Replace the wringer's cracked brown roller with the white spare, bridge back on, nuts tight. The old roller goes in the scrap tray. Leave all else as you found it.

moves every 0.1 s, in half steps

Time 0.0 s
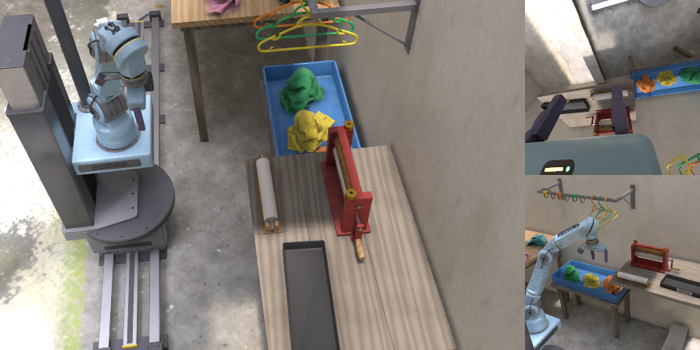C551 R414779530501600500488501599072e383774589

hold
B500497500
B500491500
B500482500
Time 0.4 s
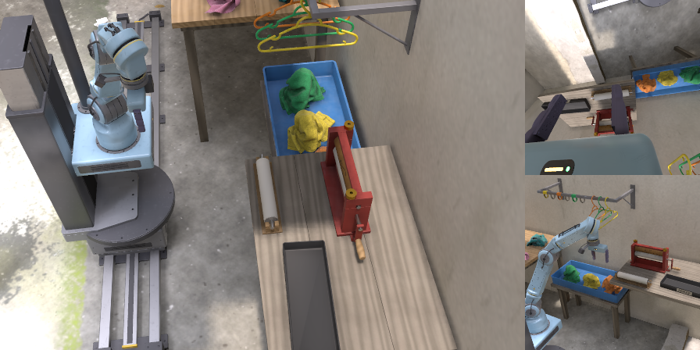C551 R414779527501600499488501599072e383774588

B500472499
B499463499
B499456499
B500449499
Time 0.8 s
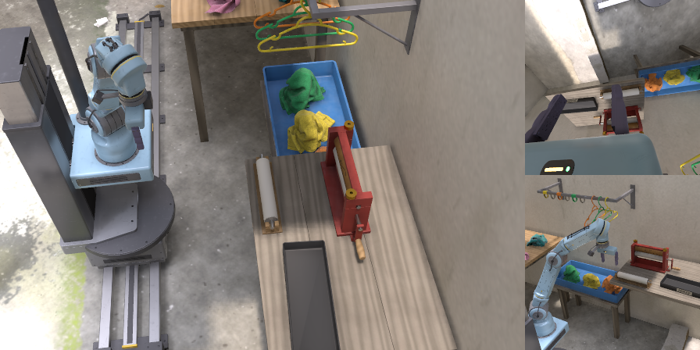C551 R416778510501600499488501599072e385774573

B500443499
B499439499
B499437498
B500435498
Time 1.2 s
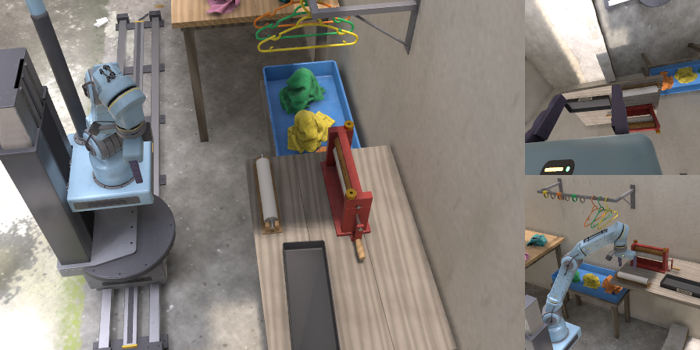C551 R418779483501600499489501599072e388774546

B500434499
B500433499
B500436499
B500441499
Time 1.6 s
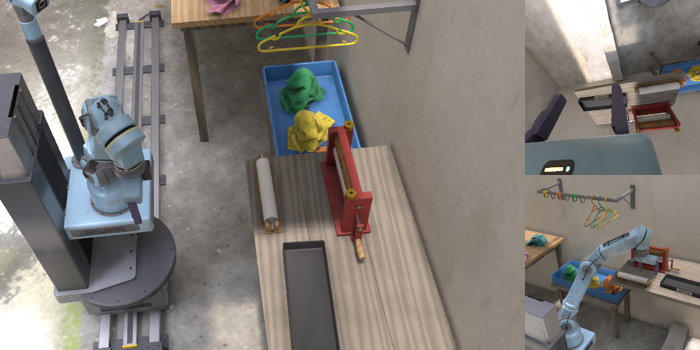C551 R421779457501600500489500599072e391774517

B500445498
B500451498
B500457499
B500464500
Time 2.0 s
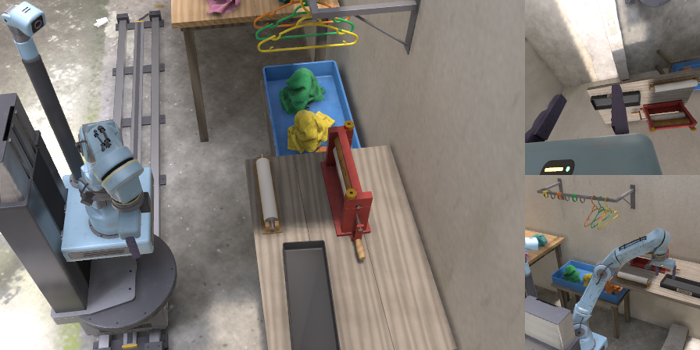C551 R423779433501600500489500599072e393774495

B500472500
B500482499
B500491499
hold
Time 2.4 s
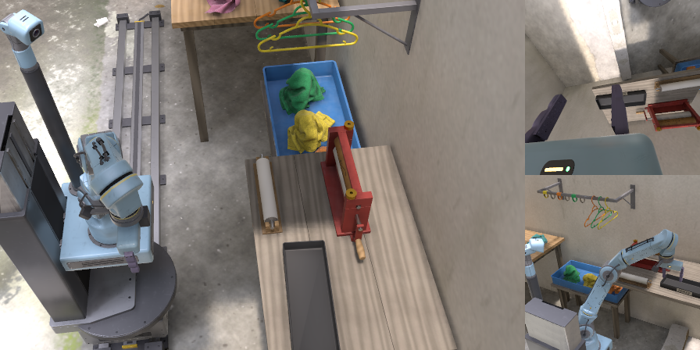C551 R424779426501600500490500599072e394774486

hold
hold
hold
hold
R500498500
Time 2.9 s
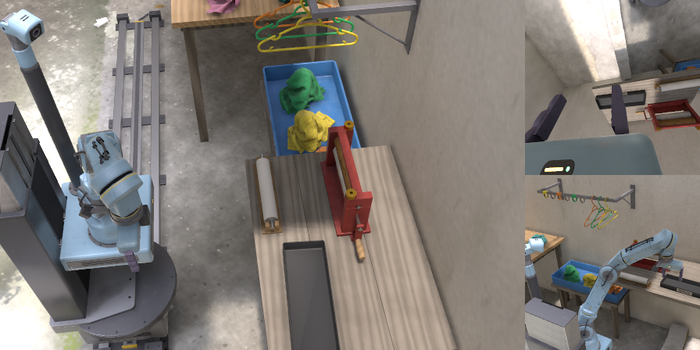C551 R424779426501600500489501599072e394774486

R500492500e500492500
R500482500e500480500
R500472500e500472500
R500466500e500466500
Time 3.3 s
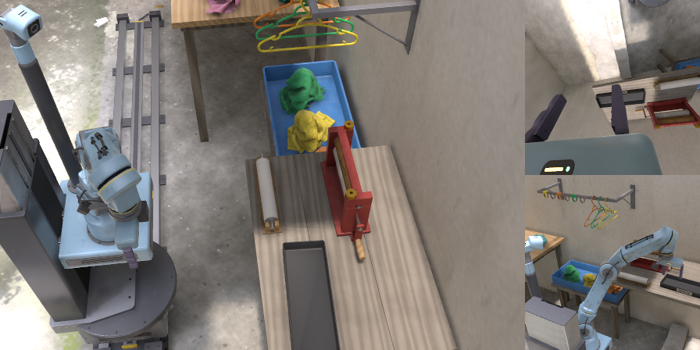C551 R424774426501600500489501599072e394770486

R500460500e501462497
R500452500e499462494
R501448497e494458494
R500452500e496456498
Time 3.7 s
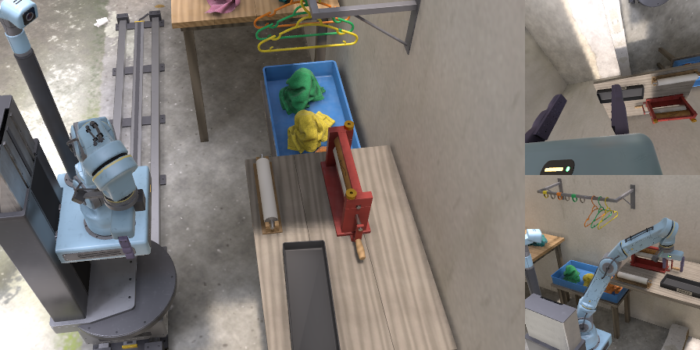C551 R424765426501600499489501599072e393762485

R500452500e498456501
R502452499e500456500
R502454499e500456500
R500456500e501456502
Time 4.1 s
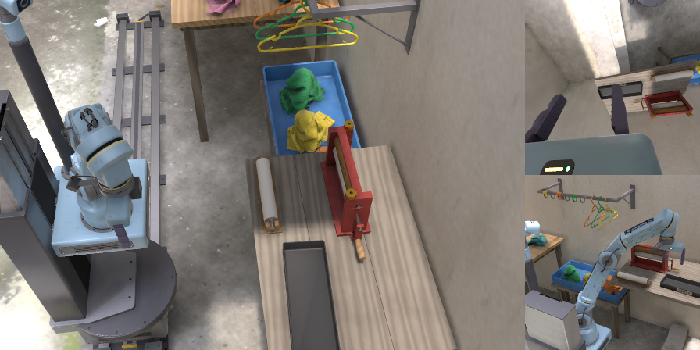C551 R424754426501600499489501599072e393751485

R500452500e500456500
R500450500e498456501
R500452500e500456500
R502454499e500458500
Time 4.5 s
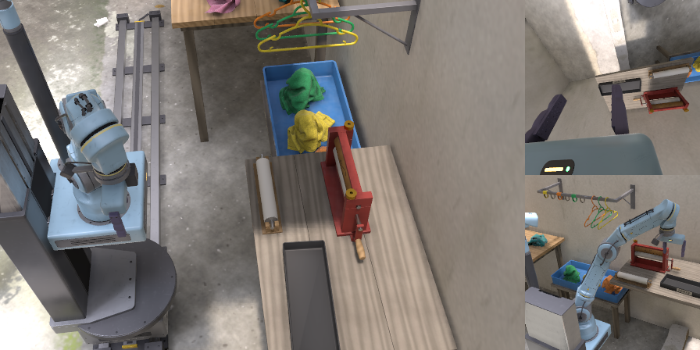C551 R424744426501600499489501599072e393741485

R501458497e504458502
R499452498e503456501
R500452500e500456500
R500454500e500456500
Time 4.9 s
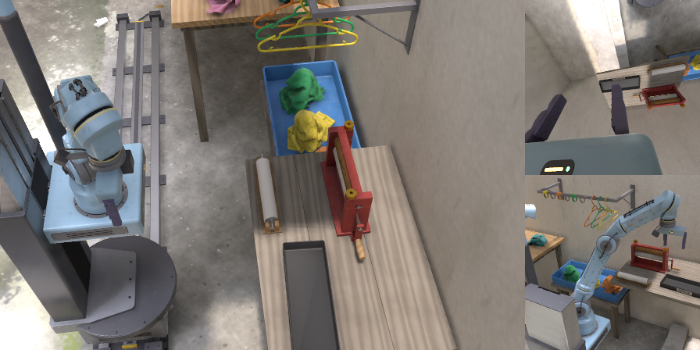C551 R424734426501600499489501599072e393731485

R502456499e503456501
R502454499e501456502
R500452500e500456500
R500452500e501456502
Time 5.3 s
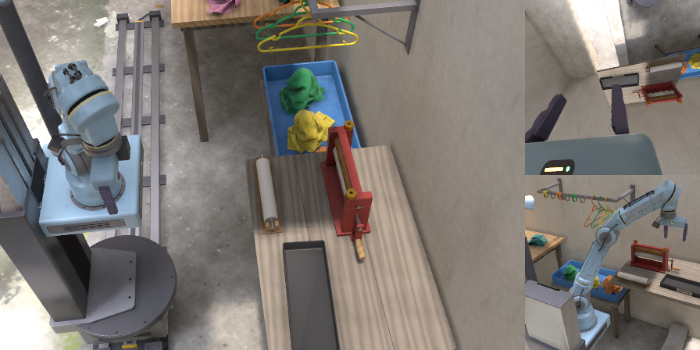C551 R424723426501600499489501599072e393721485

R500454500e501456502
R500456500e501458502
R499456498e503458501
R500456500e503458501
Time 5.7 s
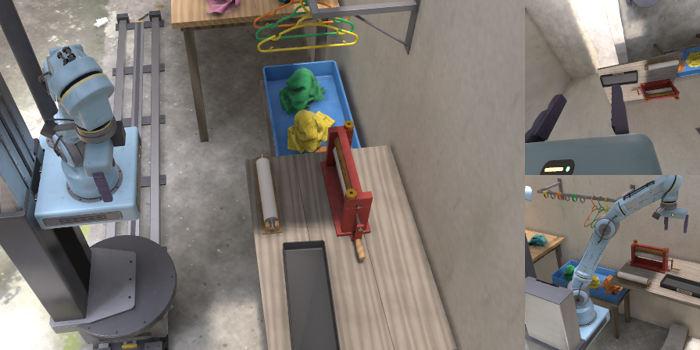C551 R424715426501600499490501599072e393711485

R502462499e506458503
R500468500e505458509
R500478500e501470506
R500486500e499484503
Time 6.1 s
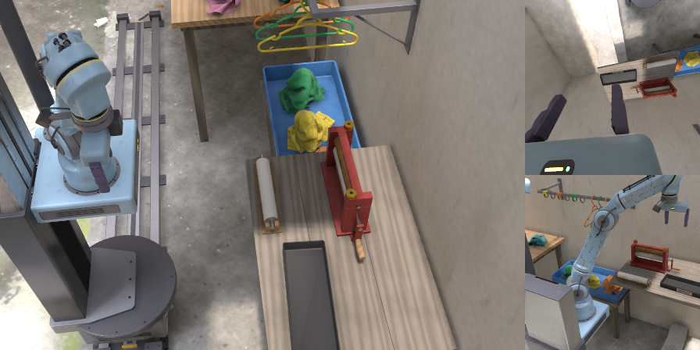C551 R424707426501600500489501599072e394703486

hold
hold
hold
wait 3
R502504499499496503500
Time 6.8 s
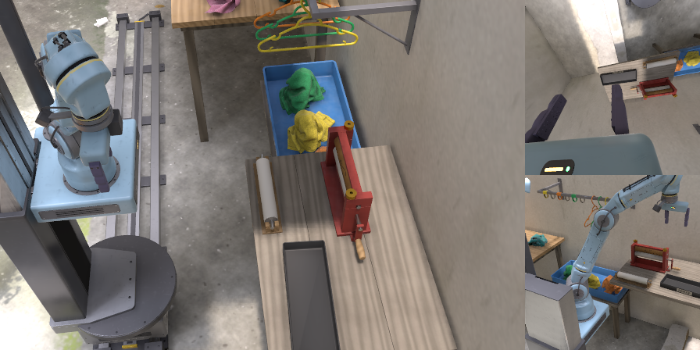C551 R424707426501600500489501599072e394702486

R505508497500494504500
R509512495500490507500
R512518493498486508500
R515522494498484508500
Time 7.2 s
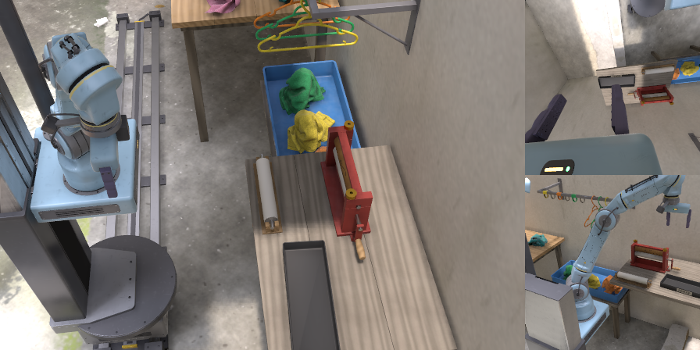C551 R426711425495600498480501598072e396703486

R518524492497482511500
R521528488496478514500
R527532486496474516500
R531534486495470515500
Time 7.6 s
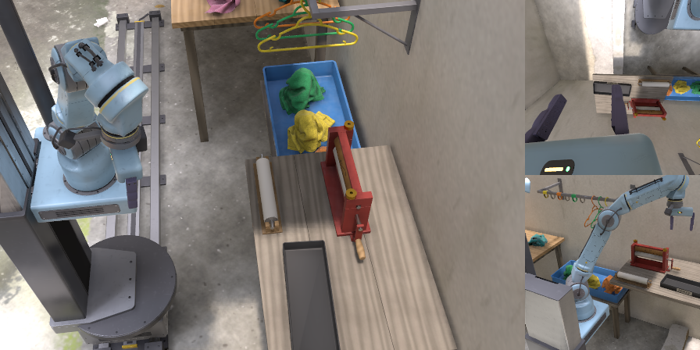C551 R431717422485599494463500593072e399704486

R538538485495468515500
R542540485493466516500
R549546485491462517500
R555548486491460517500
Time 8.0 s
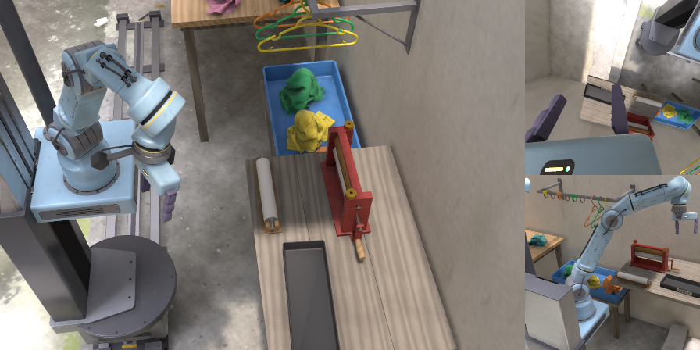C551 R441727419476596483440499580072e405706487

R562548487493458516500
R572552488492456514500e538516510
R578556494489454513500
R582556501488452512500
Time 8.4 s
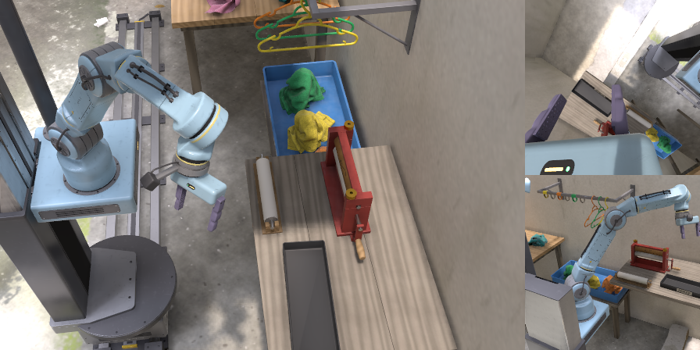C551 R457738417474591468417496555072e413709488

R588558504490452511500
R598564512491450508500
R600566520491448508500e536516521
R601564529491448505500e538516524
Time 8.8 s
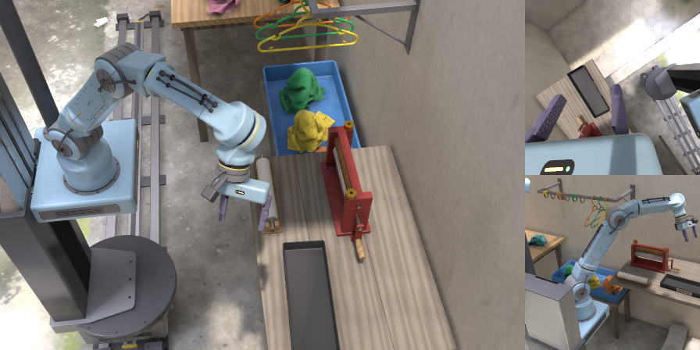C551 R478752420483587453402492520072e420713491

R605564536492450502500e535516524
R605566545491450501500e532514523
R601568554493450500500e529514522
R599566562495450499500e529514525
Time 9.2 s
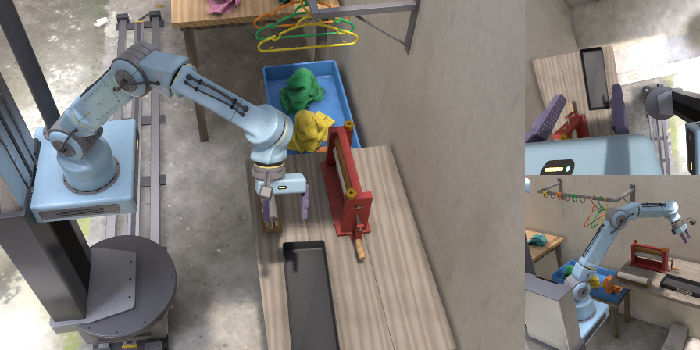C551 R498765429499584446401491488072e428717496

R596566569496452498500e529516525
R588562574495454496500e524514525
R582562580497456495500e524514525
R577558583499458494500e522514526
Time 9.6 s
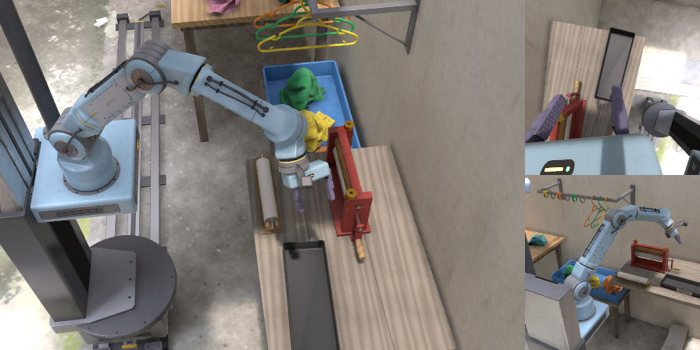C551 R520781447523582447413493451072e434720502

R568554583499462494500
R559552584500464496500
R552546581500466496500
R545542576501470495500e516512523
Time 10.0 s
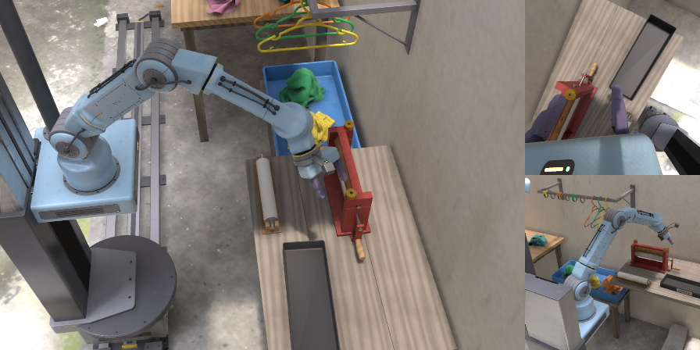C551 R532791463537581454427495432072e438723507

R538538573501472495500
R532534567501476495500
R526528559501480495500
R521526551502482496500
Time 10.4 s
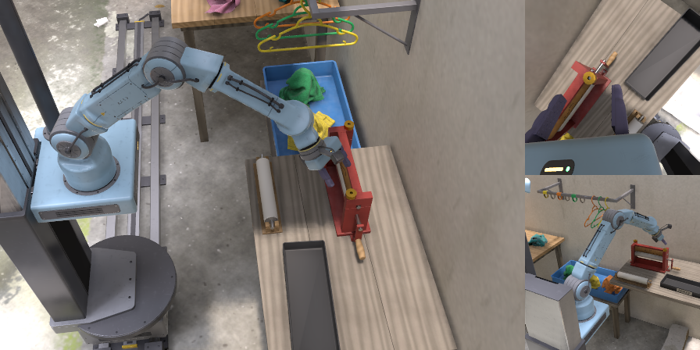C551 R539799480549579464442498418072e441725511

R515520542502486496500
R511514531501490497500
R508510521502492499500
R504506511
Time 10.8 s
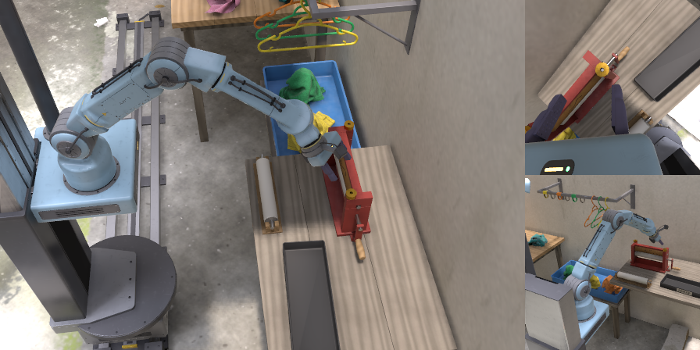C551 R542802486553579468448500414072e442726512

hold
hold
hold
hold
R501514502500500500460
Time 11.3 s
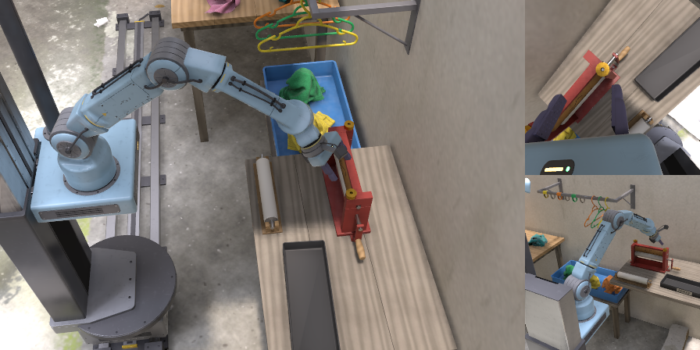C551 R542802486553579469448500414072e442727512

R501528502e512510516
R504544502e517518518
R507550500e522526510
R511550496e524530502
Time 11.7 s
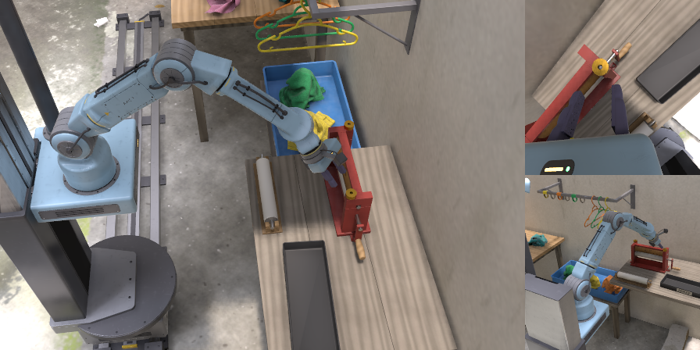C551 R542809486552579469448500414042e446731514

R515544494499500498500e522530498
R512532493
R508522493
R504510495
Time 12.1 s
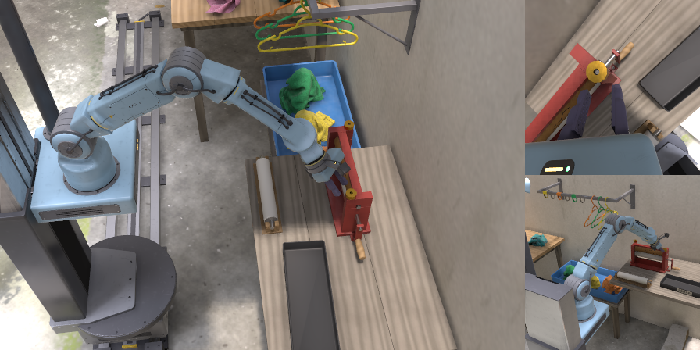C551 R545818485553579468448500414032e450736514

hold
hold
hold
hold
R521502497
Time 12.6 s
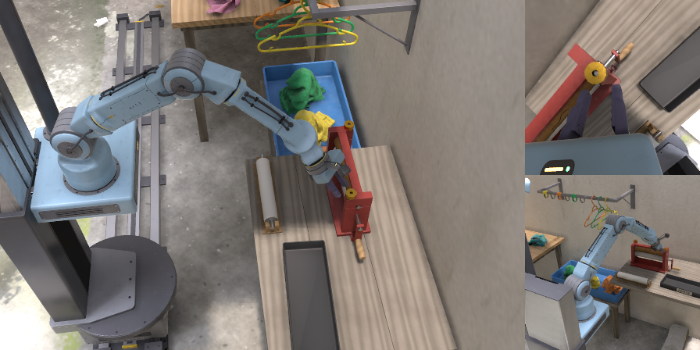C551 R546819485553579468448500414032e450736514

R544504492
R561506481
R562504475
R542504480500498500500
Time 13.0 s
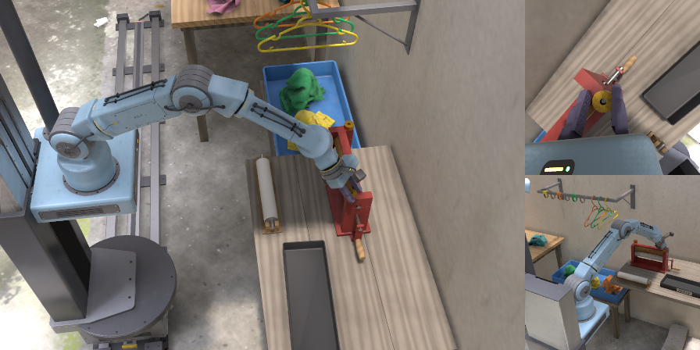C551 R556819480553579468448500415032e456746508

R506504487
R463496501
R439498515
R440498528
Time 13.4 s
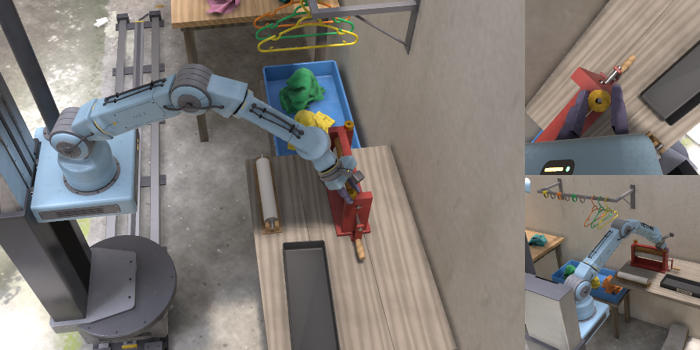C551 R552819481553579468449500414034e453742509

R457498525
R499500514
R538502501
R560504483
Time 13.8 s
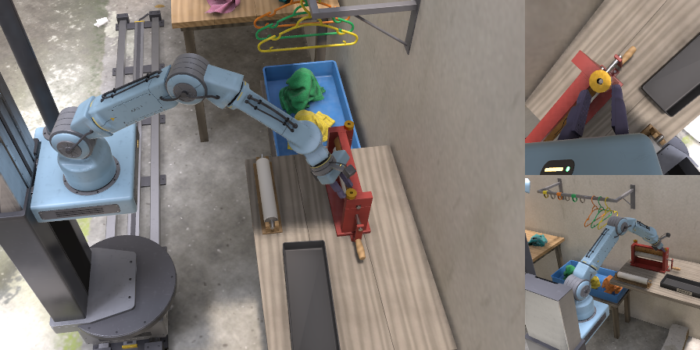C551 R549819484553578468449500414032e452740511

R561502473
R539502479
R507502489
R465496500
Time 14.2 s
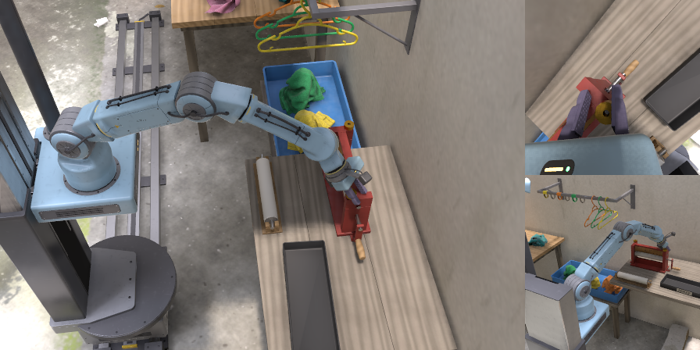C551 R557819479553579468448500414032e456748506

R439496515
R441498530
R460500526
R498500513
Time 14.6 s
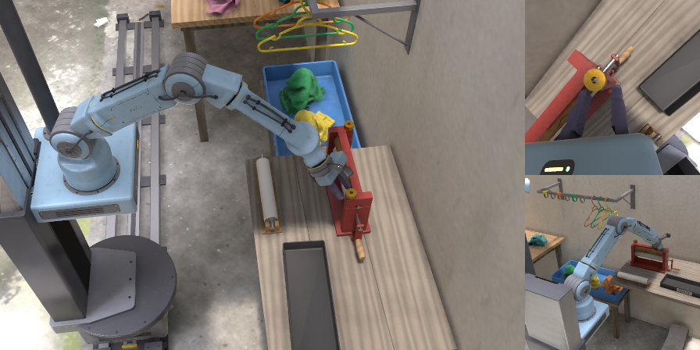C551 R547819484553578468449500414032e451737512

R537502499
R559502482
R563502472
R541502478
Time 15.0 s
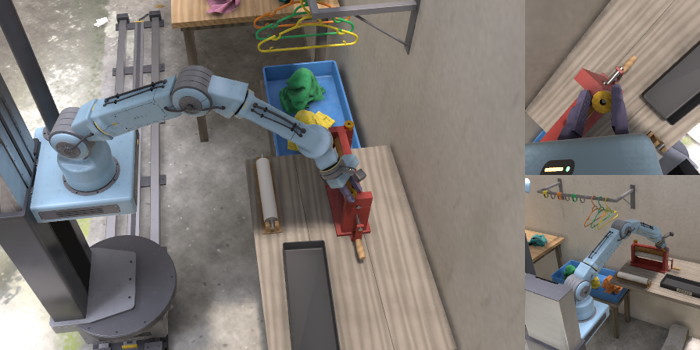C551 R556819480553579468448500415032e456746507

R505502488
R463496501
R440498517
R443500529
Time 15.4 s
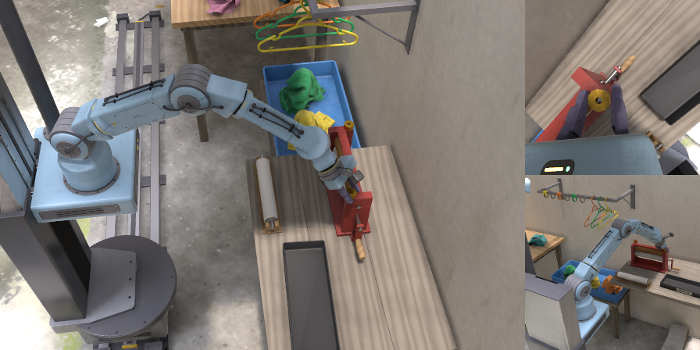C551 R551819481553578468449500414034e453741509

R459500524
R498500513
R536500502
R559502482
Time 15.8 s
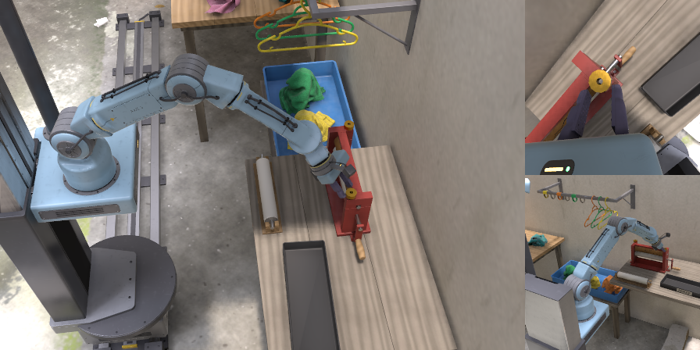C551 R550819484553579468448500415032e452740511

R563502472
R541502478
R505502488
R465496500e484464512
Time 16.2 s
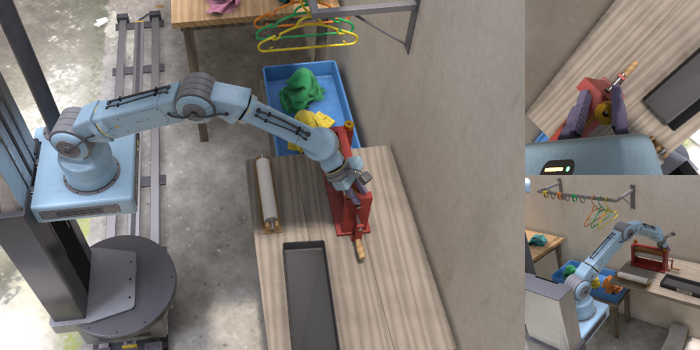C551 R557819479553579468448500414032e456748506

R440498517e472440531
R442500532
R455500531
R480500521
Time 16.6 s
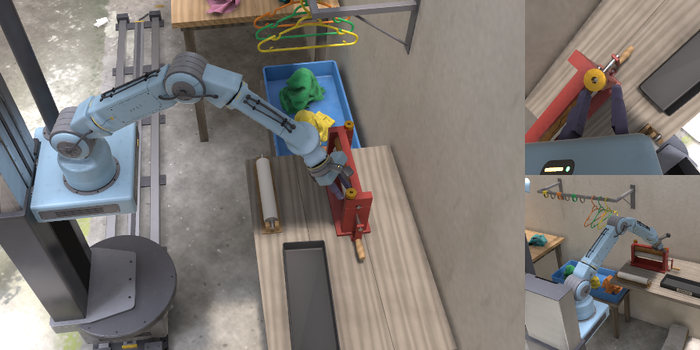C551 R547819484553578468449500414032e451737513

R494500510
hold
hold
hold
hold
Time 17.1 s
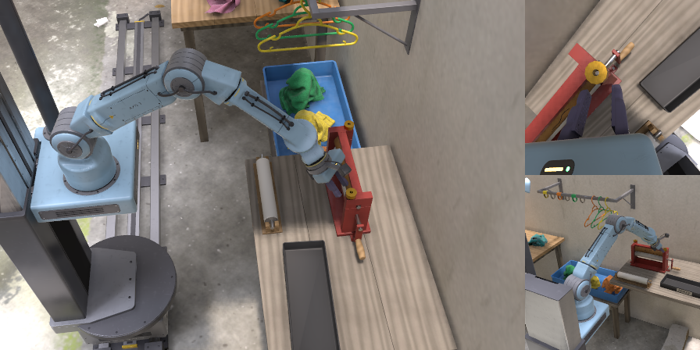C551 R546819485553579468448500414032e450736514

R501500502
hold
hold
hold
R520502495
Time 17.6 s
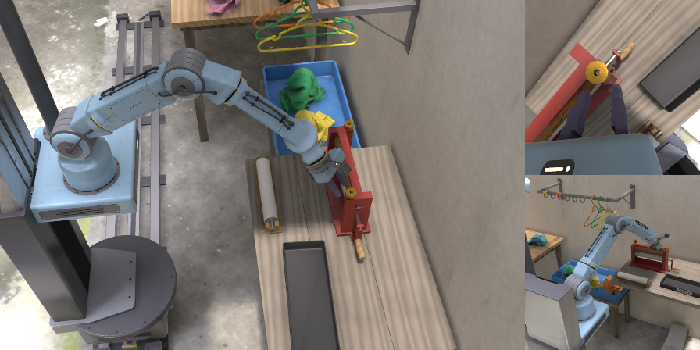C551 R546819485553579468448500414032e450736514

R541502487
R557502475
R564502474
R541502478
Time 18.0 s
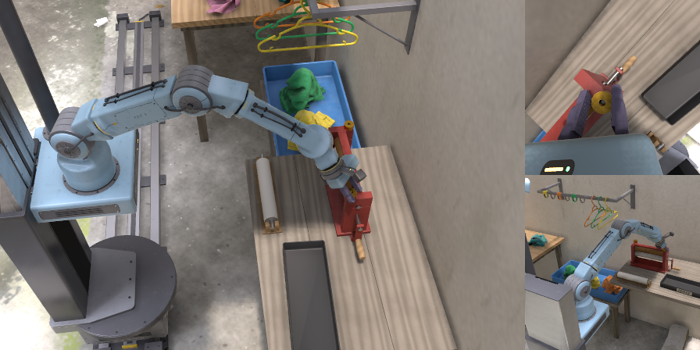C551 R554819480552579467448499415032e456746508

R505502488
R463498501
R440498517
R443498529
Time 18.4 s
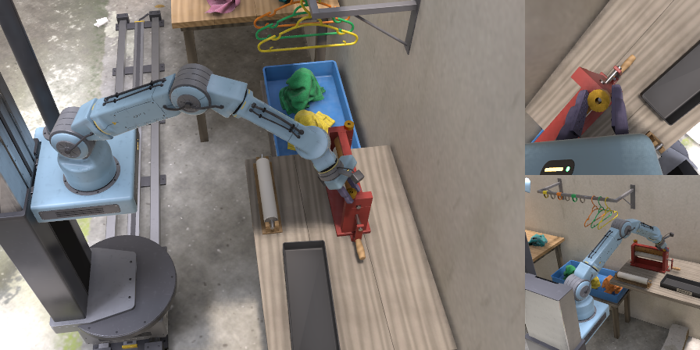C551 R552819481553578468449500414034e453741509

R459498524
R498500513
R536502502
R558502484
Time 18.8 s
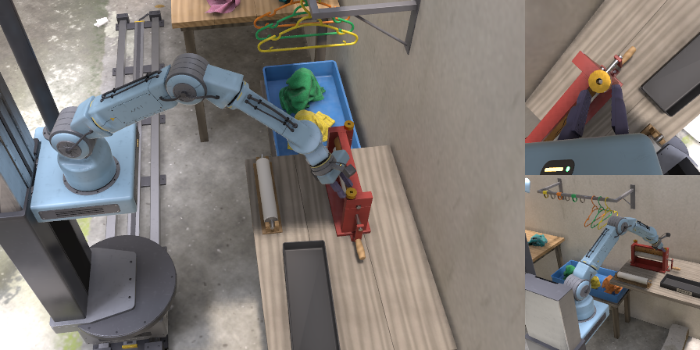C551 R549818484553578468449500414032e452740511

R564502474
R541502478
R505502488
R463498501
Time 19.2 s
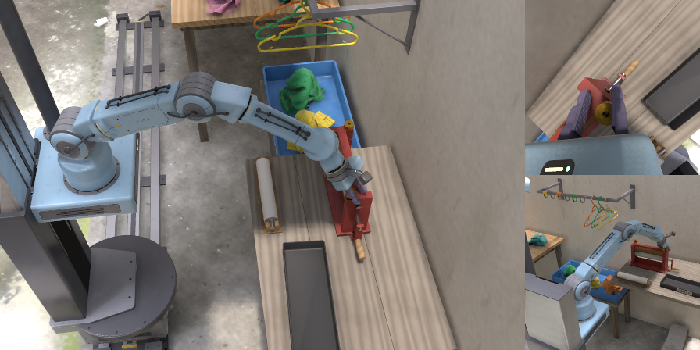C551 R557819479553579468448500414032e456747506

R440498517
R443500529
R457498525
R496500514
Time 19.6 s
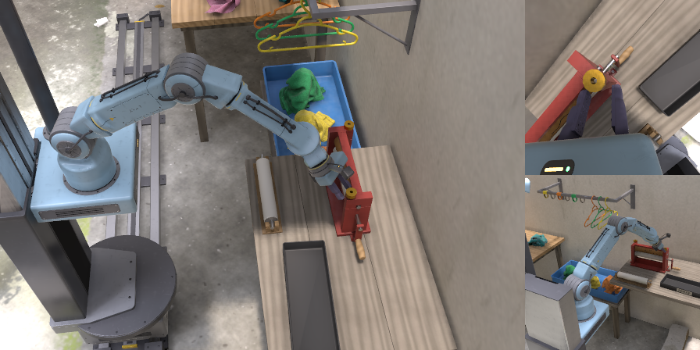C551 R547818483553578468448500414032e451737512

R537502504
R562502482
R563502472
R541502478
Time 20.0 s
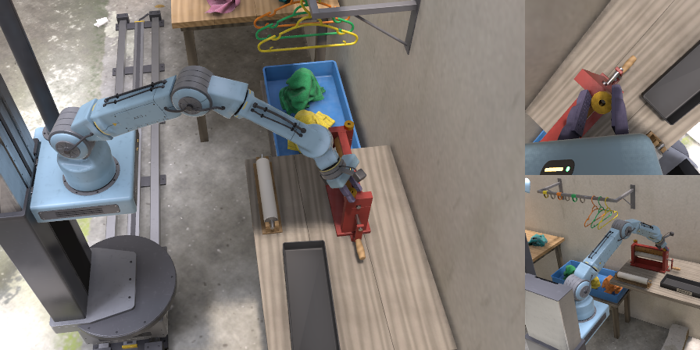C551 R556818480552579468448499415032e455746507

R505502488
R465498500
R440498517
R441500530
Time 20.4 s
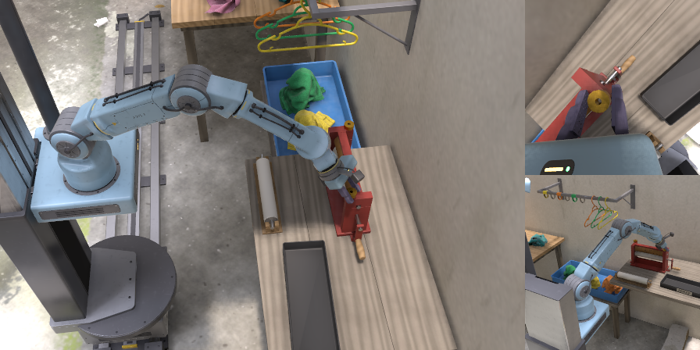C551 R552819481553578468449500414034e453741508

R457498525
R498500513
R537502504e520530498
R559502482e530554480
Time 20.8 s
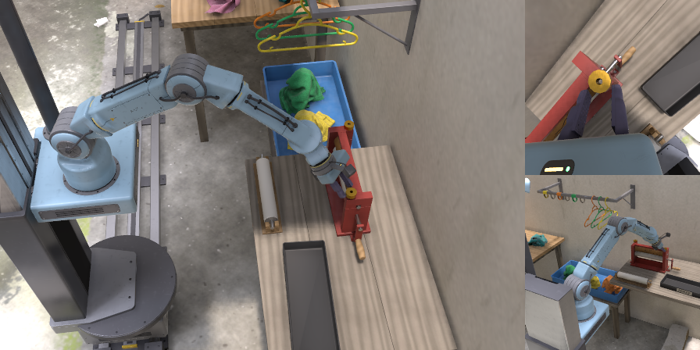C551 R550818483553579468448500414032e452740511

R561500473
R540502477
R504502486
R463496501
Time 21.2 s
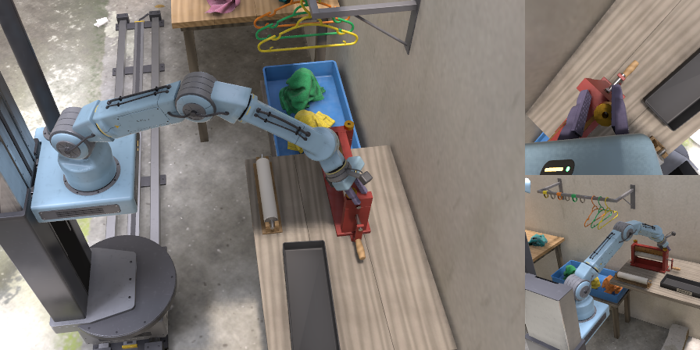C551 R557819479553579468448500414032e456748506

R440496517
R443500529
R461500525
R501500513
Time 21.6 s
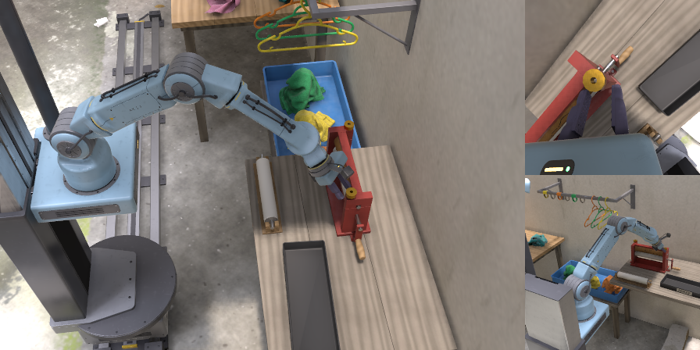C551 R547818483553579468449500414032e451737512

R536502502
R557502483
R561502473
R541502478
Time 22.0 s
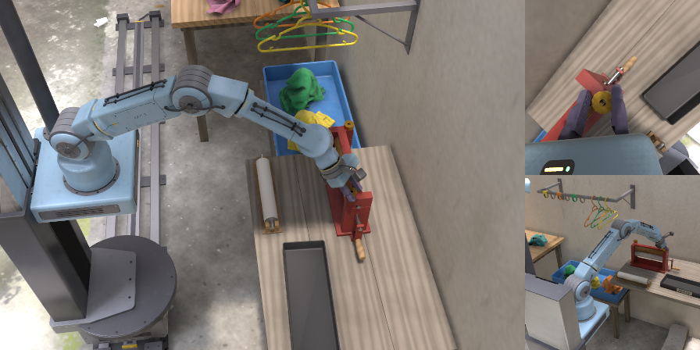C551 R556818480553579468448500415032e455746507

R505502488
R465496500
R439498515
R443500529
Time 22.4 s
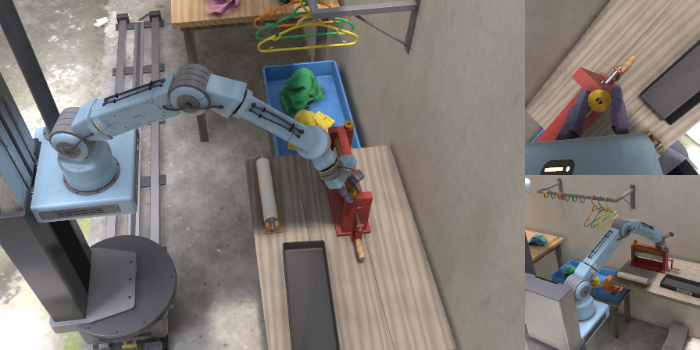C551 R551818481553579468449500414034e453741509

R460498526
R500500512
R536502502
R559502482
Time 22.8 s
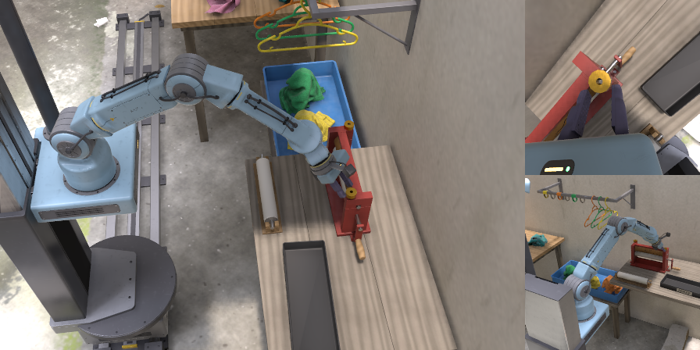C551 R550818483553579468448500414032e452740511

R563500472
R538502478
R502502487
R462496499
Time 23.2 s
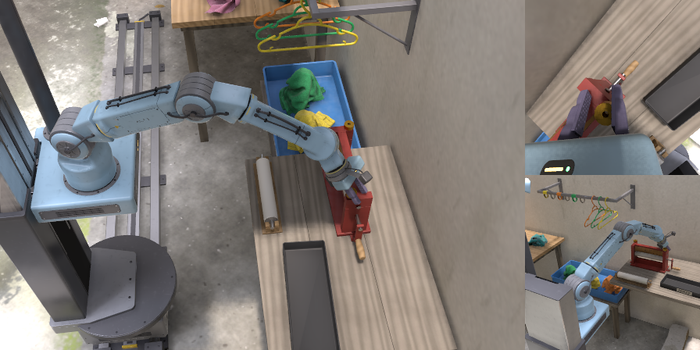C551 R558819479553579468448500414032e456747506

R441498518
R445500532
R462500530500504500500
R494502513500516500500
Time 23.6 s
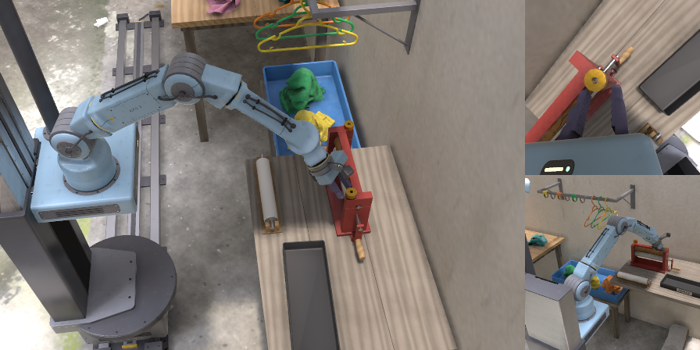C551 R547818484553578468448500415032e451737512

R518502499501526502500
R525500488501520502500
R521500485500508500468
R514500492
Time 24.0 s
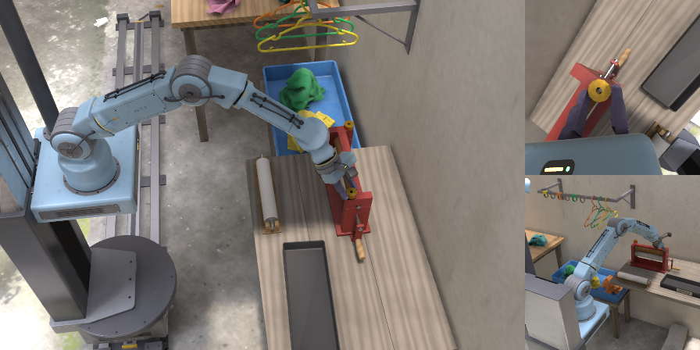C551 R551818482548579461437500422031e454743514

R508500498498496501500
R505500497498484501500
R507500496500472500500
R507496496502464499500
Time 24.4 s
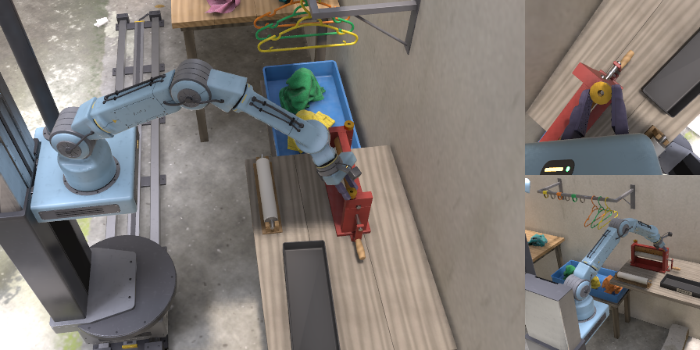C551 R552818482551579467446499416029e454742510

R508494498501464497500
R505494497499478498500
R503496498
hold
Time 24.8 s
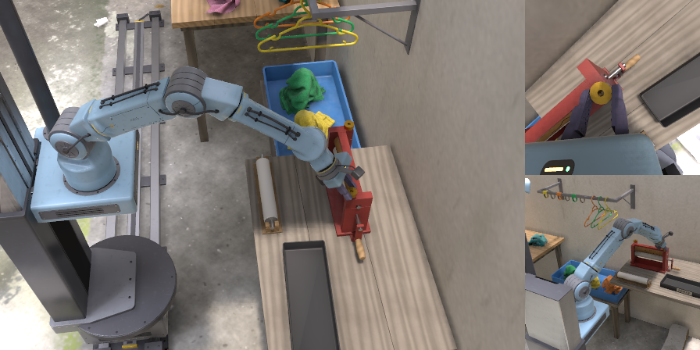C551 R552817482556579476461500408029e451741503

hold
R502480499
R498462501
R483458507
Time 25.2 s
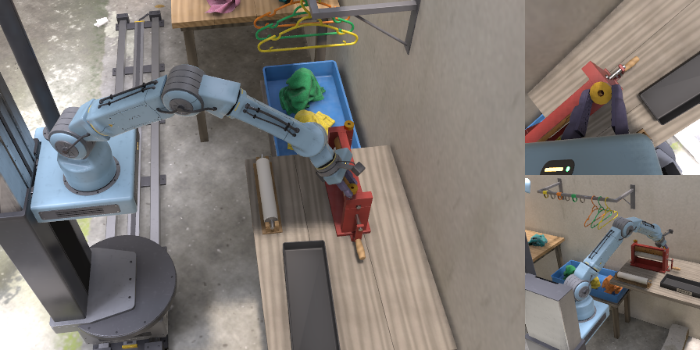C551 R552812482556579475460500408029e450739503

R466470518
R456494524
R454524525
R464560521500498500500
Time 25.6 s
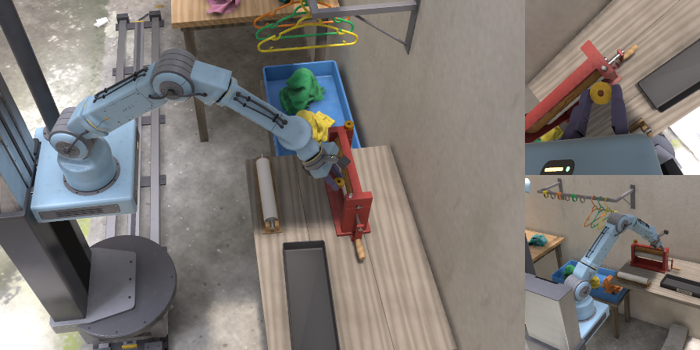C551 R543814487557579475461500408029e445731507

R474582515
R478598510
R478598510
R478596510
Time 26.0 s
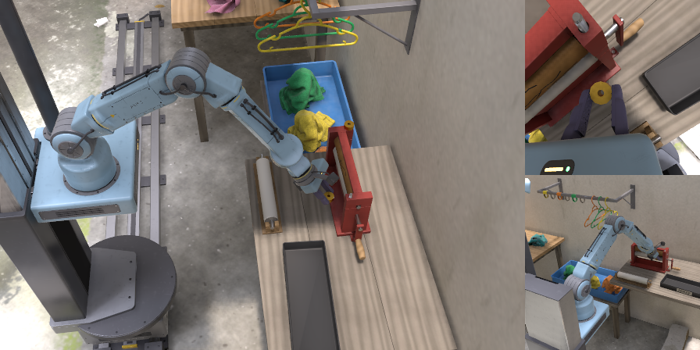C551 R539832489557579476461500408029e451738516

R478596510
R483596510
R488590507e532564539
R492574502e527558521
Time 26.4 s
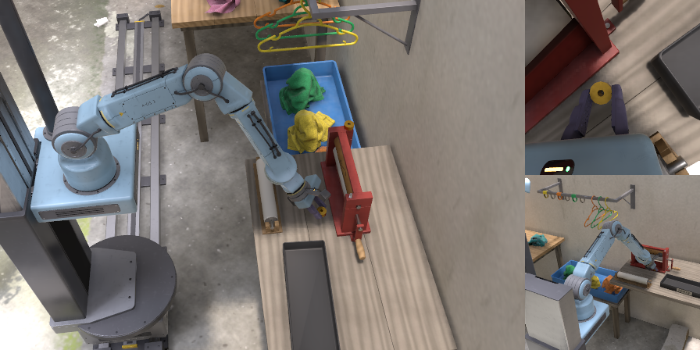C551 R535855491557579476461500408029e459751527

R497558499e519548517
R499540503
R500524500500500500511
R499510498
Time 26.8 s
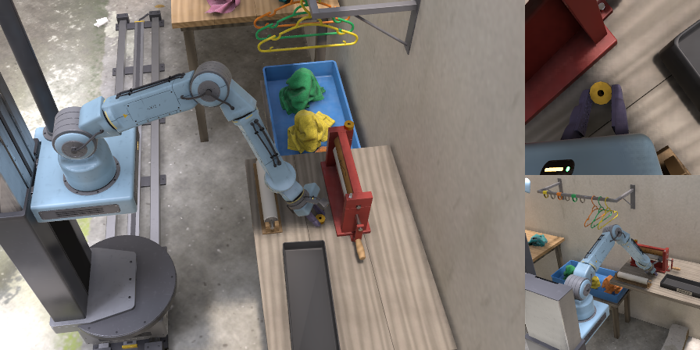C551 R535863491557579476461500408032e462759530

hold
R498500501
hold
hold
hold
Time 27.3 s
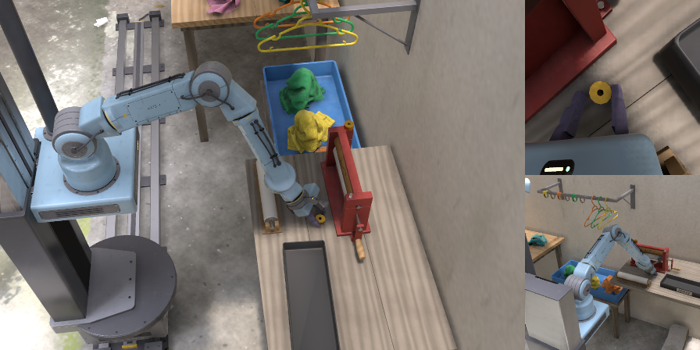C551 R534863491557579476461500408040e462759530

R497480502
R491456505500498500492
R492432518500496500500
R499420533500494500500
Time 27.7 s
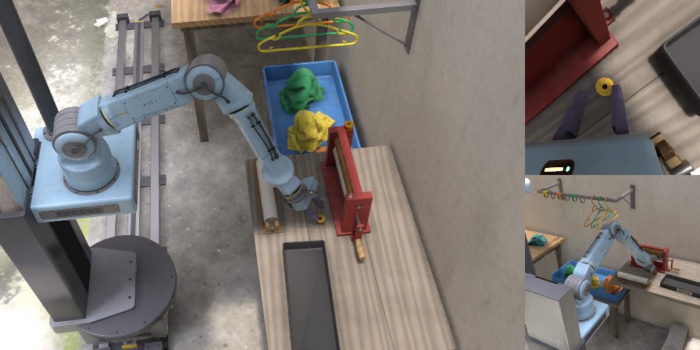C551 R533857492557579476462500407037e459751530

R510416552500490500500
R517416564500486500500
R523416570500484500500
R523416570501484502500
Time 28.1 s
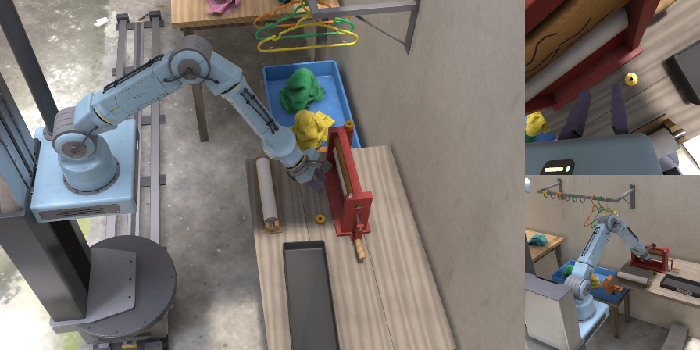C551 R536836506559579482472499404032e451738529

R523420575501484502500
R524428581502484499500
R526440591500484500500
R528448595500484500500
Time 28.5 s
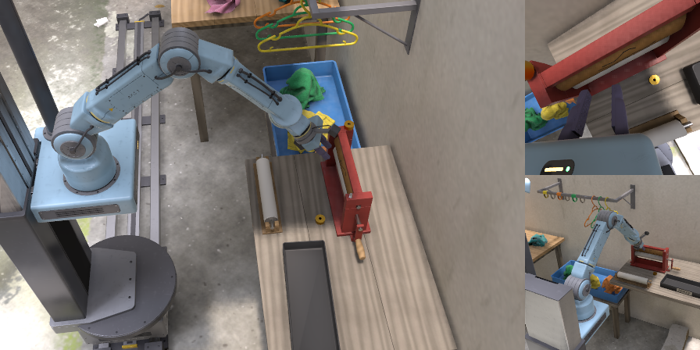C551 R541821521561579489482500402032e446730526

R530458594500484500500
R528468588500486500500e506510522
R529492569500490500500
R528518544500494500500
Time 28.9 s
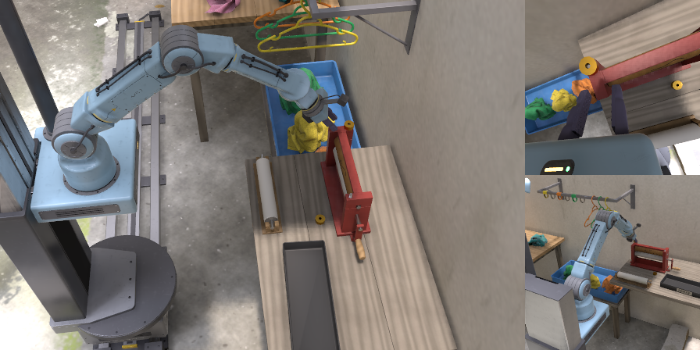C551 R547813541561579495493499400032e447732530

R526530517
R519528505
R507516500
R502506499
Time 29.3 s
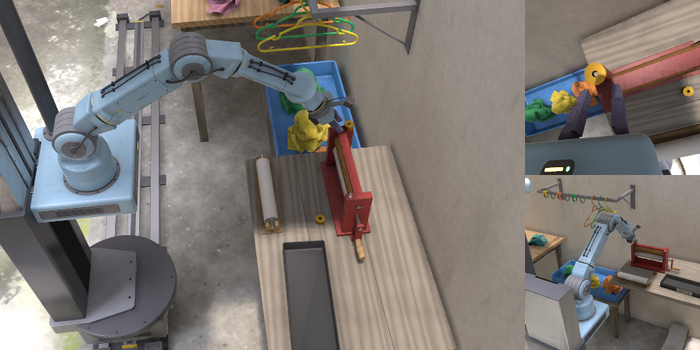C551 R552819544561579496495499400032e451738531

hold
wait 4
R499500498
hold
hold
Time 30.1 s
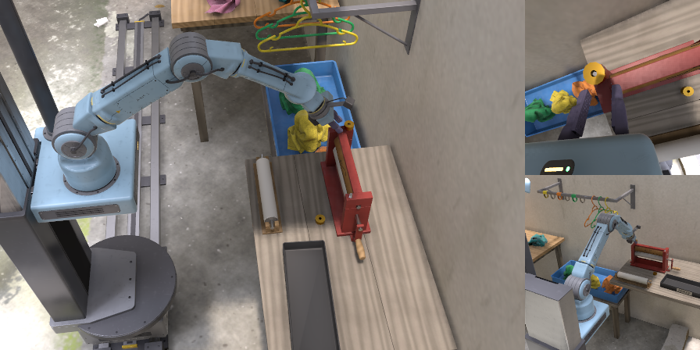C551 R551819544561579496495499400032e451738531

hold
R521502508
R541504515
R562504510
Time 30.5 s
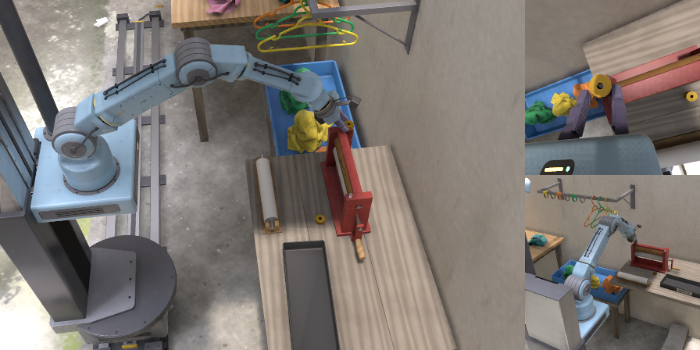C551 R557819545561579496494499400032e454742531

R568500504502498499500
R547502500
R510502489
R468496482
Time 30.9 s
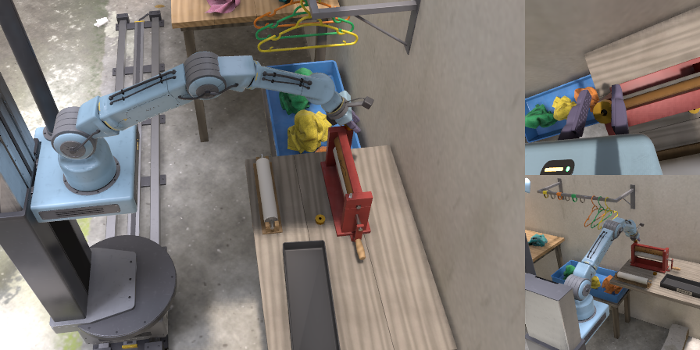C551 R564819544561579497495500400032e459751528

R441498486
R435498496
R449498500
R490500511
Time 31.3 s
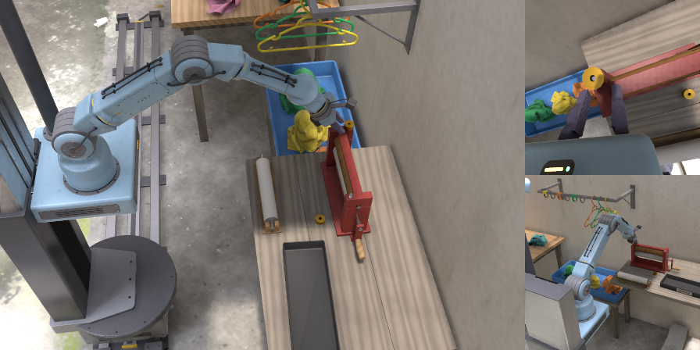C551 R552819544562579497495500400032e452739530

R530500519
R560502511
R568502504
R546502499
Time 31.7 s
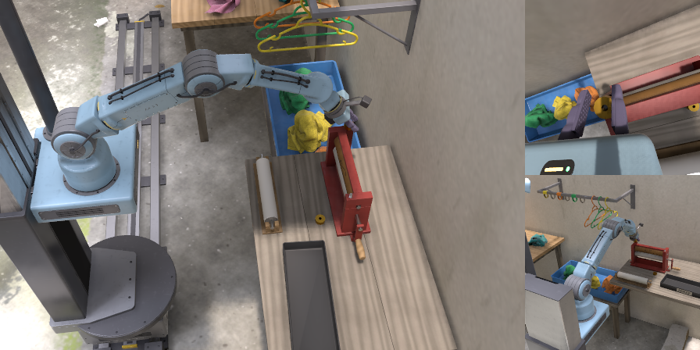C551 R564819546561579497495500400032e458749529

R510502489
R468496482
R441498486
R435498496
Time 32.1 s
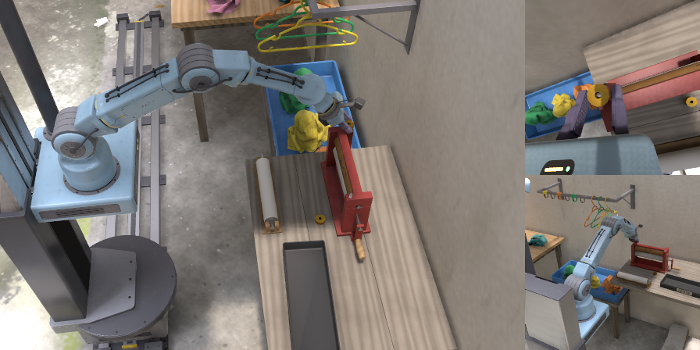C551 R559819544562579498496500400033e455744528

R449498500
R492500510
R530502519
R559502514
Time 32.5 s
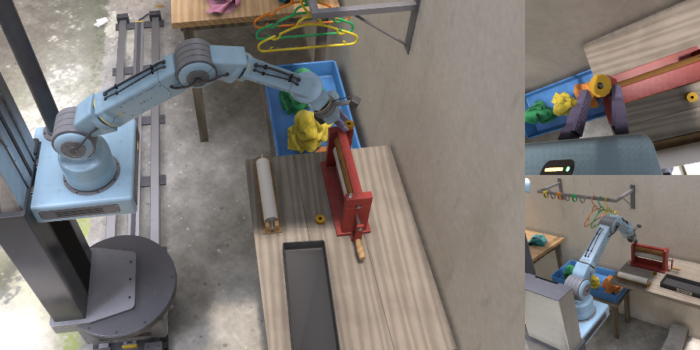C551 R557819545562579497495500400032e454742530

R568500504
R546502499
R512502488
R468496482
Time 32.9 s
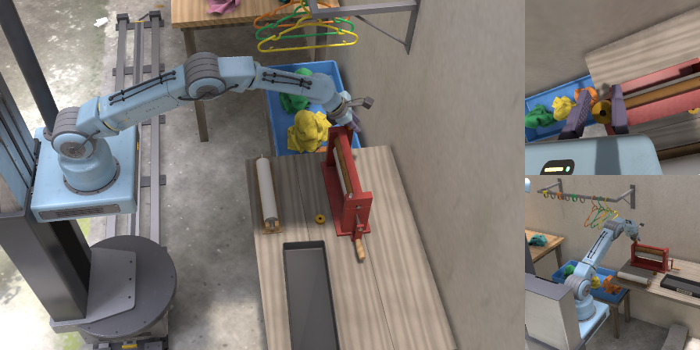C551 R564819544561579497495500400032e459751528

R440498489
R433498497
R449498500
R492500510
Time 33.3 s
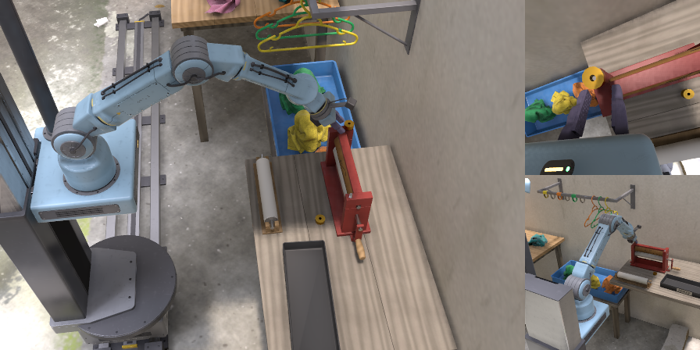C551 R552819544562579497495500400032e452739529

R532502518
R559504514
R568502504
R546502499
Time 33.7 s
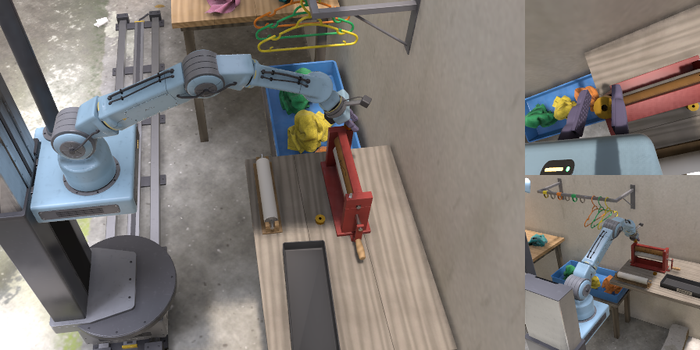C551 R563819545561579497495500400032e458749528

R510500489
R468496482
R439500487
R434500502e463436520
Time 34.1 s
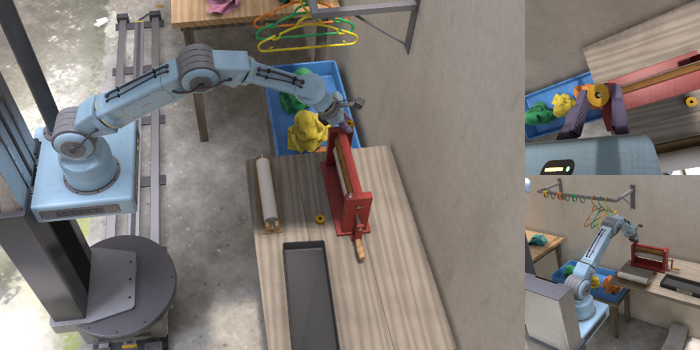C551 R556819544562579498496500400033e455744527

R447498505
R471500506
hold
hold
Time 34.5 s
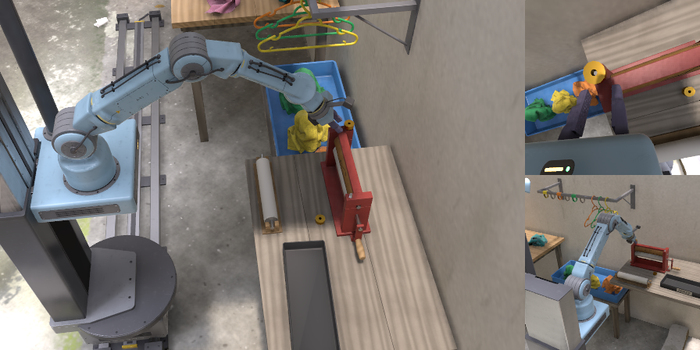C551 R551819544562579497495500400032e451738531

hold
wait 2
R501500502
R500500504
hold
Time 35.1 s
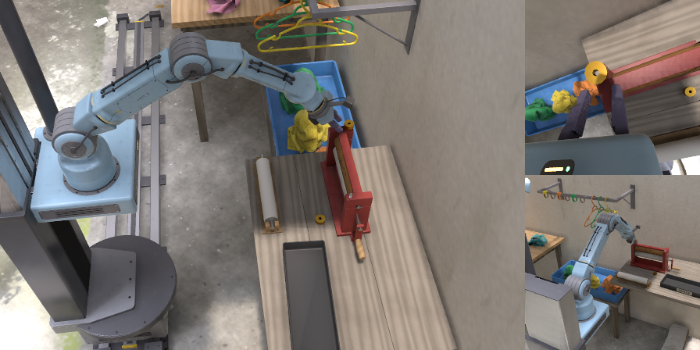C551 R551819545562579497495500400032e451738531

hold
hold
R521500504
R543500510
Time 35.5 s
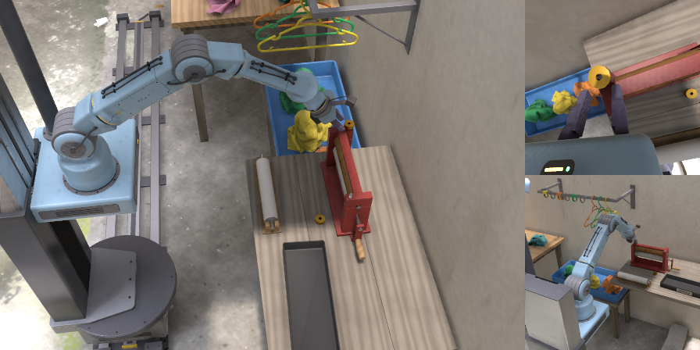C551 R554819546562579497495500400032e452739531

R561502506
R569500506
R547500500
R512500493
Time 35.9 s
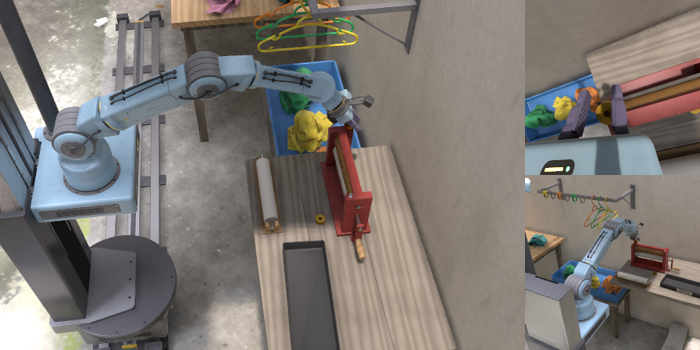C551 R565819546561579497495500400032e459751529

R468498482
R440498484
R435498496
R450498502
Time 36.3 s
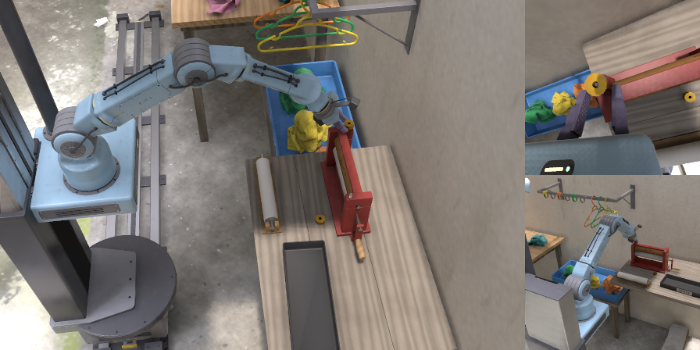C551 R554819544562579497495500400032e453741529

R490500511
R532500518
R561502513
R568502504
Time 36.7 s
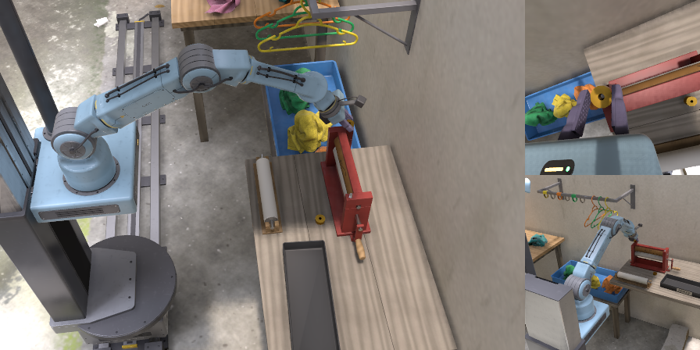C551 R561818545561579497495500400032e456745529

R545502501
R511502491
R468498482
R441498486
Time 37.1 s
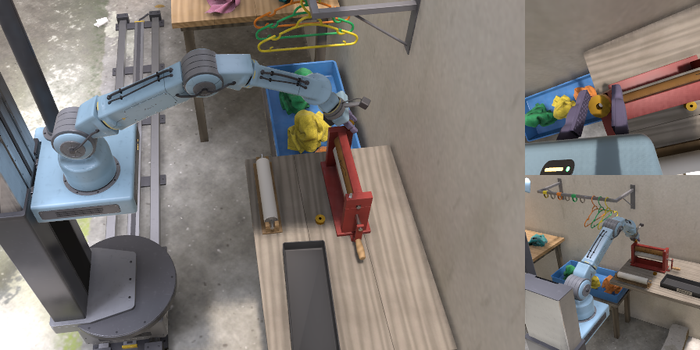C551 R562819544562579497495500400033e457748527

R436498498
R450498502
R490500511
R530502519
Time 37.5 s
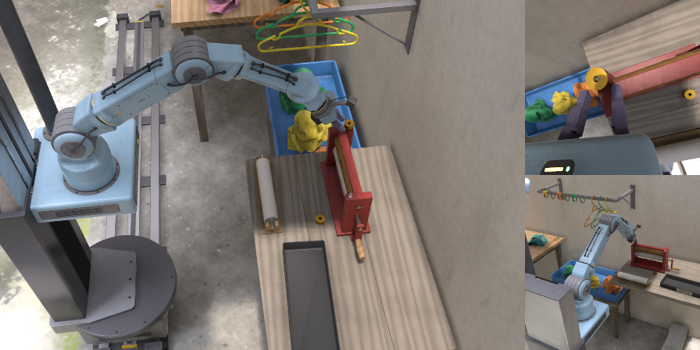C551 R554818545562579497495500400032e452739530

R561504513
R568502504
R547502500
R510502489
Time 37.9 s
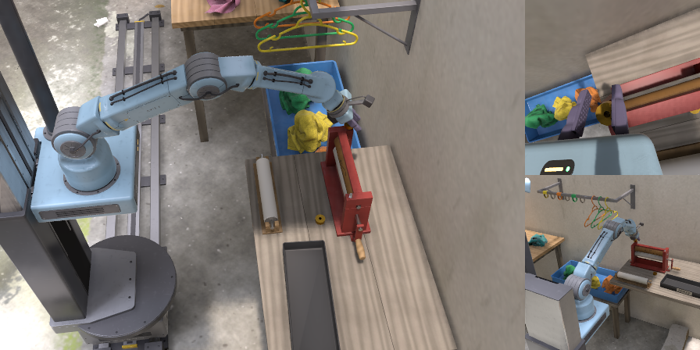C551 R565819546561579497495500400032e459751528

R468496482
R439498487
R433498497
R450498502
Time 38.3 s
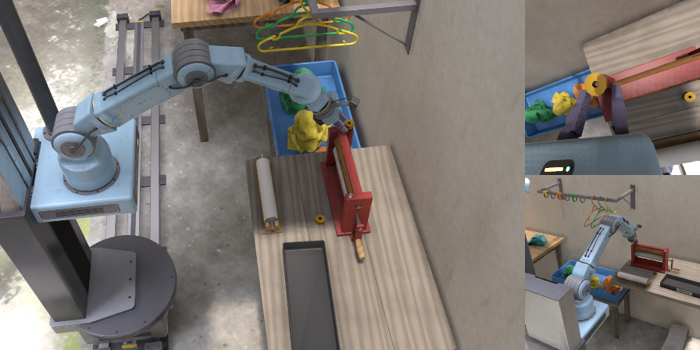C551 R554818544562579497495500400032e453741528

R492500510
R532500518
R561502513
R568502504
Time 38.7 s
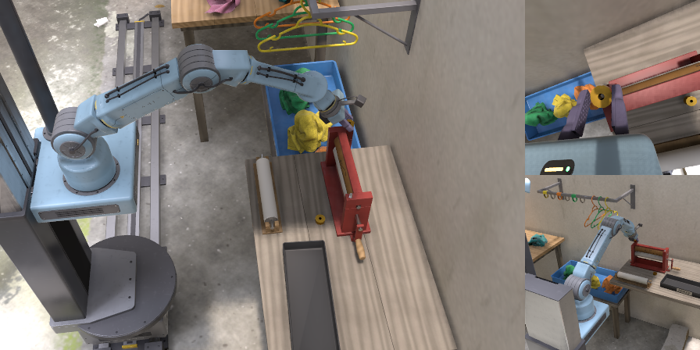C551 R561818545561579497495500400032e456745529

R547502500
R510502489
R468498482
R439498487
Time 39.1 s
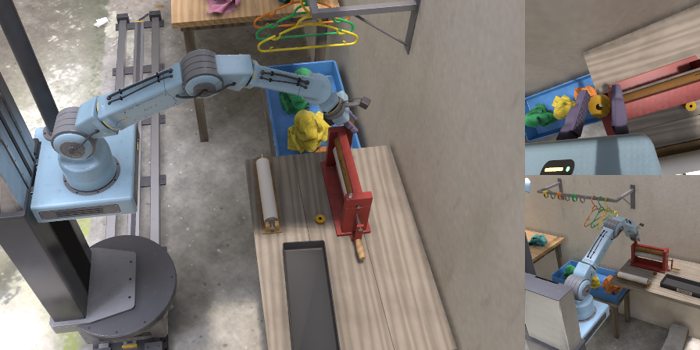C551 R561818544562579497495500400034e457748527

R436500498
R450500502
R492500510
R532500518
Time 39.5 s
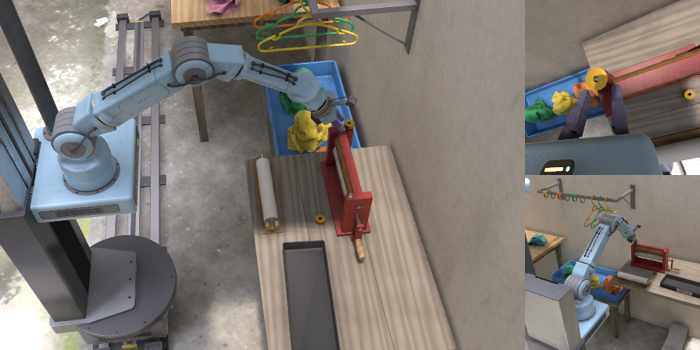C551 R553818545562579497495500400032e452739529

R561502513
R566502505
R544502500
R510502489
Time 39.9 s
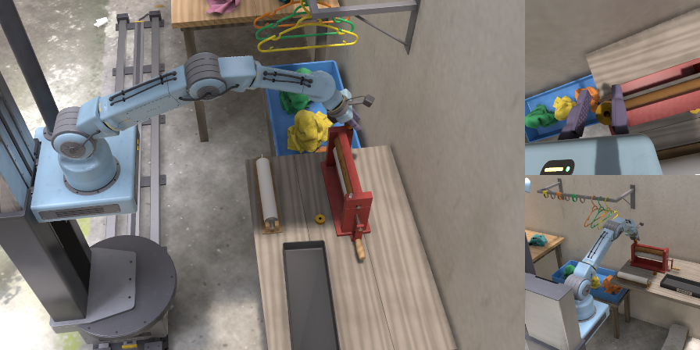C551 R565818545561579497495500400032e459751528

R468498482
R439498487e464432505
R435498496
R452500501
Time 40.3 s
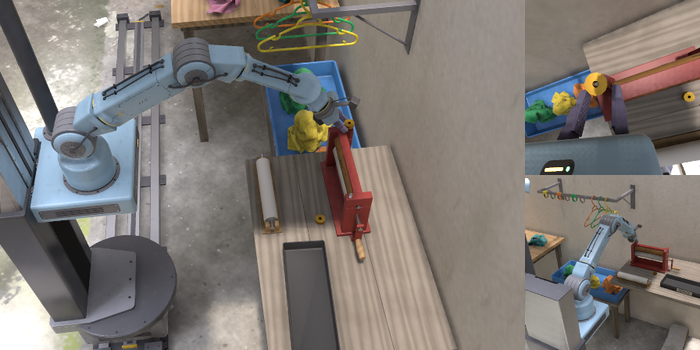C551 R555818544562579497496500400032e453741529

R493500511
R533500520
R559502514
R566502505
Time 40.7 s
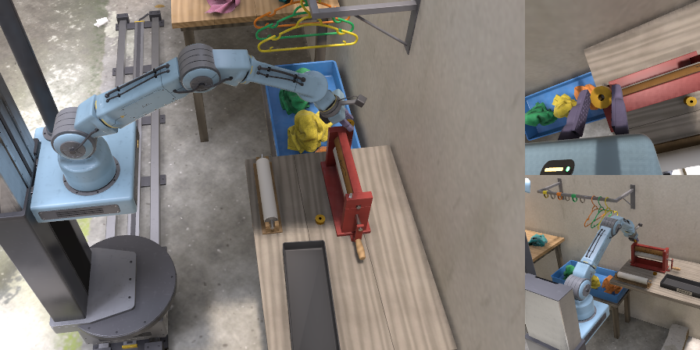C551 R561818545561579497495500400032e456745529

R544502500
R509502488
R470496481
R439498487
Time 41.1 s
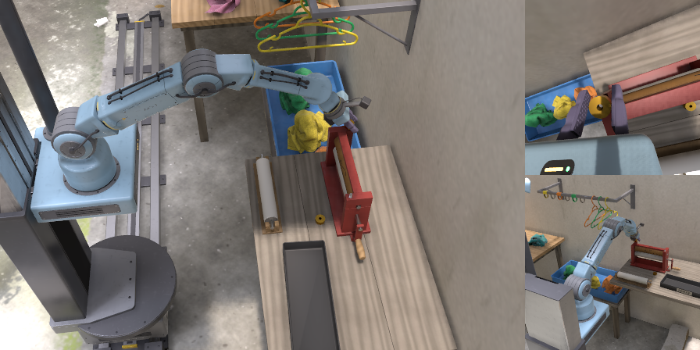C551 R561818544562579497495500400033e457748527

R434500502
R450500506498504501500
R488502507498516501500
R518502508500526500500
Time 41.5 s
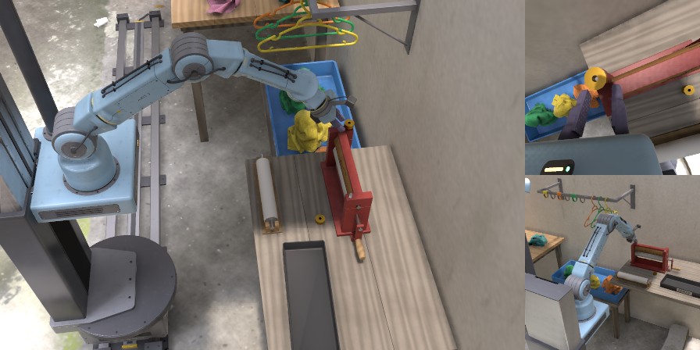C551 R554818545561579492488500401032e452739532

R529502502500520500500
R525500499500508500468
R515498498
R507500500500498500500
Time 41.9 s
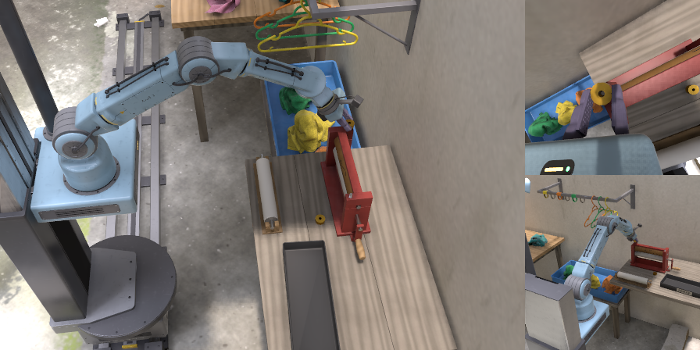C551 R558818545560579489481500402027e455744535

R503500498500484500500
R506500499500470500500
R506496499500464500500
R506494499500466500500
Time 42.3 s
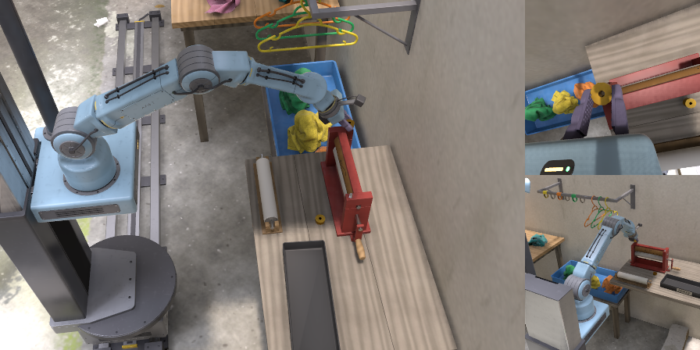C551 R559818545561579500499500400027e455744527

R503494498500478500500
R503496498
hold
hold
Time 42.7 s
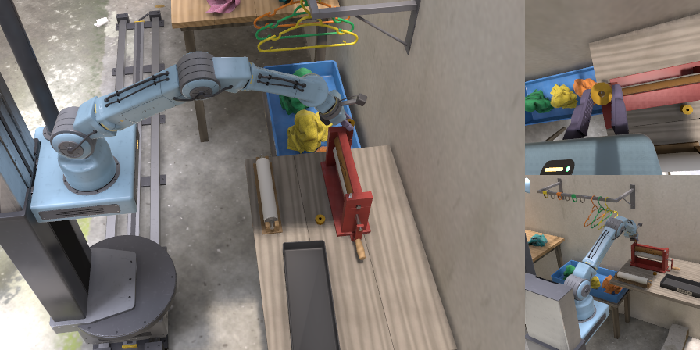C551 R559817545561579505509500400027e456745522

R501478497
R497462495
R479464484
R459484473500502500500
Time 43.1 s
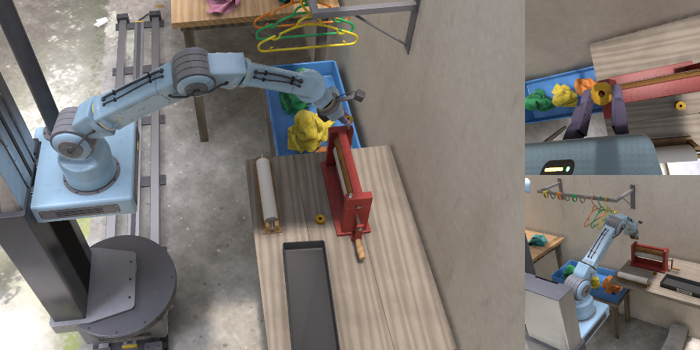C551 R556812543561579505509500400027e453741520

R440502457500506500500
R425522447500506500500
R422540446500506500500
R426554449500506500500
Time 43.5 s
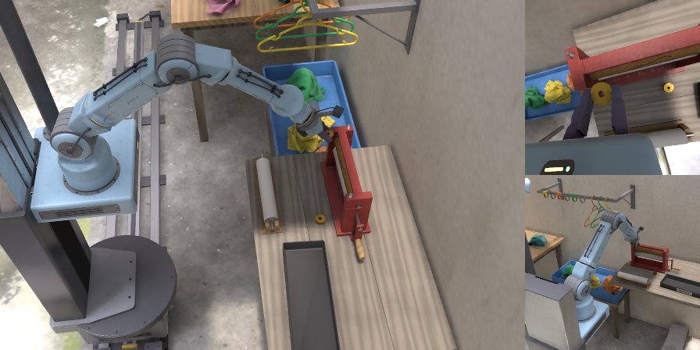C551 R540818532562579502504500400027e445729519

R439572459500508500500
R457590470500508500500
R479604484500508500500
R493606492500506500500e543568565
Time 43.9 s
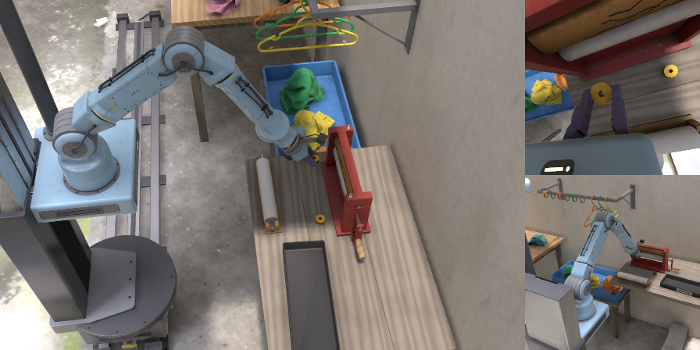C551 R532835526562579500499501400027e448734531

R499602498498504501500e541574550
R499598498498504501500e539576542
R500584500e531568533
R498570501e523558524
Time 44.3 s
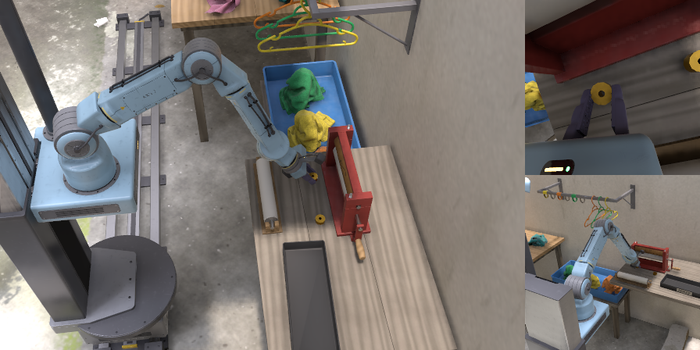C551 R532856526561579498496500400027e456749541

R500546500e515540514
R500526500499500498513e509522507
R500512500e504510502
Re502504499
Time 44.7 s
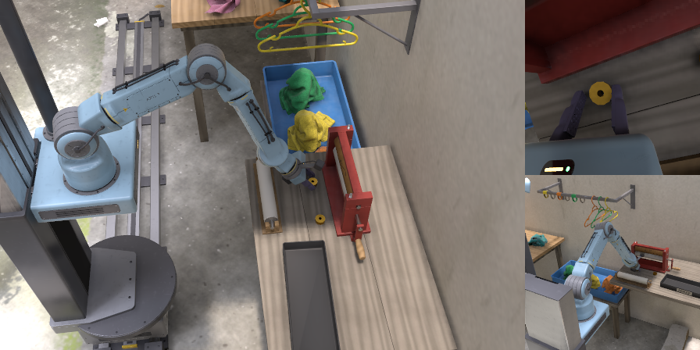C551 R532864526562579497496499400040e459756543

hold
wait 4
R499498498
hold
hold
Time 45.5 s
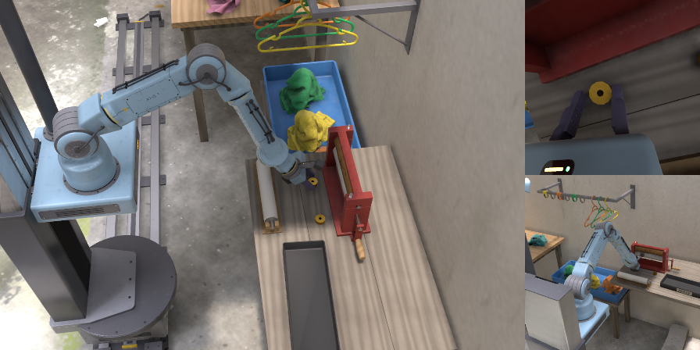C551 R532863526562579497496499400040e459755542

hold
R495482499
R489462497503502501503
R488446495505506501500
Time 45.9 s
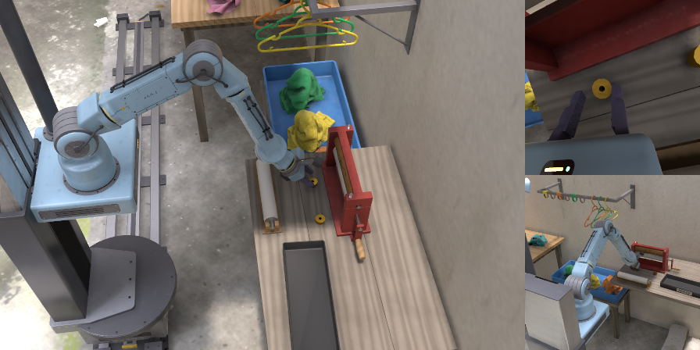C551 R531858525561579498495501400043e457751541

R490442492506512503500
R495446491509518504500
R498454492513524506500
R502460492516528507500
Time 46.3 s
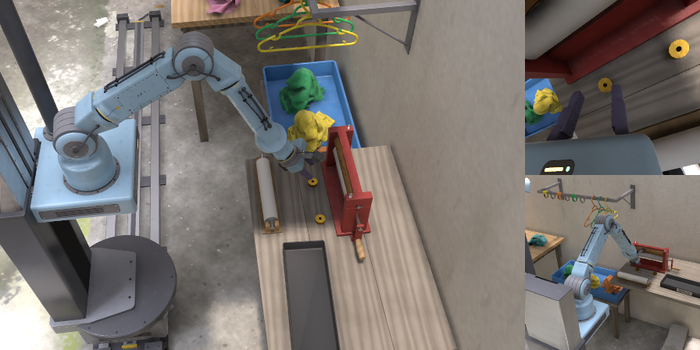C551 R530847524558581495480508402043e453741536

R504460491518530508500
R502458492518532508500
R502458492518532508500
R501460495517530506500
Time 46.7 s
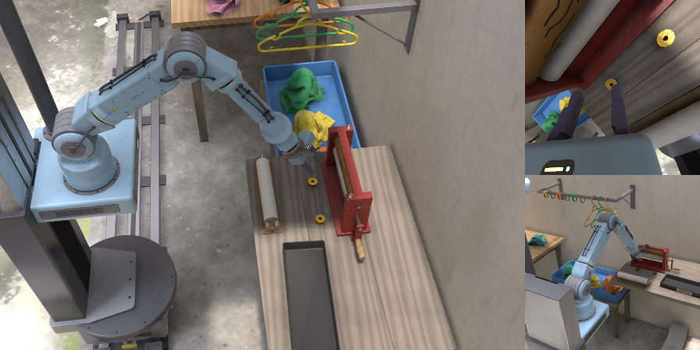C551 R530838522552585494457520412043e449735527

R504460491517530506500
R505460492517530509500
R507462491517530509500
R512464493517530506500
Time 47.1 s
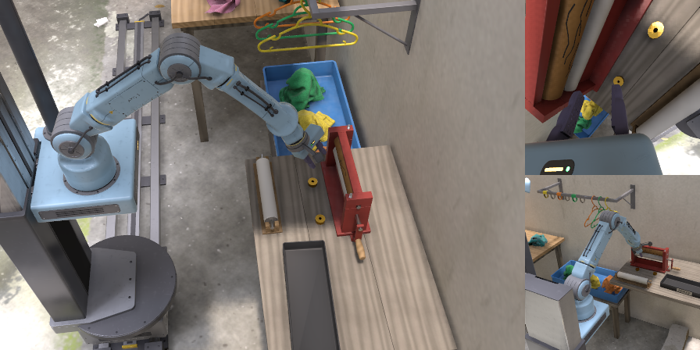C551 R531829520546589494437527427043e447731521

R515466494517530506500
R518470492517530509500
R521472492518530508500
R525474492517532506500
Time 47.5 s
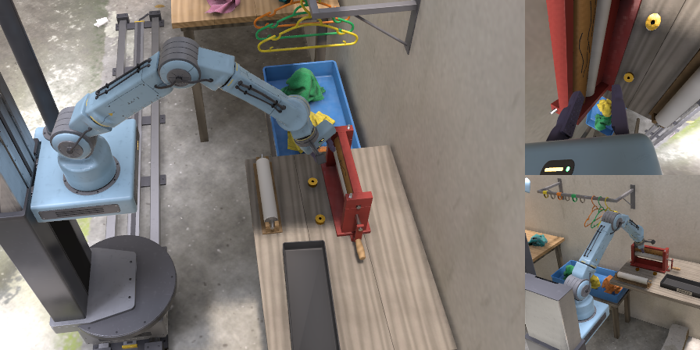C551 R536822518539592497421532448043e447731518

R528474493516530507500
R532478495516530507500
R534482491517530506500
R535480493517530506500
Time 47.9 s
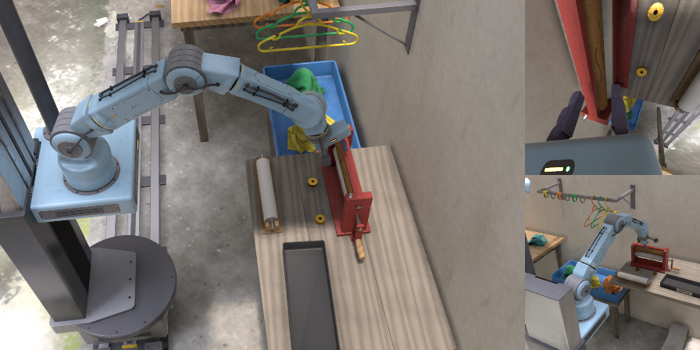C551 R543817517534594500410533472043e450736517

R534482494516528507500
R530494496512522505500
R526512496509514504500
R522530498504508502500
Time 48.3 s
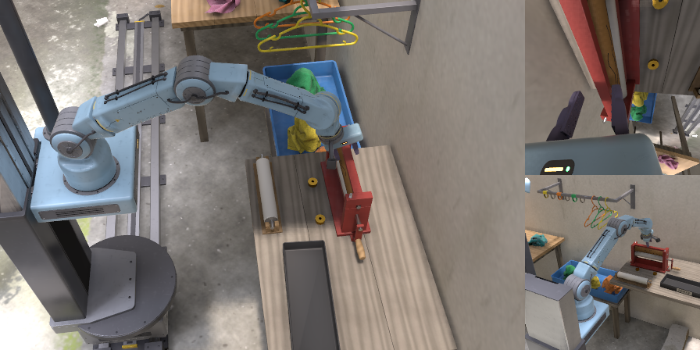C551 R549818516530595504405531489043e455744516

R519544500
R515540503
R513526502
hold
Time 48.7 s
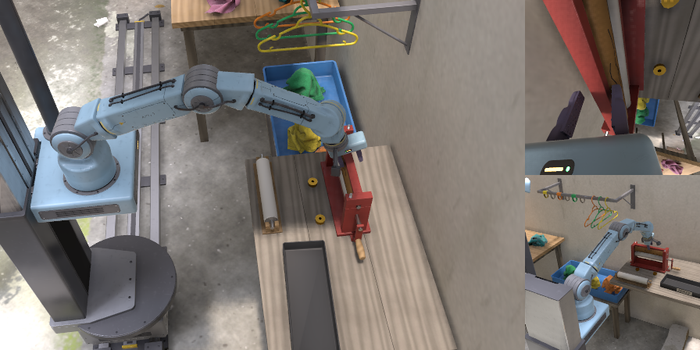C551 R552825516530595503405530489043e459751516

R501502502
hold
hold
R504502500502500499460
R506502503502500499460
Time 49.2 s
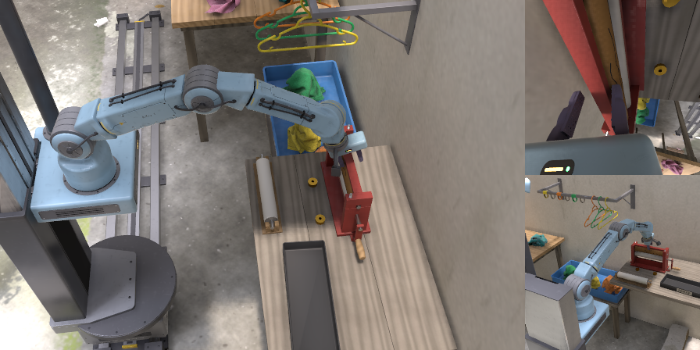C551 R552825516531595503406531489040e459752516

R505502501500500500460
R501498502
R500484500
R500464500
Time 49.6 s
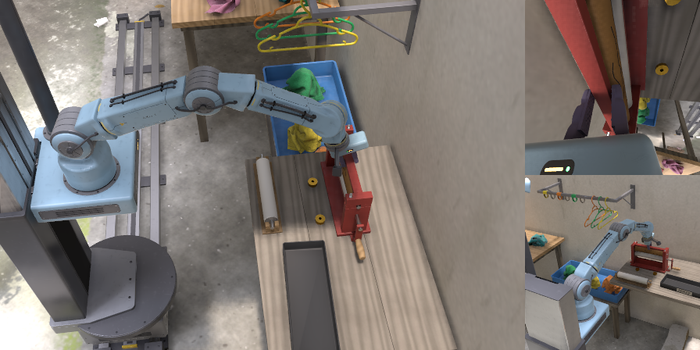C551 R553825517531595504405531489026e459752516

R500448500
R500444500
R495444499
R485446497
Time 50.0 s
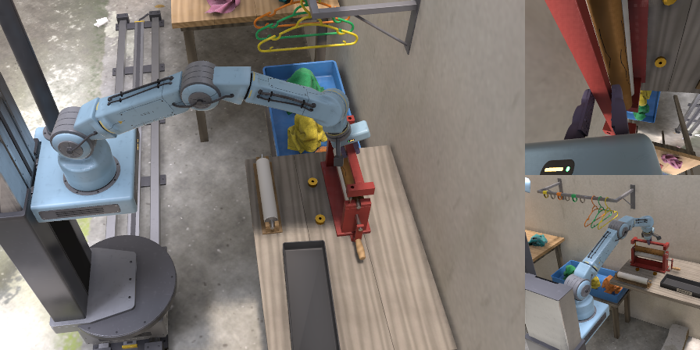C551 R553813517531595503405531489026e457748517

R460462496
R433482493
R413500491e443418499
R408514489
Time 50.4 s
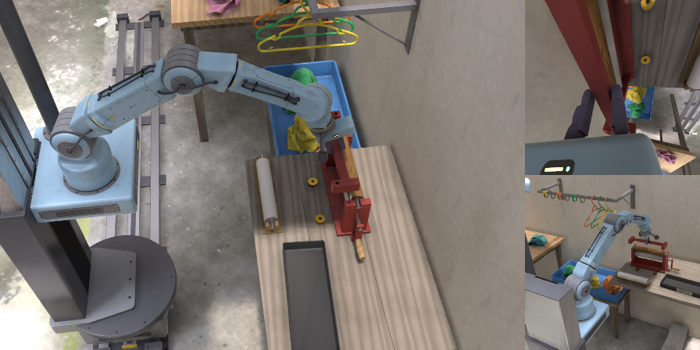C551 R540809515531595503406531489026e448733516

R418544490
R432572491
R451592496
R461598497
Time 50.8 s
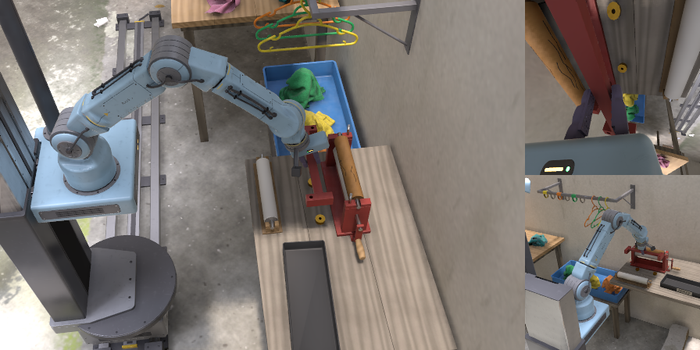C551 R525824514531595503406531489026e443727514

R467600496
R472602496
R481596500
R488590500
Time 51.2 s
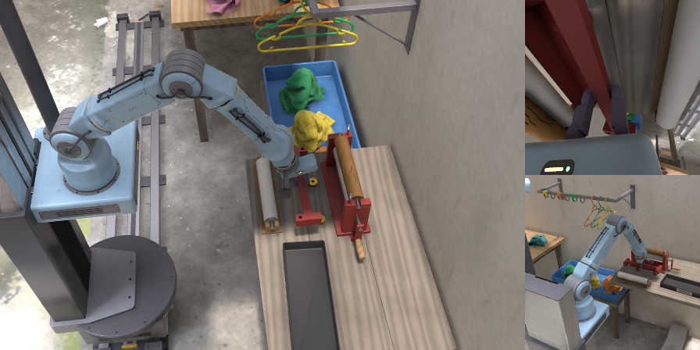C551 R519846513531595503405531489026e450736512

R493574500
R496558500
R500538500
R500526500500500500514
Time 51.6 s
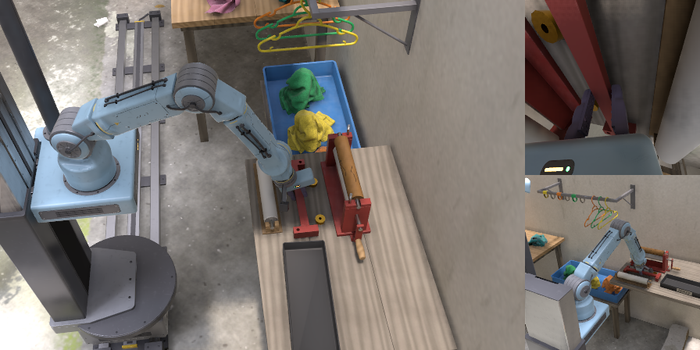C551 R518860513531595503405531489026e455745511

R500512500
hold
hold
hold
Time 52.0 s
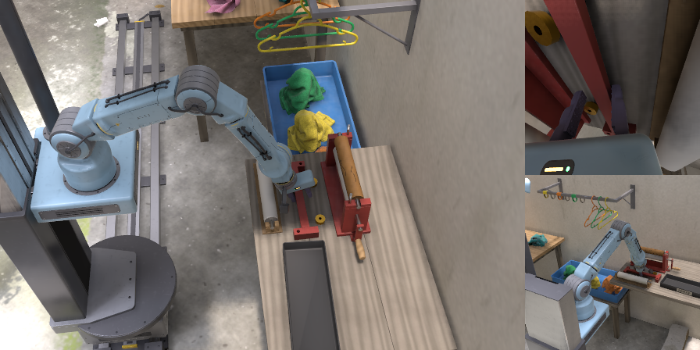C551 R518862513531595503405531489040e456747511

hold
R490488499
R483470498
R480448498
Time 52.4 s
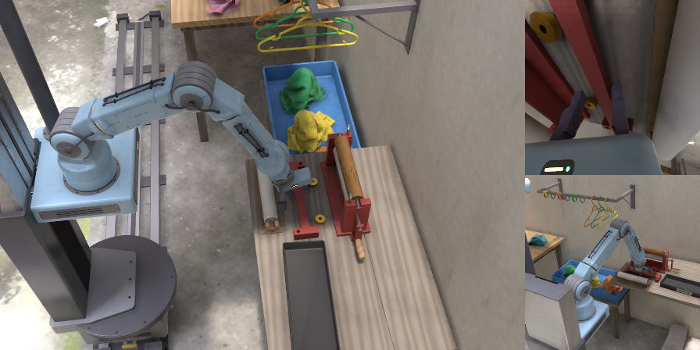C551 R516857513531595503406531489040e454743510

R484434496498502501516
R501422490492502502500
R521418485487502505500e477460548
R540416481482504508500e486476559
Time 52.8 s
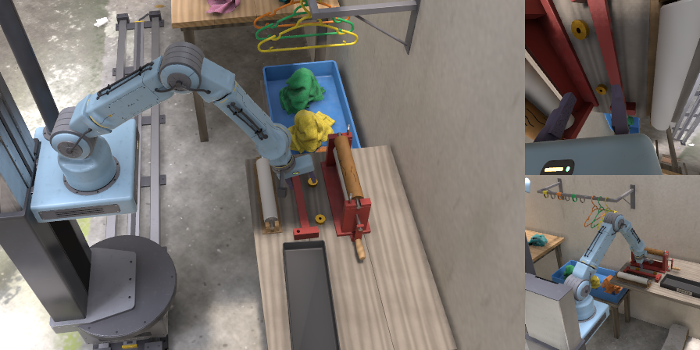C551 R518840510528596496405528489056e448733515

R551416479477504509500
R555418479477504509500
R558420480477504509500
R566434482476504510500
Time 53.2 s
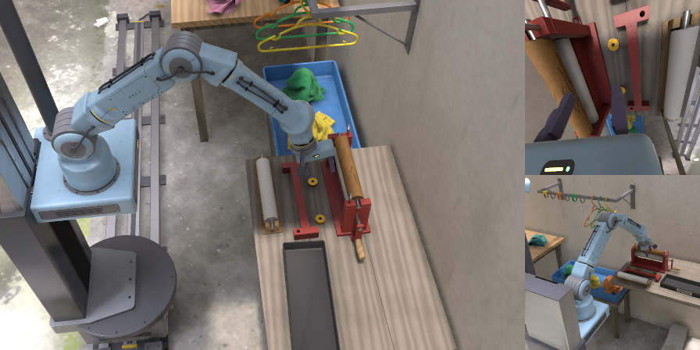C551 R530822505521595479403519488056e448733526

R571454486474504511500
R571476491476504510500
R565494496481504507500
R556508500484504505500
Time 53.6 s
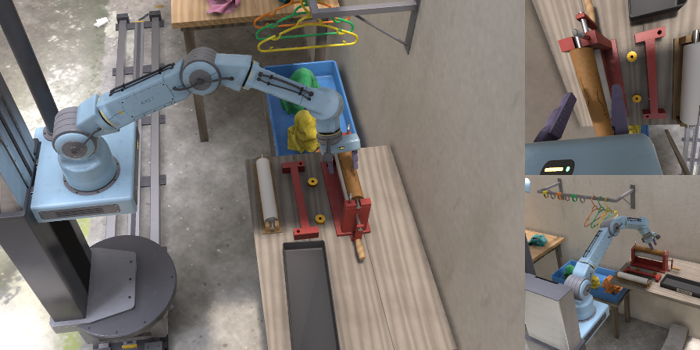C551 R543818504515592464401511488056e457749530

R541512503489502504500
R527508503492500502500
hold
hold
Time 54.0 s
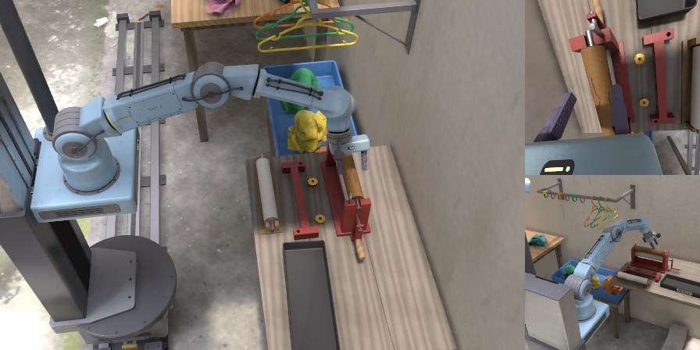C551 R549819504512590459401508489056e463761531

hold
R500502500
hold
hold
R501508509
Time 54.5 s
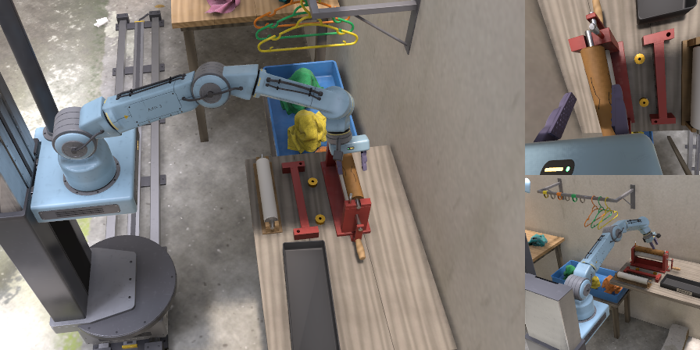C551 R549820504513590459401509489056e462761531

R501516518
R501530530
R501536537
R501540537
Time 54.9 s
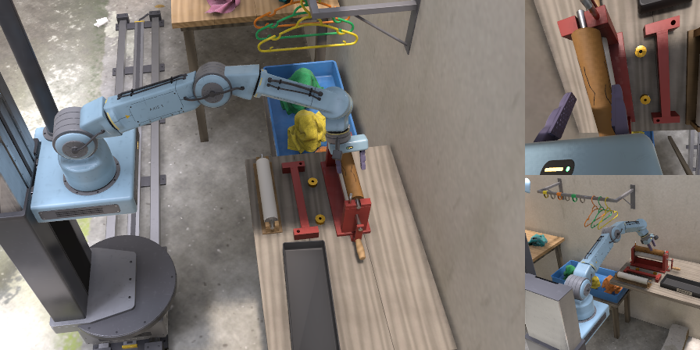C551 R549825510513590459401509489056e463764534

R503540533
R505536520
R504528511500500500460
R506516506500500500460
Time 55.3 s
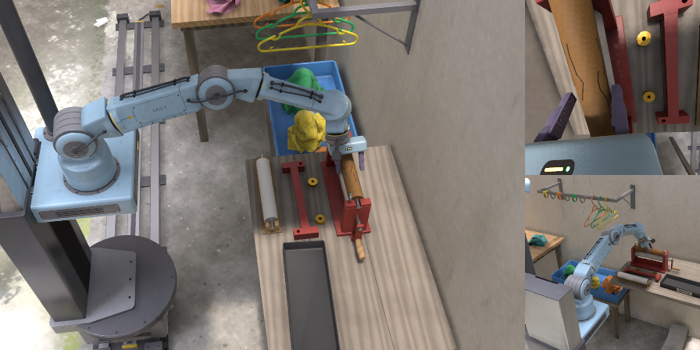C551 R550833515512590459401508489056e464769536

R506504503500500500460
R504500500500500500460
R502500499500500500490
R502500499502500499490
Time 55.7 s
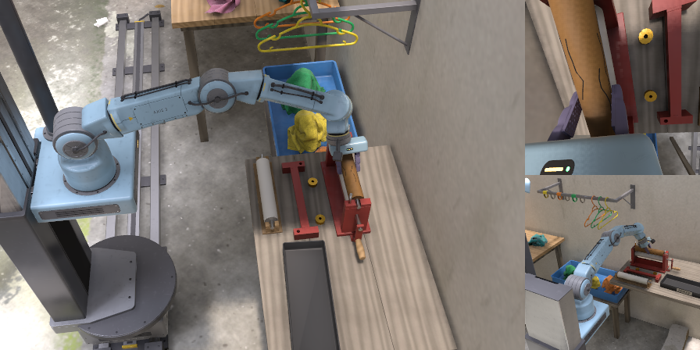C551 R551834515512590459401508489041e465771536

R502500499502500499490
hold
hold
R502482499
R502460499
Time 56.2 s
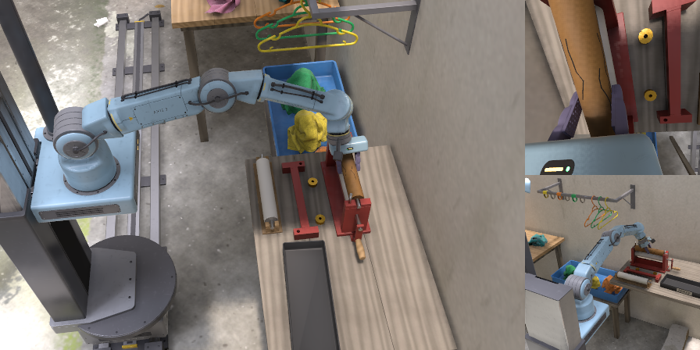C551 R551832515512591459401508489041e465771536

R502434499
R500416500499500498500
R495416491
R487422478
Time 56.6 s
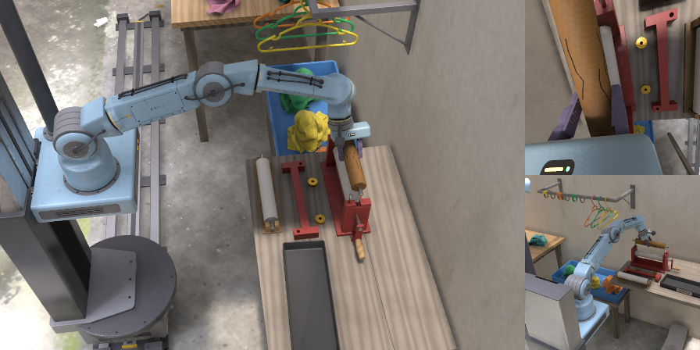C551 R551818515512590459401508489041e463764535

R468448454500502500500
R453474432
R447496418500502500500
R446504409498502501500
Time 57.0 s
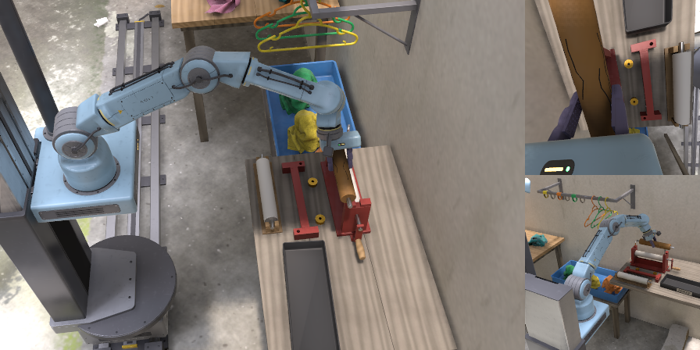C551 R542812501511590459401508490041e457748531

R454516406499502503500e483464468
R459526403501502502500
R467536401
R473542402500502500500
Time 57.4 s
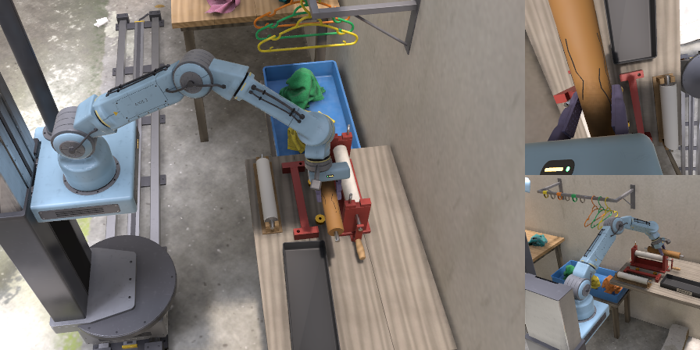C551 R533818479510591459401506491041e455743521

R476546408498502501500
R476546405498502501500
R475544403500502500500
R475546403500502500500
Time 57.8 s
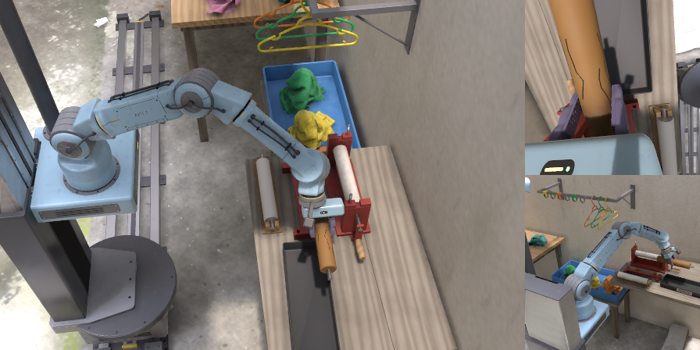C551 R527830456508591458400505493041e456747509

R476546405500502500500
R477546407500502500500
R478542411498502501500
R479538417
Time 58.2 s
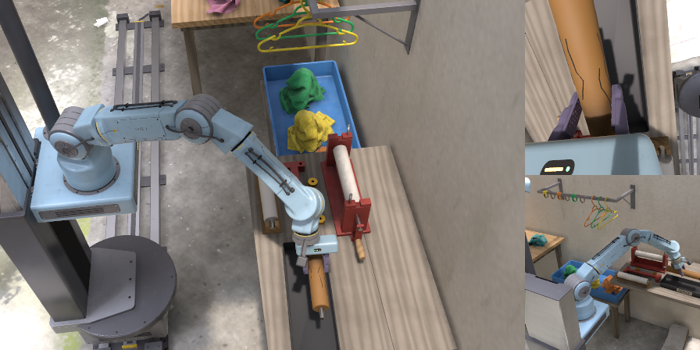C551 R523839438506591458400504494041e457755495

R484528437500502500500
R488516460
R496506481
hold
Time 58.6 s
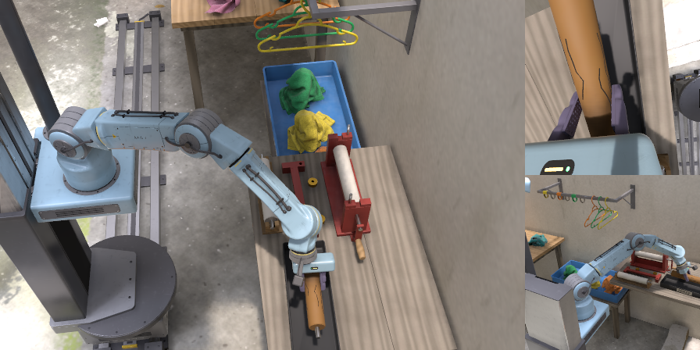C551 R520844428505591458400503495041e457761488

hold
hold
R497510502
R495526503
R495544503
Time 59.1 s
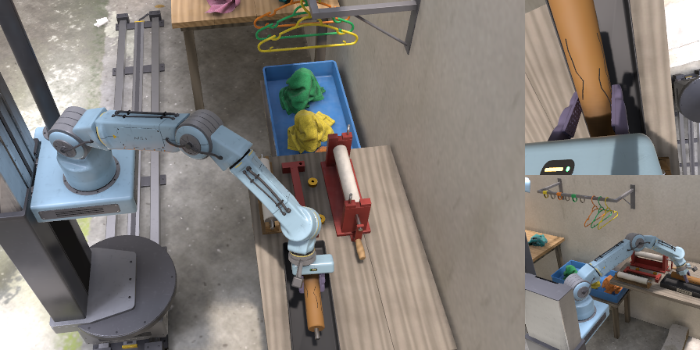C551 R520846428505591458400503495041e457762488

R497554502
R497552502
R498542501
R500528500
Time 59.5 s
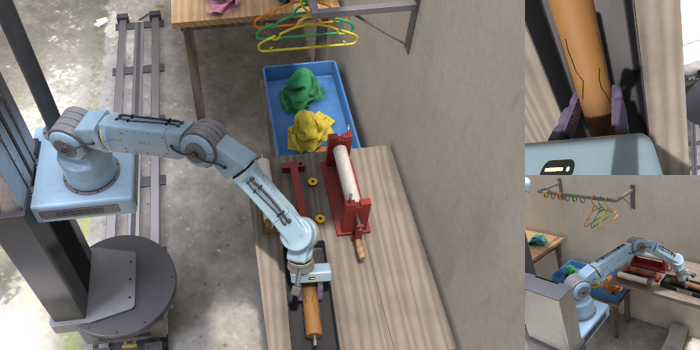C551 R519858428505591458400503495041e459769487

R502520499500500500511
R500510500e504510507
hold
hold
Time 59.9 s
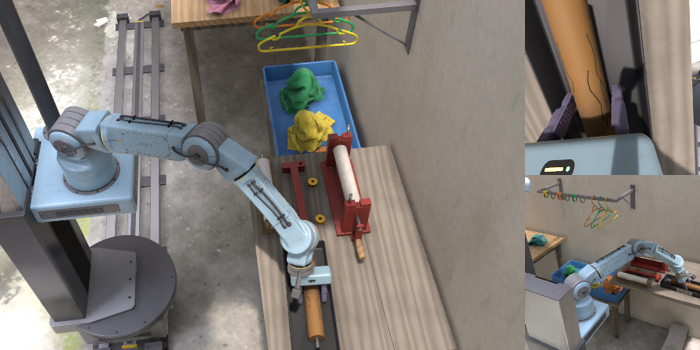C551 R520861428505591458400503495052e460772488

hold
hold
hold
hold
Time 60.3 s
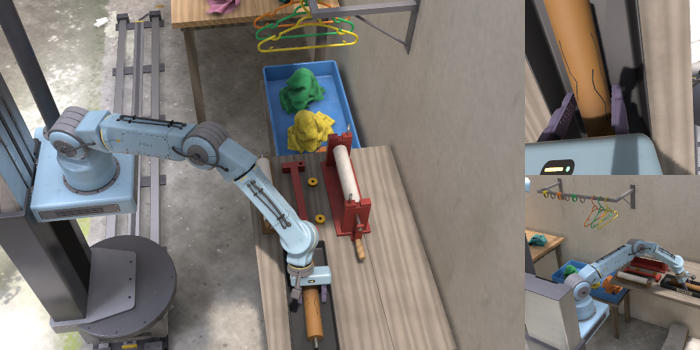C551 R519862428505591458400503495052e460772488

hold
hold
R496484500
R493464500
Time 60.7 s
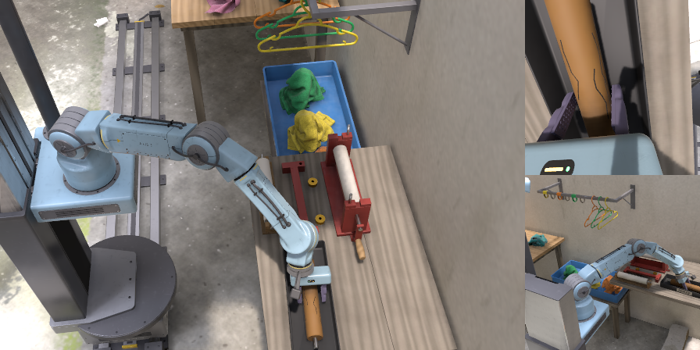C551 R519861428505591458400503495052e460770488

R493440504
R493434511500500500504
R487448533
R479470559499498498500
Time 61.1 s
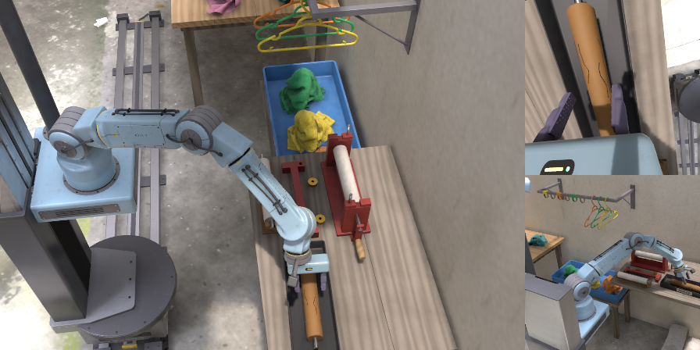C551 R517848431505591458400503495056e457759491

R470486583
R465492597501498497500
R464496600
R462498601500498500500
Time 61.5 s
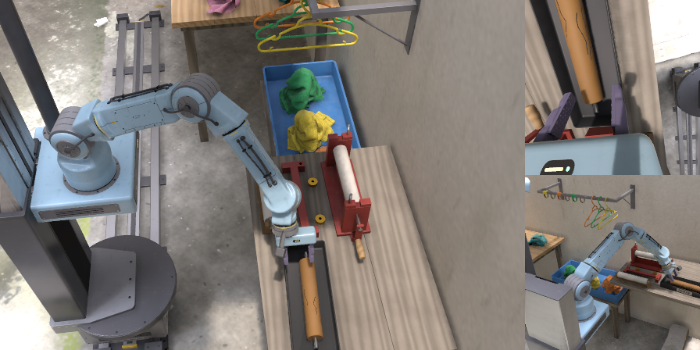C551 R510846451508590458400506493056e455746507

R463498603500498500500
R462498601501498497500
R462498601
R464498600500498500500e480478588
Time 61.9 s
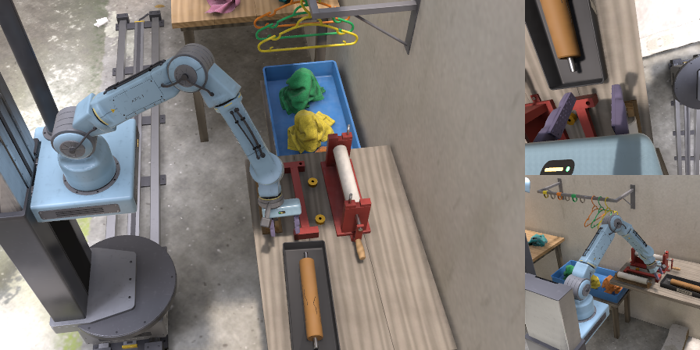C551 R502846471510590458401507492056e452738524

R463498603500498500500
R464498600499498498500
R466496596
R469498586500498500500
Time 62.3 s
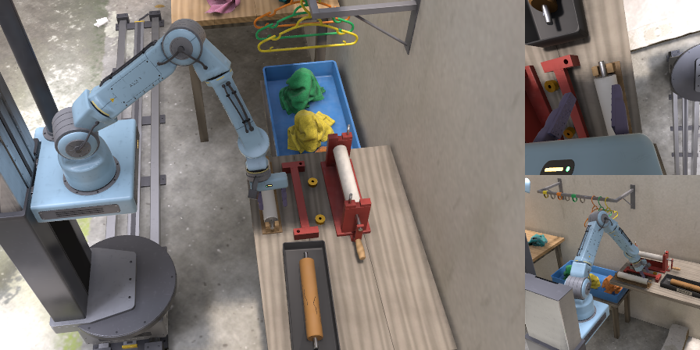C551 R493845496512590458401508490056e446734543

R476500565502498499500
R485498541
R495500519
R499500505
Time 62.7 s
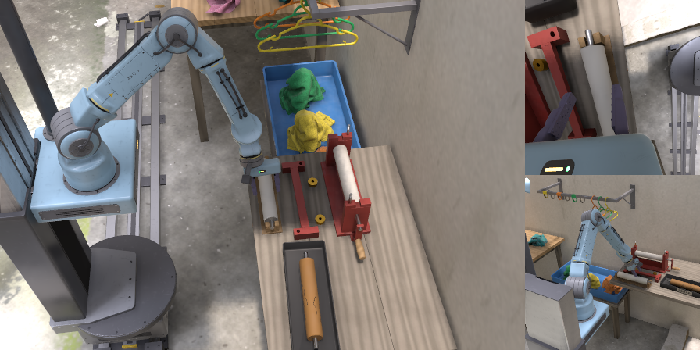C551 R490845506513590459401509489056e442733551

hold
hold
R501516513
R501534530
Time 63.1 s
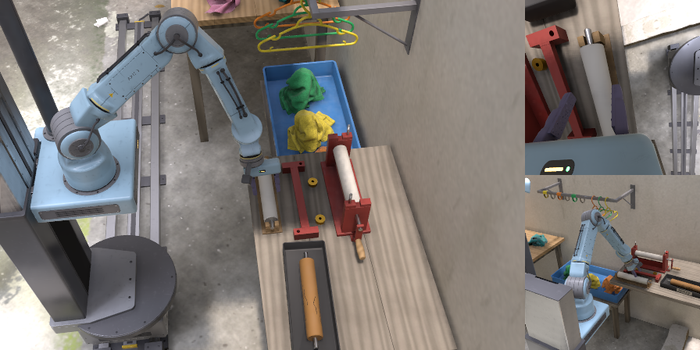C551 R490846507513590459401509489056e443733552

R503548540
R504552542
R505548532
R507538519500500500460
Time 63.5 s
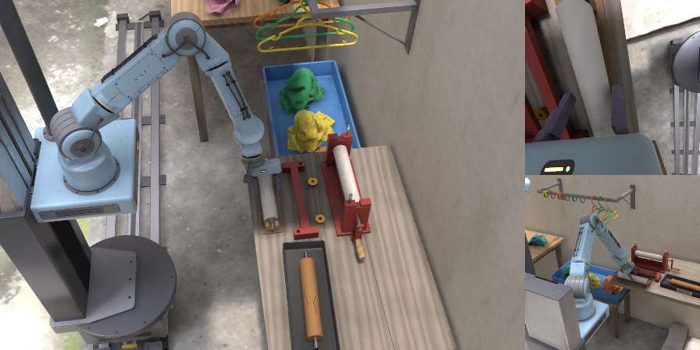C551 R490855515512590459401509489056e446742558

R508522509500500500460
R506506503500500500460
R503500501500500500460
R503500501500500500490
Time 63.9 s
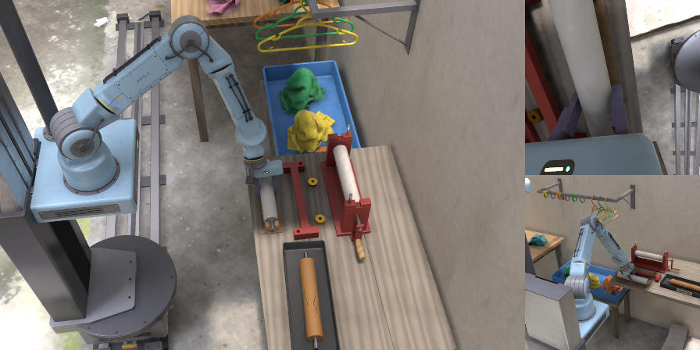C551 R491859516512590459401508489041e447745559

R503500501500500500490
R500500500500500500490
R500500500
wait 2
R500480500
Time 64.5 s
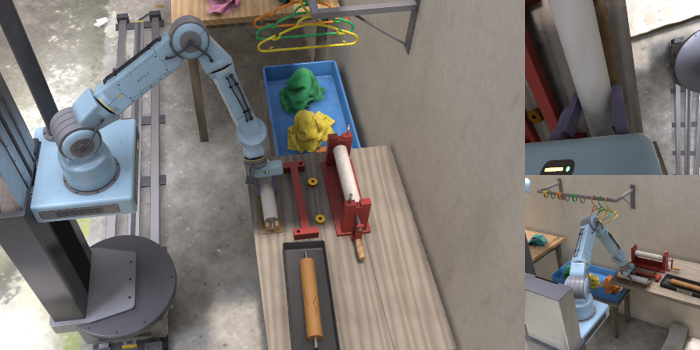C551 R492859516512590459401508489041e447745559

R503458501
R509432499
R519418500e469450490
R544416500
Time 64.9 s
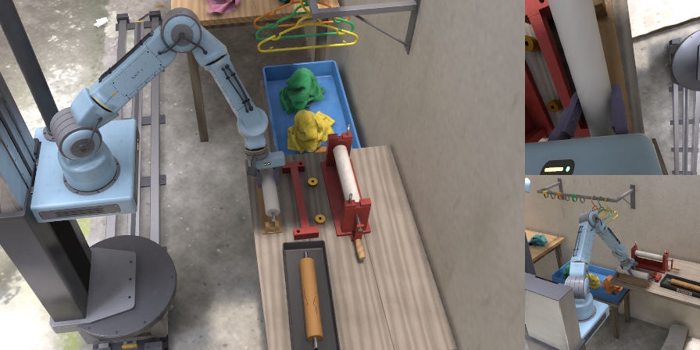C551 R494847516512590459401508489041e442736557

R567422500
R580428497
R581432499
R586434500
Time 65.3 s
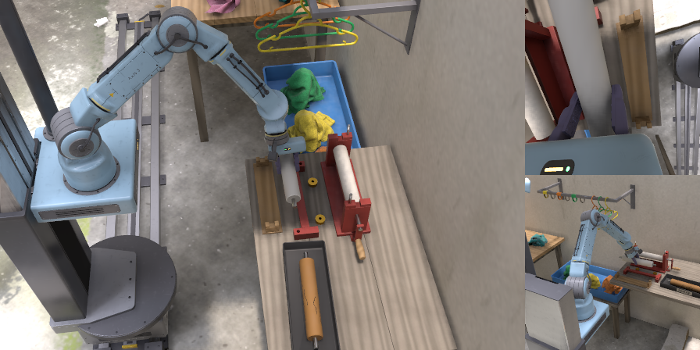C551 R509831516511590459401508489041e443733551

R588440499
R591446497
R591452497
R588460499
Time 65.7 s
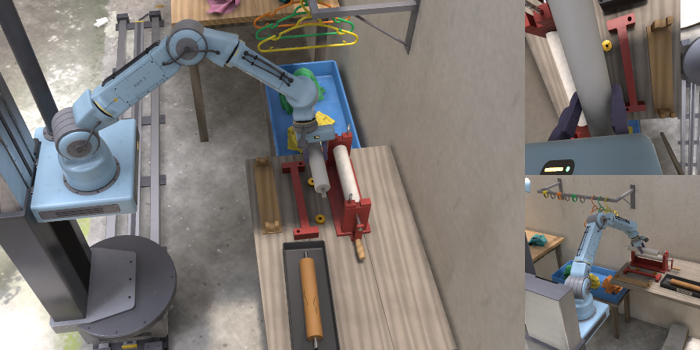C551 R529820516511590459401508490041e450740545

R581468499
R572474500
R563484500
R557492501
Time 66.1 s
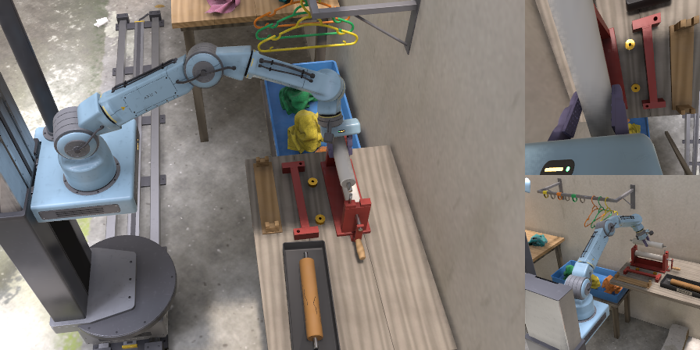C551 R545815515511590459401508490041e459754540

R540514502
R523540500
R511546498
R504536500
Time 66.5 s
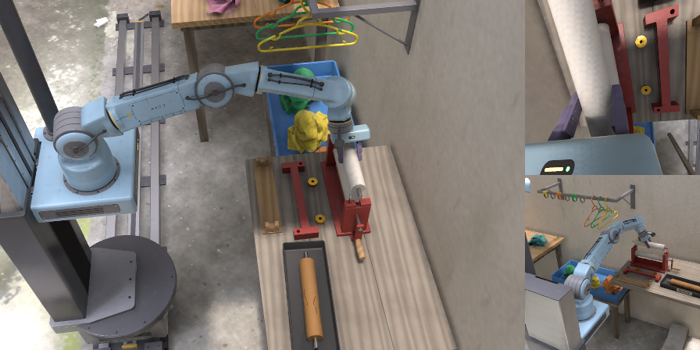C551 R551822515511590459401508489041e464767536

R501518502
R499504503
hold
hold
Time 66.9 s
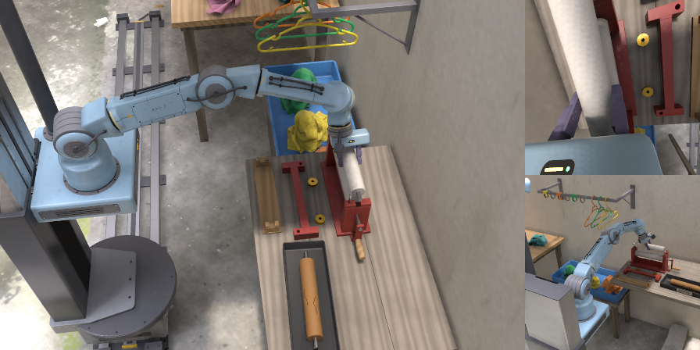C551 R551825515512590459401508489041e464768537

R500498500
R500502500
R499504503
R499504503
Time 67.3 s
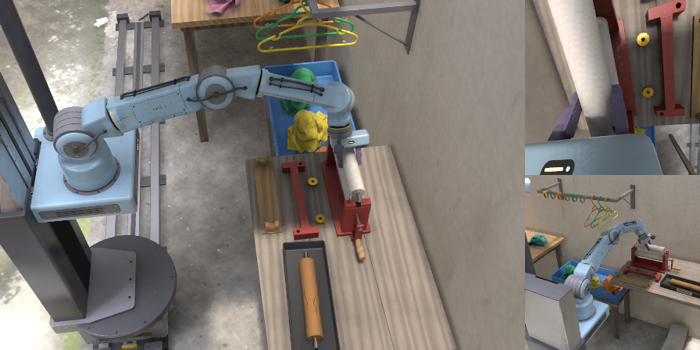C551 R551826515512590459401508489041e464769537

R500504500
R501502497
R500500500
R500502504
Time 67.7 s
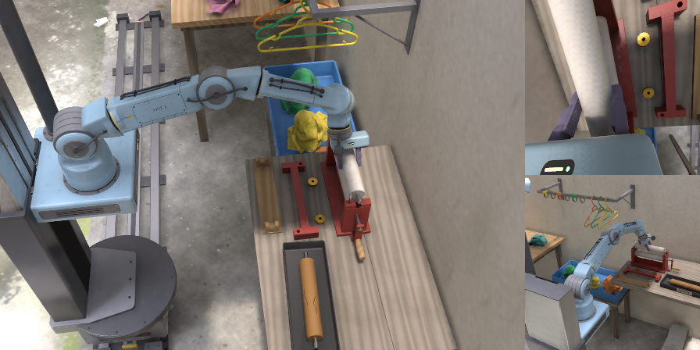C551 R551827515512590459401508489041e464769537

R499508503
R500514500
R499516498
R500518500
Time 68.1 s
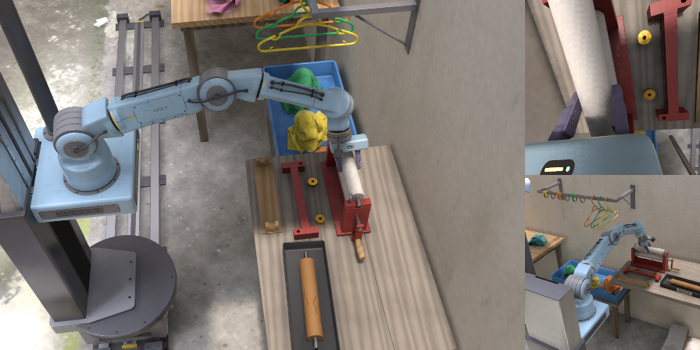C551 R551831515512590459401508489041e465770537

R500516500
R500514500
R500506500
hold
hold
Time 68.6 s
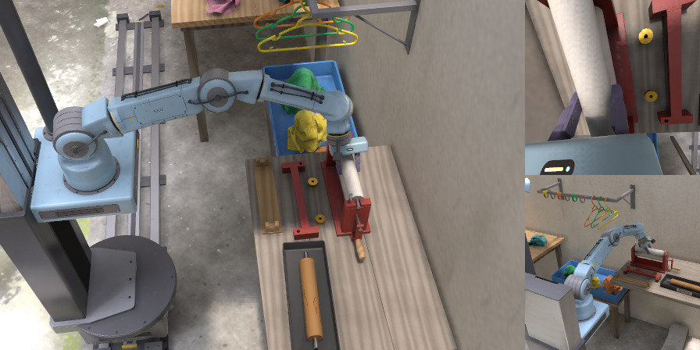C551 R551834515512590459401509489041e465772537

R500506500501500502513
hold
hold
hold
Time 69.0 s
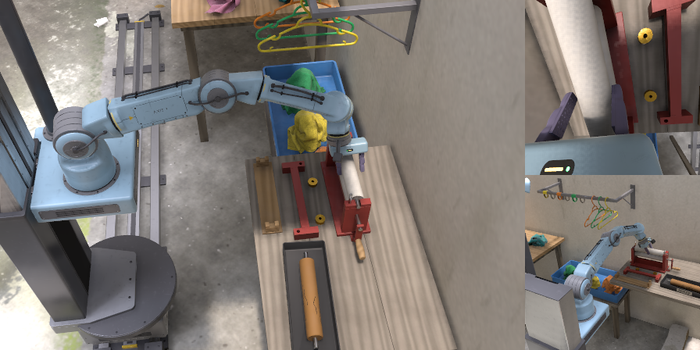C551 R551834515512591459401508489054e465772537

R498492501
R493476500
R487454498
R486432499499500498500
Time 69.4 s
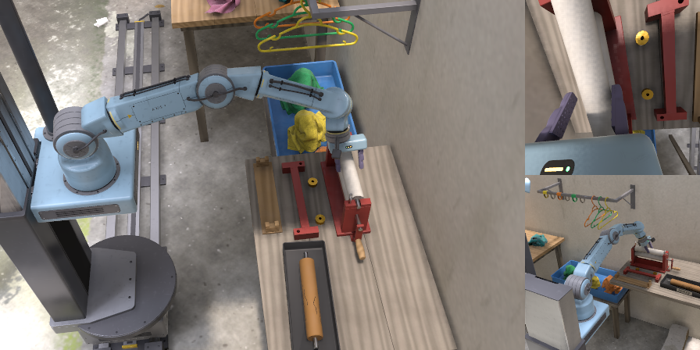C551 R549829515512591459401508489054e464767538

R476432498499500498488e472430519
R459446494500500496500
R447460492500500493500
R439482487502500492500
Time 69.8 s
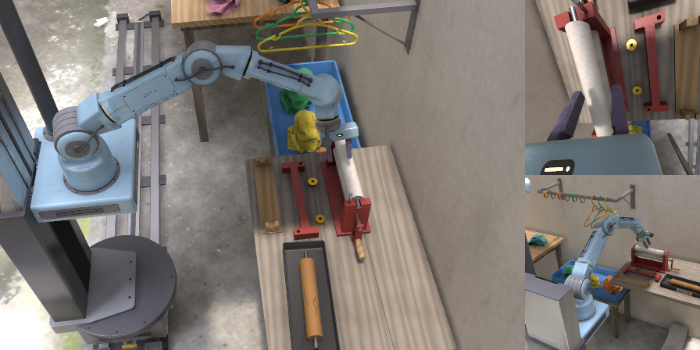C551 R543818514514590459401511489042e456749542

R432506482501500490500
R434540474500500488500
R441566470500500488500
R447584466501500490500
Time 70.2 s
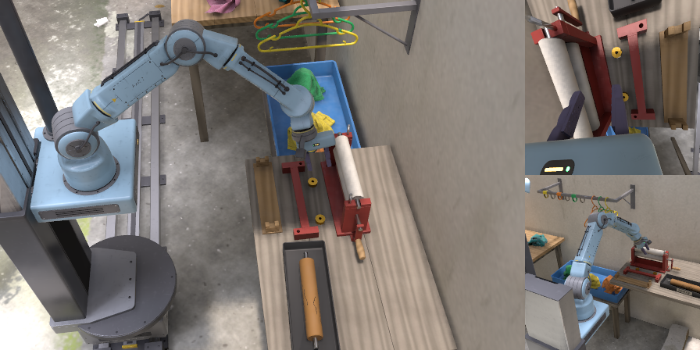C551 R527824509523589460403520489042e448737544

R449586465503500489500
R452582466502500487500
R456576468500500488500
R466558478500498493500
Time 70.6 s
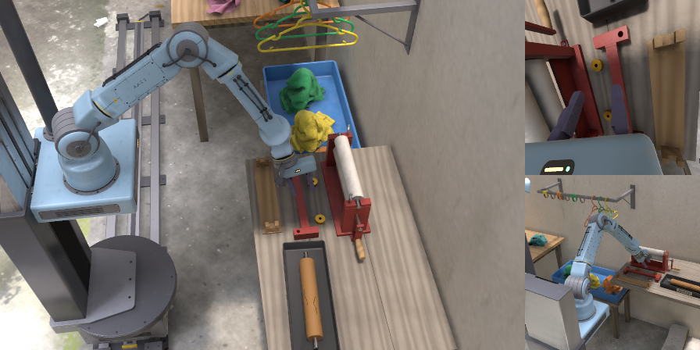C551 R517842502530587461405528490042e450740545

R475540485501500495500
R488522491
hold
R500500500
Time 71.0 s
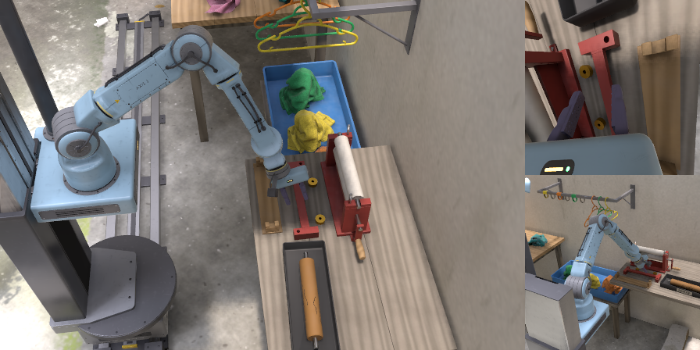C551 R514848499532586461405531490042e451742545

hold
hold
R500504504503498501500
R502510511510496501500
R505518520517494502500
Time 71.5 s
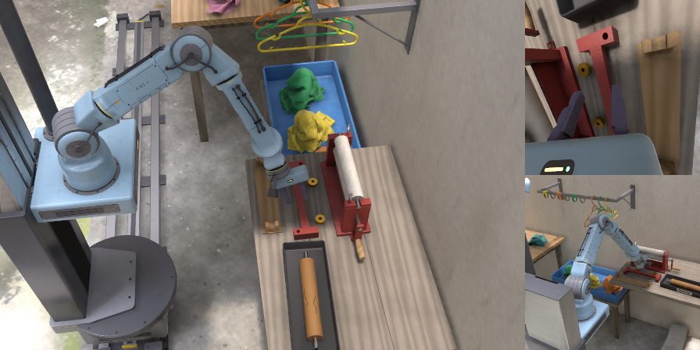C551 R514848500532587463405531489042e451741542

R506524526524492502500
R506530534530490503500
R507532535533490504500
R509530534530490503500
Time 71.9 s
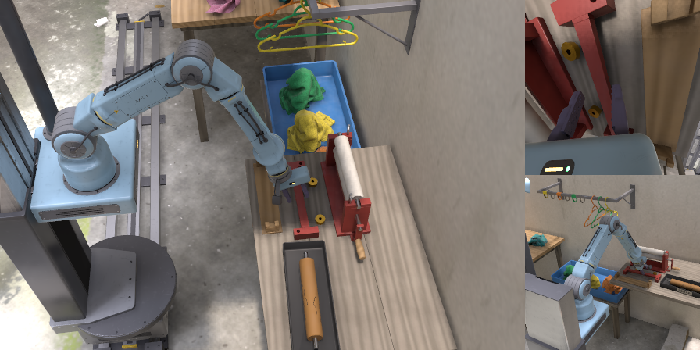C551 R515855507532594485405531489042e453740524

R509530532530490503500
R510530524523494503500
R512524512514496501460
R508516509507498500460
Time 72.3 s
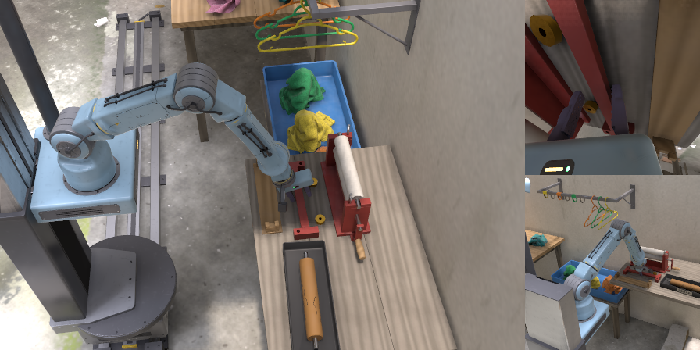C551 R517860512531595501405531489042e455745510

R505506501503500501460
R504502502
hold
hold
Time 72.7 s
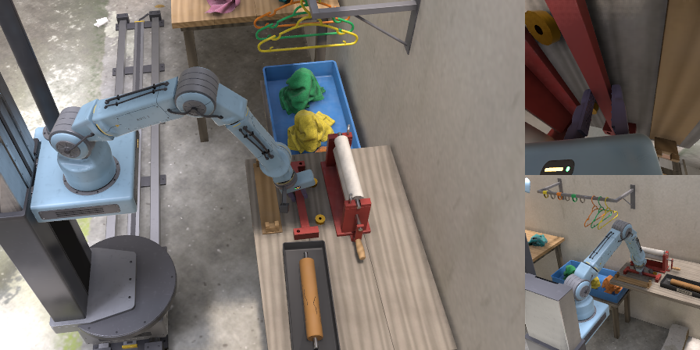C551 R518861513530595503405530489026e456746509

hold
hold
R500482500
R500460500
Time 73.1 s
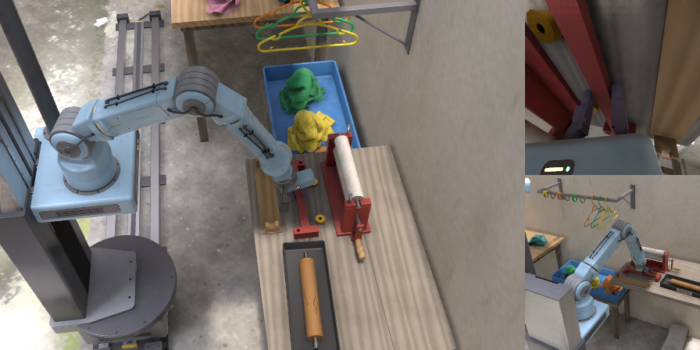C551 R518860513530595503405530489026e455746509

R503434501
R504418500e468448505
R512406500e466446506
R517402502e467452503
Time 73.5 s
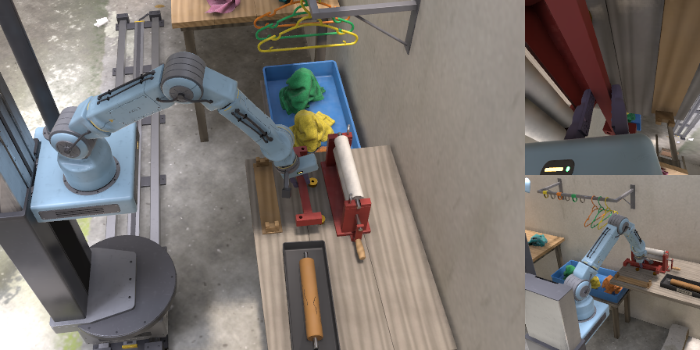C551 R520841513530595503405530489026e449735509

R524400502e469458502
R529398502e472464503
R530398503e475470505
R534402503e482480506
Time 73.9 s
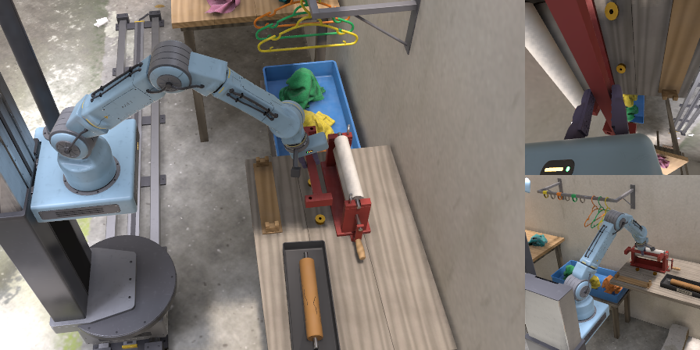C551 R526819514530595503405530489026e443727510

R550416506e501500509
R570432508e522524510
R582460510e544550511
R587484509e556572513
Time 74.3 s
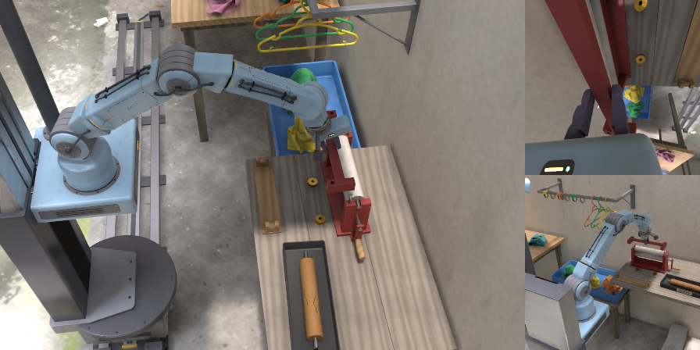C551 R541807516530595503405530489026e447732512

R577502508e554576512
R561510506e546570510
R537516504501500497500
R514524501
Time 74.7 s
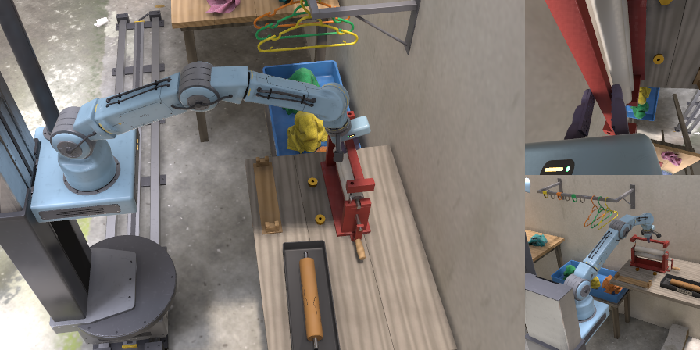C551 R552810517530595503405530489026e457747514

R503516501
hold
R500498500
hold
hold
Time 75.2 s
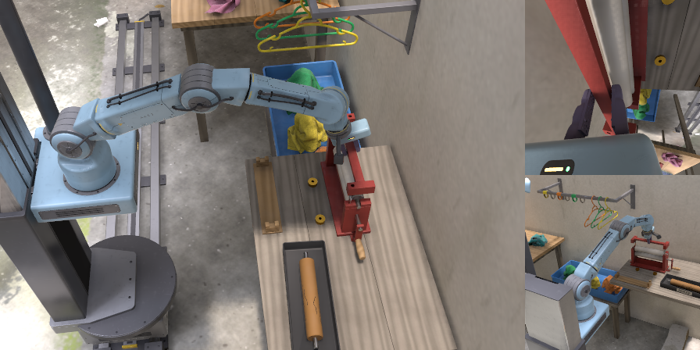C551 R553813517530595504405530489026e457748514

R498502501
R500506500500500500500
R502508499
R503506501
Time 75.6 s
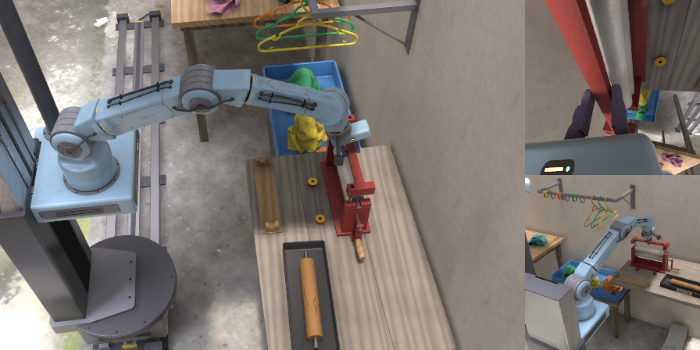C551 R553814517530595504405530489026e458749514

R501502502500500500500
R498500504
hold
R496498500
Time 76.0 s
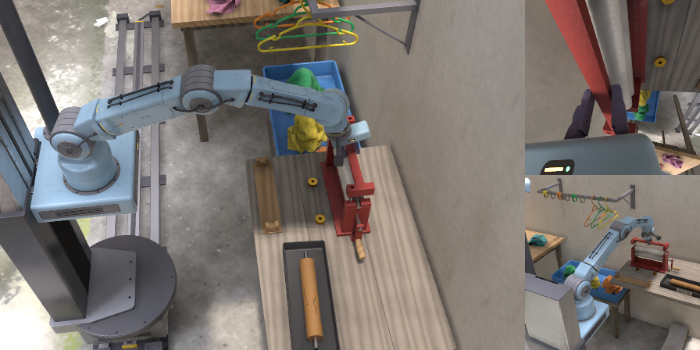C551 R553815517530595503405530490026e458750514

R495498499
R498498497
R502498496
R502498496
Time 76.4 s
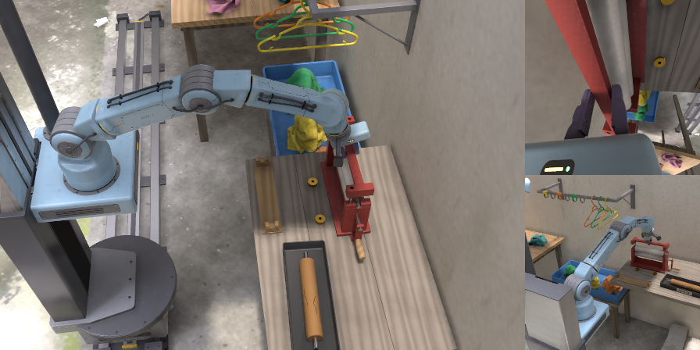C551 R553815516530595504405530489026e458749514

R502502499
R499504503
R501504502
R503498498
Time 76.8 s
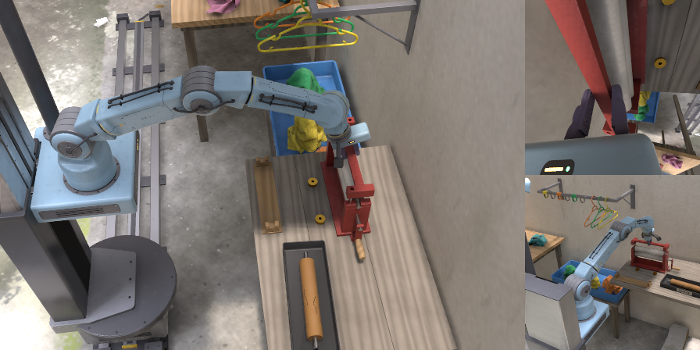C551 R553816517530595503405530490025e458750514

hold
hold
hold
R500500500
R499504503500500500500
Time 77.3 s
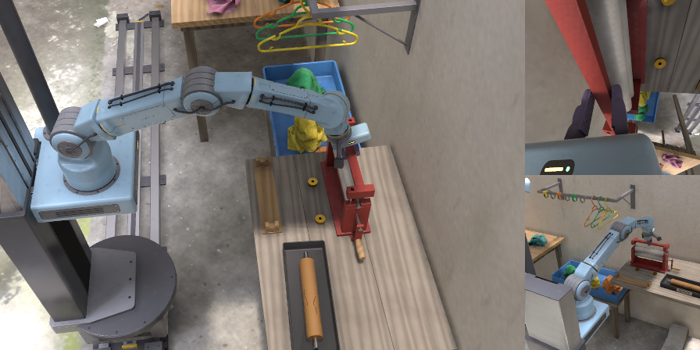C551 R553816516529596504405529490025e458751514

R498510504
R498516501
R498516501
R498514501
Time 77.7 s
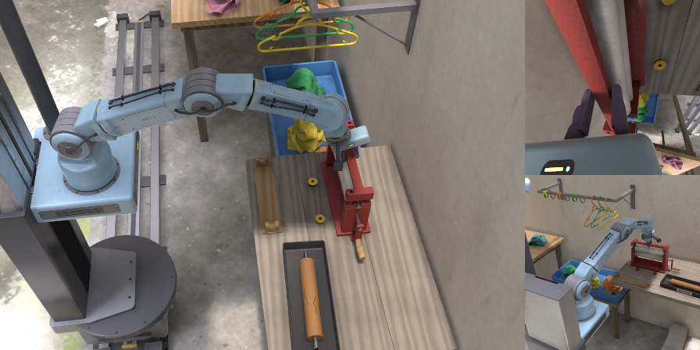C551 R553820517529596503405529490025e459752514

R500508500
R501504497
R500502500
R499502503
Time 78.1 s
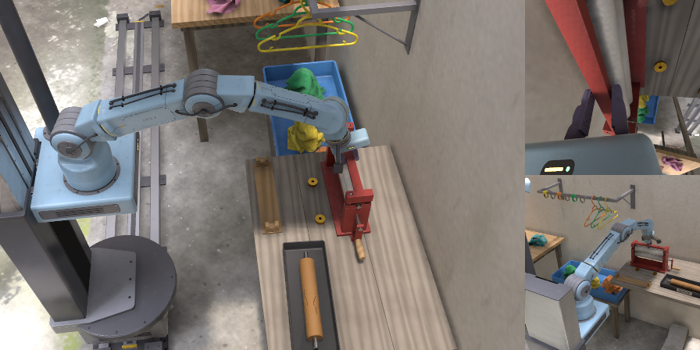C551 R553822517529596504405529490025e459753514

R499506503
R500510500
R499510498
R499508498
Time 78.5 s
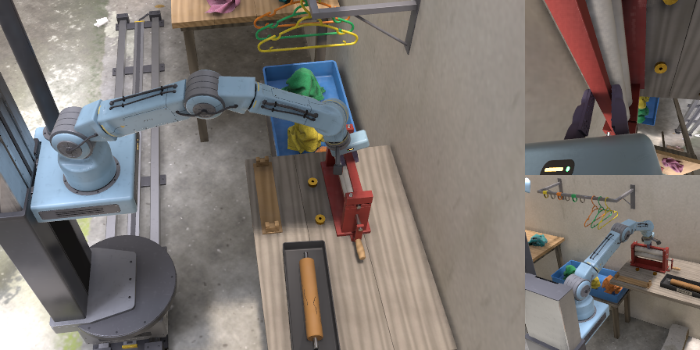C551 R553824517529596503405529490025e460753514

hold
hold
hold
R500500500500500500514
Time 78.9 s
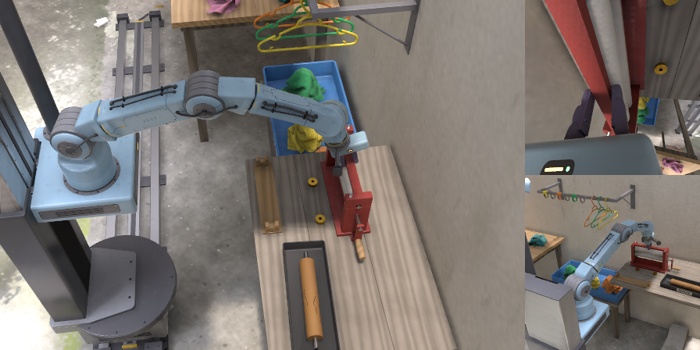C551 R553825517529596504405529490026e460754514

hold
hold
hold
R496494500
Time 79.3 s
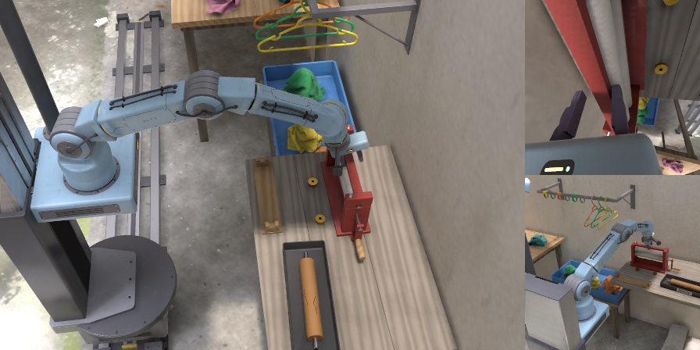C551 R553825517529596503405529490040e460754514

R487480498
R480460498
R477444497500498500500
R477448493497496499503
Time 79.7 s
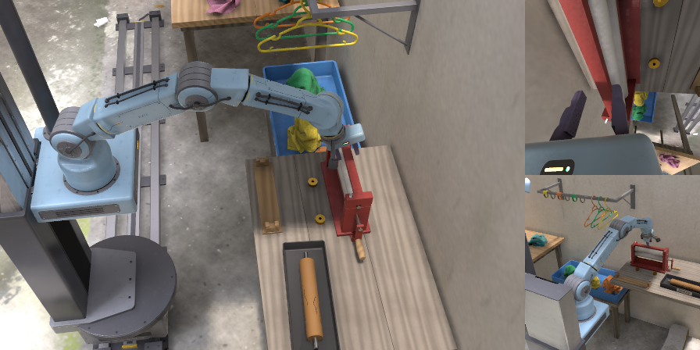C551 R549815516529596504405530488040e456746513

R475468485493490500500
R472496477487484498500
R471516471482478497500
R469526467479474496500
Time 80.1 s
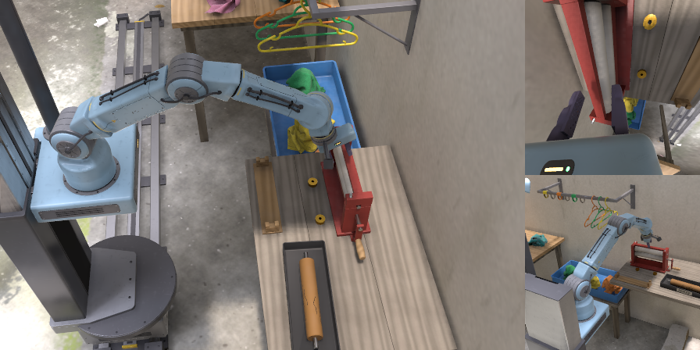C551 R543815512531595498408530476043e451738512

R471532466478472494500
R471536466478472494500
R474538471478472494500
R476542475478472494500
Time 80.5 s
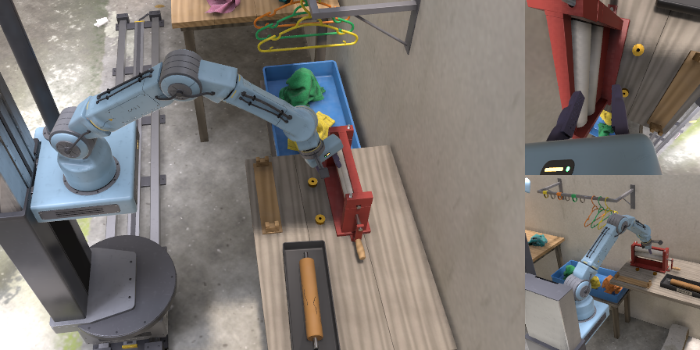C551 R537824504537592489418527449043e448734510

R480544477478472494500
R482546478479474496500
R483548480479472496500
R484548481478472494500
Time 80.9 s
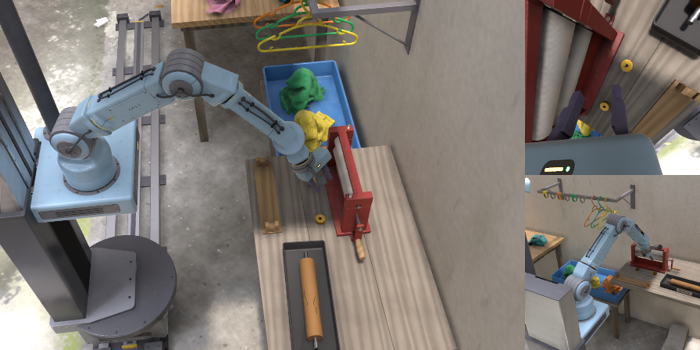C551 R533832500543589483430521432043e449735512

R483550482478472494500
R485550483478474494500
R484550481478472494500
R485548483478472494500
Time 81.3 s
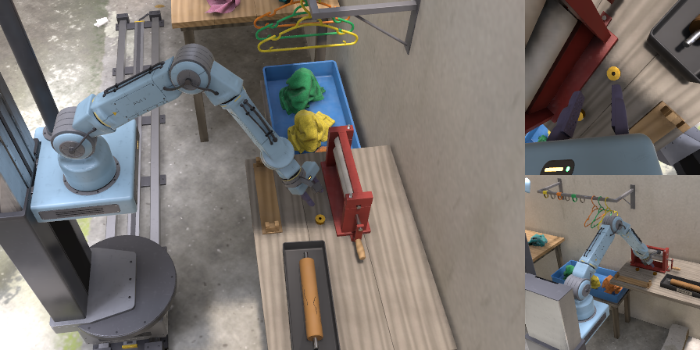C551 R529845495552583478449509414043e453740522

R485544483479476496500
R490534487484480496500
R492524491489486497500
R496512493493492500500
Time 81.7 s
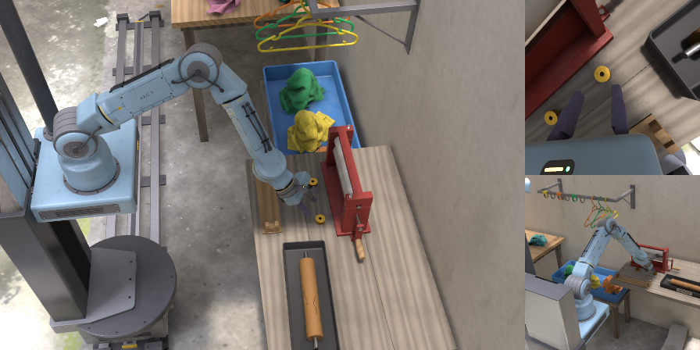C551 R527852493557579477461501408043e457748534

R498506497
hold
hold
hold
R506508499500496500500
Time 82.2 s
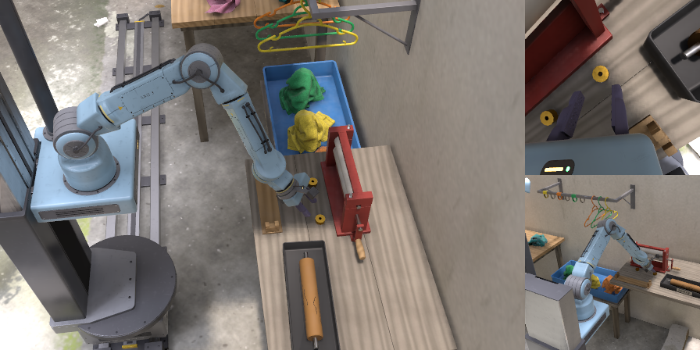C551 R527852492557579476462500408043e457749535

R514518496500490500500
R522528494502486499500
R525532492502486499500
R524534493500490500500e516532472
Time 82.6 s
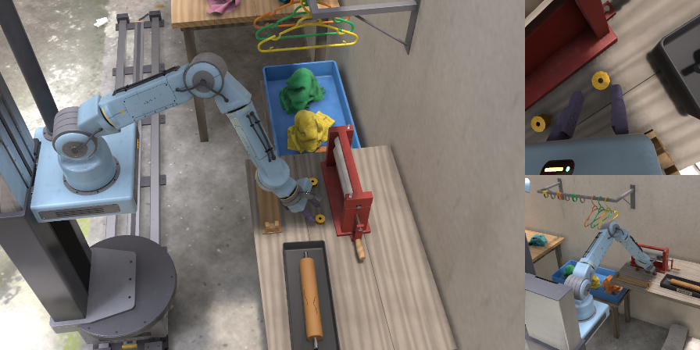C551 R531857491559579482470500405043e460754530

R521530497e512528481
R517524497
R512516497500500500460
R507508500500500500460
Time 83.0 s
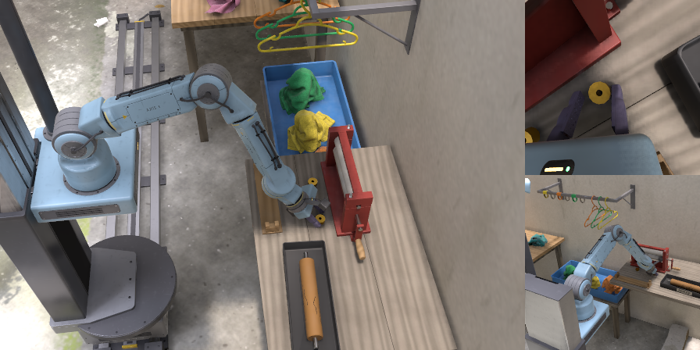C551 R535863490559579483472500404042e462759527

R503502505500500500460
R500500504500500500467
hold
hold
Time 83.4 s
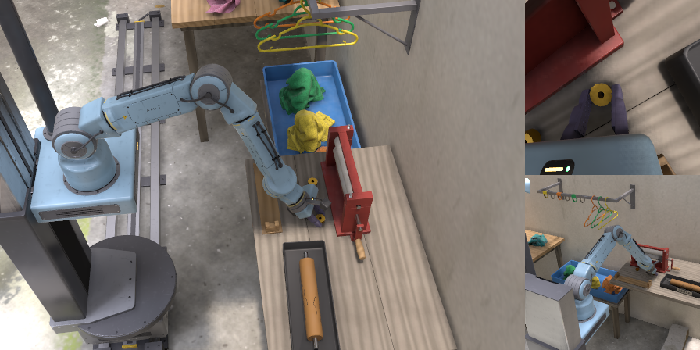C551 R536863491559579483472500404029e462760528

R500500500
hold
hold
R500482500
R500460500
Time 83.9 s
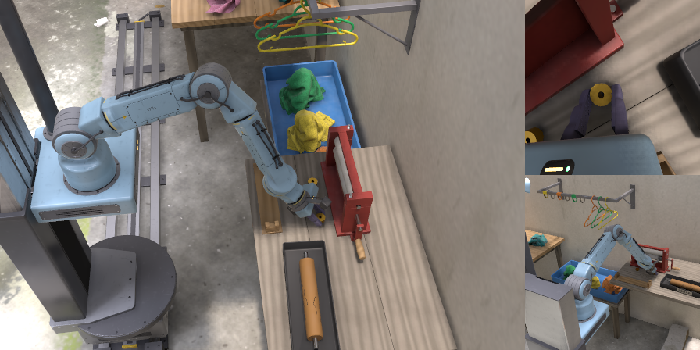C551 R536861491559579483472500404029e462759527

R502434496500502500500
R505418492500506500500
R509404488500510500500
R510400485500512500500
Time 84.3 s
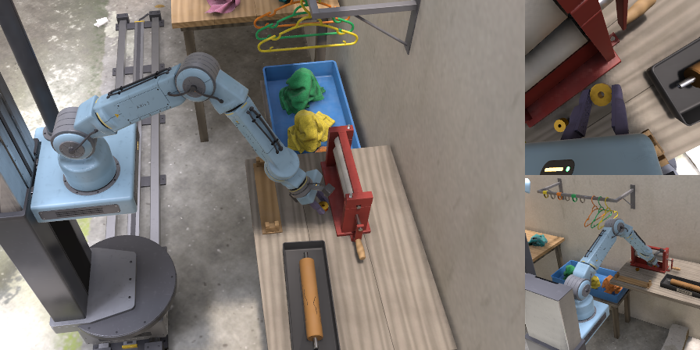C551 R537842489558579479467500406029e456745521

R512396481500512500500
R512396481502514499500
R512398481502514499500e463454457
R514404485500512500500e469466472
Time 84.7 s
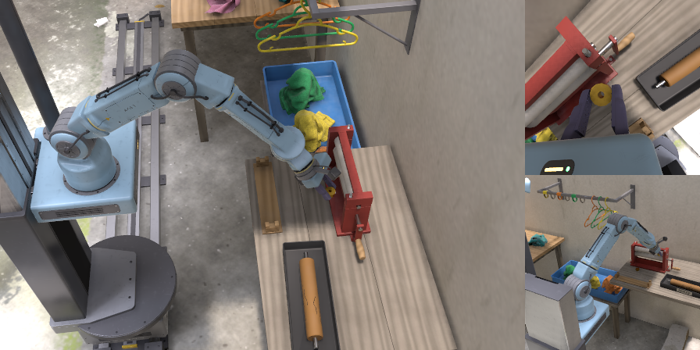C551 R539822485556579475459500409029e447732508

R525422488500512500500
R539446487500512500500
R551480488500510500500
R555506491500508500500
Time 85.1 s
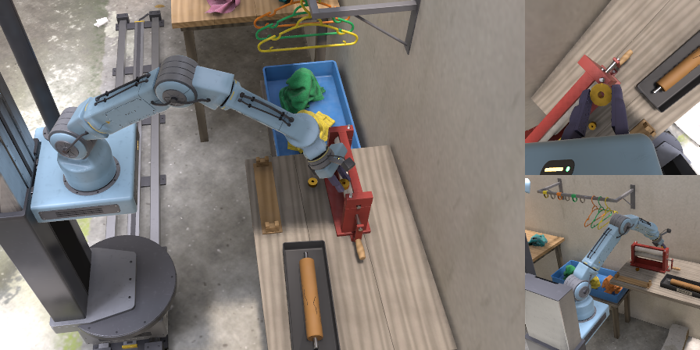C551 R547810483554579470451500413029e447734504

R541522494500506500500
R521528499
R503518501
hold
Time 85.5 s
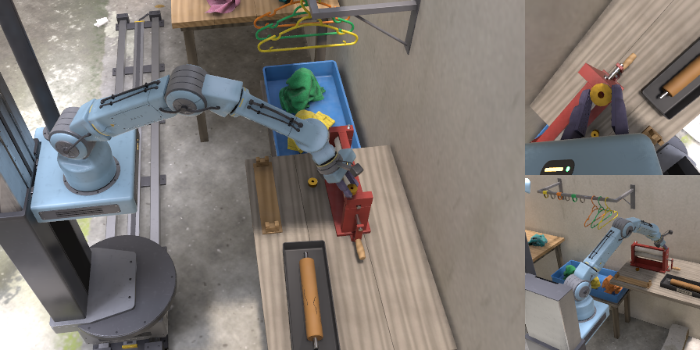C551 R552815482553579469449500414029e452741504

hold
hold
R502504499
R502508499
R502510499
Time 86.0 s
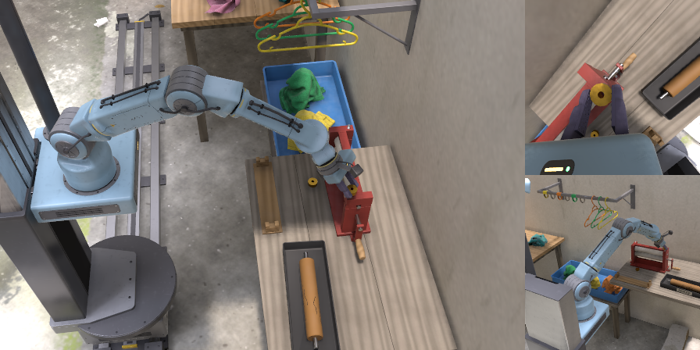C551 R552816482553579469449500414029e452741504

R503506501
R501502502
R498502501
R496502500
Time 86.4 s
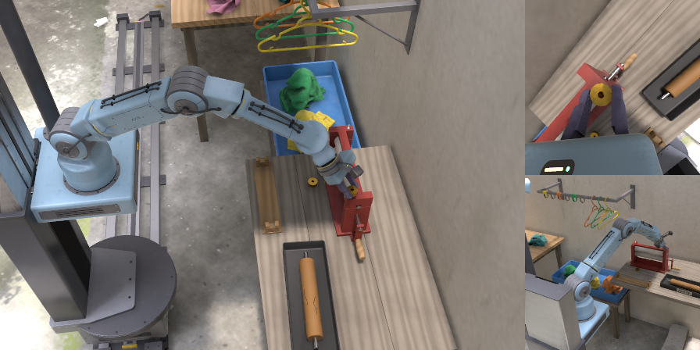C551 R553816482553579469449500414029e452742504

hold
R499504498
R501504497
hold
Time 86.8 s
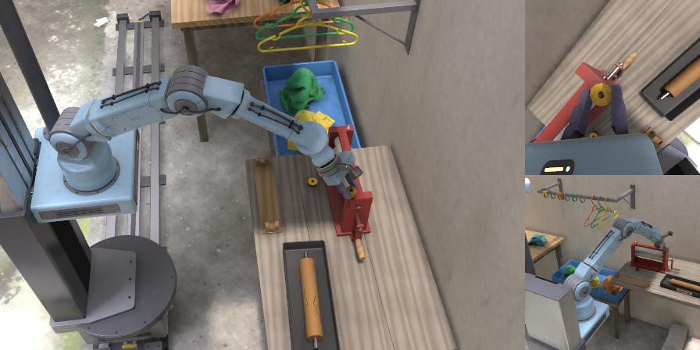C551 R552817482553579469449500414029e452742504

R502500499
R502502499
R501506502
hold
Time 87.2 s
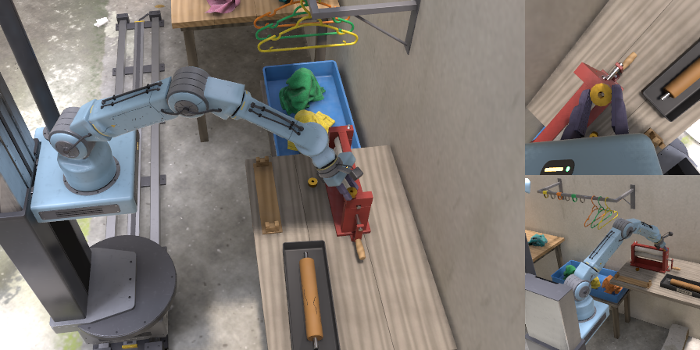C551 R552818482553579469449500414029e453742504

hold
hold
hold
R500498500500500500510
R500498500500500500503
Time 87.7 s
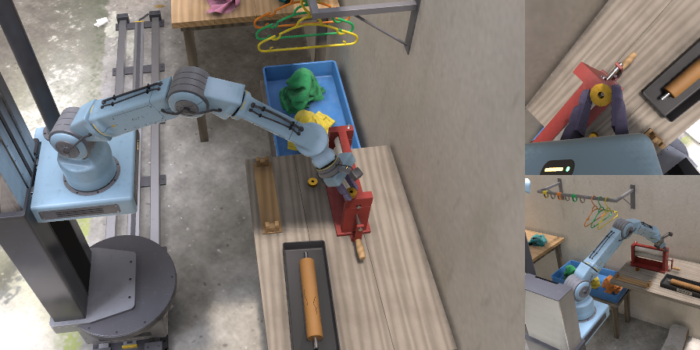C551 R552818482553579468449500414029e453742504

hold
R495500503
R488502507
R472500516
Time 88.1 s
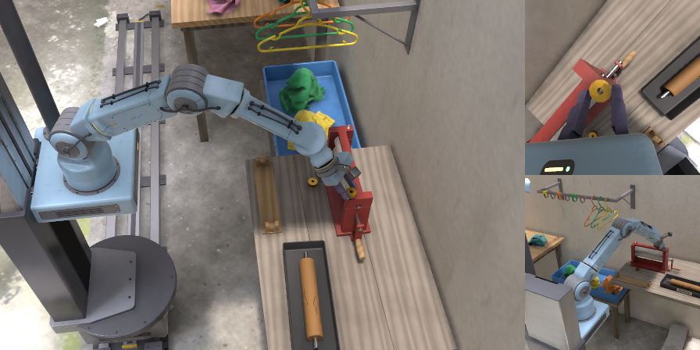C551 R550818483553579469449500414032e452741505

R466500518
R487498498
R520502474
R547504461500500500500
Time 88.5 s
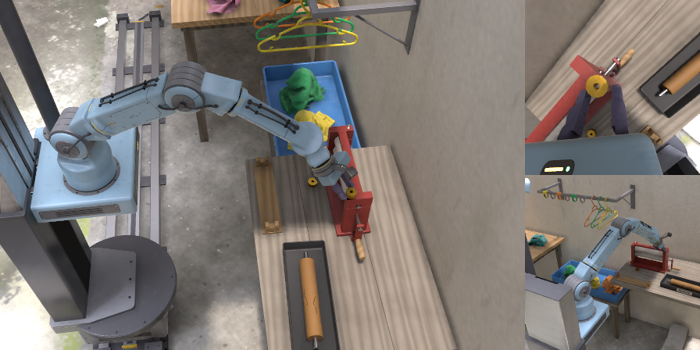C551 R549818482553579469449500414033e451739505

R556502460
R541502476
R516502504
R484498535
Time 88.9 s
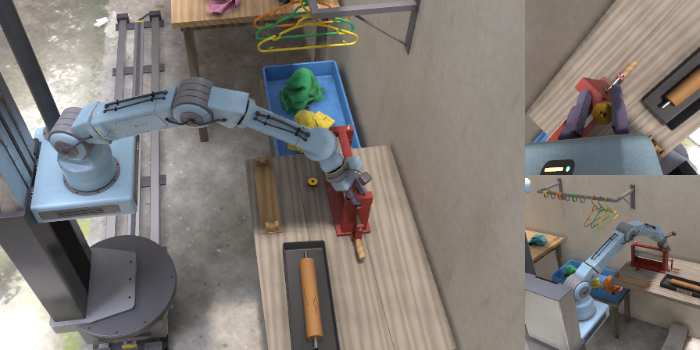C551 R557818479553579469449500414032e455748501

R456498544
R447498540
R456498531
R487500501
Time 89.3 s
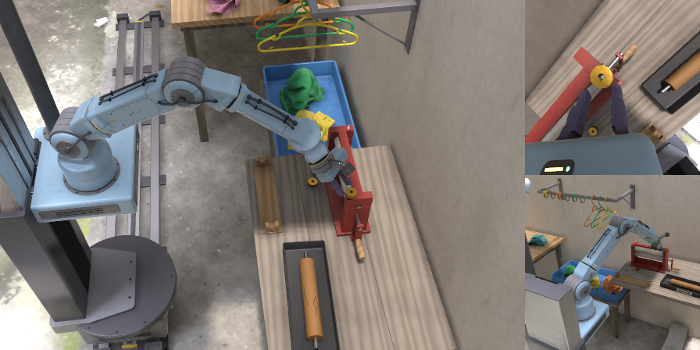C551 R548818486553579468449500414032e450738508

R516502468
R544504456
R554502461
R541500478
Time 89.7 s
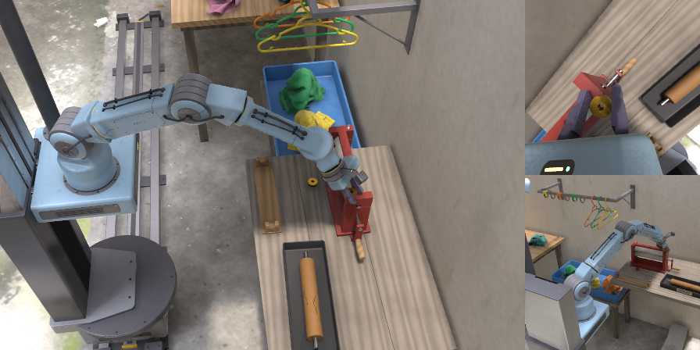C551 R555818479553579469449500414032e454746502

R517500502
R484498532
R456498544
R448498542
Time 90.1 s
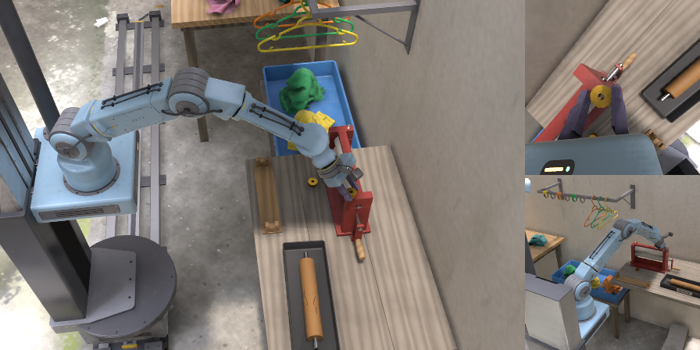C551 R553818481553579468448500414032e453743504

R457500530
R487500501
R516500468
R544504456
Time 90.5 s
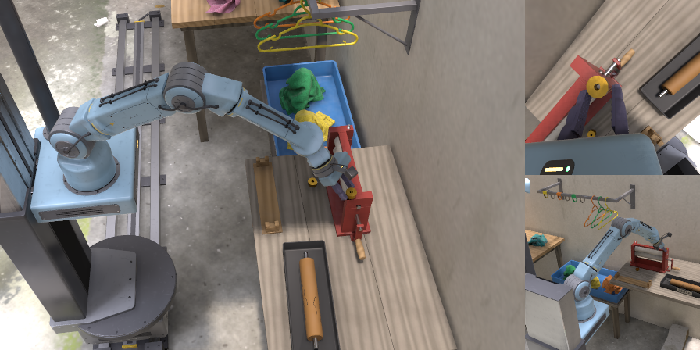C551 R551818481553579469449500414033e451740505

R554502461
R541502478
R515500503
R484498535
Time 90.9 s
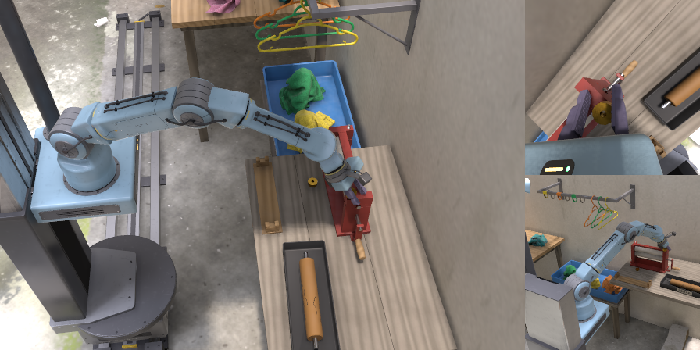C551 R557818479553579469449500414032e455748501

R457498546
R448500542
R456500531
R487500501
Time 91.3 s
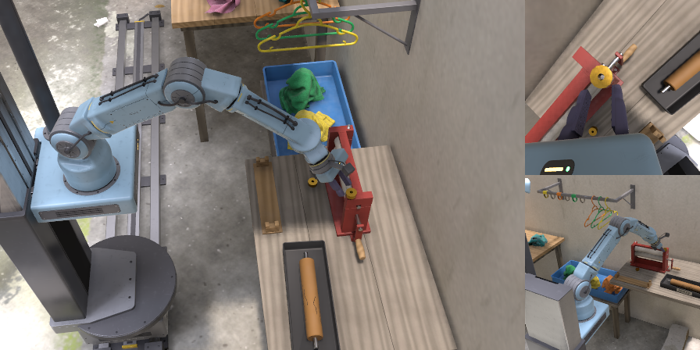C551 R547818486553579468449500414032e450738508

R516500468
R544504456
R554502461
R541500478
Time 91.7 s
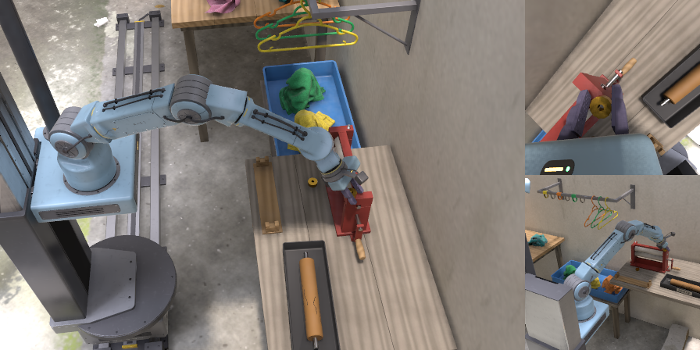C551 R555818479553579469449500414032e454746501

R515500503
R484498535
R456498544
R446498539
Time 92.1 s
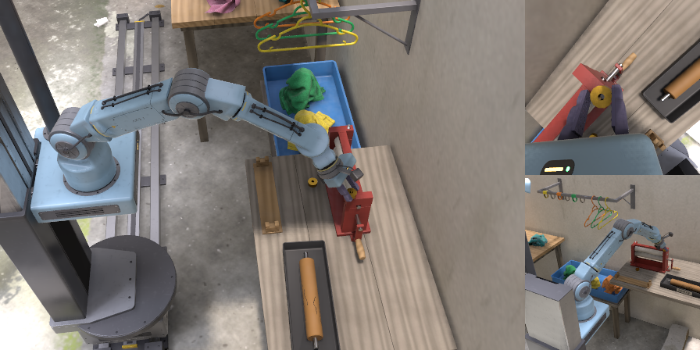C551 R553819481553579468448500414032e453743504

R452500528
R470500513
hold
hold
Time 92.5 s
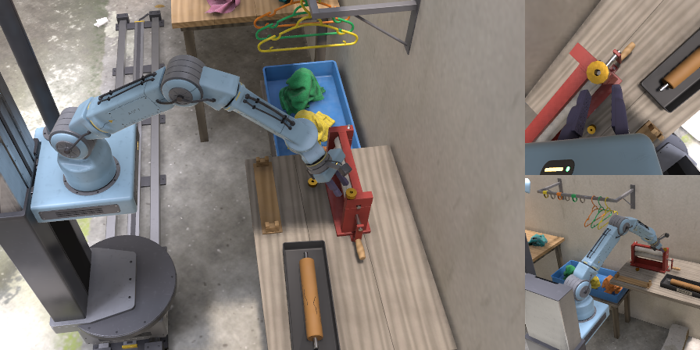C551 R546818485553579469449500414032e450737508

hold
R513500483
R529502467
R547504458
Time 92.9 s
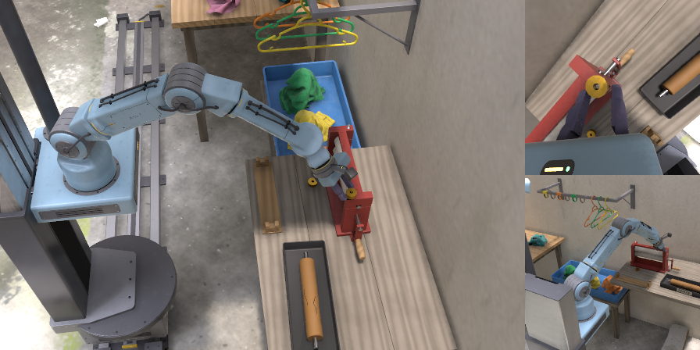C551 R551819481553579469449500414033e451740505

R554502461
R540502477
R517502502
R484500532
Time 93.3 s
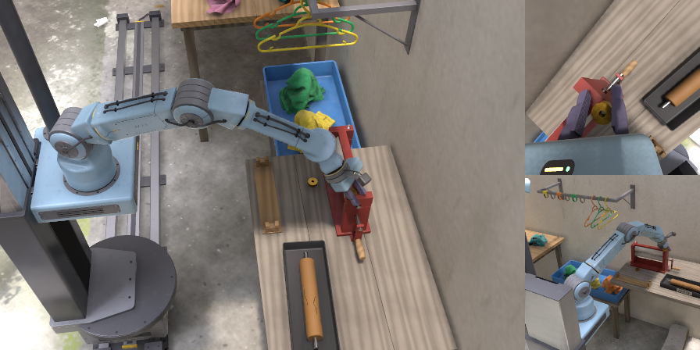C551 R557819479553579469449500414032e455748501

R457498546
R447496540
R457498530
R486500499
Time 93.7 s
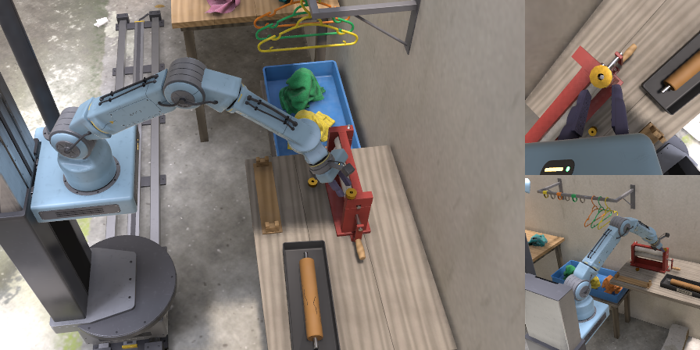C551 R547819486553579468449500414032e451738507

R516500468
R544502456
R556502460
R541502476
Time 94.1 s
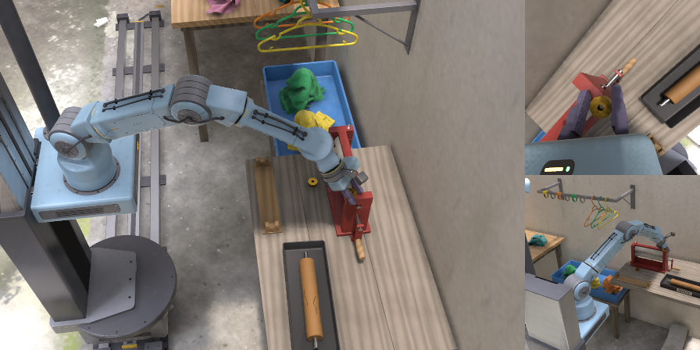C551 R555819479553579469449500414032e454746501

R515502503
R484498535
R456498544
R447498540
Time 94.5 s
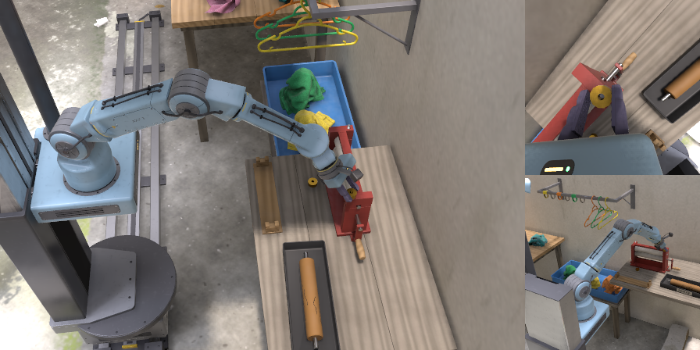C551 R551819482553579468448500414032e453743504

R456498531
R487498501
R516500468
R543504454
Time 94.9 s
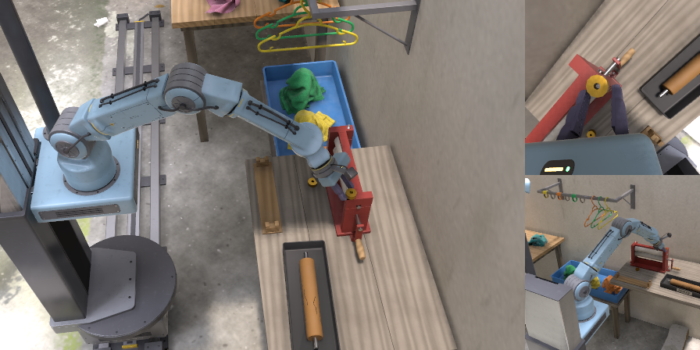C551 R551819482553579469449500414033e451740505

R556502460
R542500477
R515500503
R483498533
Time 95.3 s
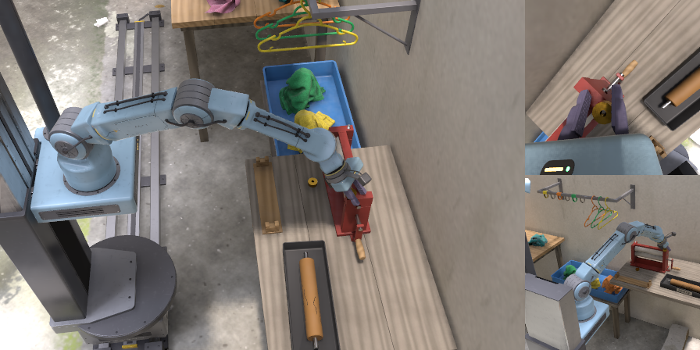C551 R557819478553579469449500414032e455748501

R456500544
R447500540
R457500530
R486500499
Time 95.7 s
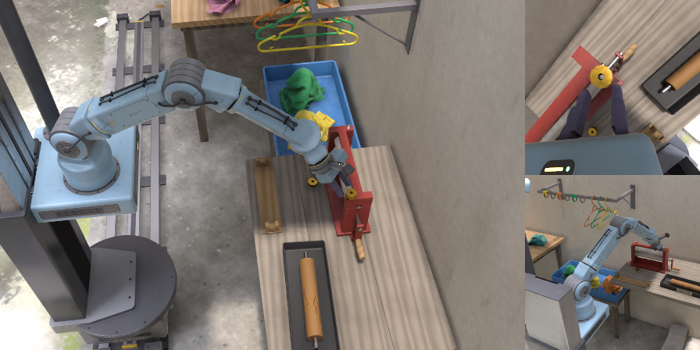C551 R547819486553579469449500414032e451738507

R516500468
R544502456
R556502460
R540502477
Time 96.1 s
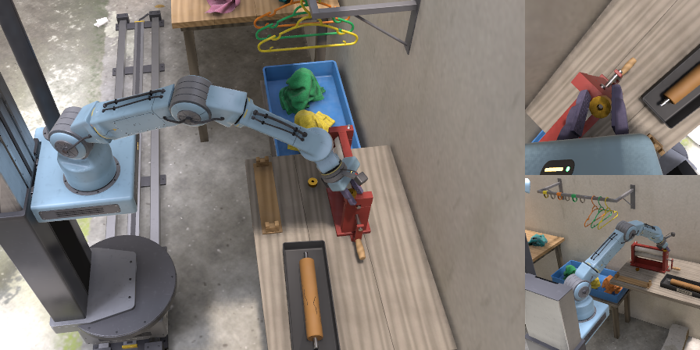C551 R556819478553579469449500414032e454746501

R516500504
R484498532
R458498543
R447498540
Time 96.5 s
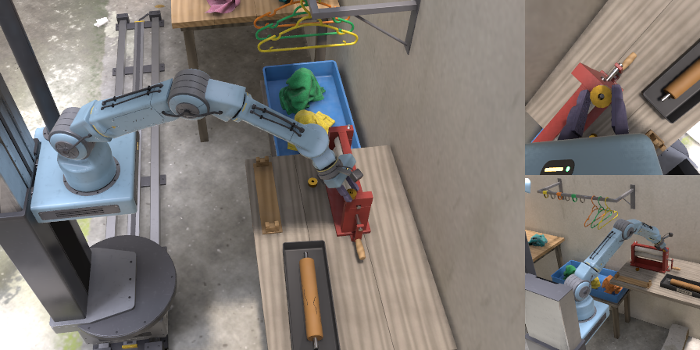C551 R551819482553579468448500414032e453743504

R456498531
R486500499
R516500468
R544504456
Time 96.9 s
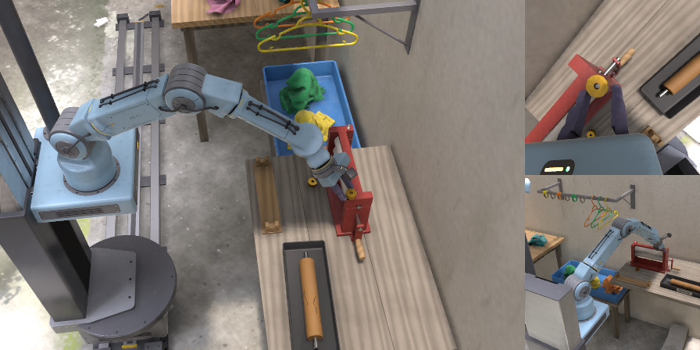C551 R550819482553579469449500414033e451740505

R556502460
R543504475
R517502502
R484496535
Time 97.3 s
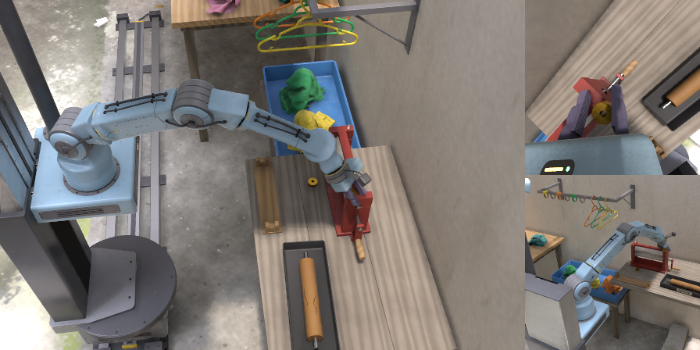C551 R557819479553579469449500414032e455748500

R456498544
R445498537
R450498529
R482500508
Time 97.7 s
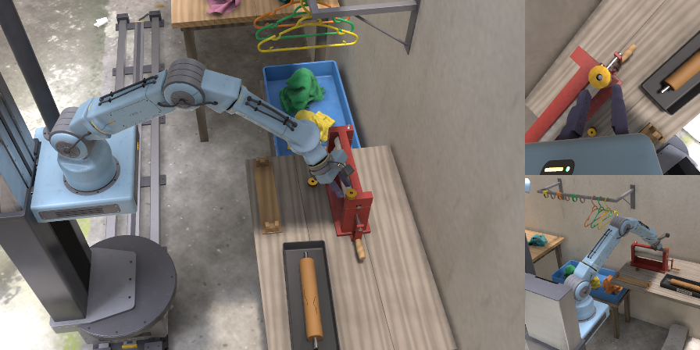C551 R548819485553579468449500414032e450738507

R515502486
R528504481
R522500487500500500468
R513500495
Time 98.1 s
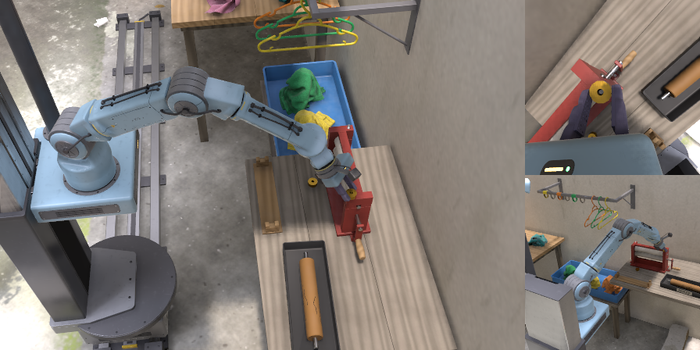C551 R552819482553579468449500414029e452742504

R506500499
hold
hold
R504500500499518498500
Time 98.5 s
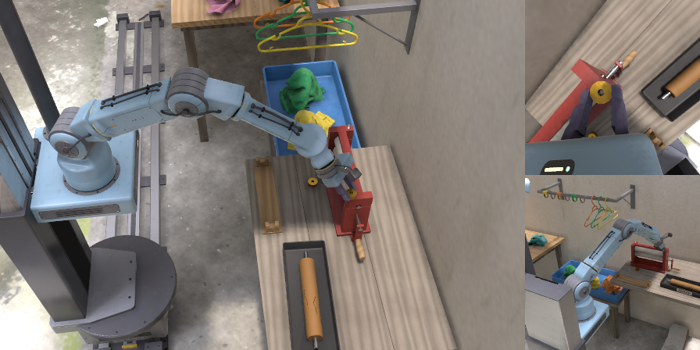C551 R552819482552579468448500415028e452742504

R502500499499534498500
R500500500499540498500
R498500501500540500500
R498500504500540500500
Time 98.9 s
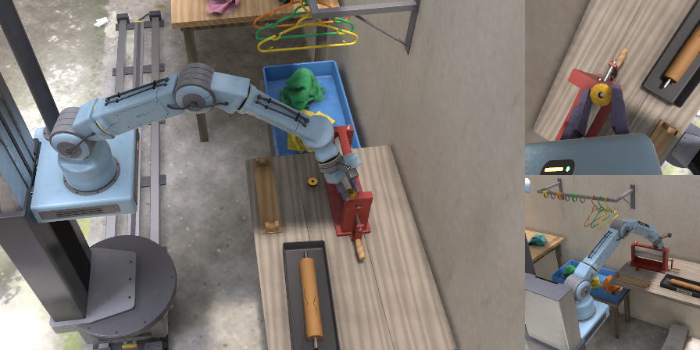C551 R551819482543579456429500430029e456746512

R498500504499538498500
R498500504499524498500
hold
hold
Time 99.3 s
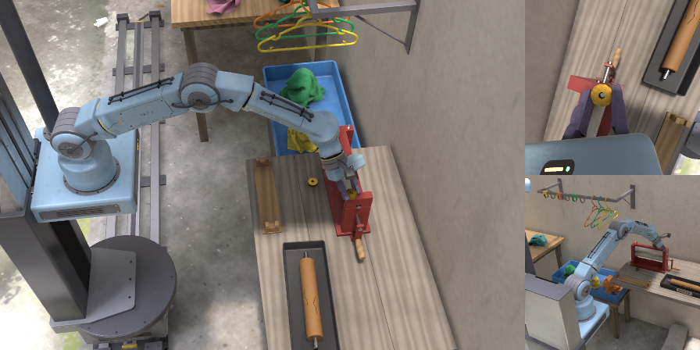C551 R551819482535579449417501444028e458749516

R499500503501500502510
hold
R499500503500500500500
hold
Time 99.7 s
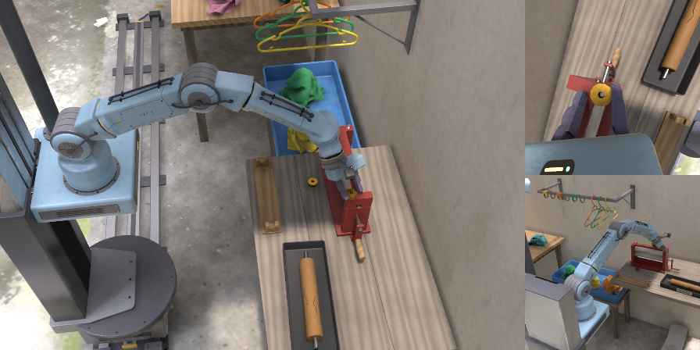C551 R551819483535579449417500444038e458749516

R499496503
R496480505
R492464510500498500504
R481462518500494500500
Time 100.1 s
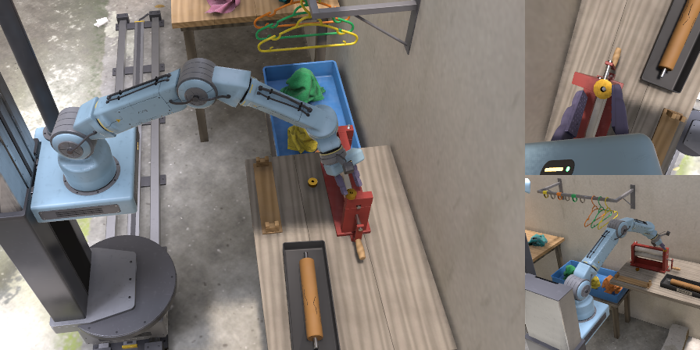C551 R549814484535579450418500443041e456746516

R471478526500486500500
R465508535498476501500
R459536540500470500500
R455552545500466500500
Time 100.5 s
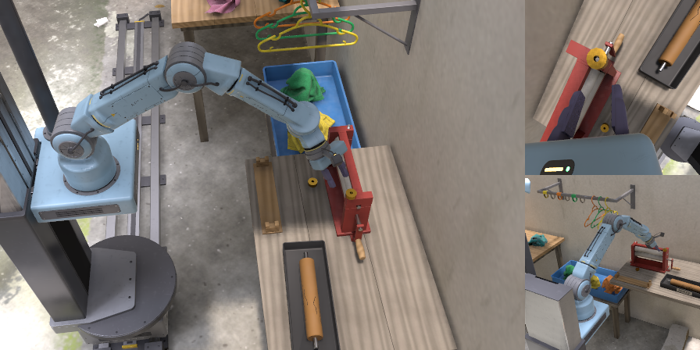C551 R541818492544579457430500428042e450736519

R452554549500464500500
R456556551501462502500
R462556553501464502500
R471552545500468500500
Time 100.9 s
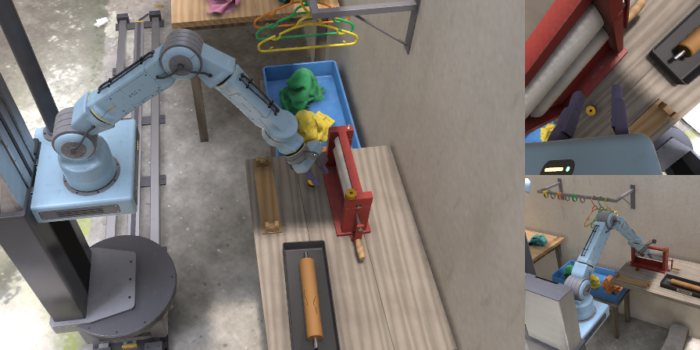C551 R533828502553579469450500414042e448733527

R476546542500472500500
R479544540501474502500e506538605
R480550549500470500500e508552604
R484556556500466500500e508558588
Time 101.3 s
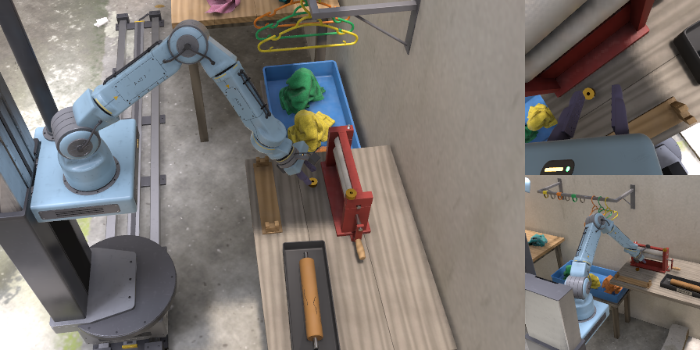C551 R528839512558579481469500405042e449741549

R486556559500464500500e507558568
R488552554500468500500e507548547
R490540538500476500500
R494528525502484499500
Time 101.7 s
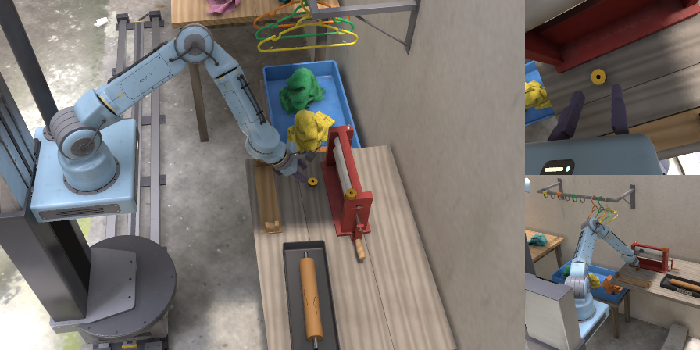C551 R525850523561579495493499400042e450751561

R497514511502492499500
hold
hold
hold
R505508501500506500500
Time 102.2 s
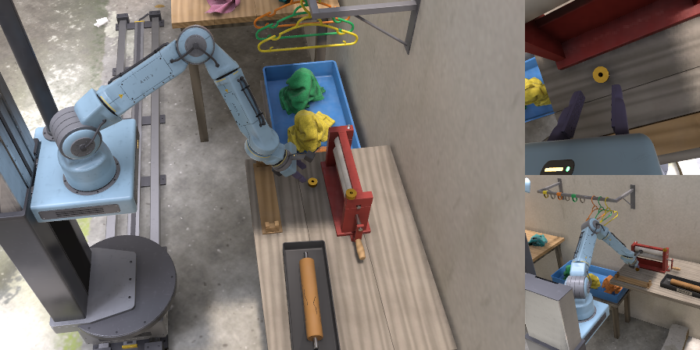C551 R525852524562579498496500400042e451752561

R509518504500512500500
R516528507500514500500
R519532505500516500500
R522534501500512500500
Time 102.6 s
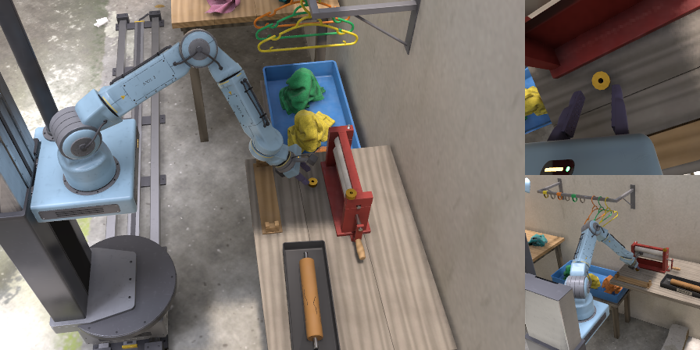C551 R528857526561579491486500401042e452758563

R522530501500506500500
R516524500
R513518499500500500460
R508510502500500500460
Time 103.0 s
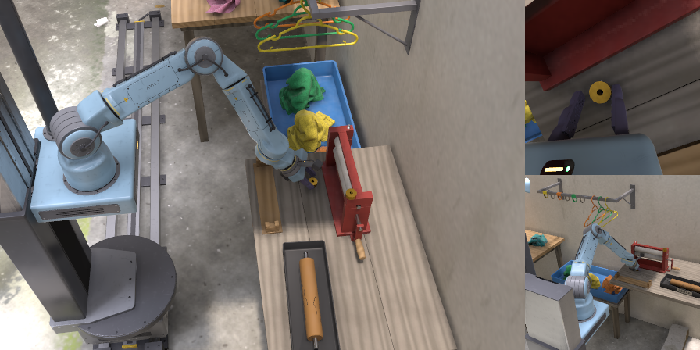C551 R532863526561579490483500401038e455763562

R503504505500500500462
hold
hold
hold
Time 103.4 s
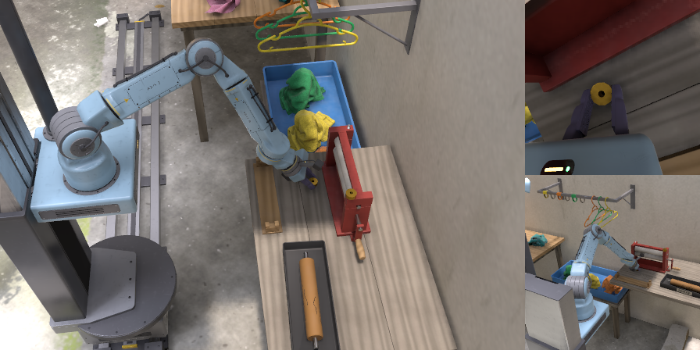C551 R532863526560579490483500401027e455764562

hold
hold
R500482500
R501462502
R503440505
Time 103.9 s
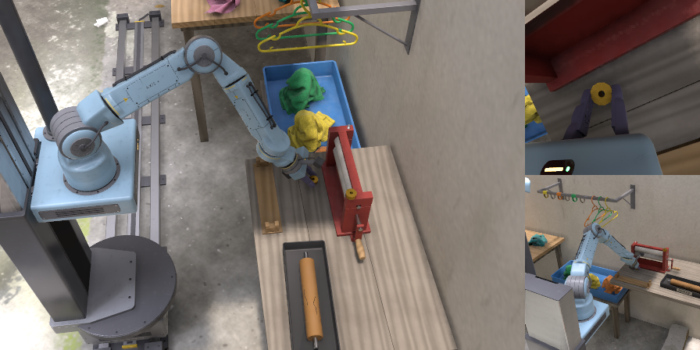C551 R532859526561579490483500401027e454760561

R503424510500498500500
R506412518500496500500
R507412524500496500500
R509426520
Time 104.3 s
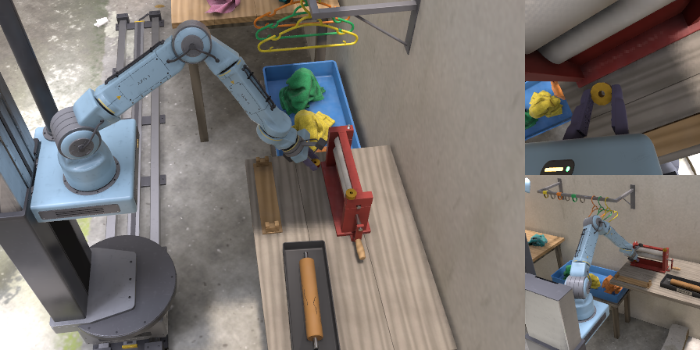C551 R533842530561579491485500401027e449743554

R506442515500498500500
R505454513500496500500
R506450515e492456403
R508434518500496500500e486458401
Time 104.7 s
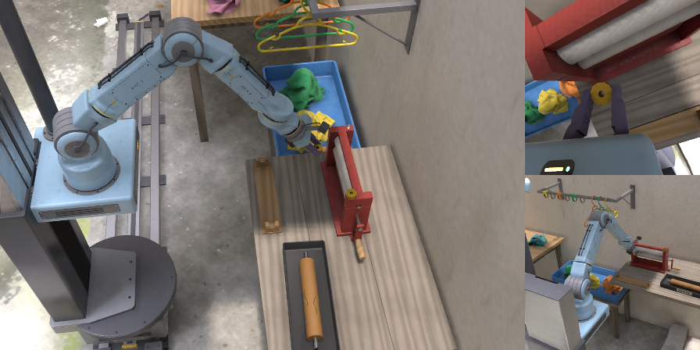C551 R535830533561579492487499401027e446732537

R510420524501494502500
R523420531503494501500
R540430532502494499500
R564452534500494500500
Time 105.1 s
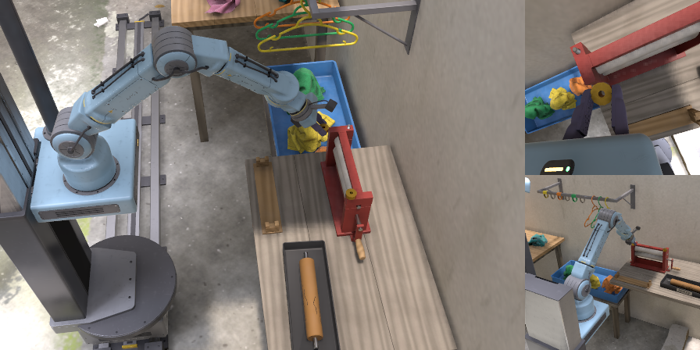C551 R540813539562579494491500400027e444727522

R581476531500494500500
R580500525
R564512522500496500500
R540522516
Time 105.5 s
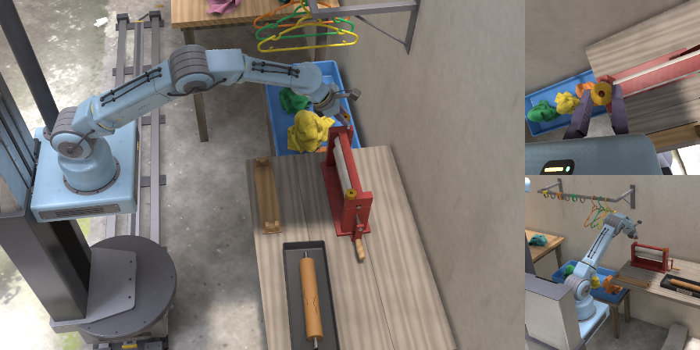C551 R556811545561579496494500400027e453741521

R517530506499498498500
R505520501
hold
hold
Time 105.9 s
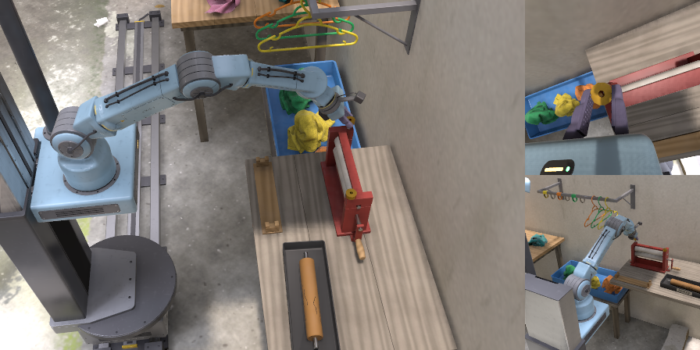C551 R559815545562579497495500400027e456744522

R498500501
hold
R498504501
R498508501
R500508500
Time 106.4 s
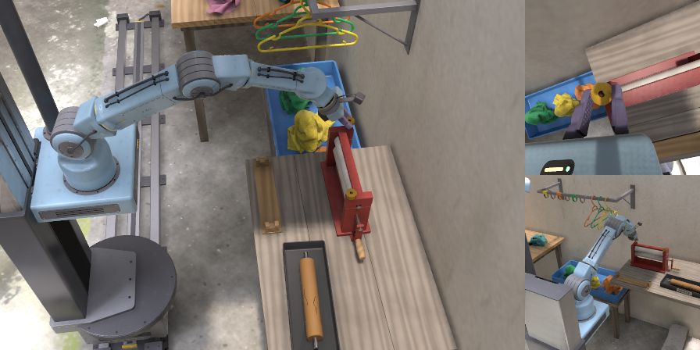C551 R558816545562579497495500400027e456745522

R501506502
R501504502
R499502503
R497502502
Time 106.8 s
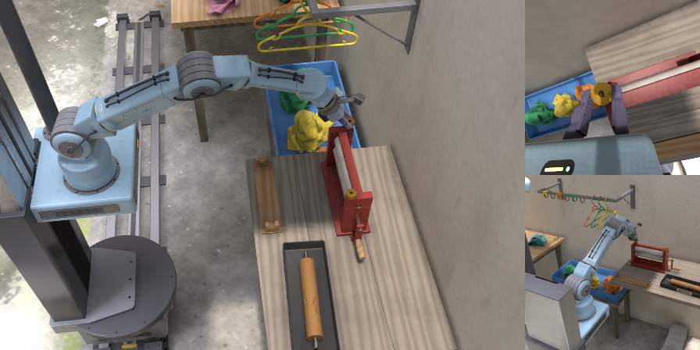C551 R558817546562579497495500400027e456745522

R496504500
R497504499
hold
R499506498
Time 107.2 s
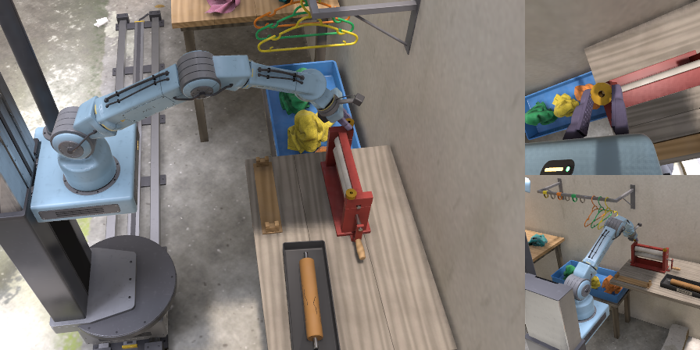C551 R558817545562579497495500400027e456745522

R502502499
R500502500
R500504500
R498504501
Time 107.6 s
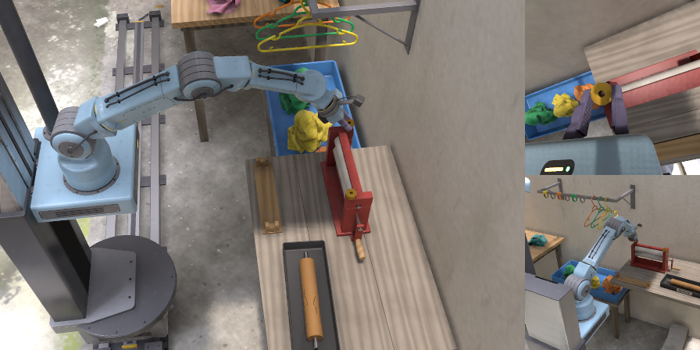C551 R558818545562579497495500400027e456745522

hold
R498500501
hold
R498500501500500500510
R498500501500500500505
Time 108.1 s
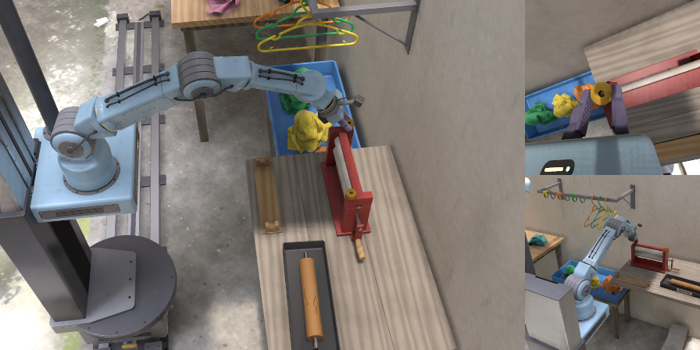C551 R558818545562579497495500400028e456745522

hold
R501500502
hold
R497500499
R492498498
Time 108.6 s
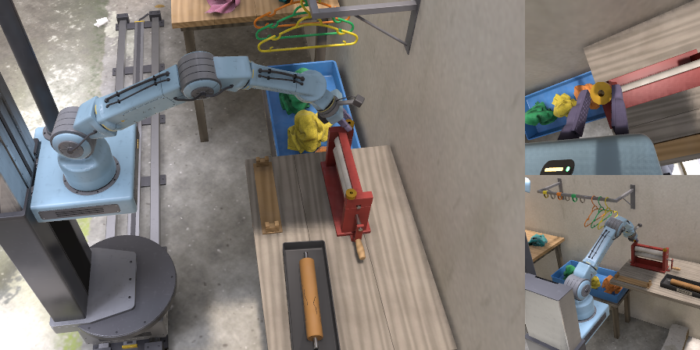C551 R558818545562579497495500400032e456745522

R476498498
R461498497
R481498495
R522500490
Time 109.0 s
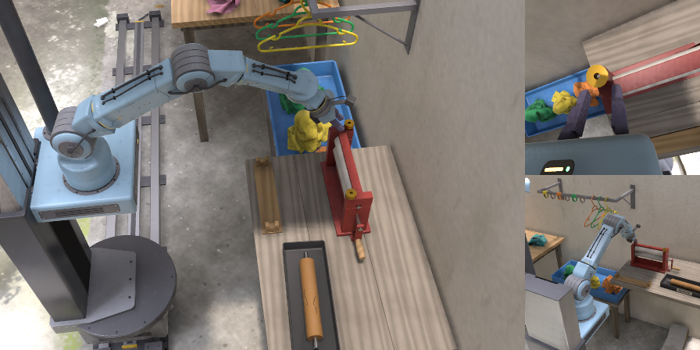C551 R553817545562578497495500400032e453740523

R557504487
R568502490
R552502497
R521502508
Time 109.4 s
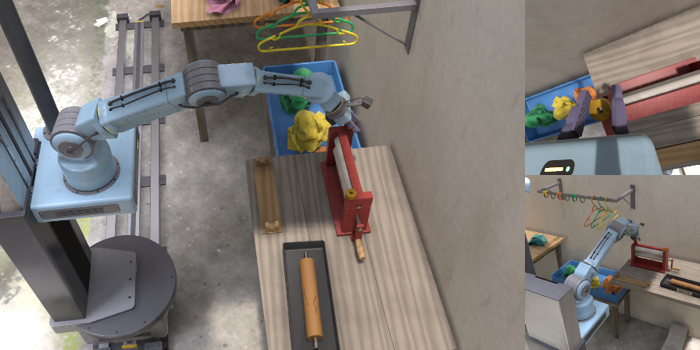C551 R564818543561579497495500400032e459752521

R479498519
R444498519
R434498511
R442498508
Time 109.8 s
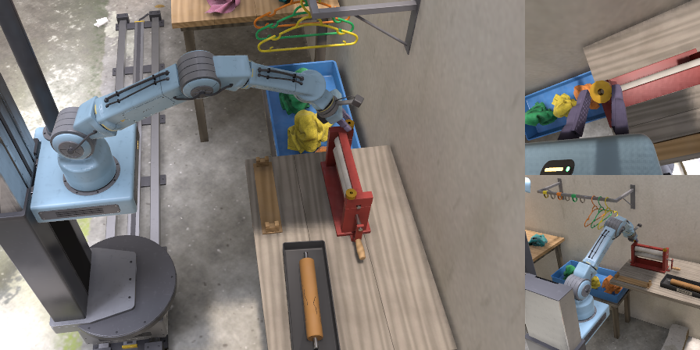C551 R558818545562579496494500400032e455743523

R481500495
R523500480
R555504479
R568502490
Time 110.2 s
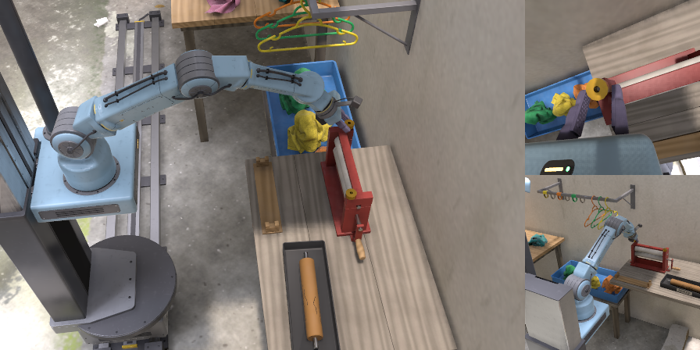C551 R558818544562579497495500400033e456745521

R552500497
R521500508
R477498520
R445498521
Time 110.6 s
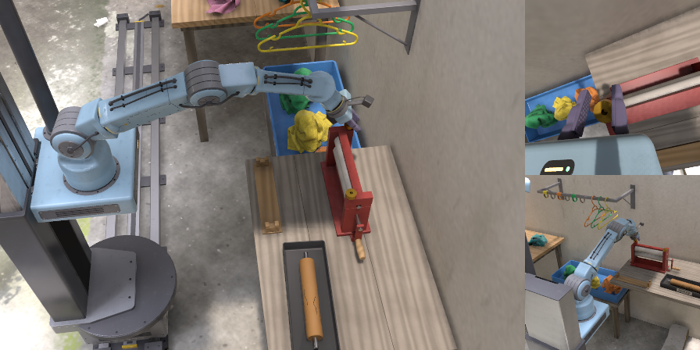C551 R564818545561579497495500400032e459750523

R434498511
R441500507
R479500496
R521500481
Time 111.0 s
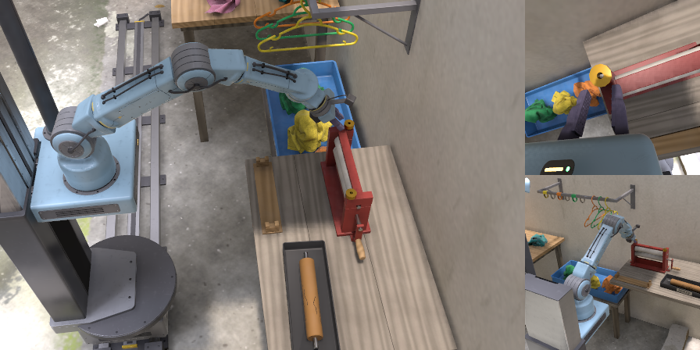C551 R552818546562579496495500400032e453740524

R554504482
R568502490
R552502497
R520502507
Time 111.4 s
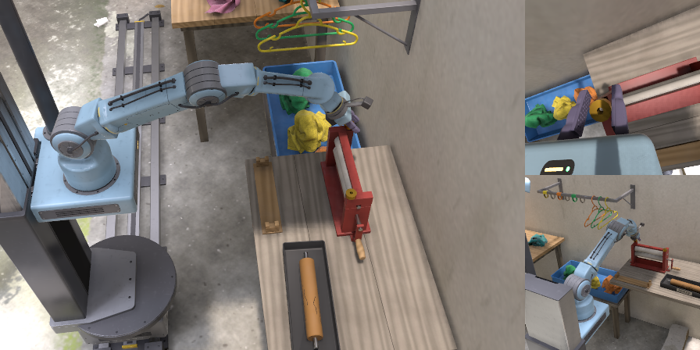C551 R565818543561579497495500400032e459752521

R477498520
R445498521
R435498513
R441498507
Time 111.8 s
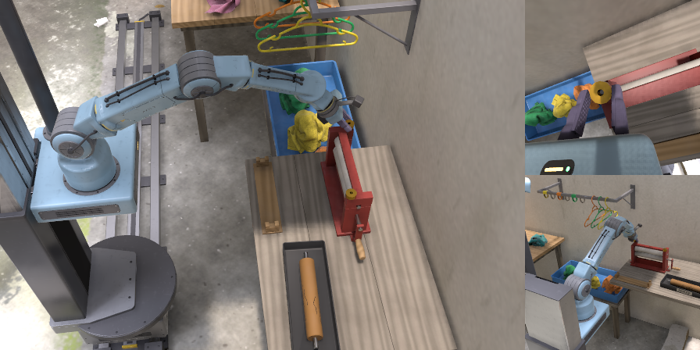C551 R558818545562579496494500400032e455743523

R479498496
R521500481
R556506481
R568502490
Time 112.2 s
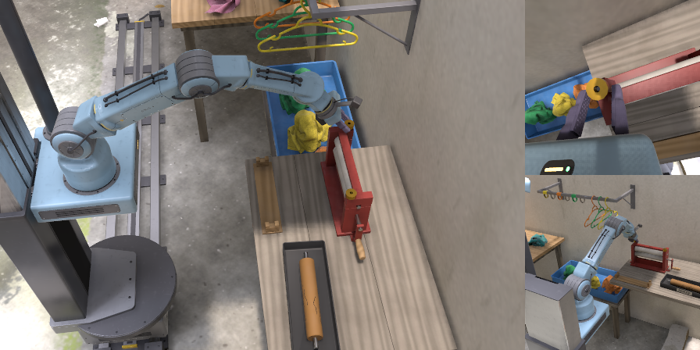C551 R556818544562579497495500400033e456745522

R552500497
R521500508
R477498520
R445498521
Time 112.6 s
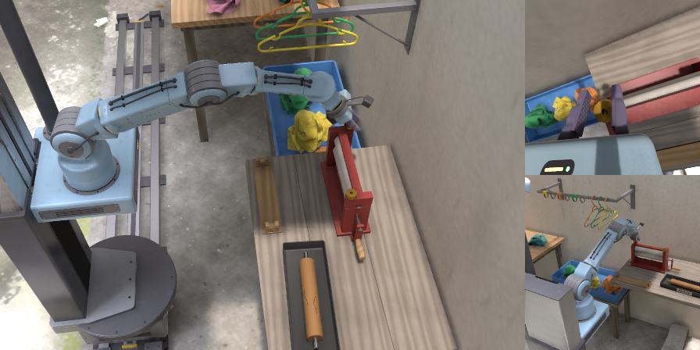C551 R563818545561579496495500400032e459750523

R435498508
R441500502
R463500496
R485500495
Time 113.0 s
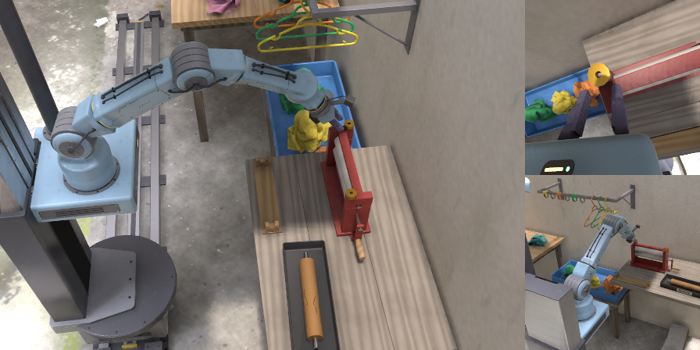C551 R552818545562579497495500400032e453739524

hold
hold
R521500492
R543500486
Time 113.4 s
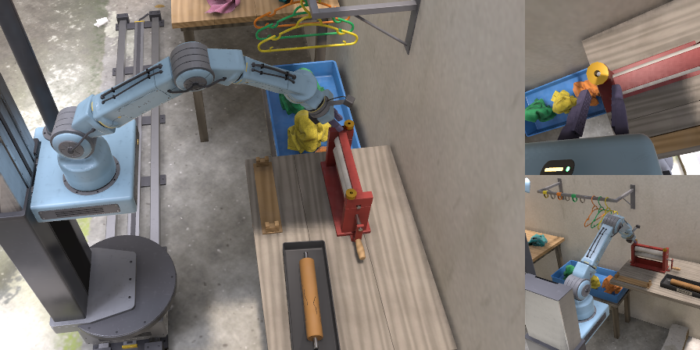C551 R552818545562579497495500400032e453740523

R562502487
R567500491
R547502498
R512502512
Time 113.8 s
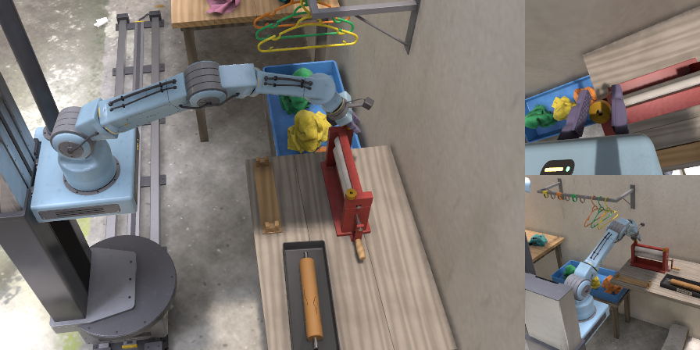C551 R564818543561579497495500400032e460752521

R469498523
R441498518
R434498511
R448498507
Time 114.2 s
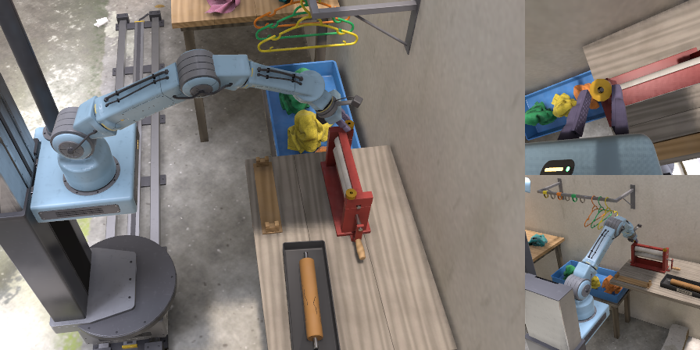C551 R555819545562579496494500400032e455743524

R489500493
R529500478
R559504482
R567500491
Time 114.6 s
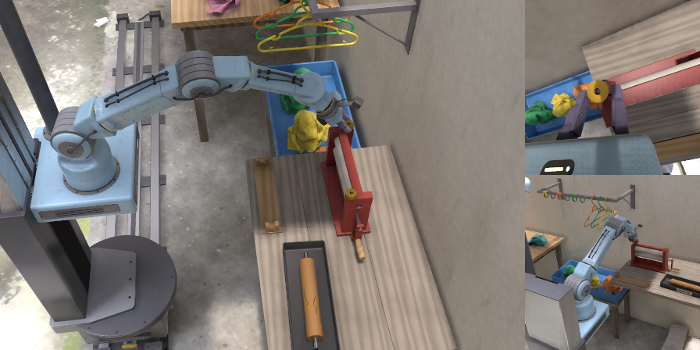C551 R559818544562579497495500400033e457746522

R546502499
R512502512
R469498523
R441498518
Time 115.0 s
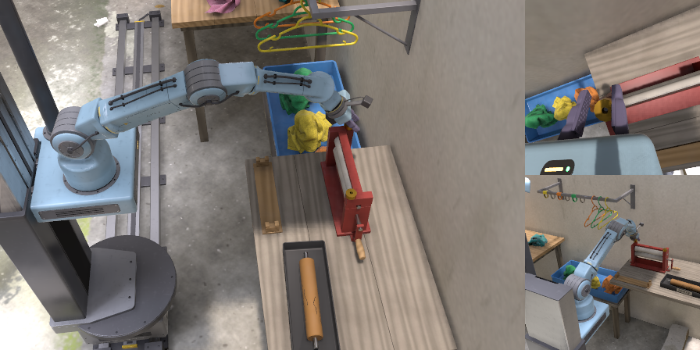C551 R563819545562579496494500400032e459750523

R434498511
R447498505e473454497
R489500493
R530500480
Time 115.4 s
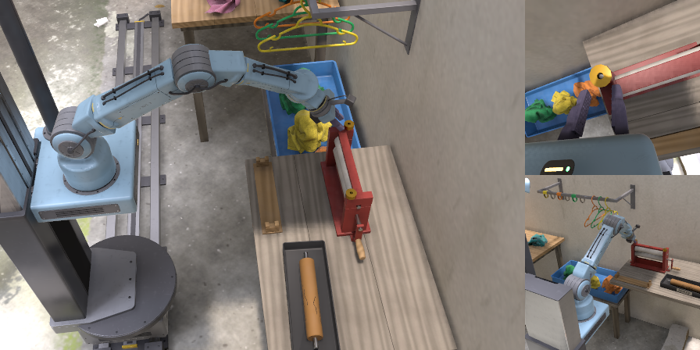C551 R553818545562578497495500400032e454741523

R558504484
R567502491
R546502499
R512500512
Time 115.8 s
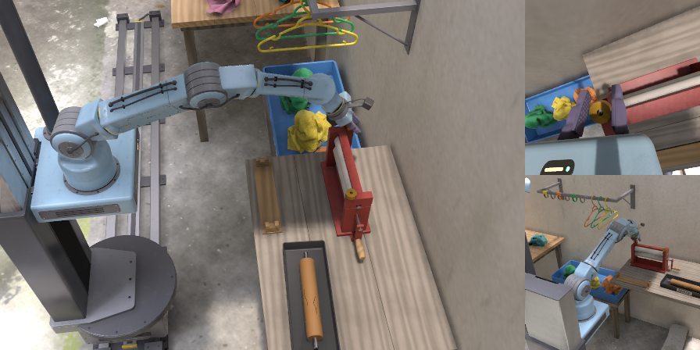C551 R565819543561579497495500400032e460753521

R469496523
R443498517
R434500511
R447500505
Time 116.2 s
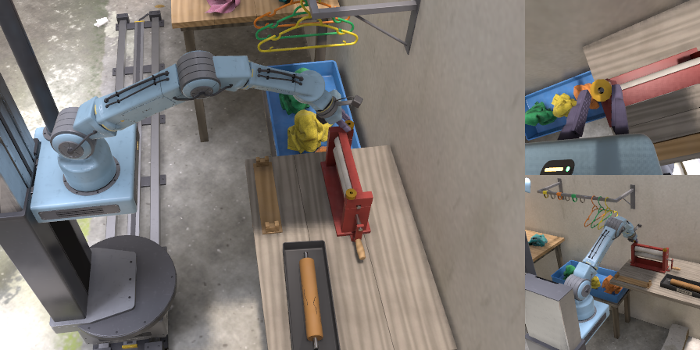C551 R557819545562579496494500400032e455743523

R487500494
R530500480
R559504482
R565502492
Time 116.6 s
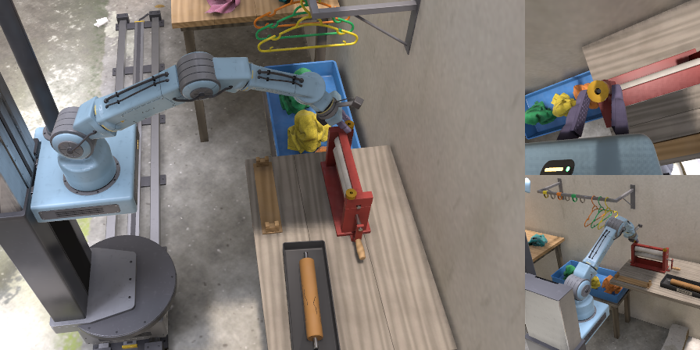C551 R557819544562579497495500400033e457747521

R546502499
R513502511
R471498522
R441498518
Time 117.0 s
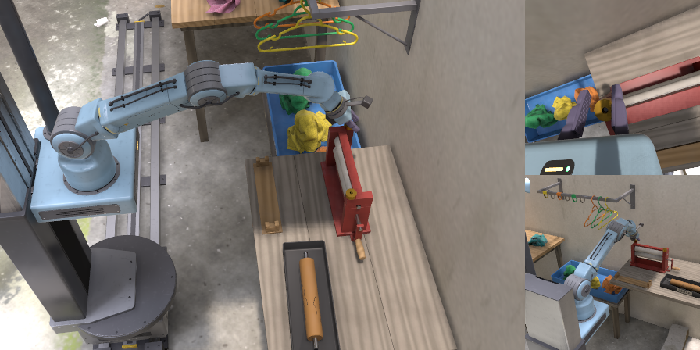C551 R563819545562579496494500400032e459750522

R434498511
R448498507
R489500493
R527500482
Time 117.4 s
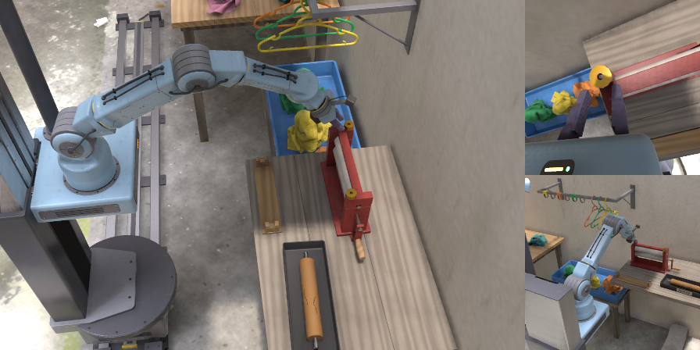C551 R553818546562578496495500400032e454741523

R559502482
R567502491
R546502499
R512502512
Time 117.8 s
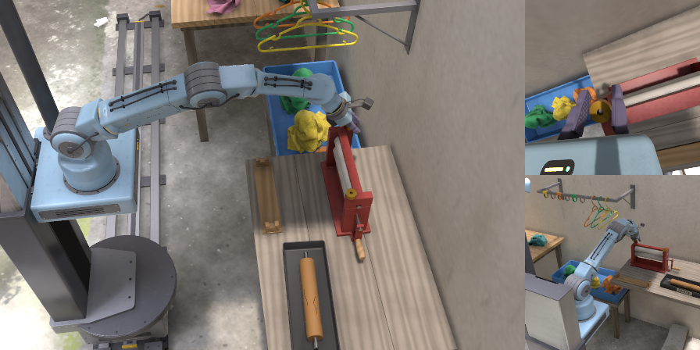C551 R565819543561579497495500400032e460753521

R471498522
R441498518
R432500507
R441498502
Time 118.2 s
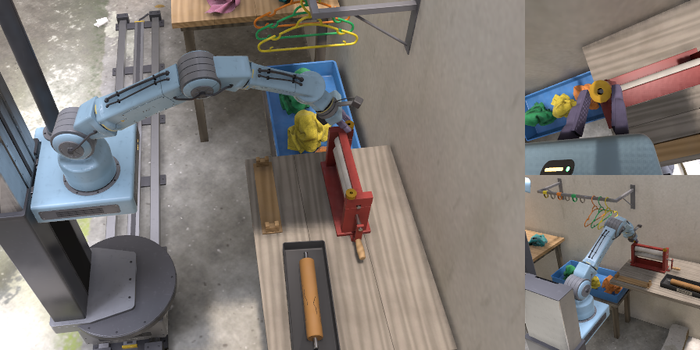C551 R557819545562578496494499400032e455743523

R483500499
R519502493
R533504497
R526500501500500500468
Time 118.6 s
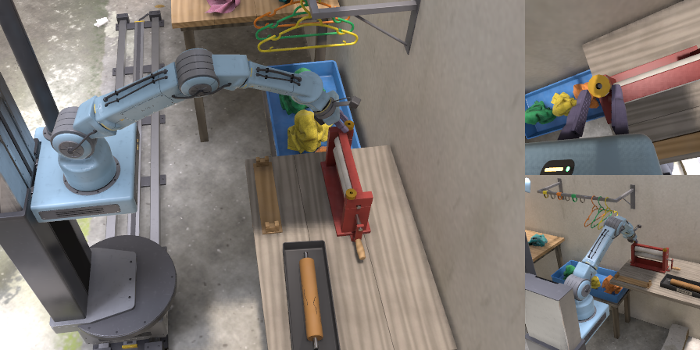C551 R556819545562579496495500400032e455744522

R515500503
hold
hold
R505500501500516500500
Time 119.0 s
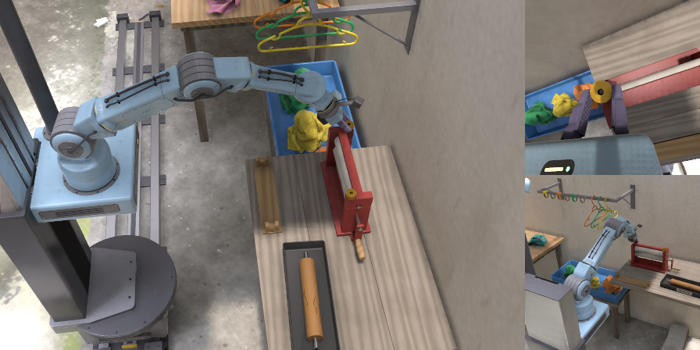C551 R558819545561579497495500400029e456746522

R503500501500532500500
R501500502499538498500
R500500500499538498500
R497500499499538498500
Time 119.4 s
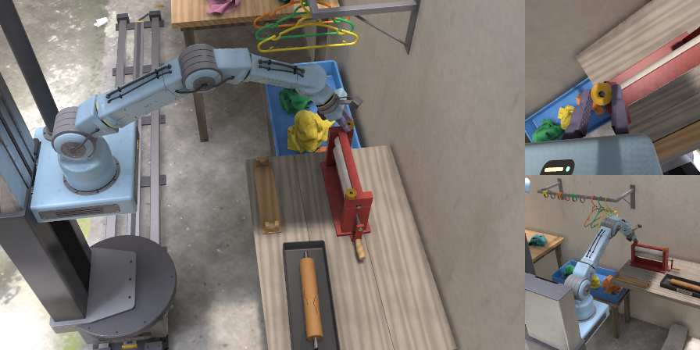C551 R558819545558579481469500405027e456747532

R496500500499536498500
R496500500499524498500
hold
R498500501500506500500
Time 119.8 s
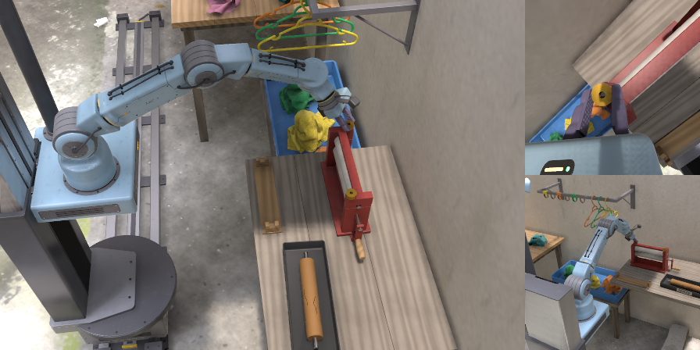C551 R557819545555579472455500411027e457749537

hold
hold
R498500501500504500511
hold
hold
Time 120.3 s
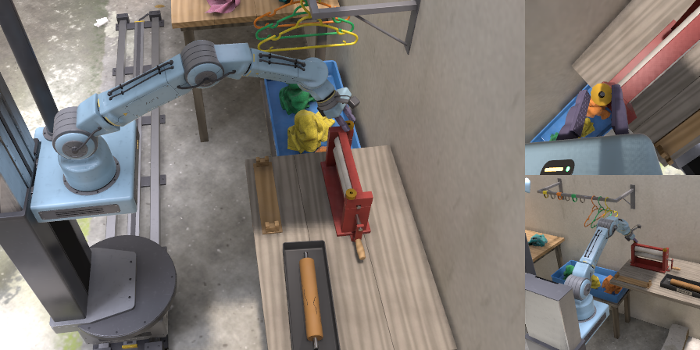C551 R557819545555579472454500411033e457749537

hold
R498496501
R496484500
R489466502500500500534
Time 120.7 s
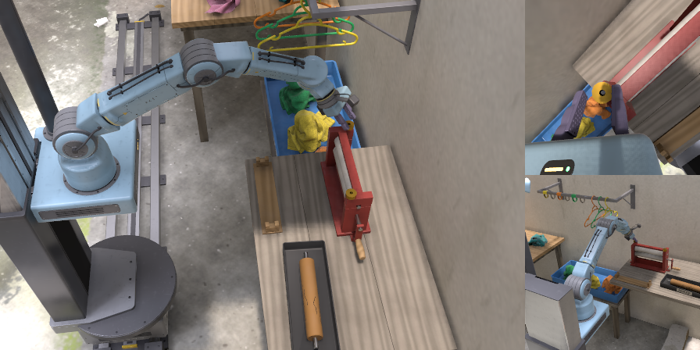C551 R556817545555579471453500412040e456748537

R473452502
R454446501
R432452496e451422487
R416462491
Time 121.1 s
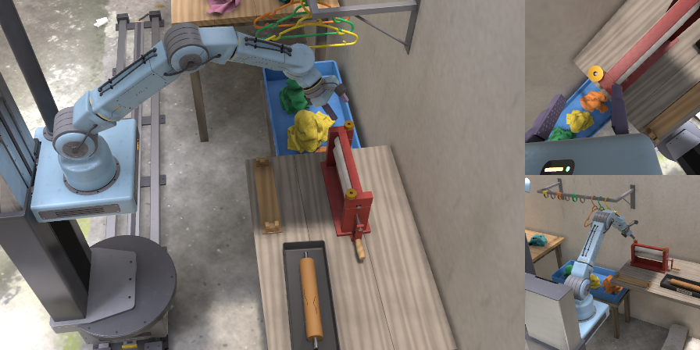C551 R545806545555579471454500411072e448735536

R410470488
R408474489
R415478490
R425480491
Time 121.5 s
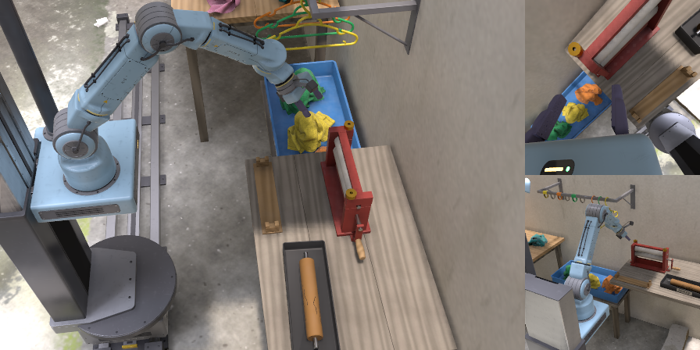C551 R527801543555578472454500411072e434719535

R448486494
R467490496
R485496497
hold
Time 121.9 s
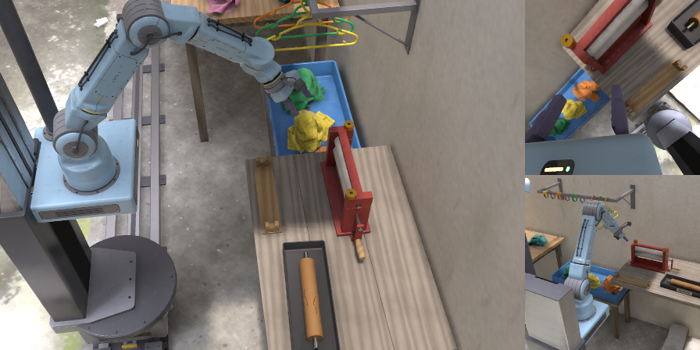C551 R519799542555579471454500411072e428713534

hold
hold
hold
hold
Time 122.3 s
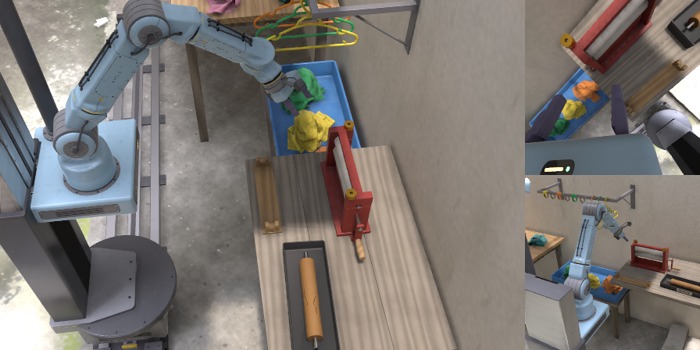C551 R519799542555579471454500411072e428713534

hold
hold
hold
hold
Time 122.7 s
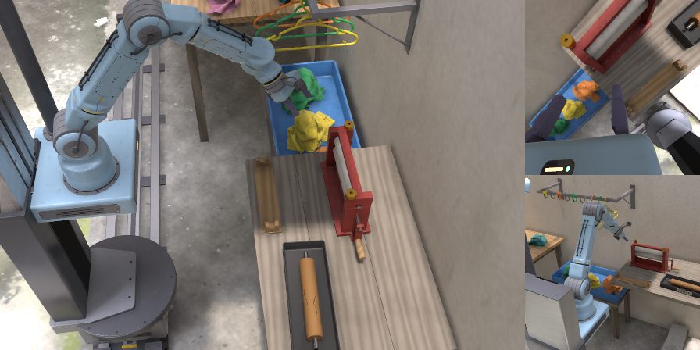C551 R519799542555579471454500411072e428713534

done
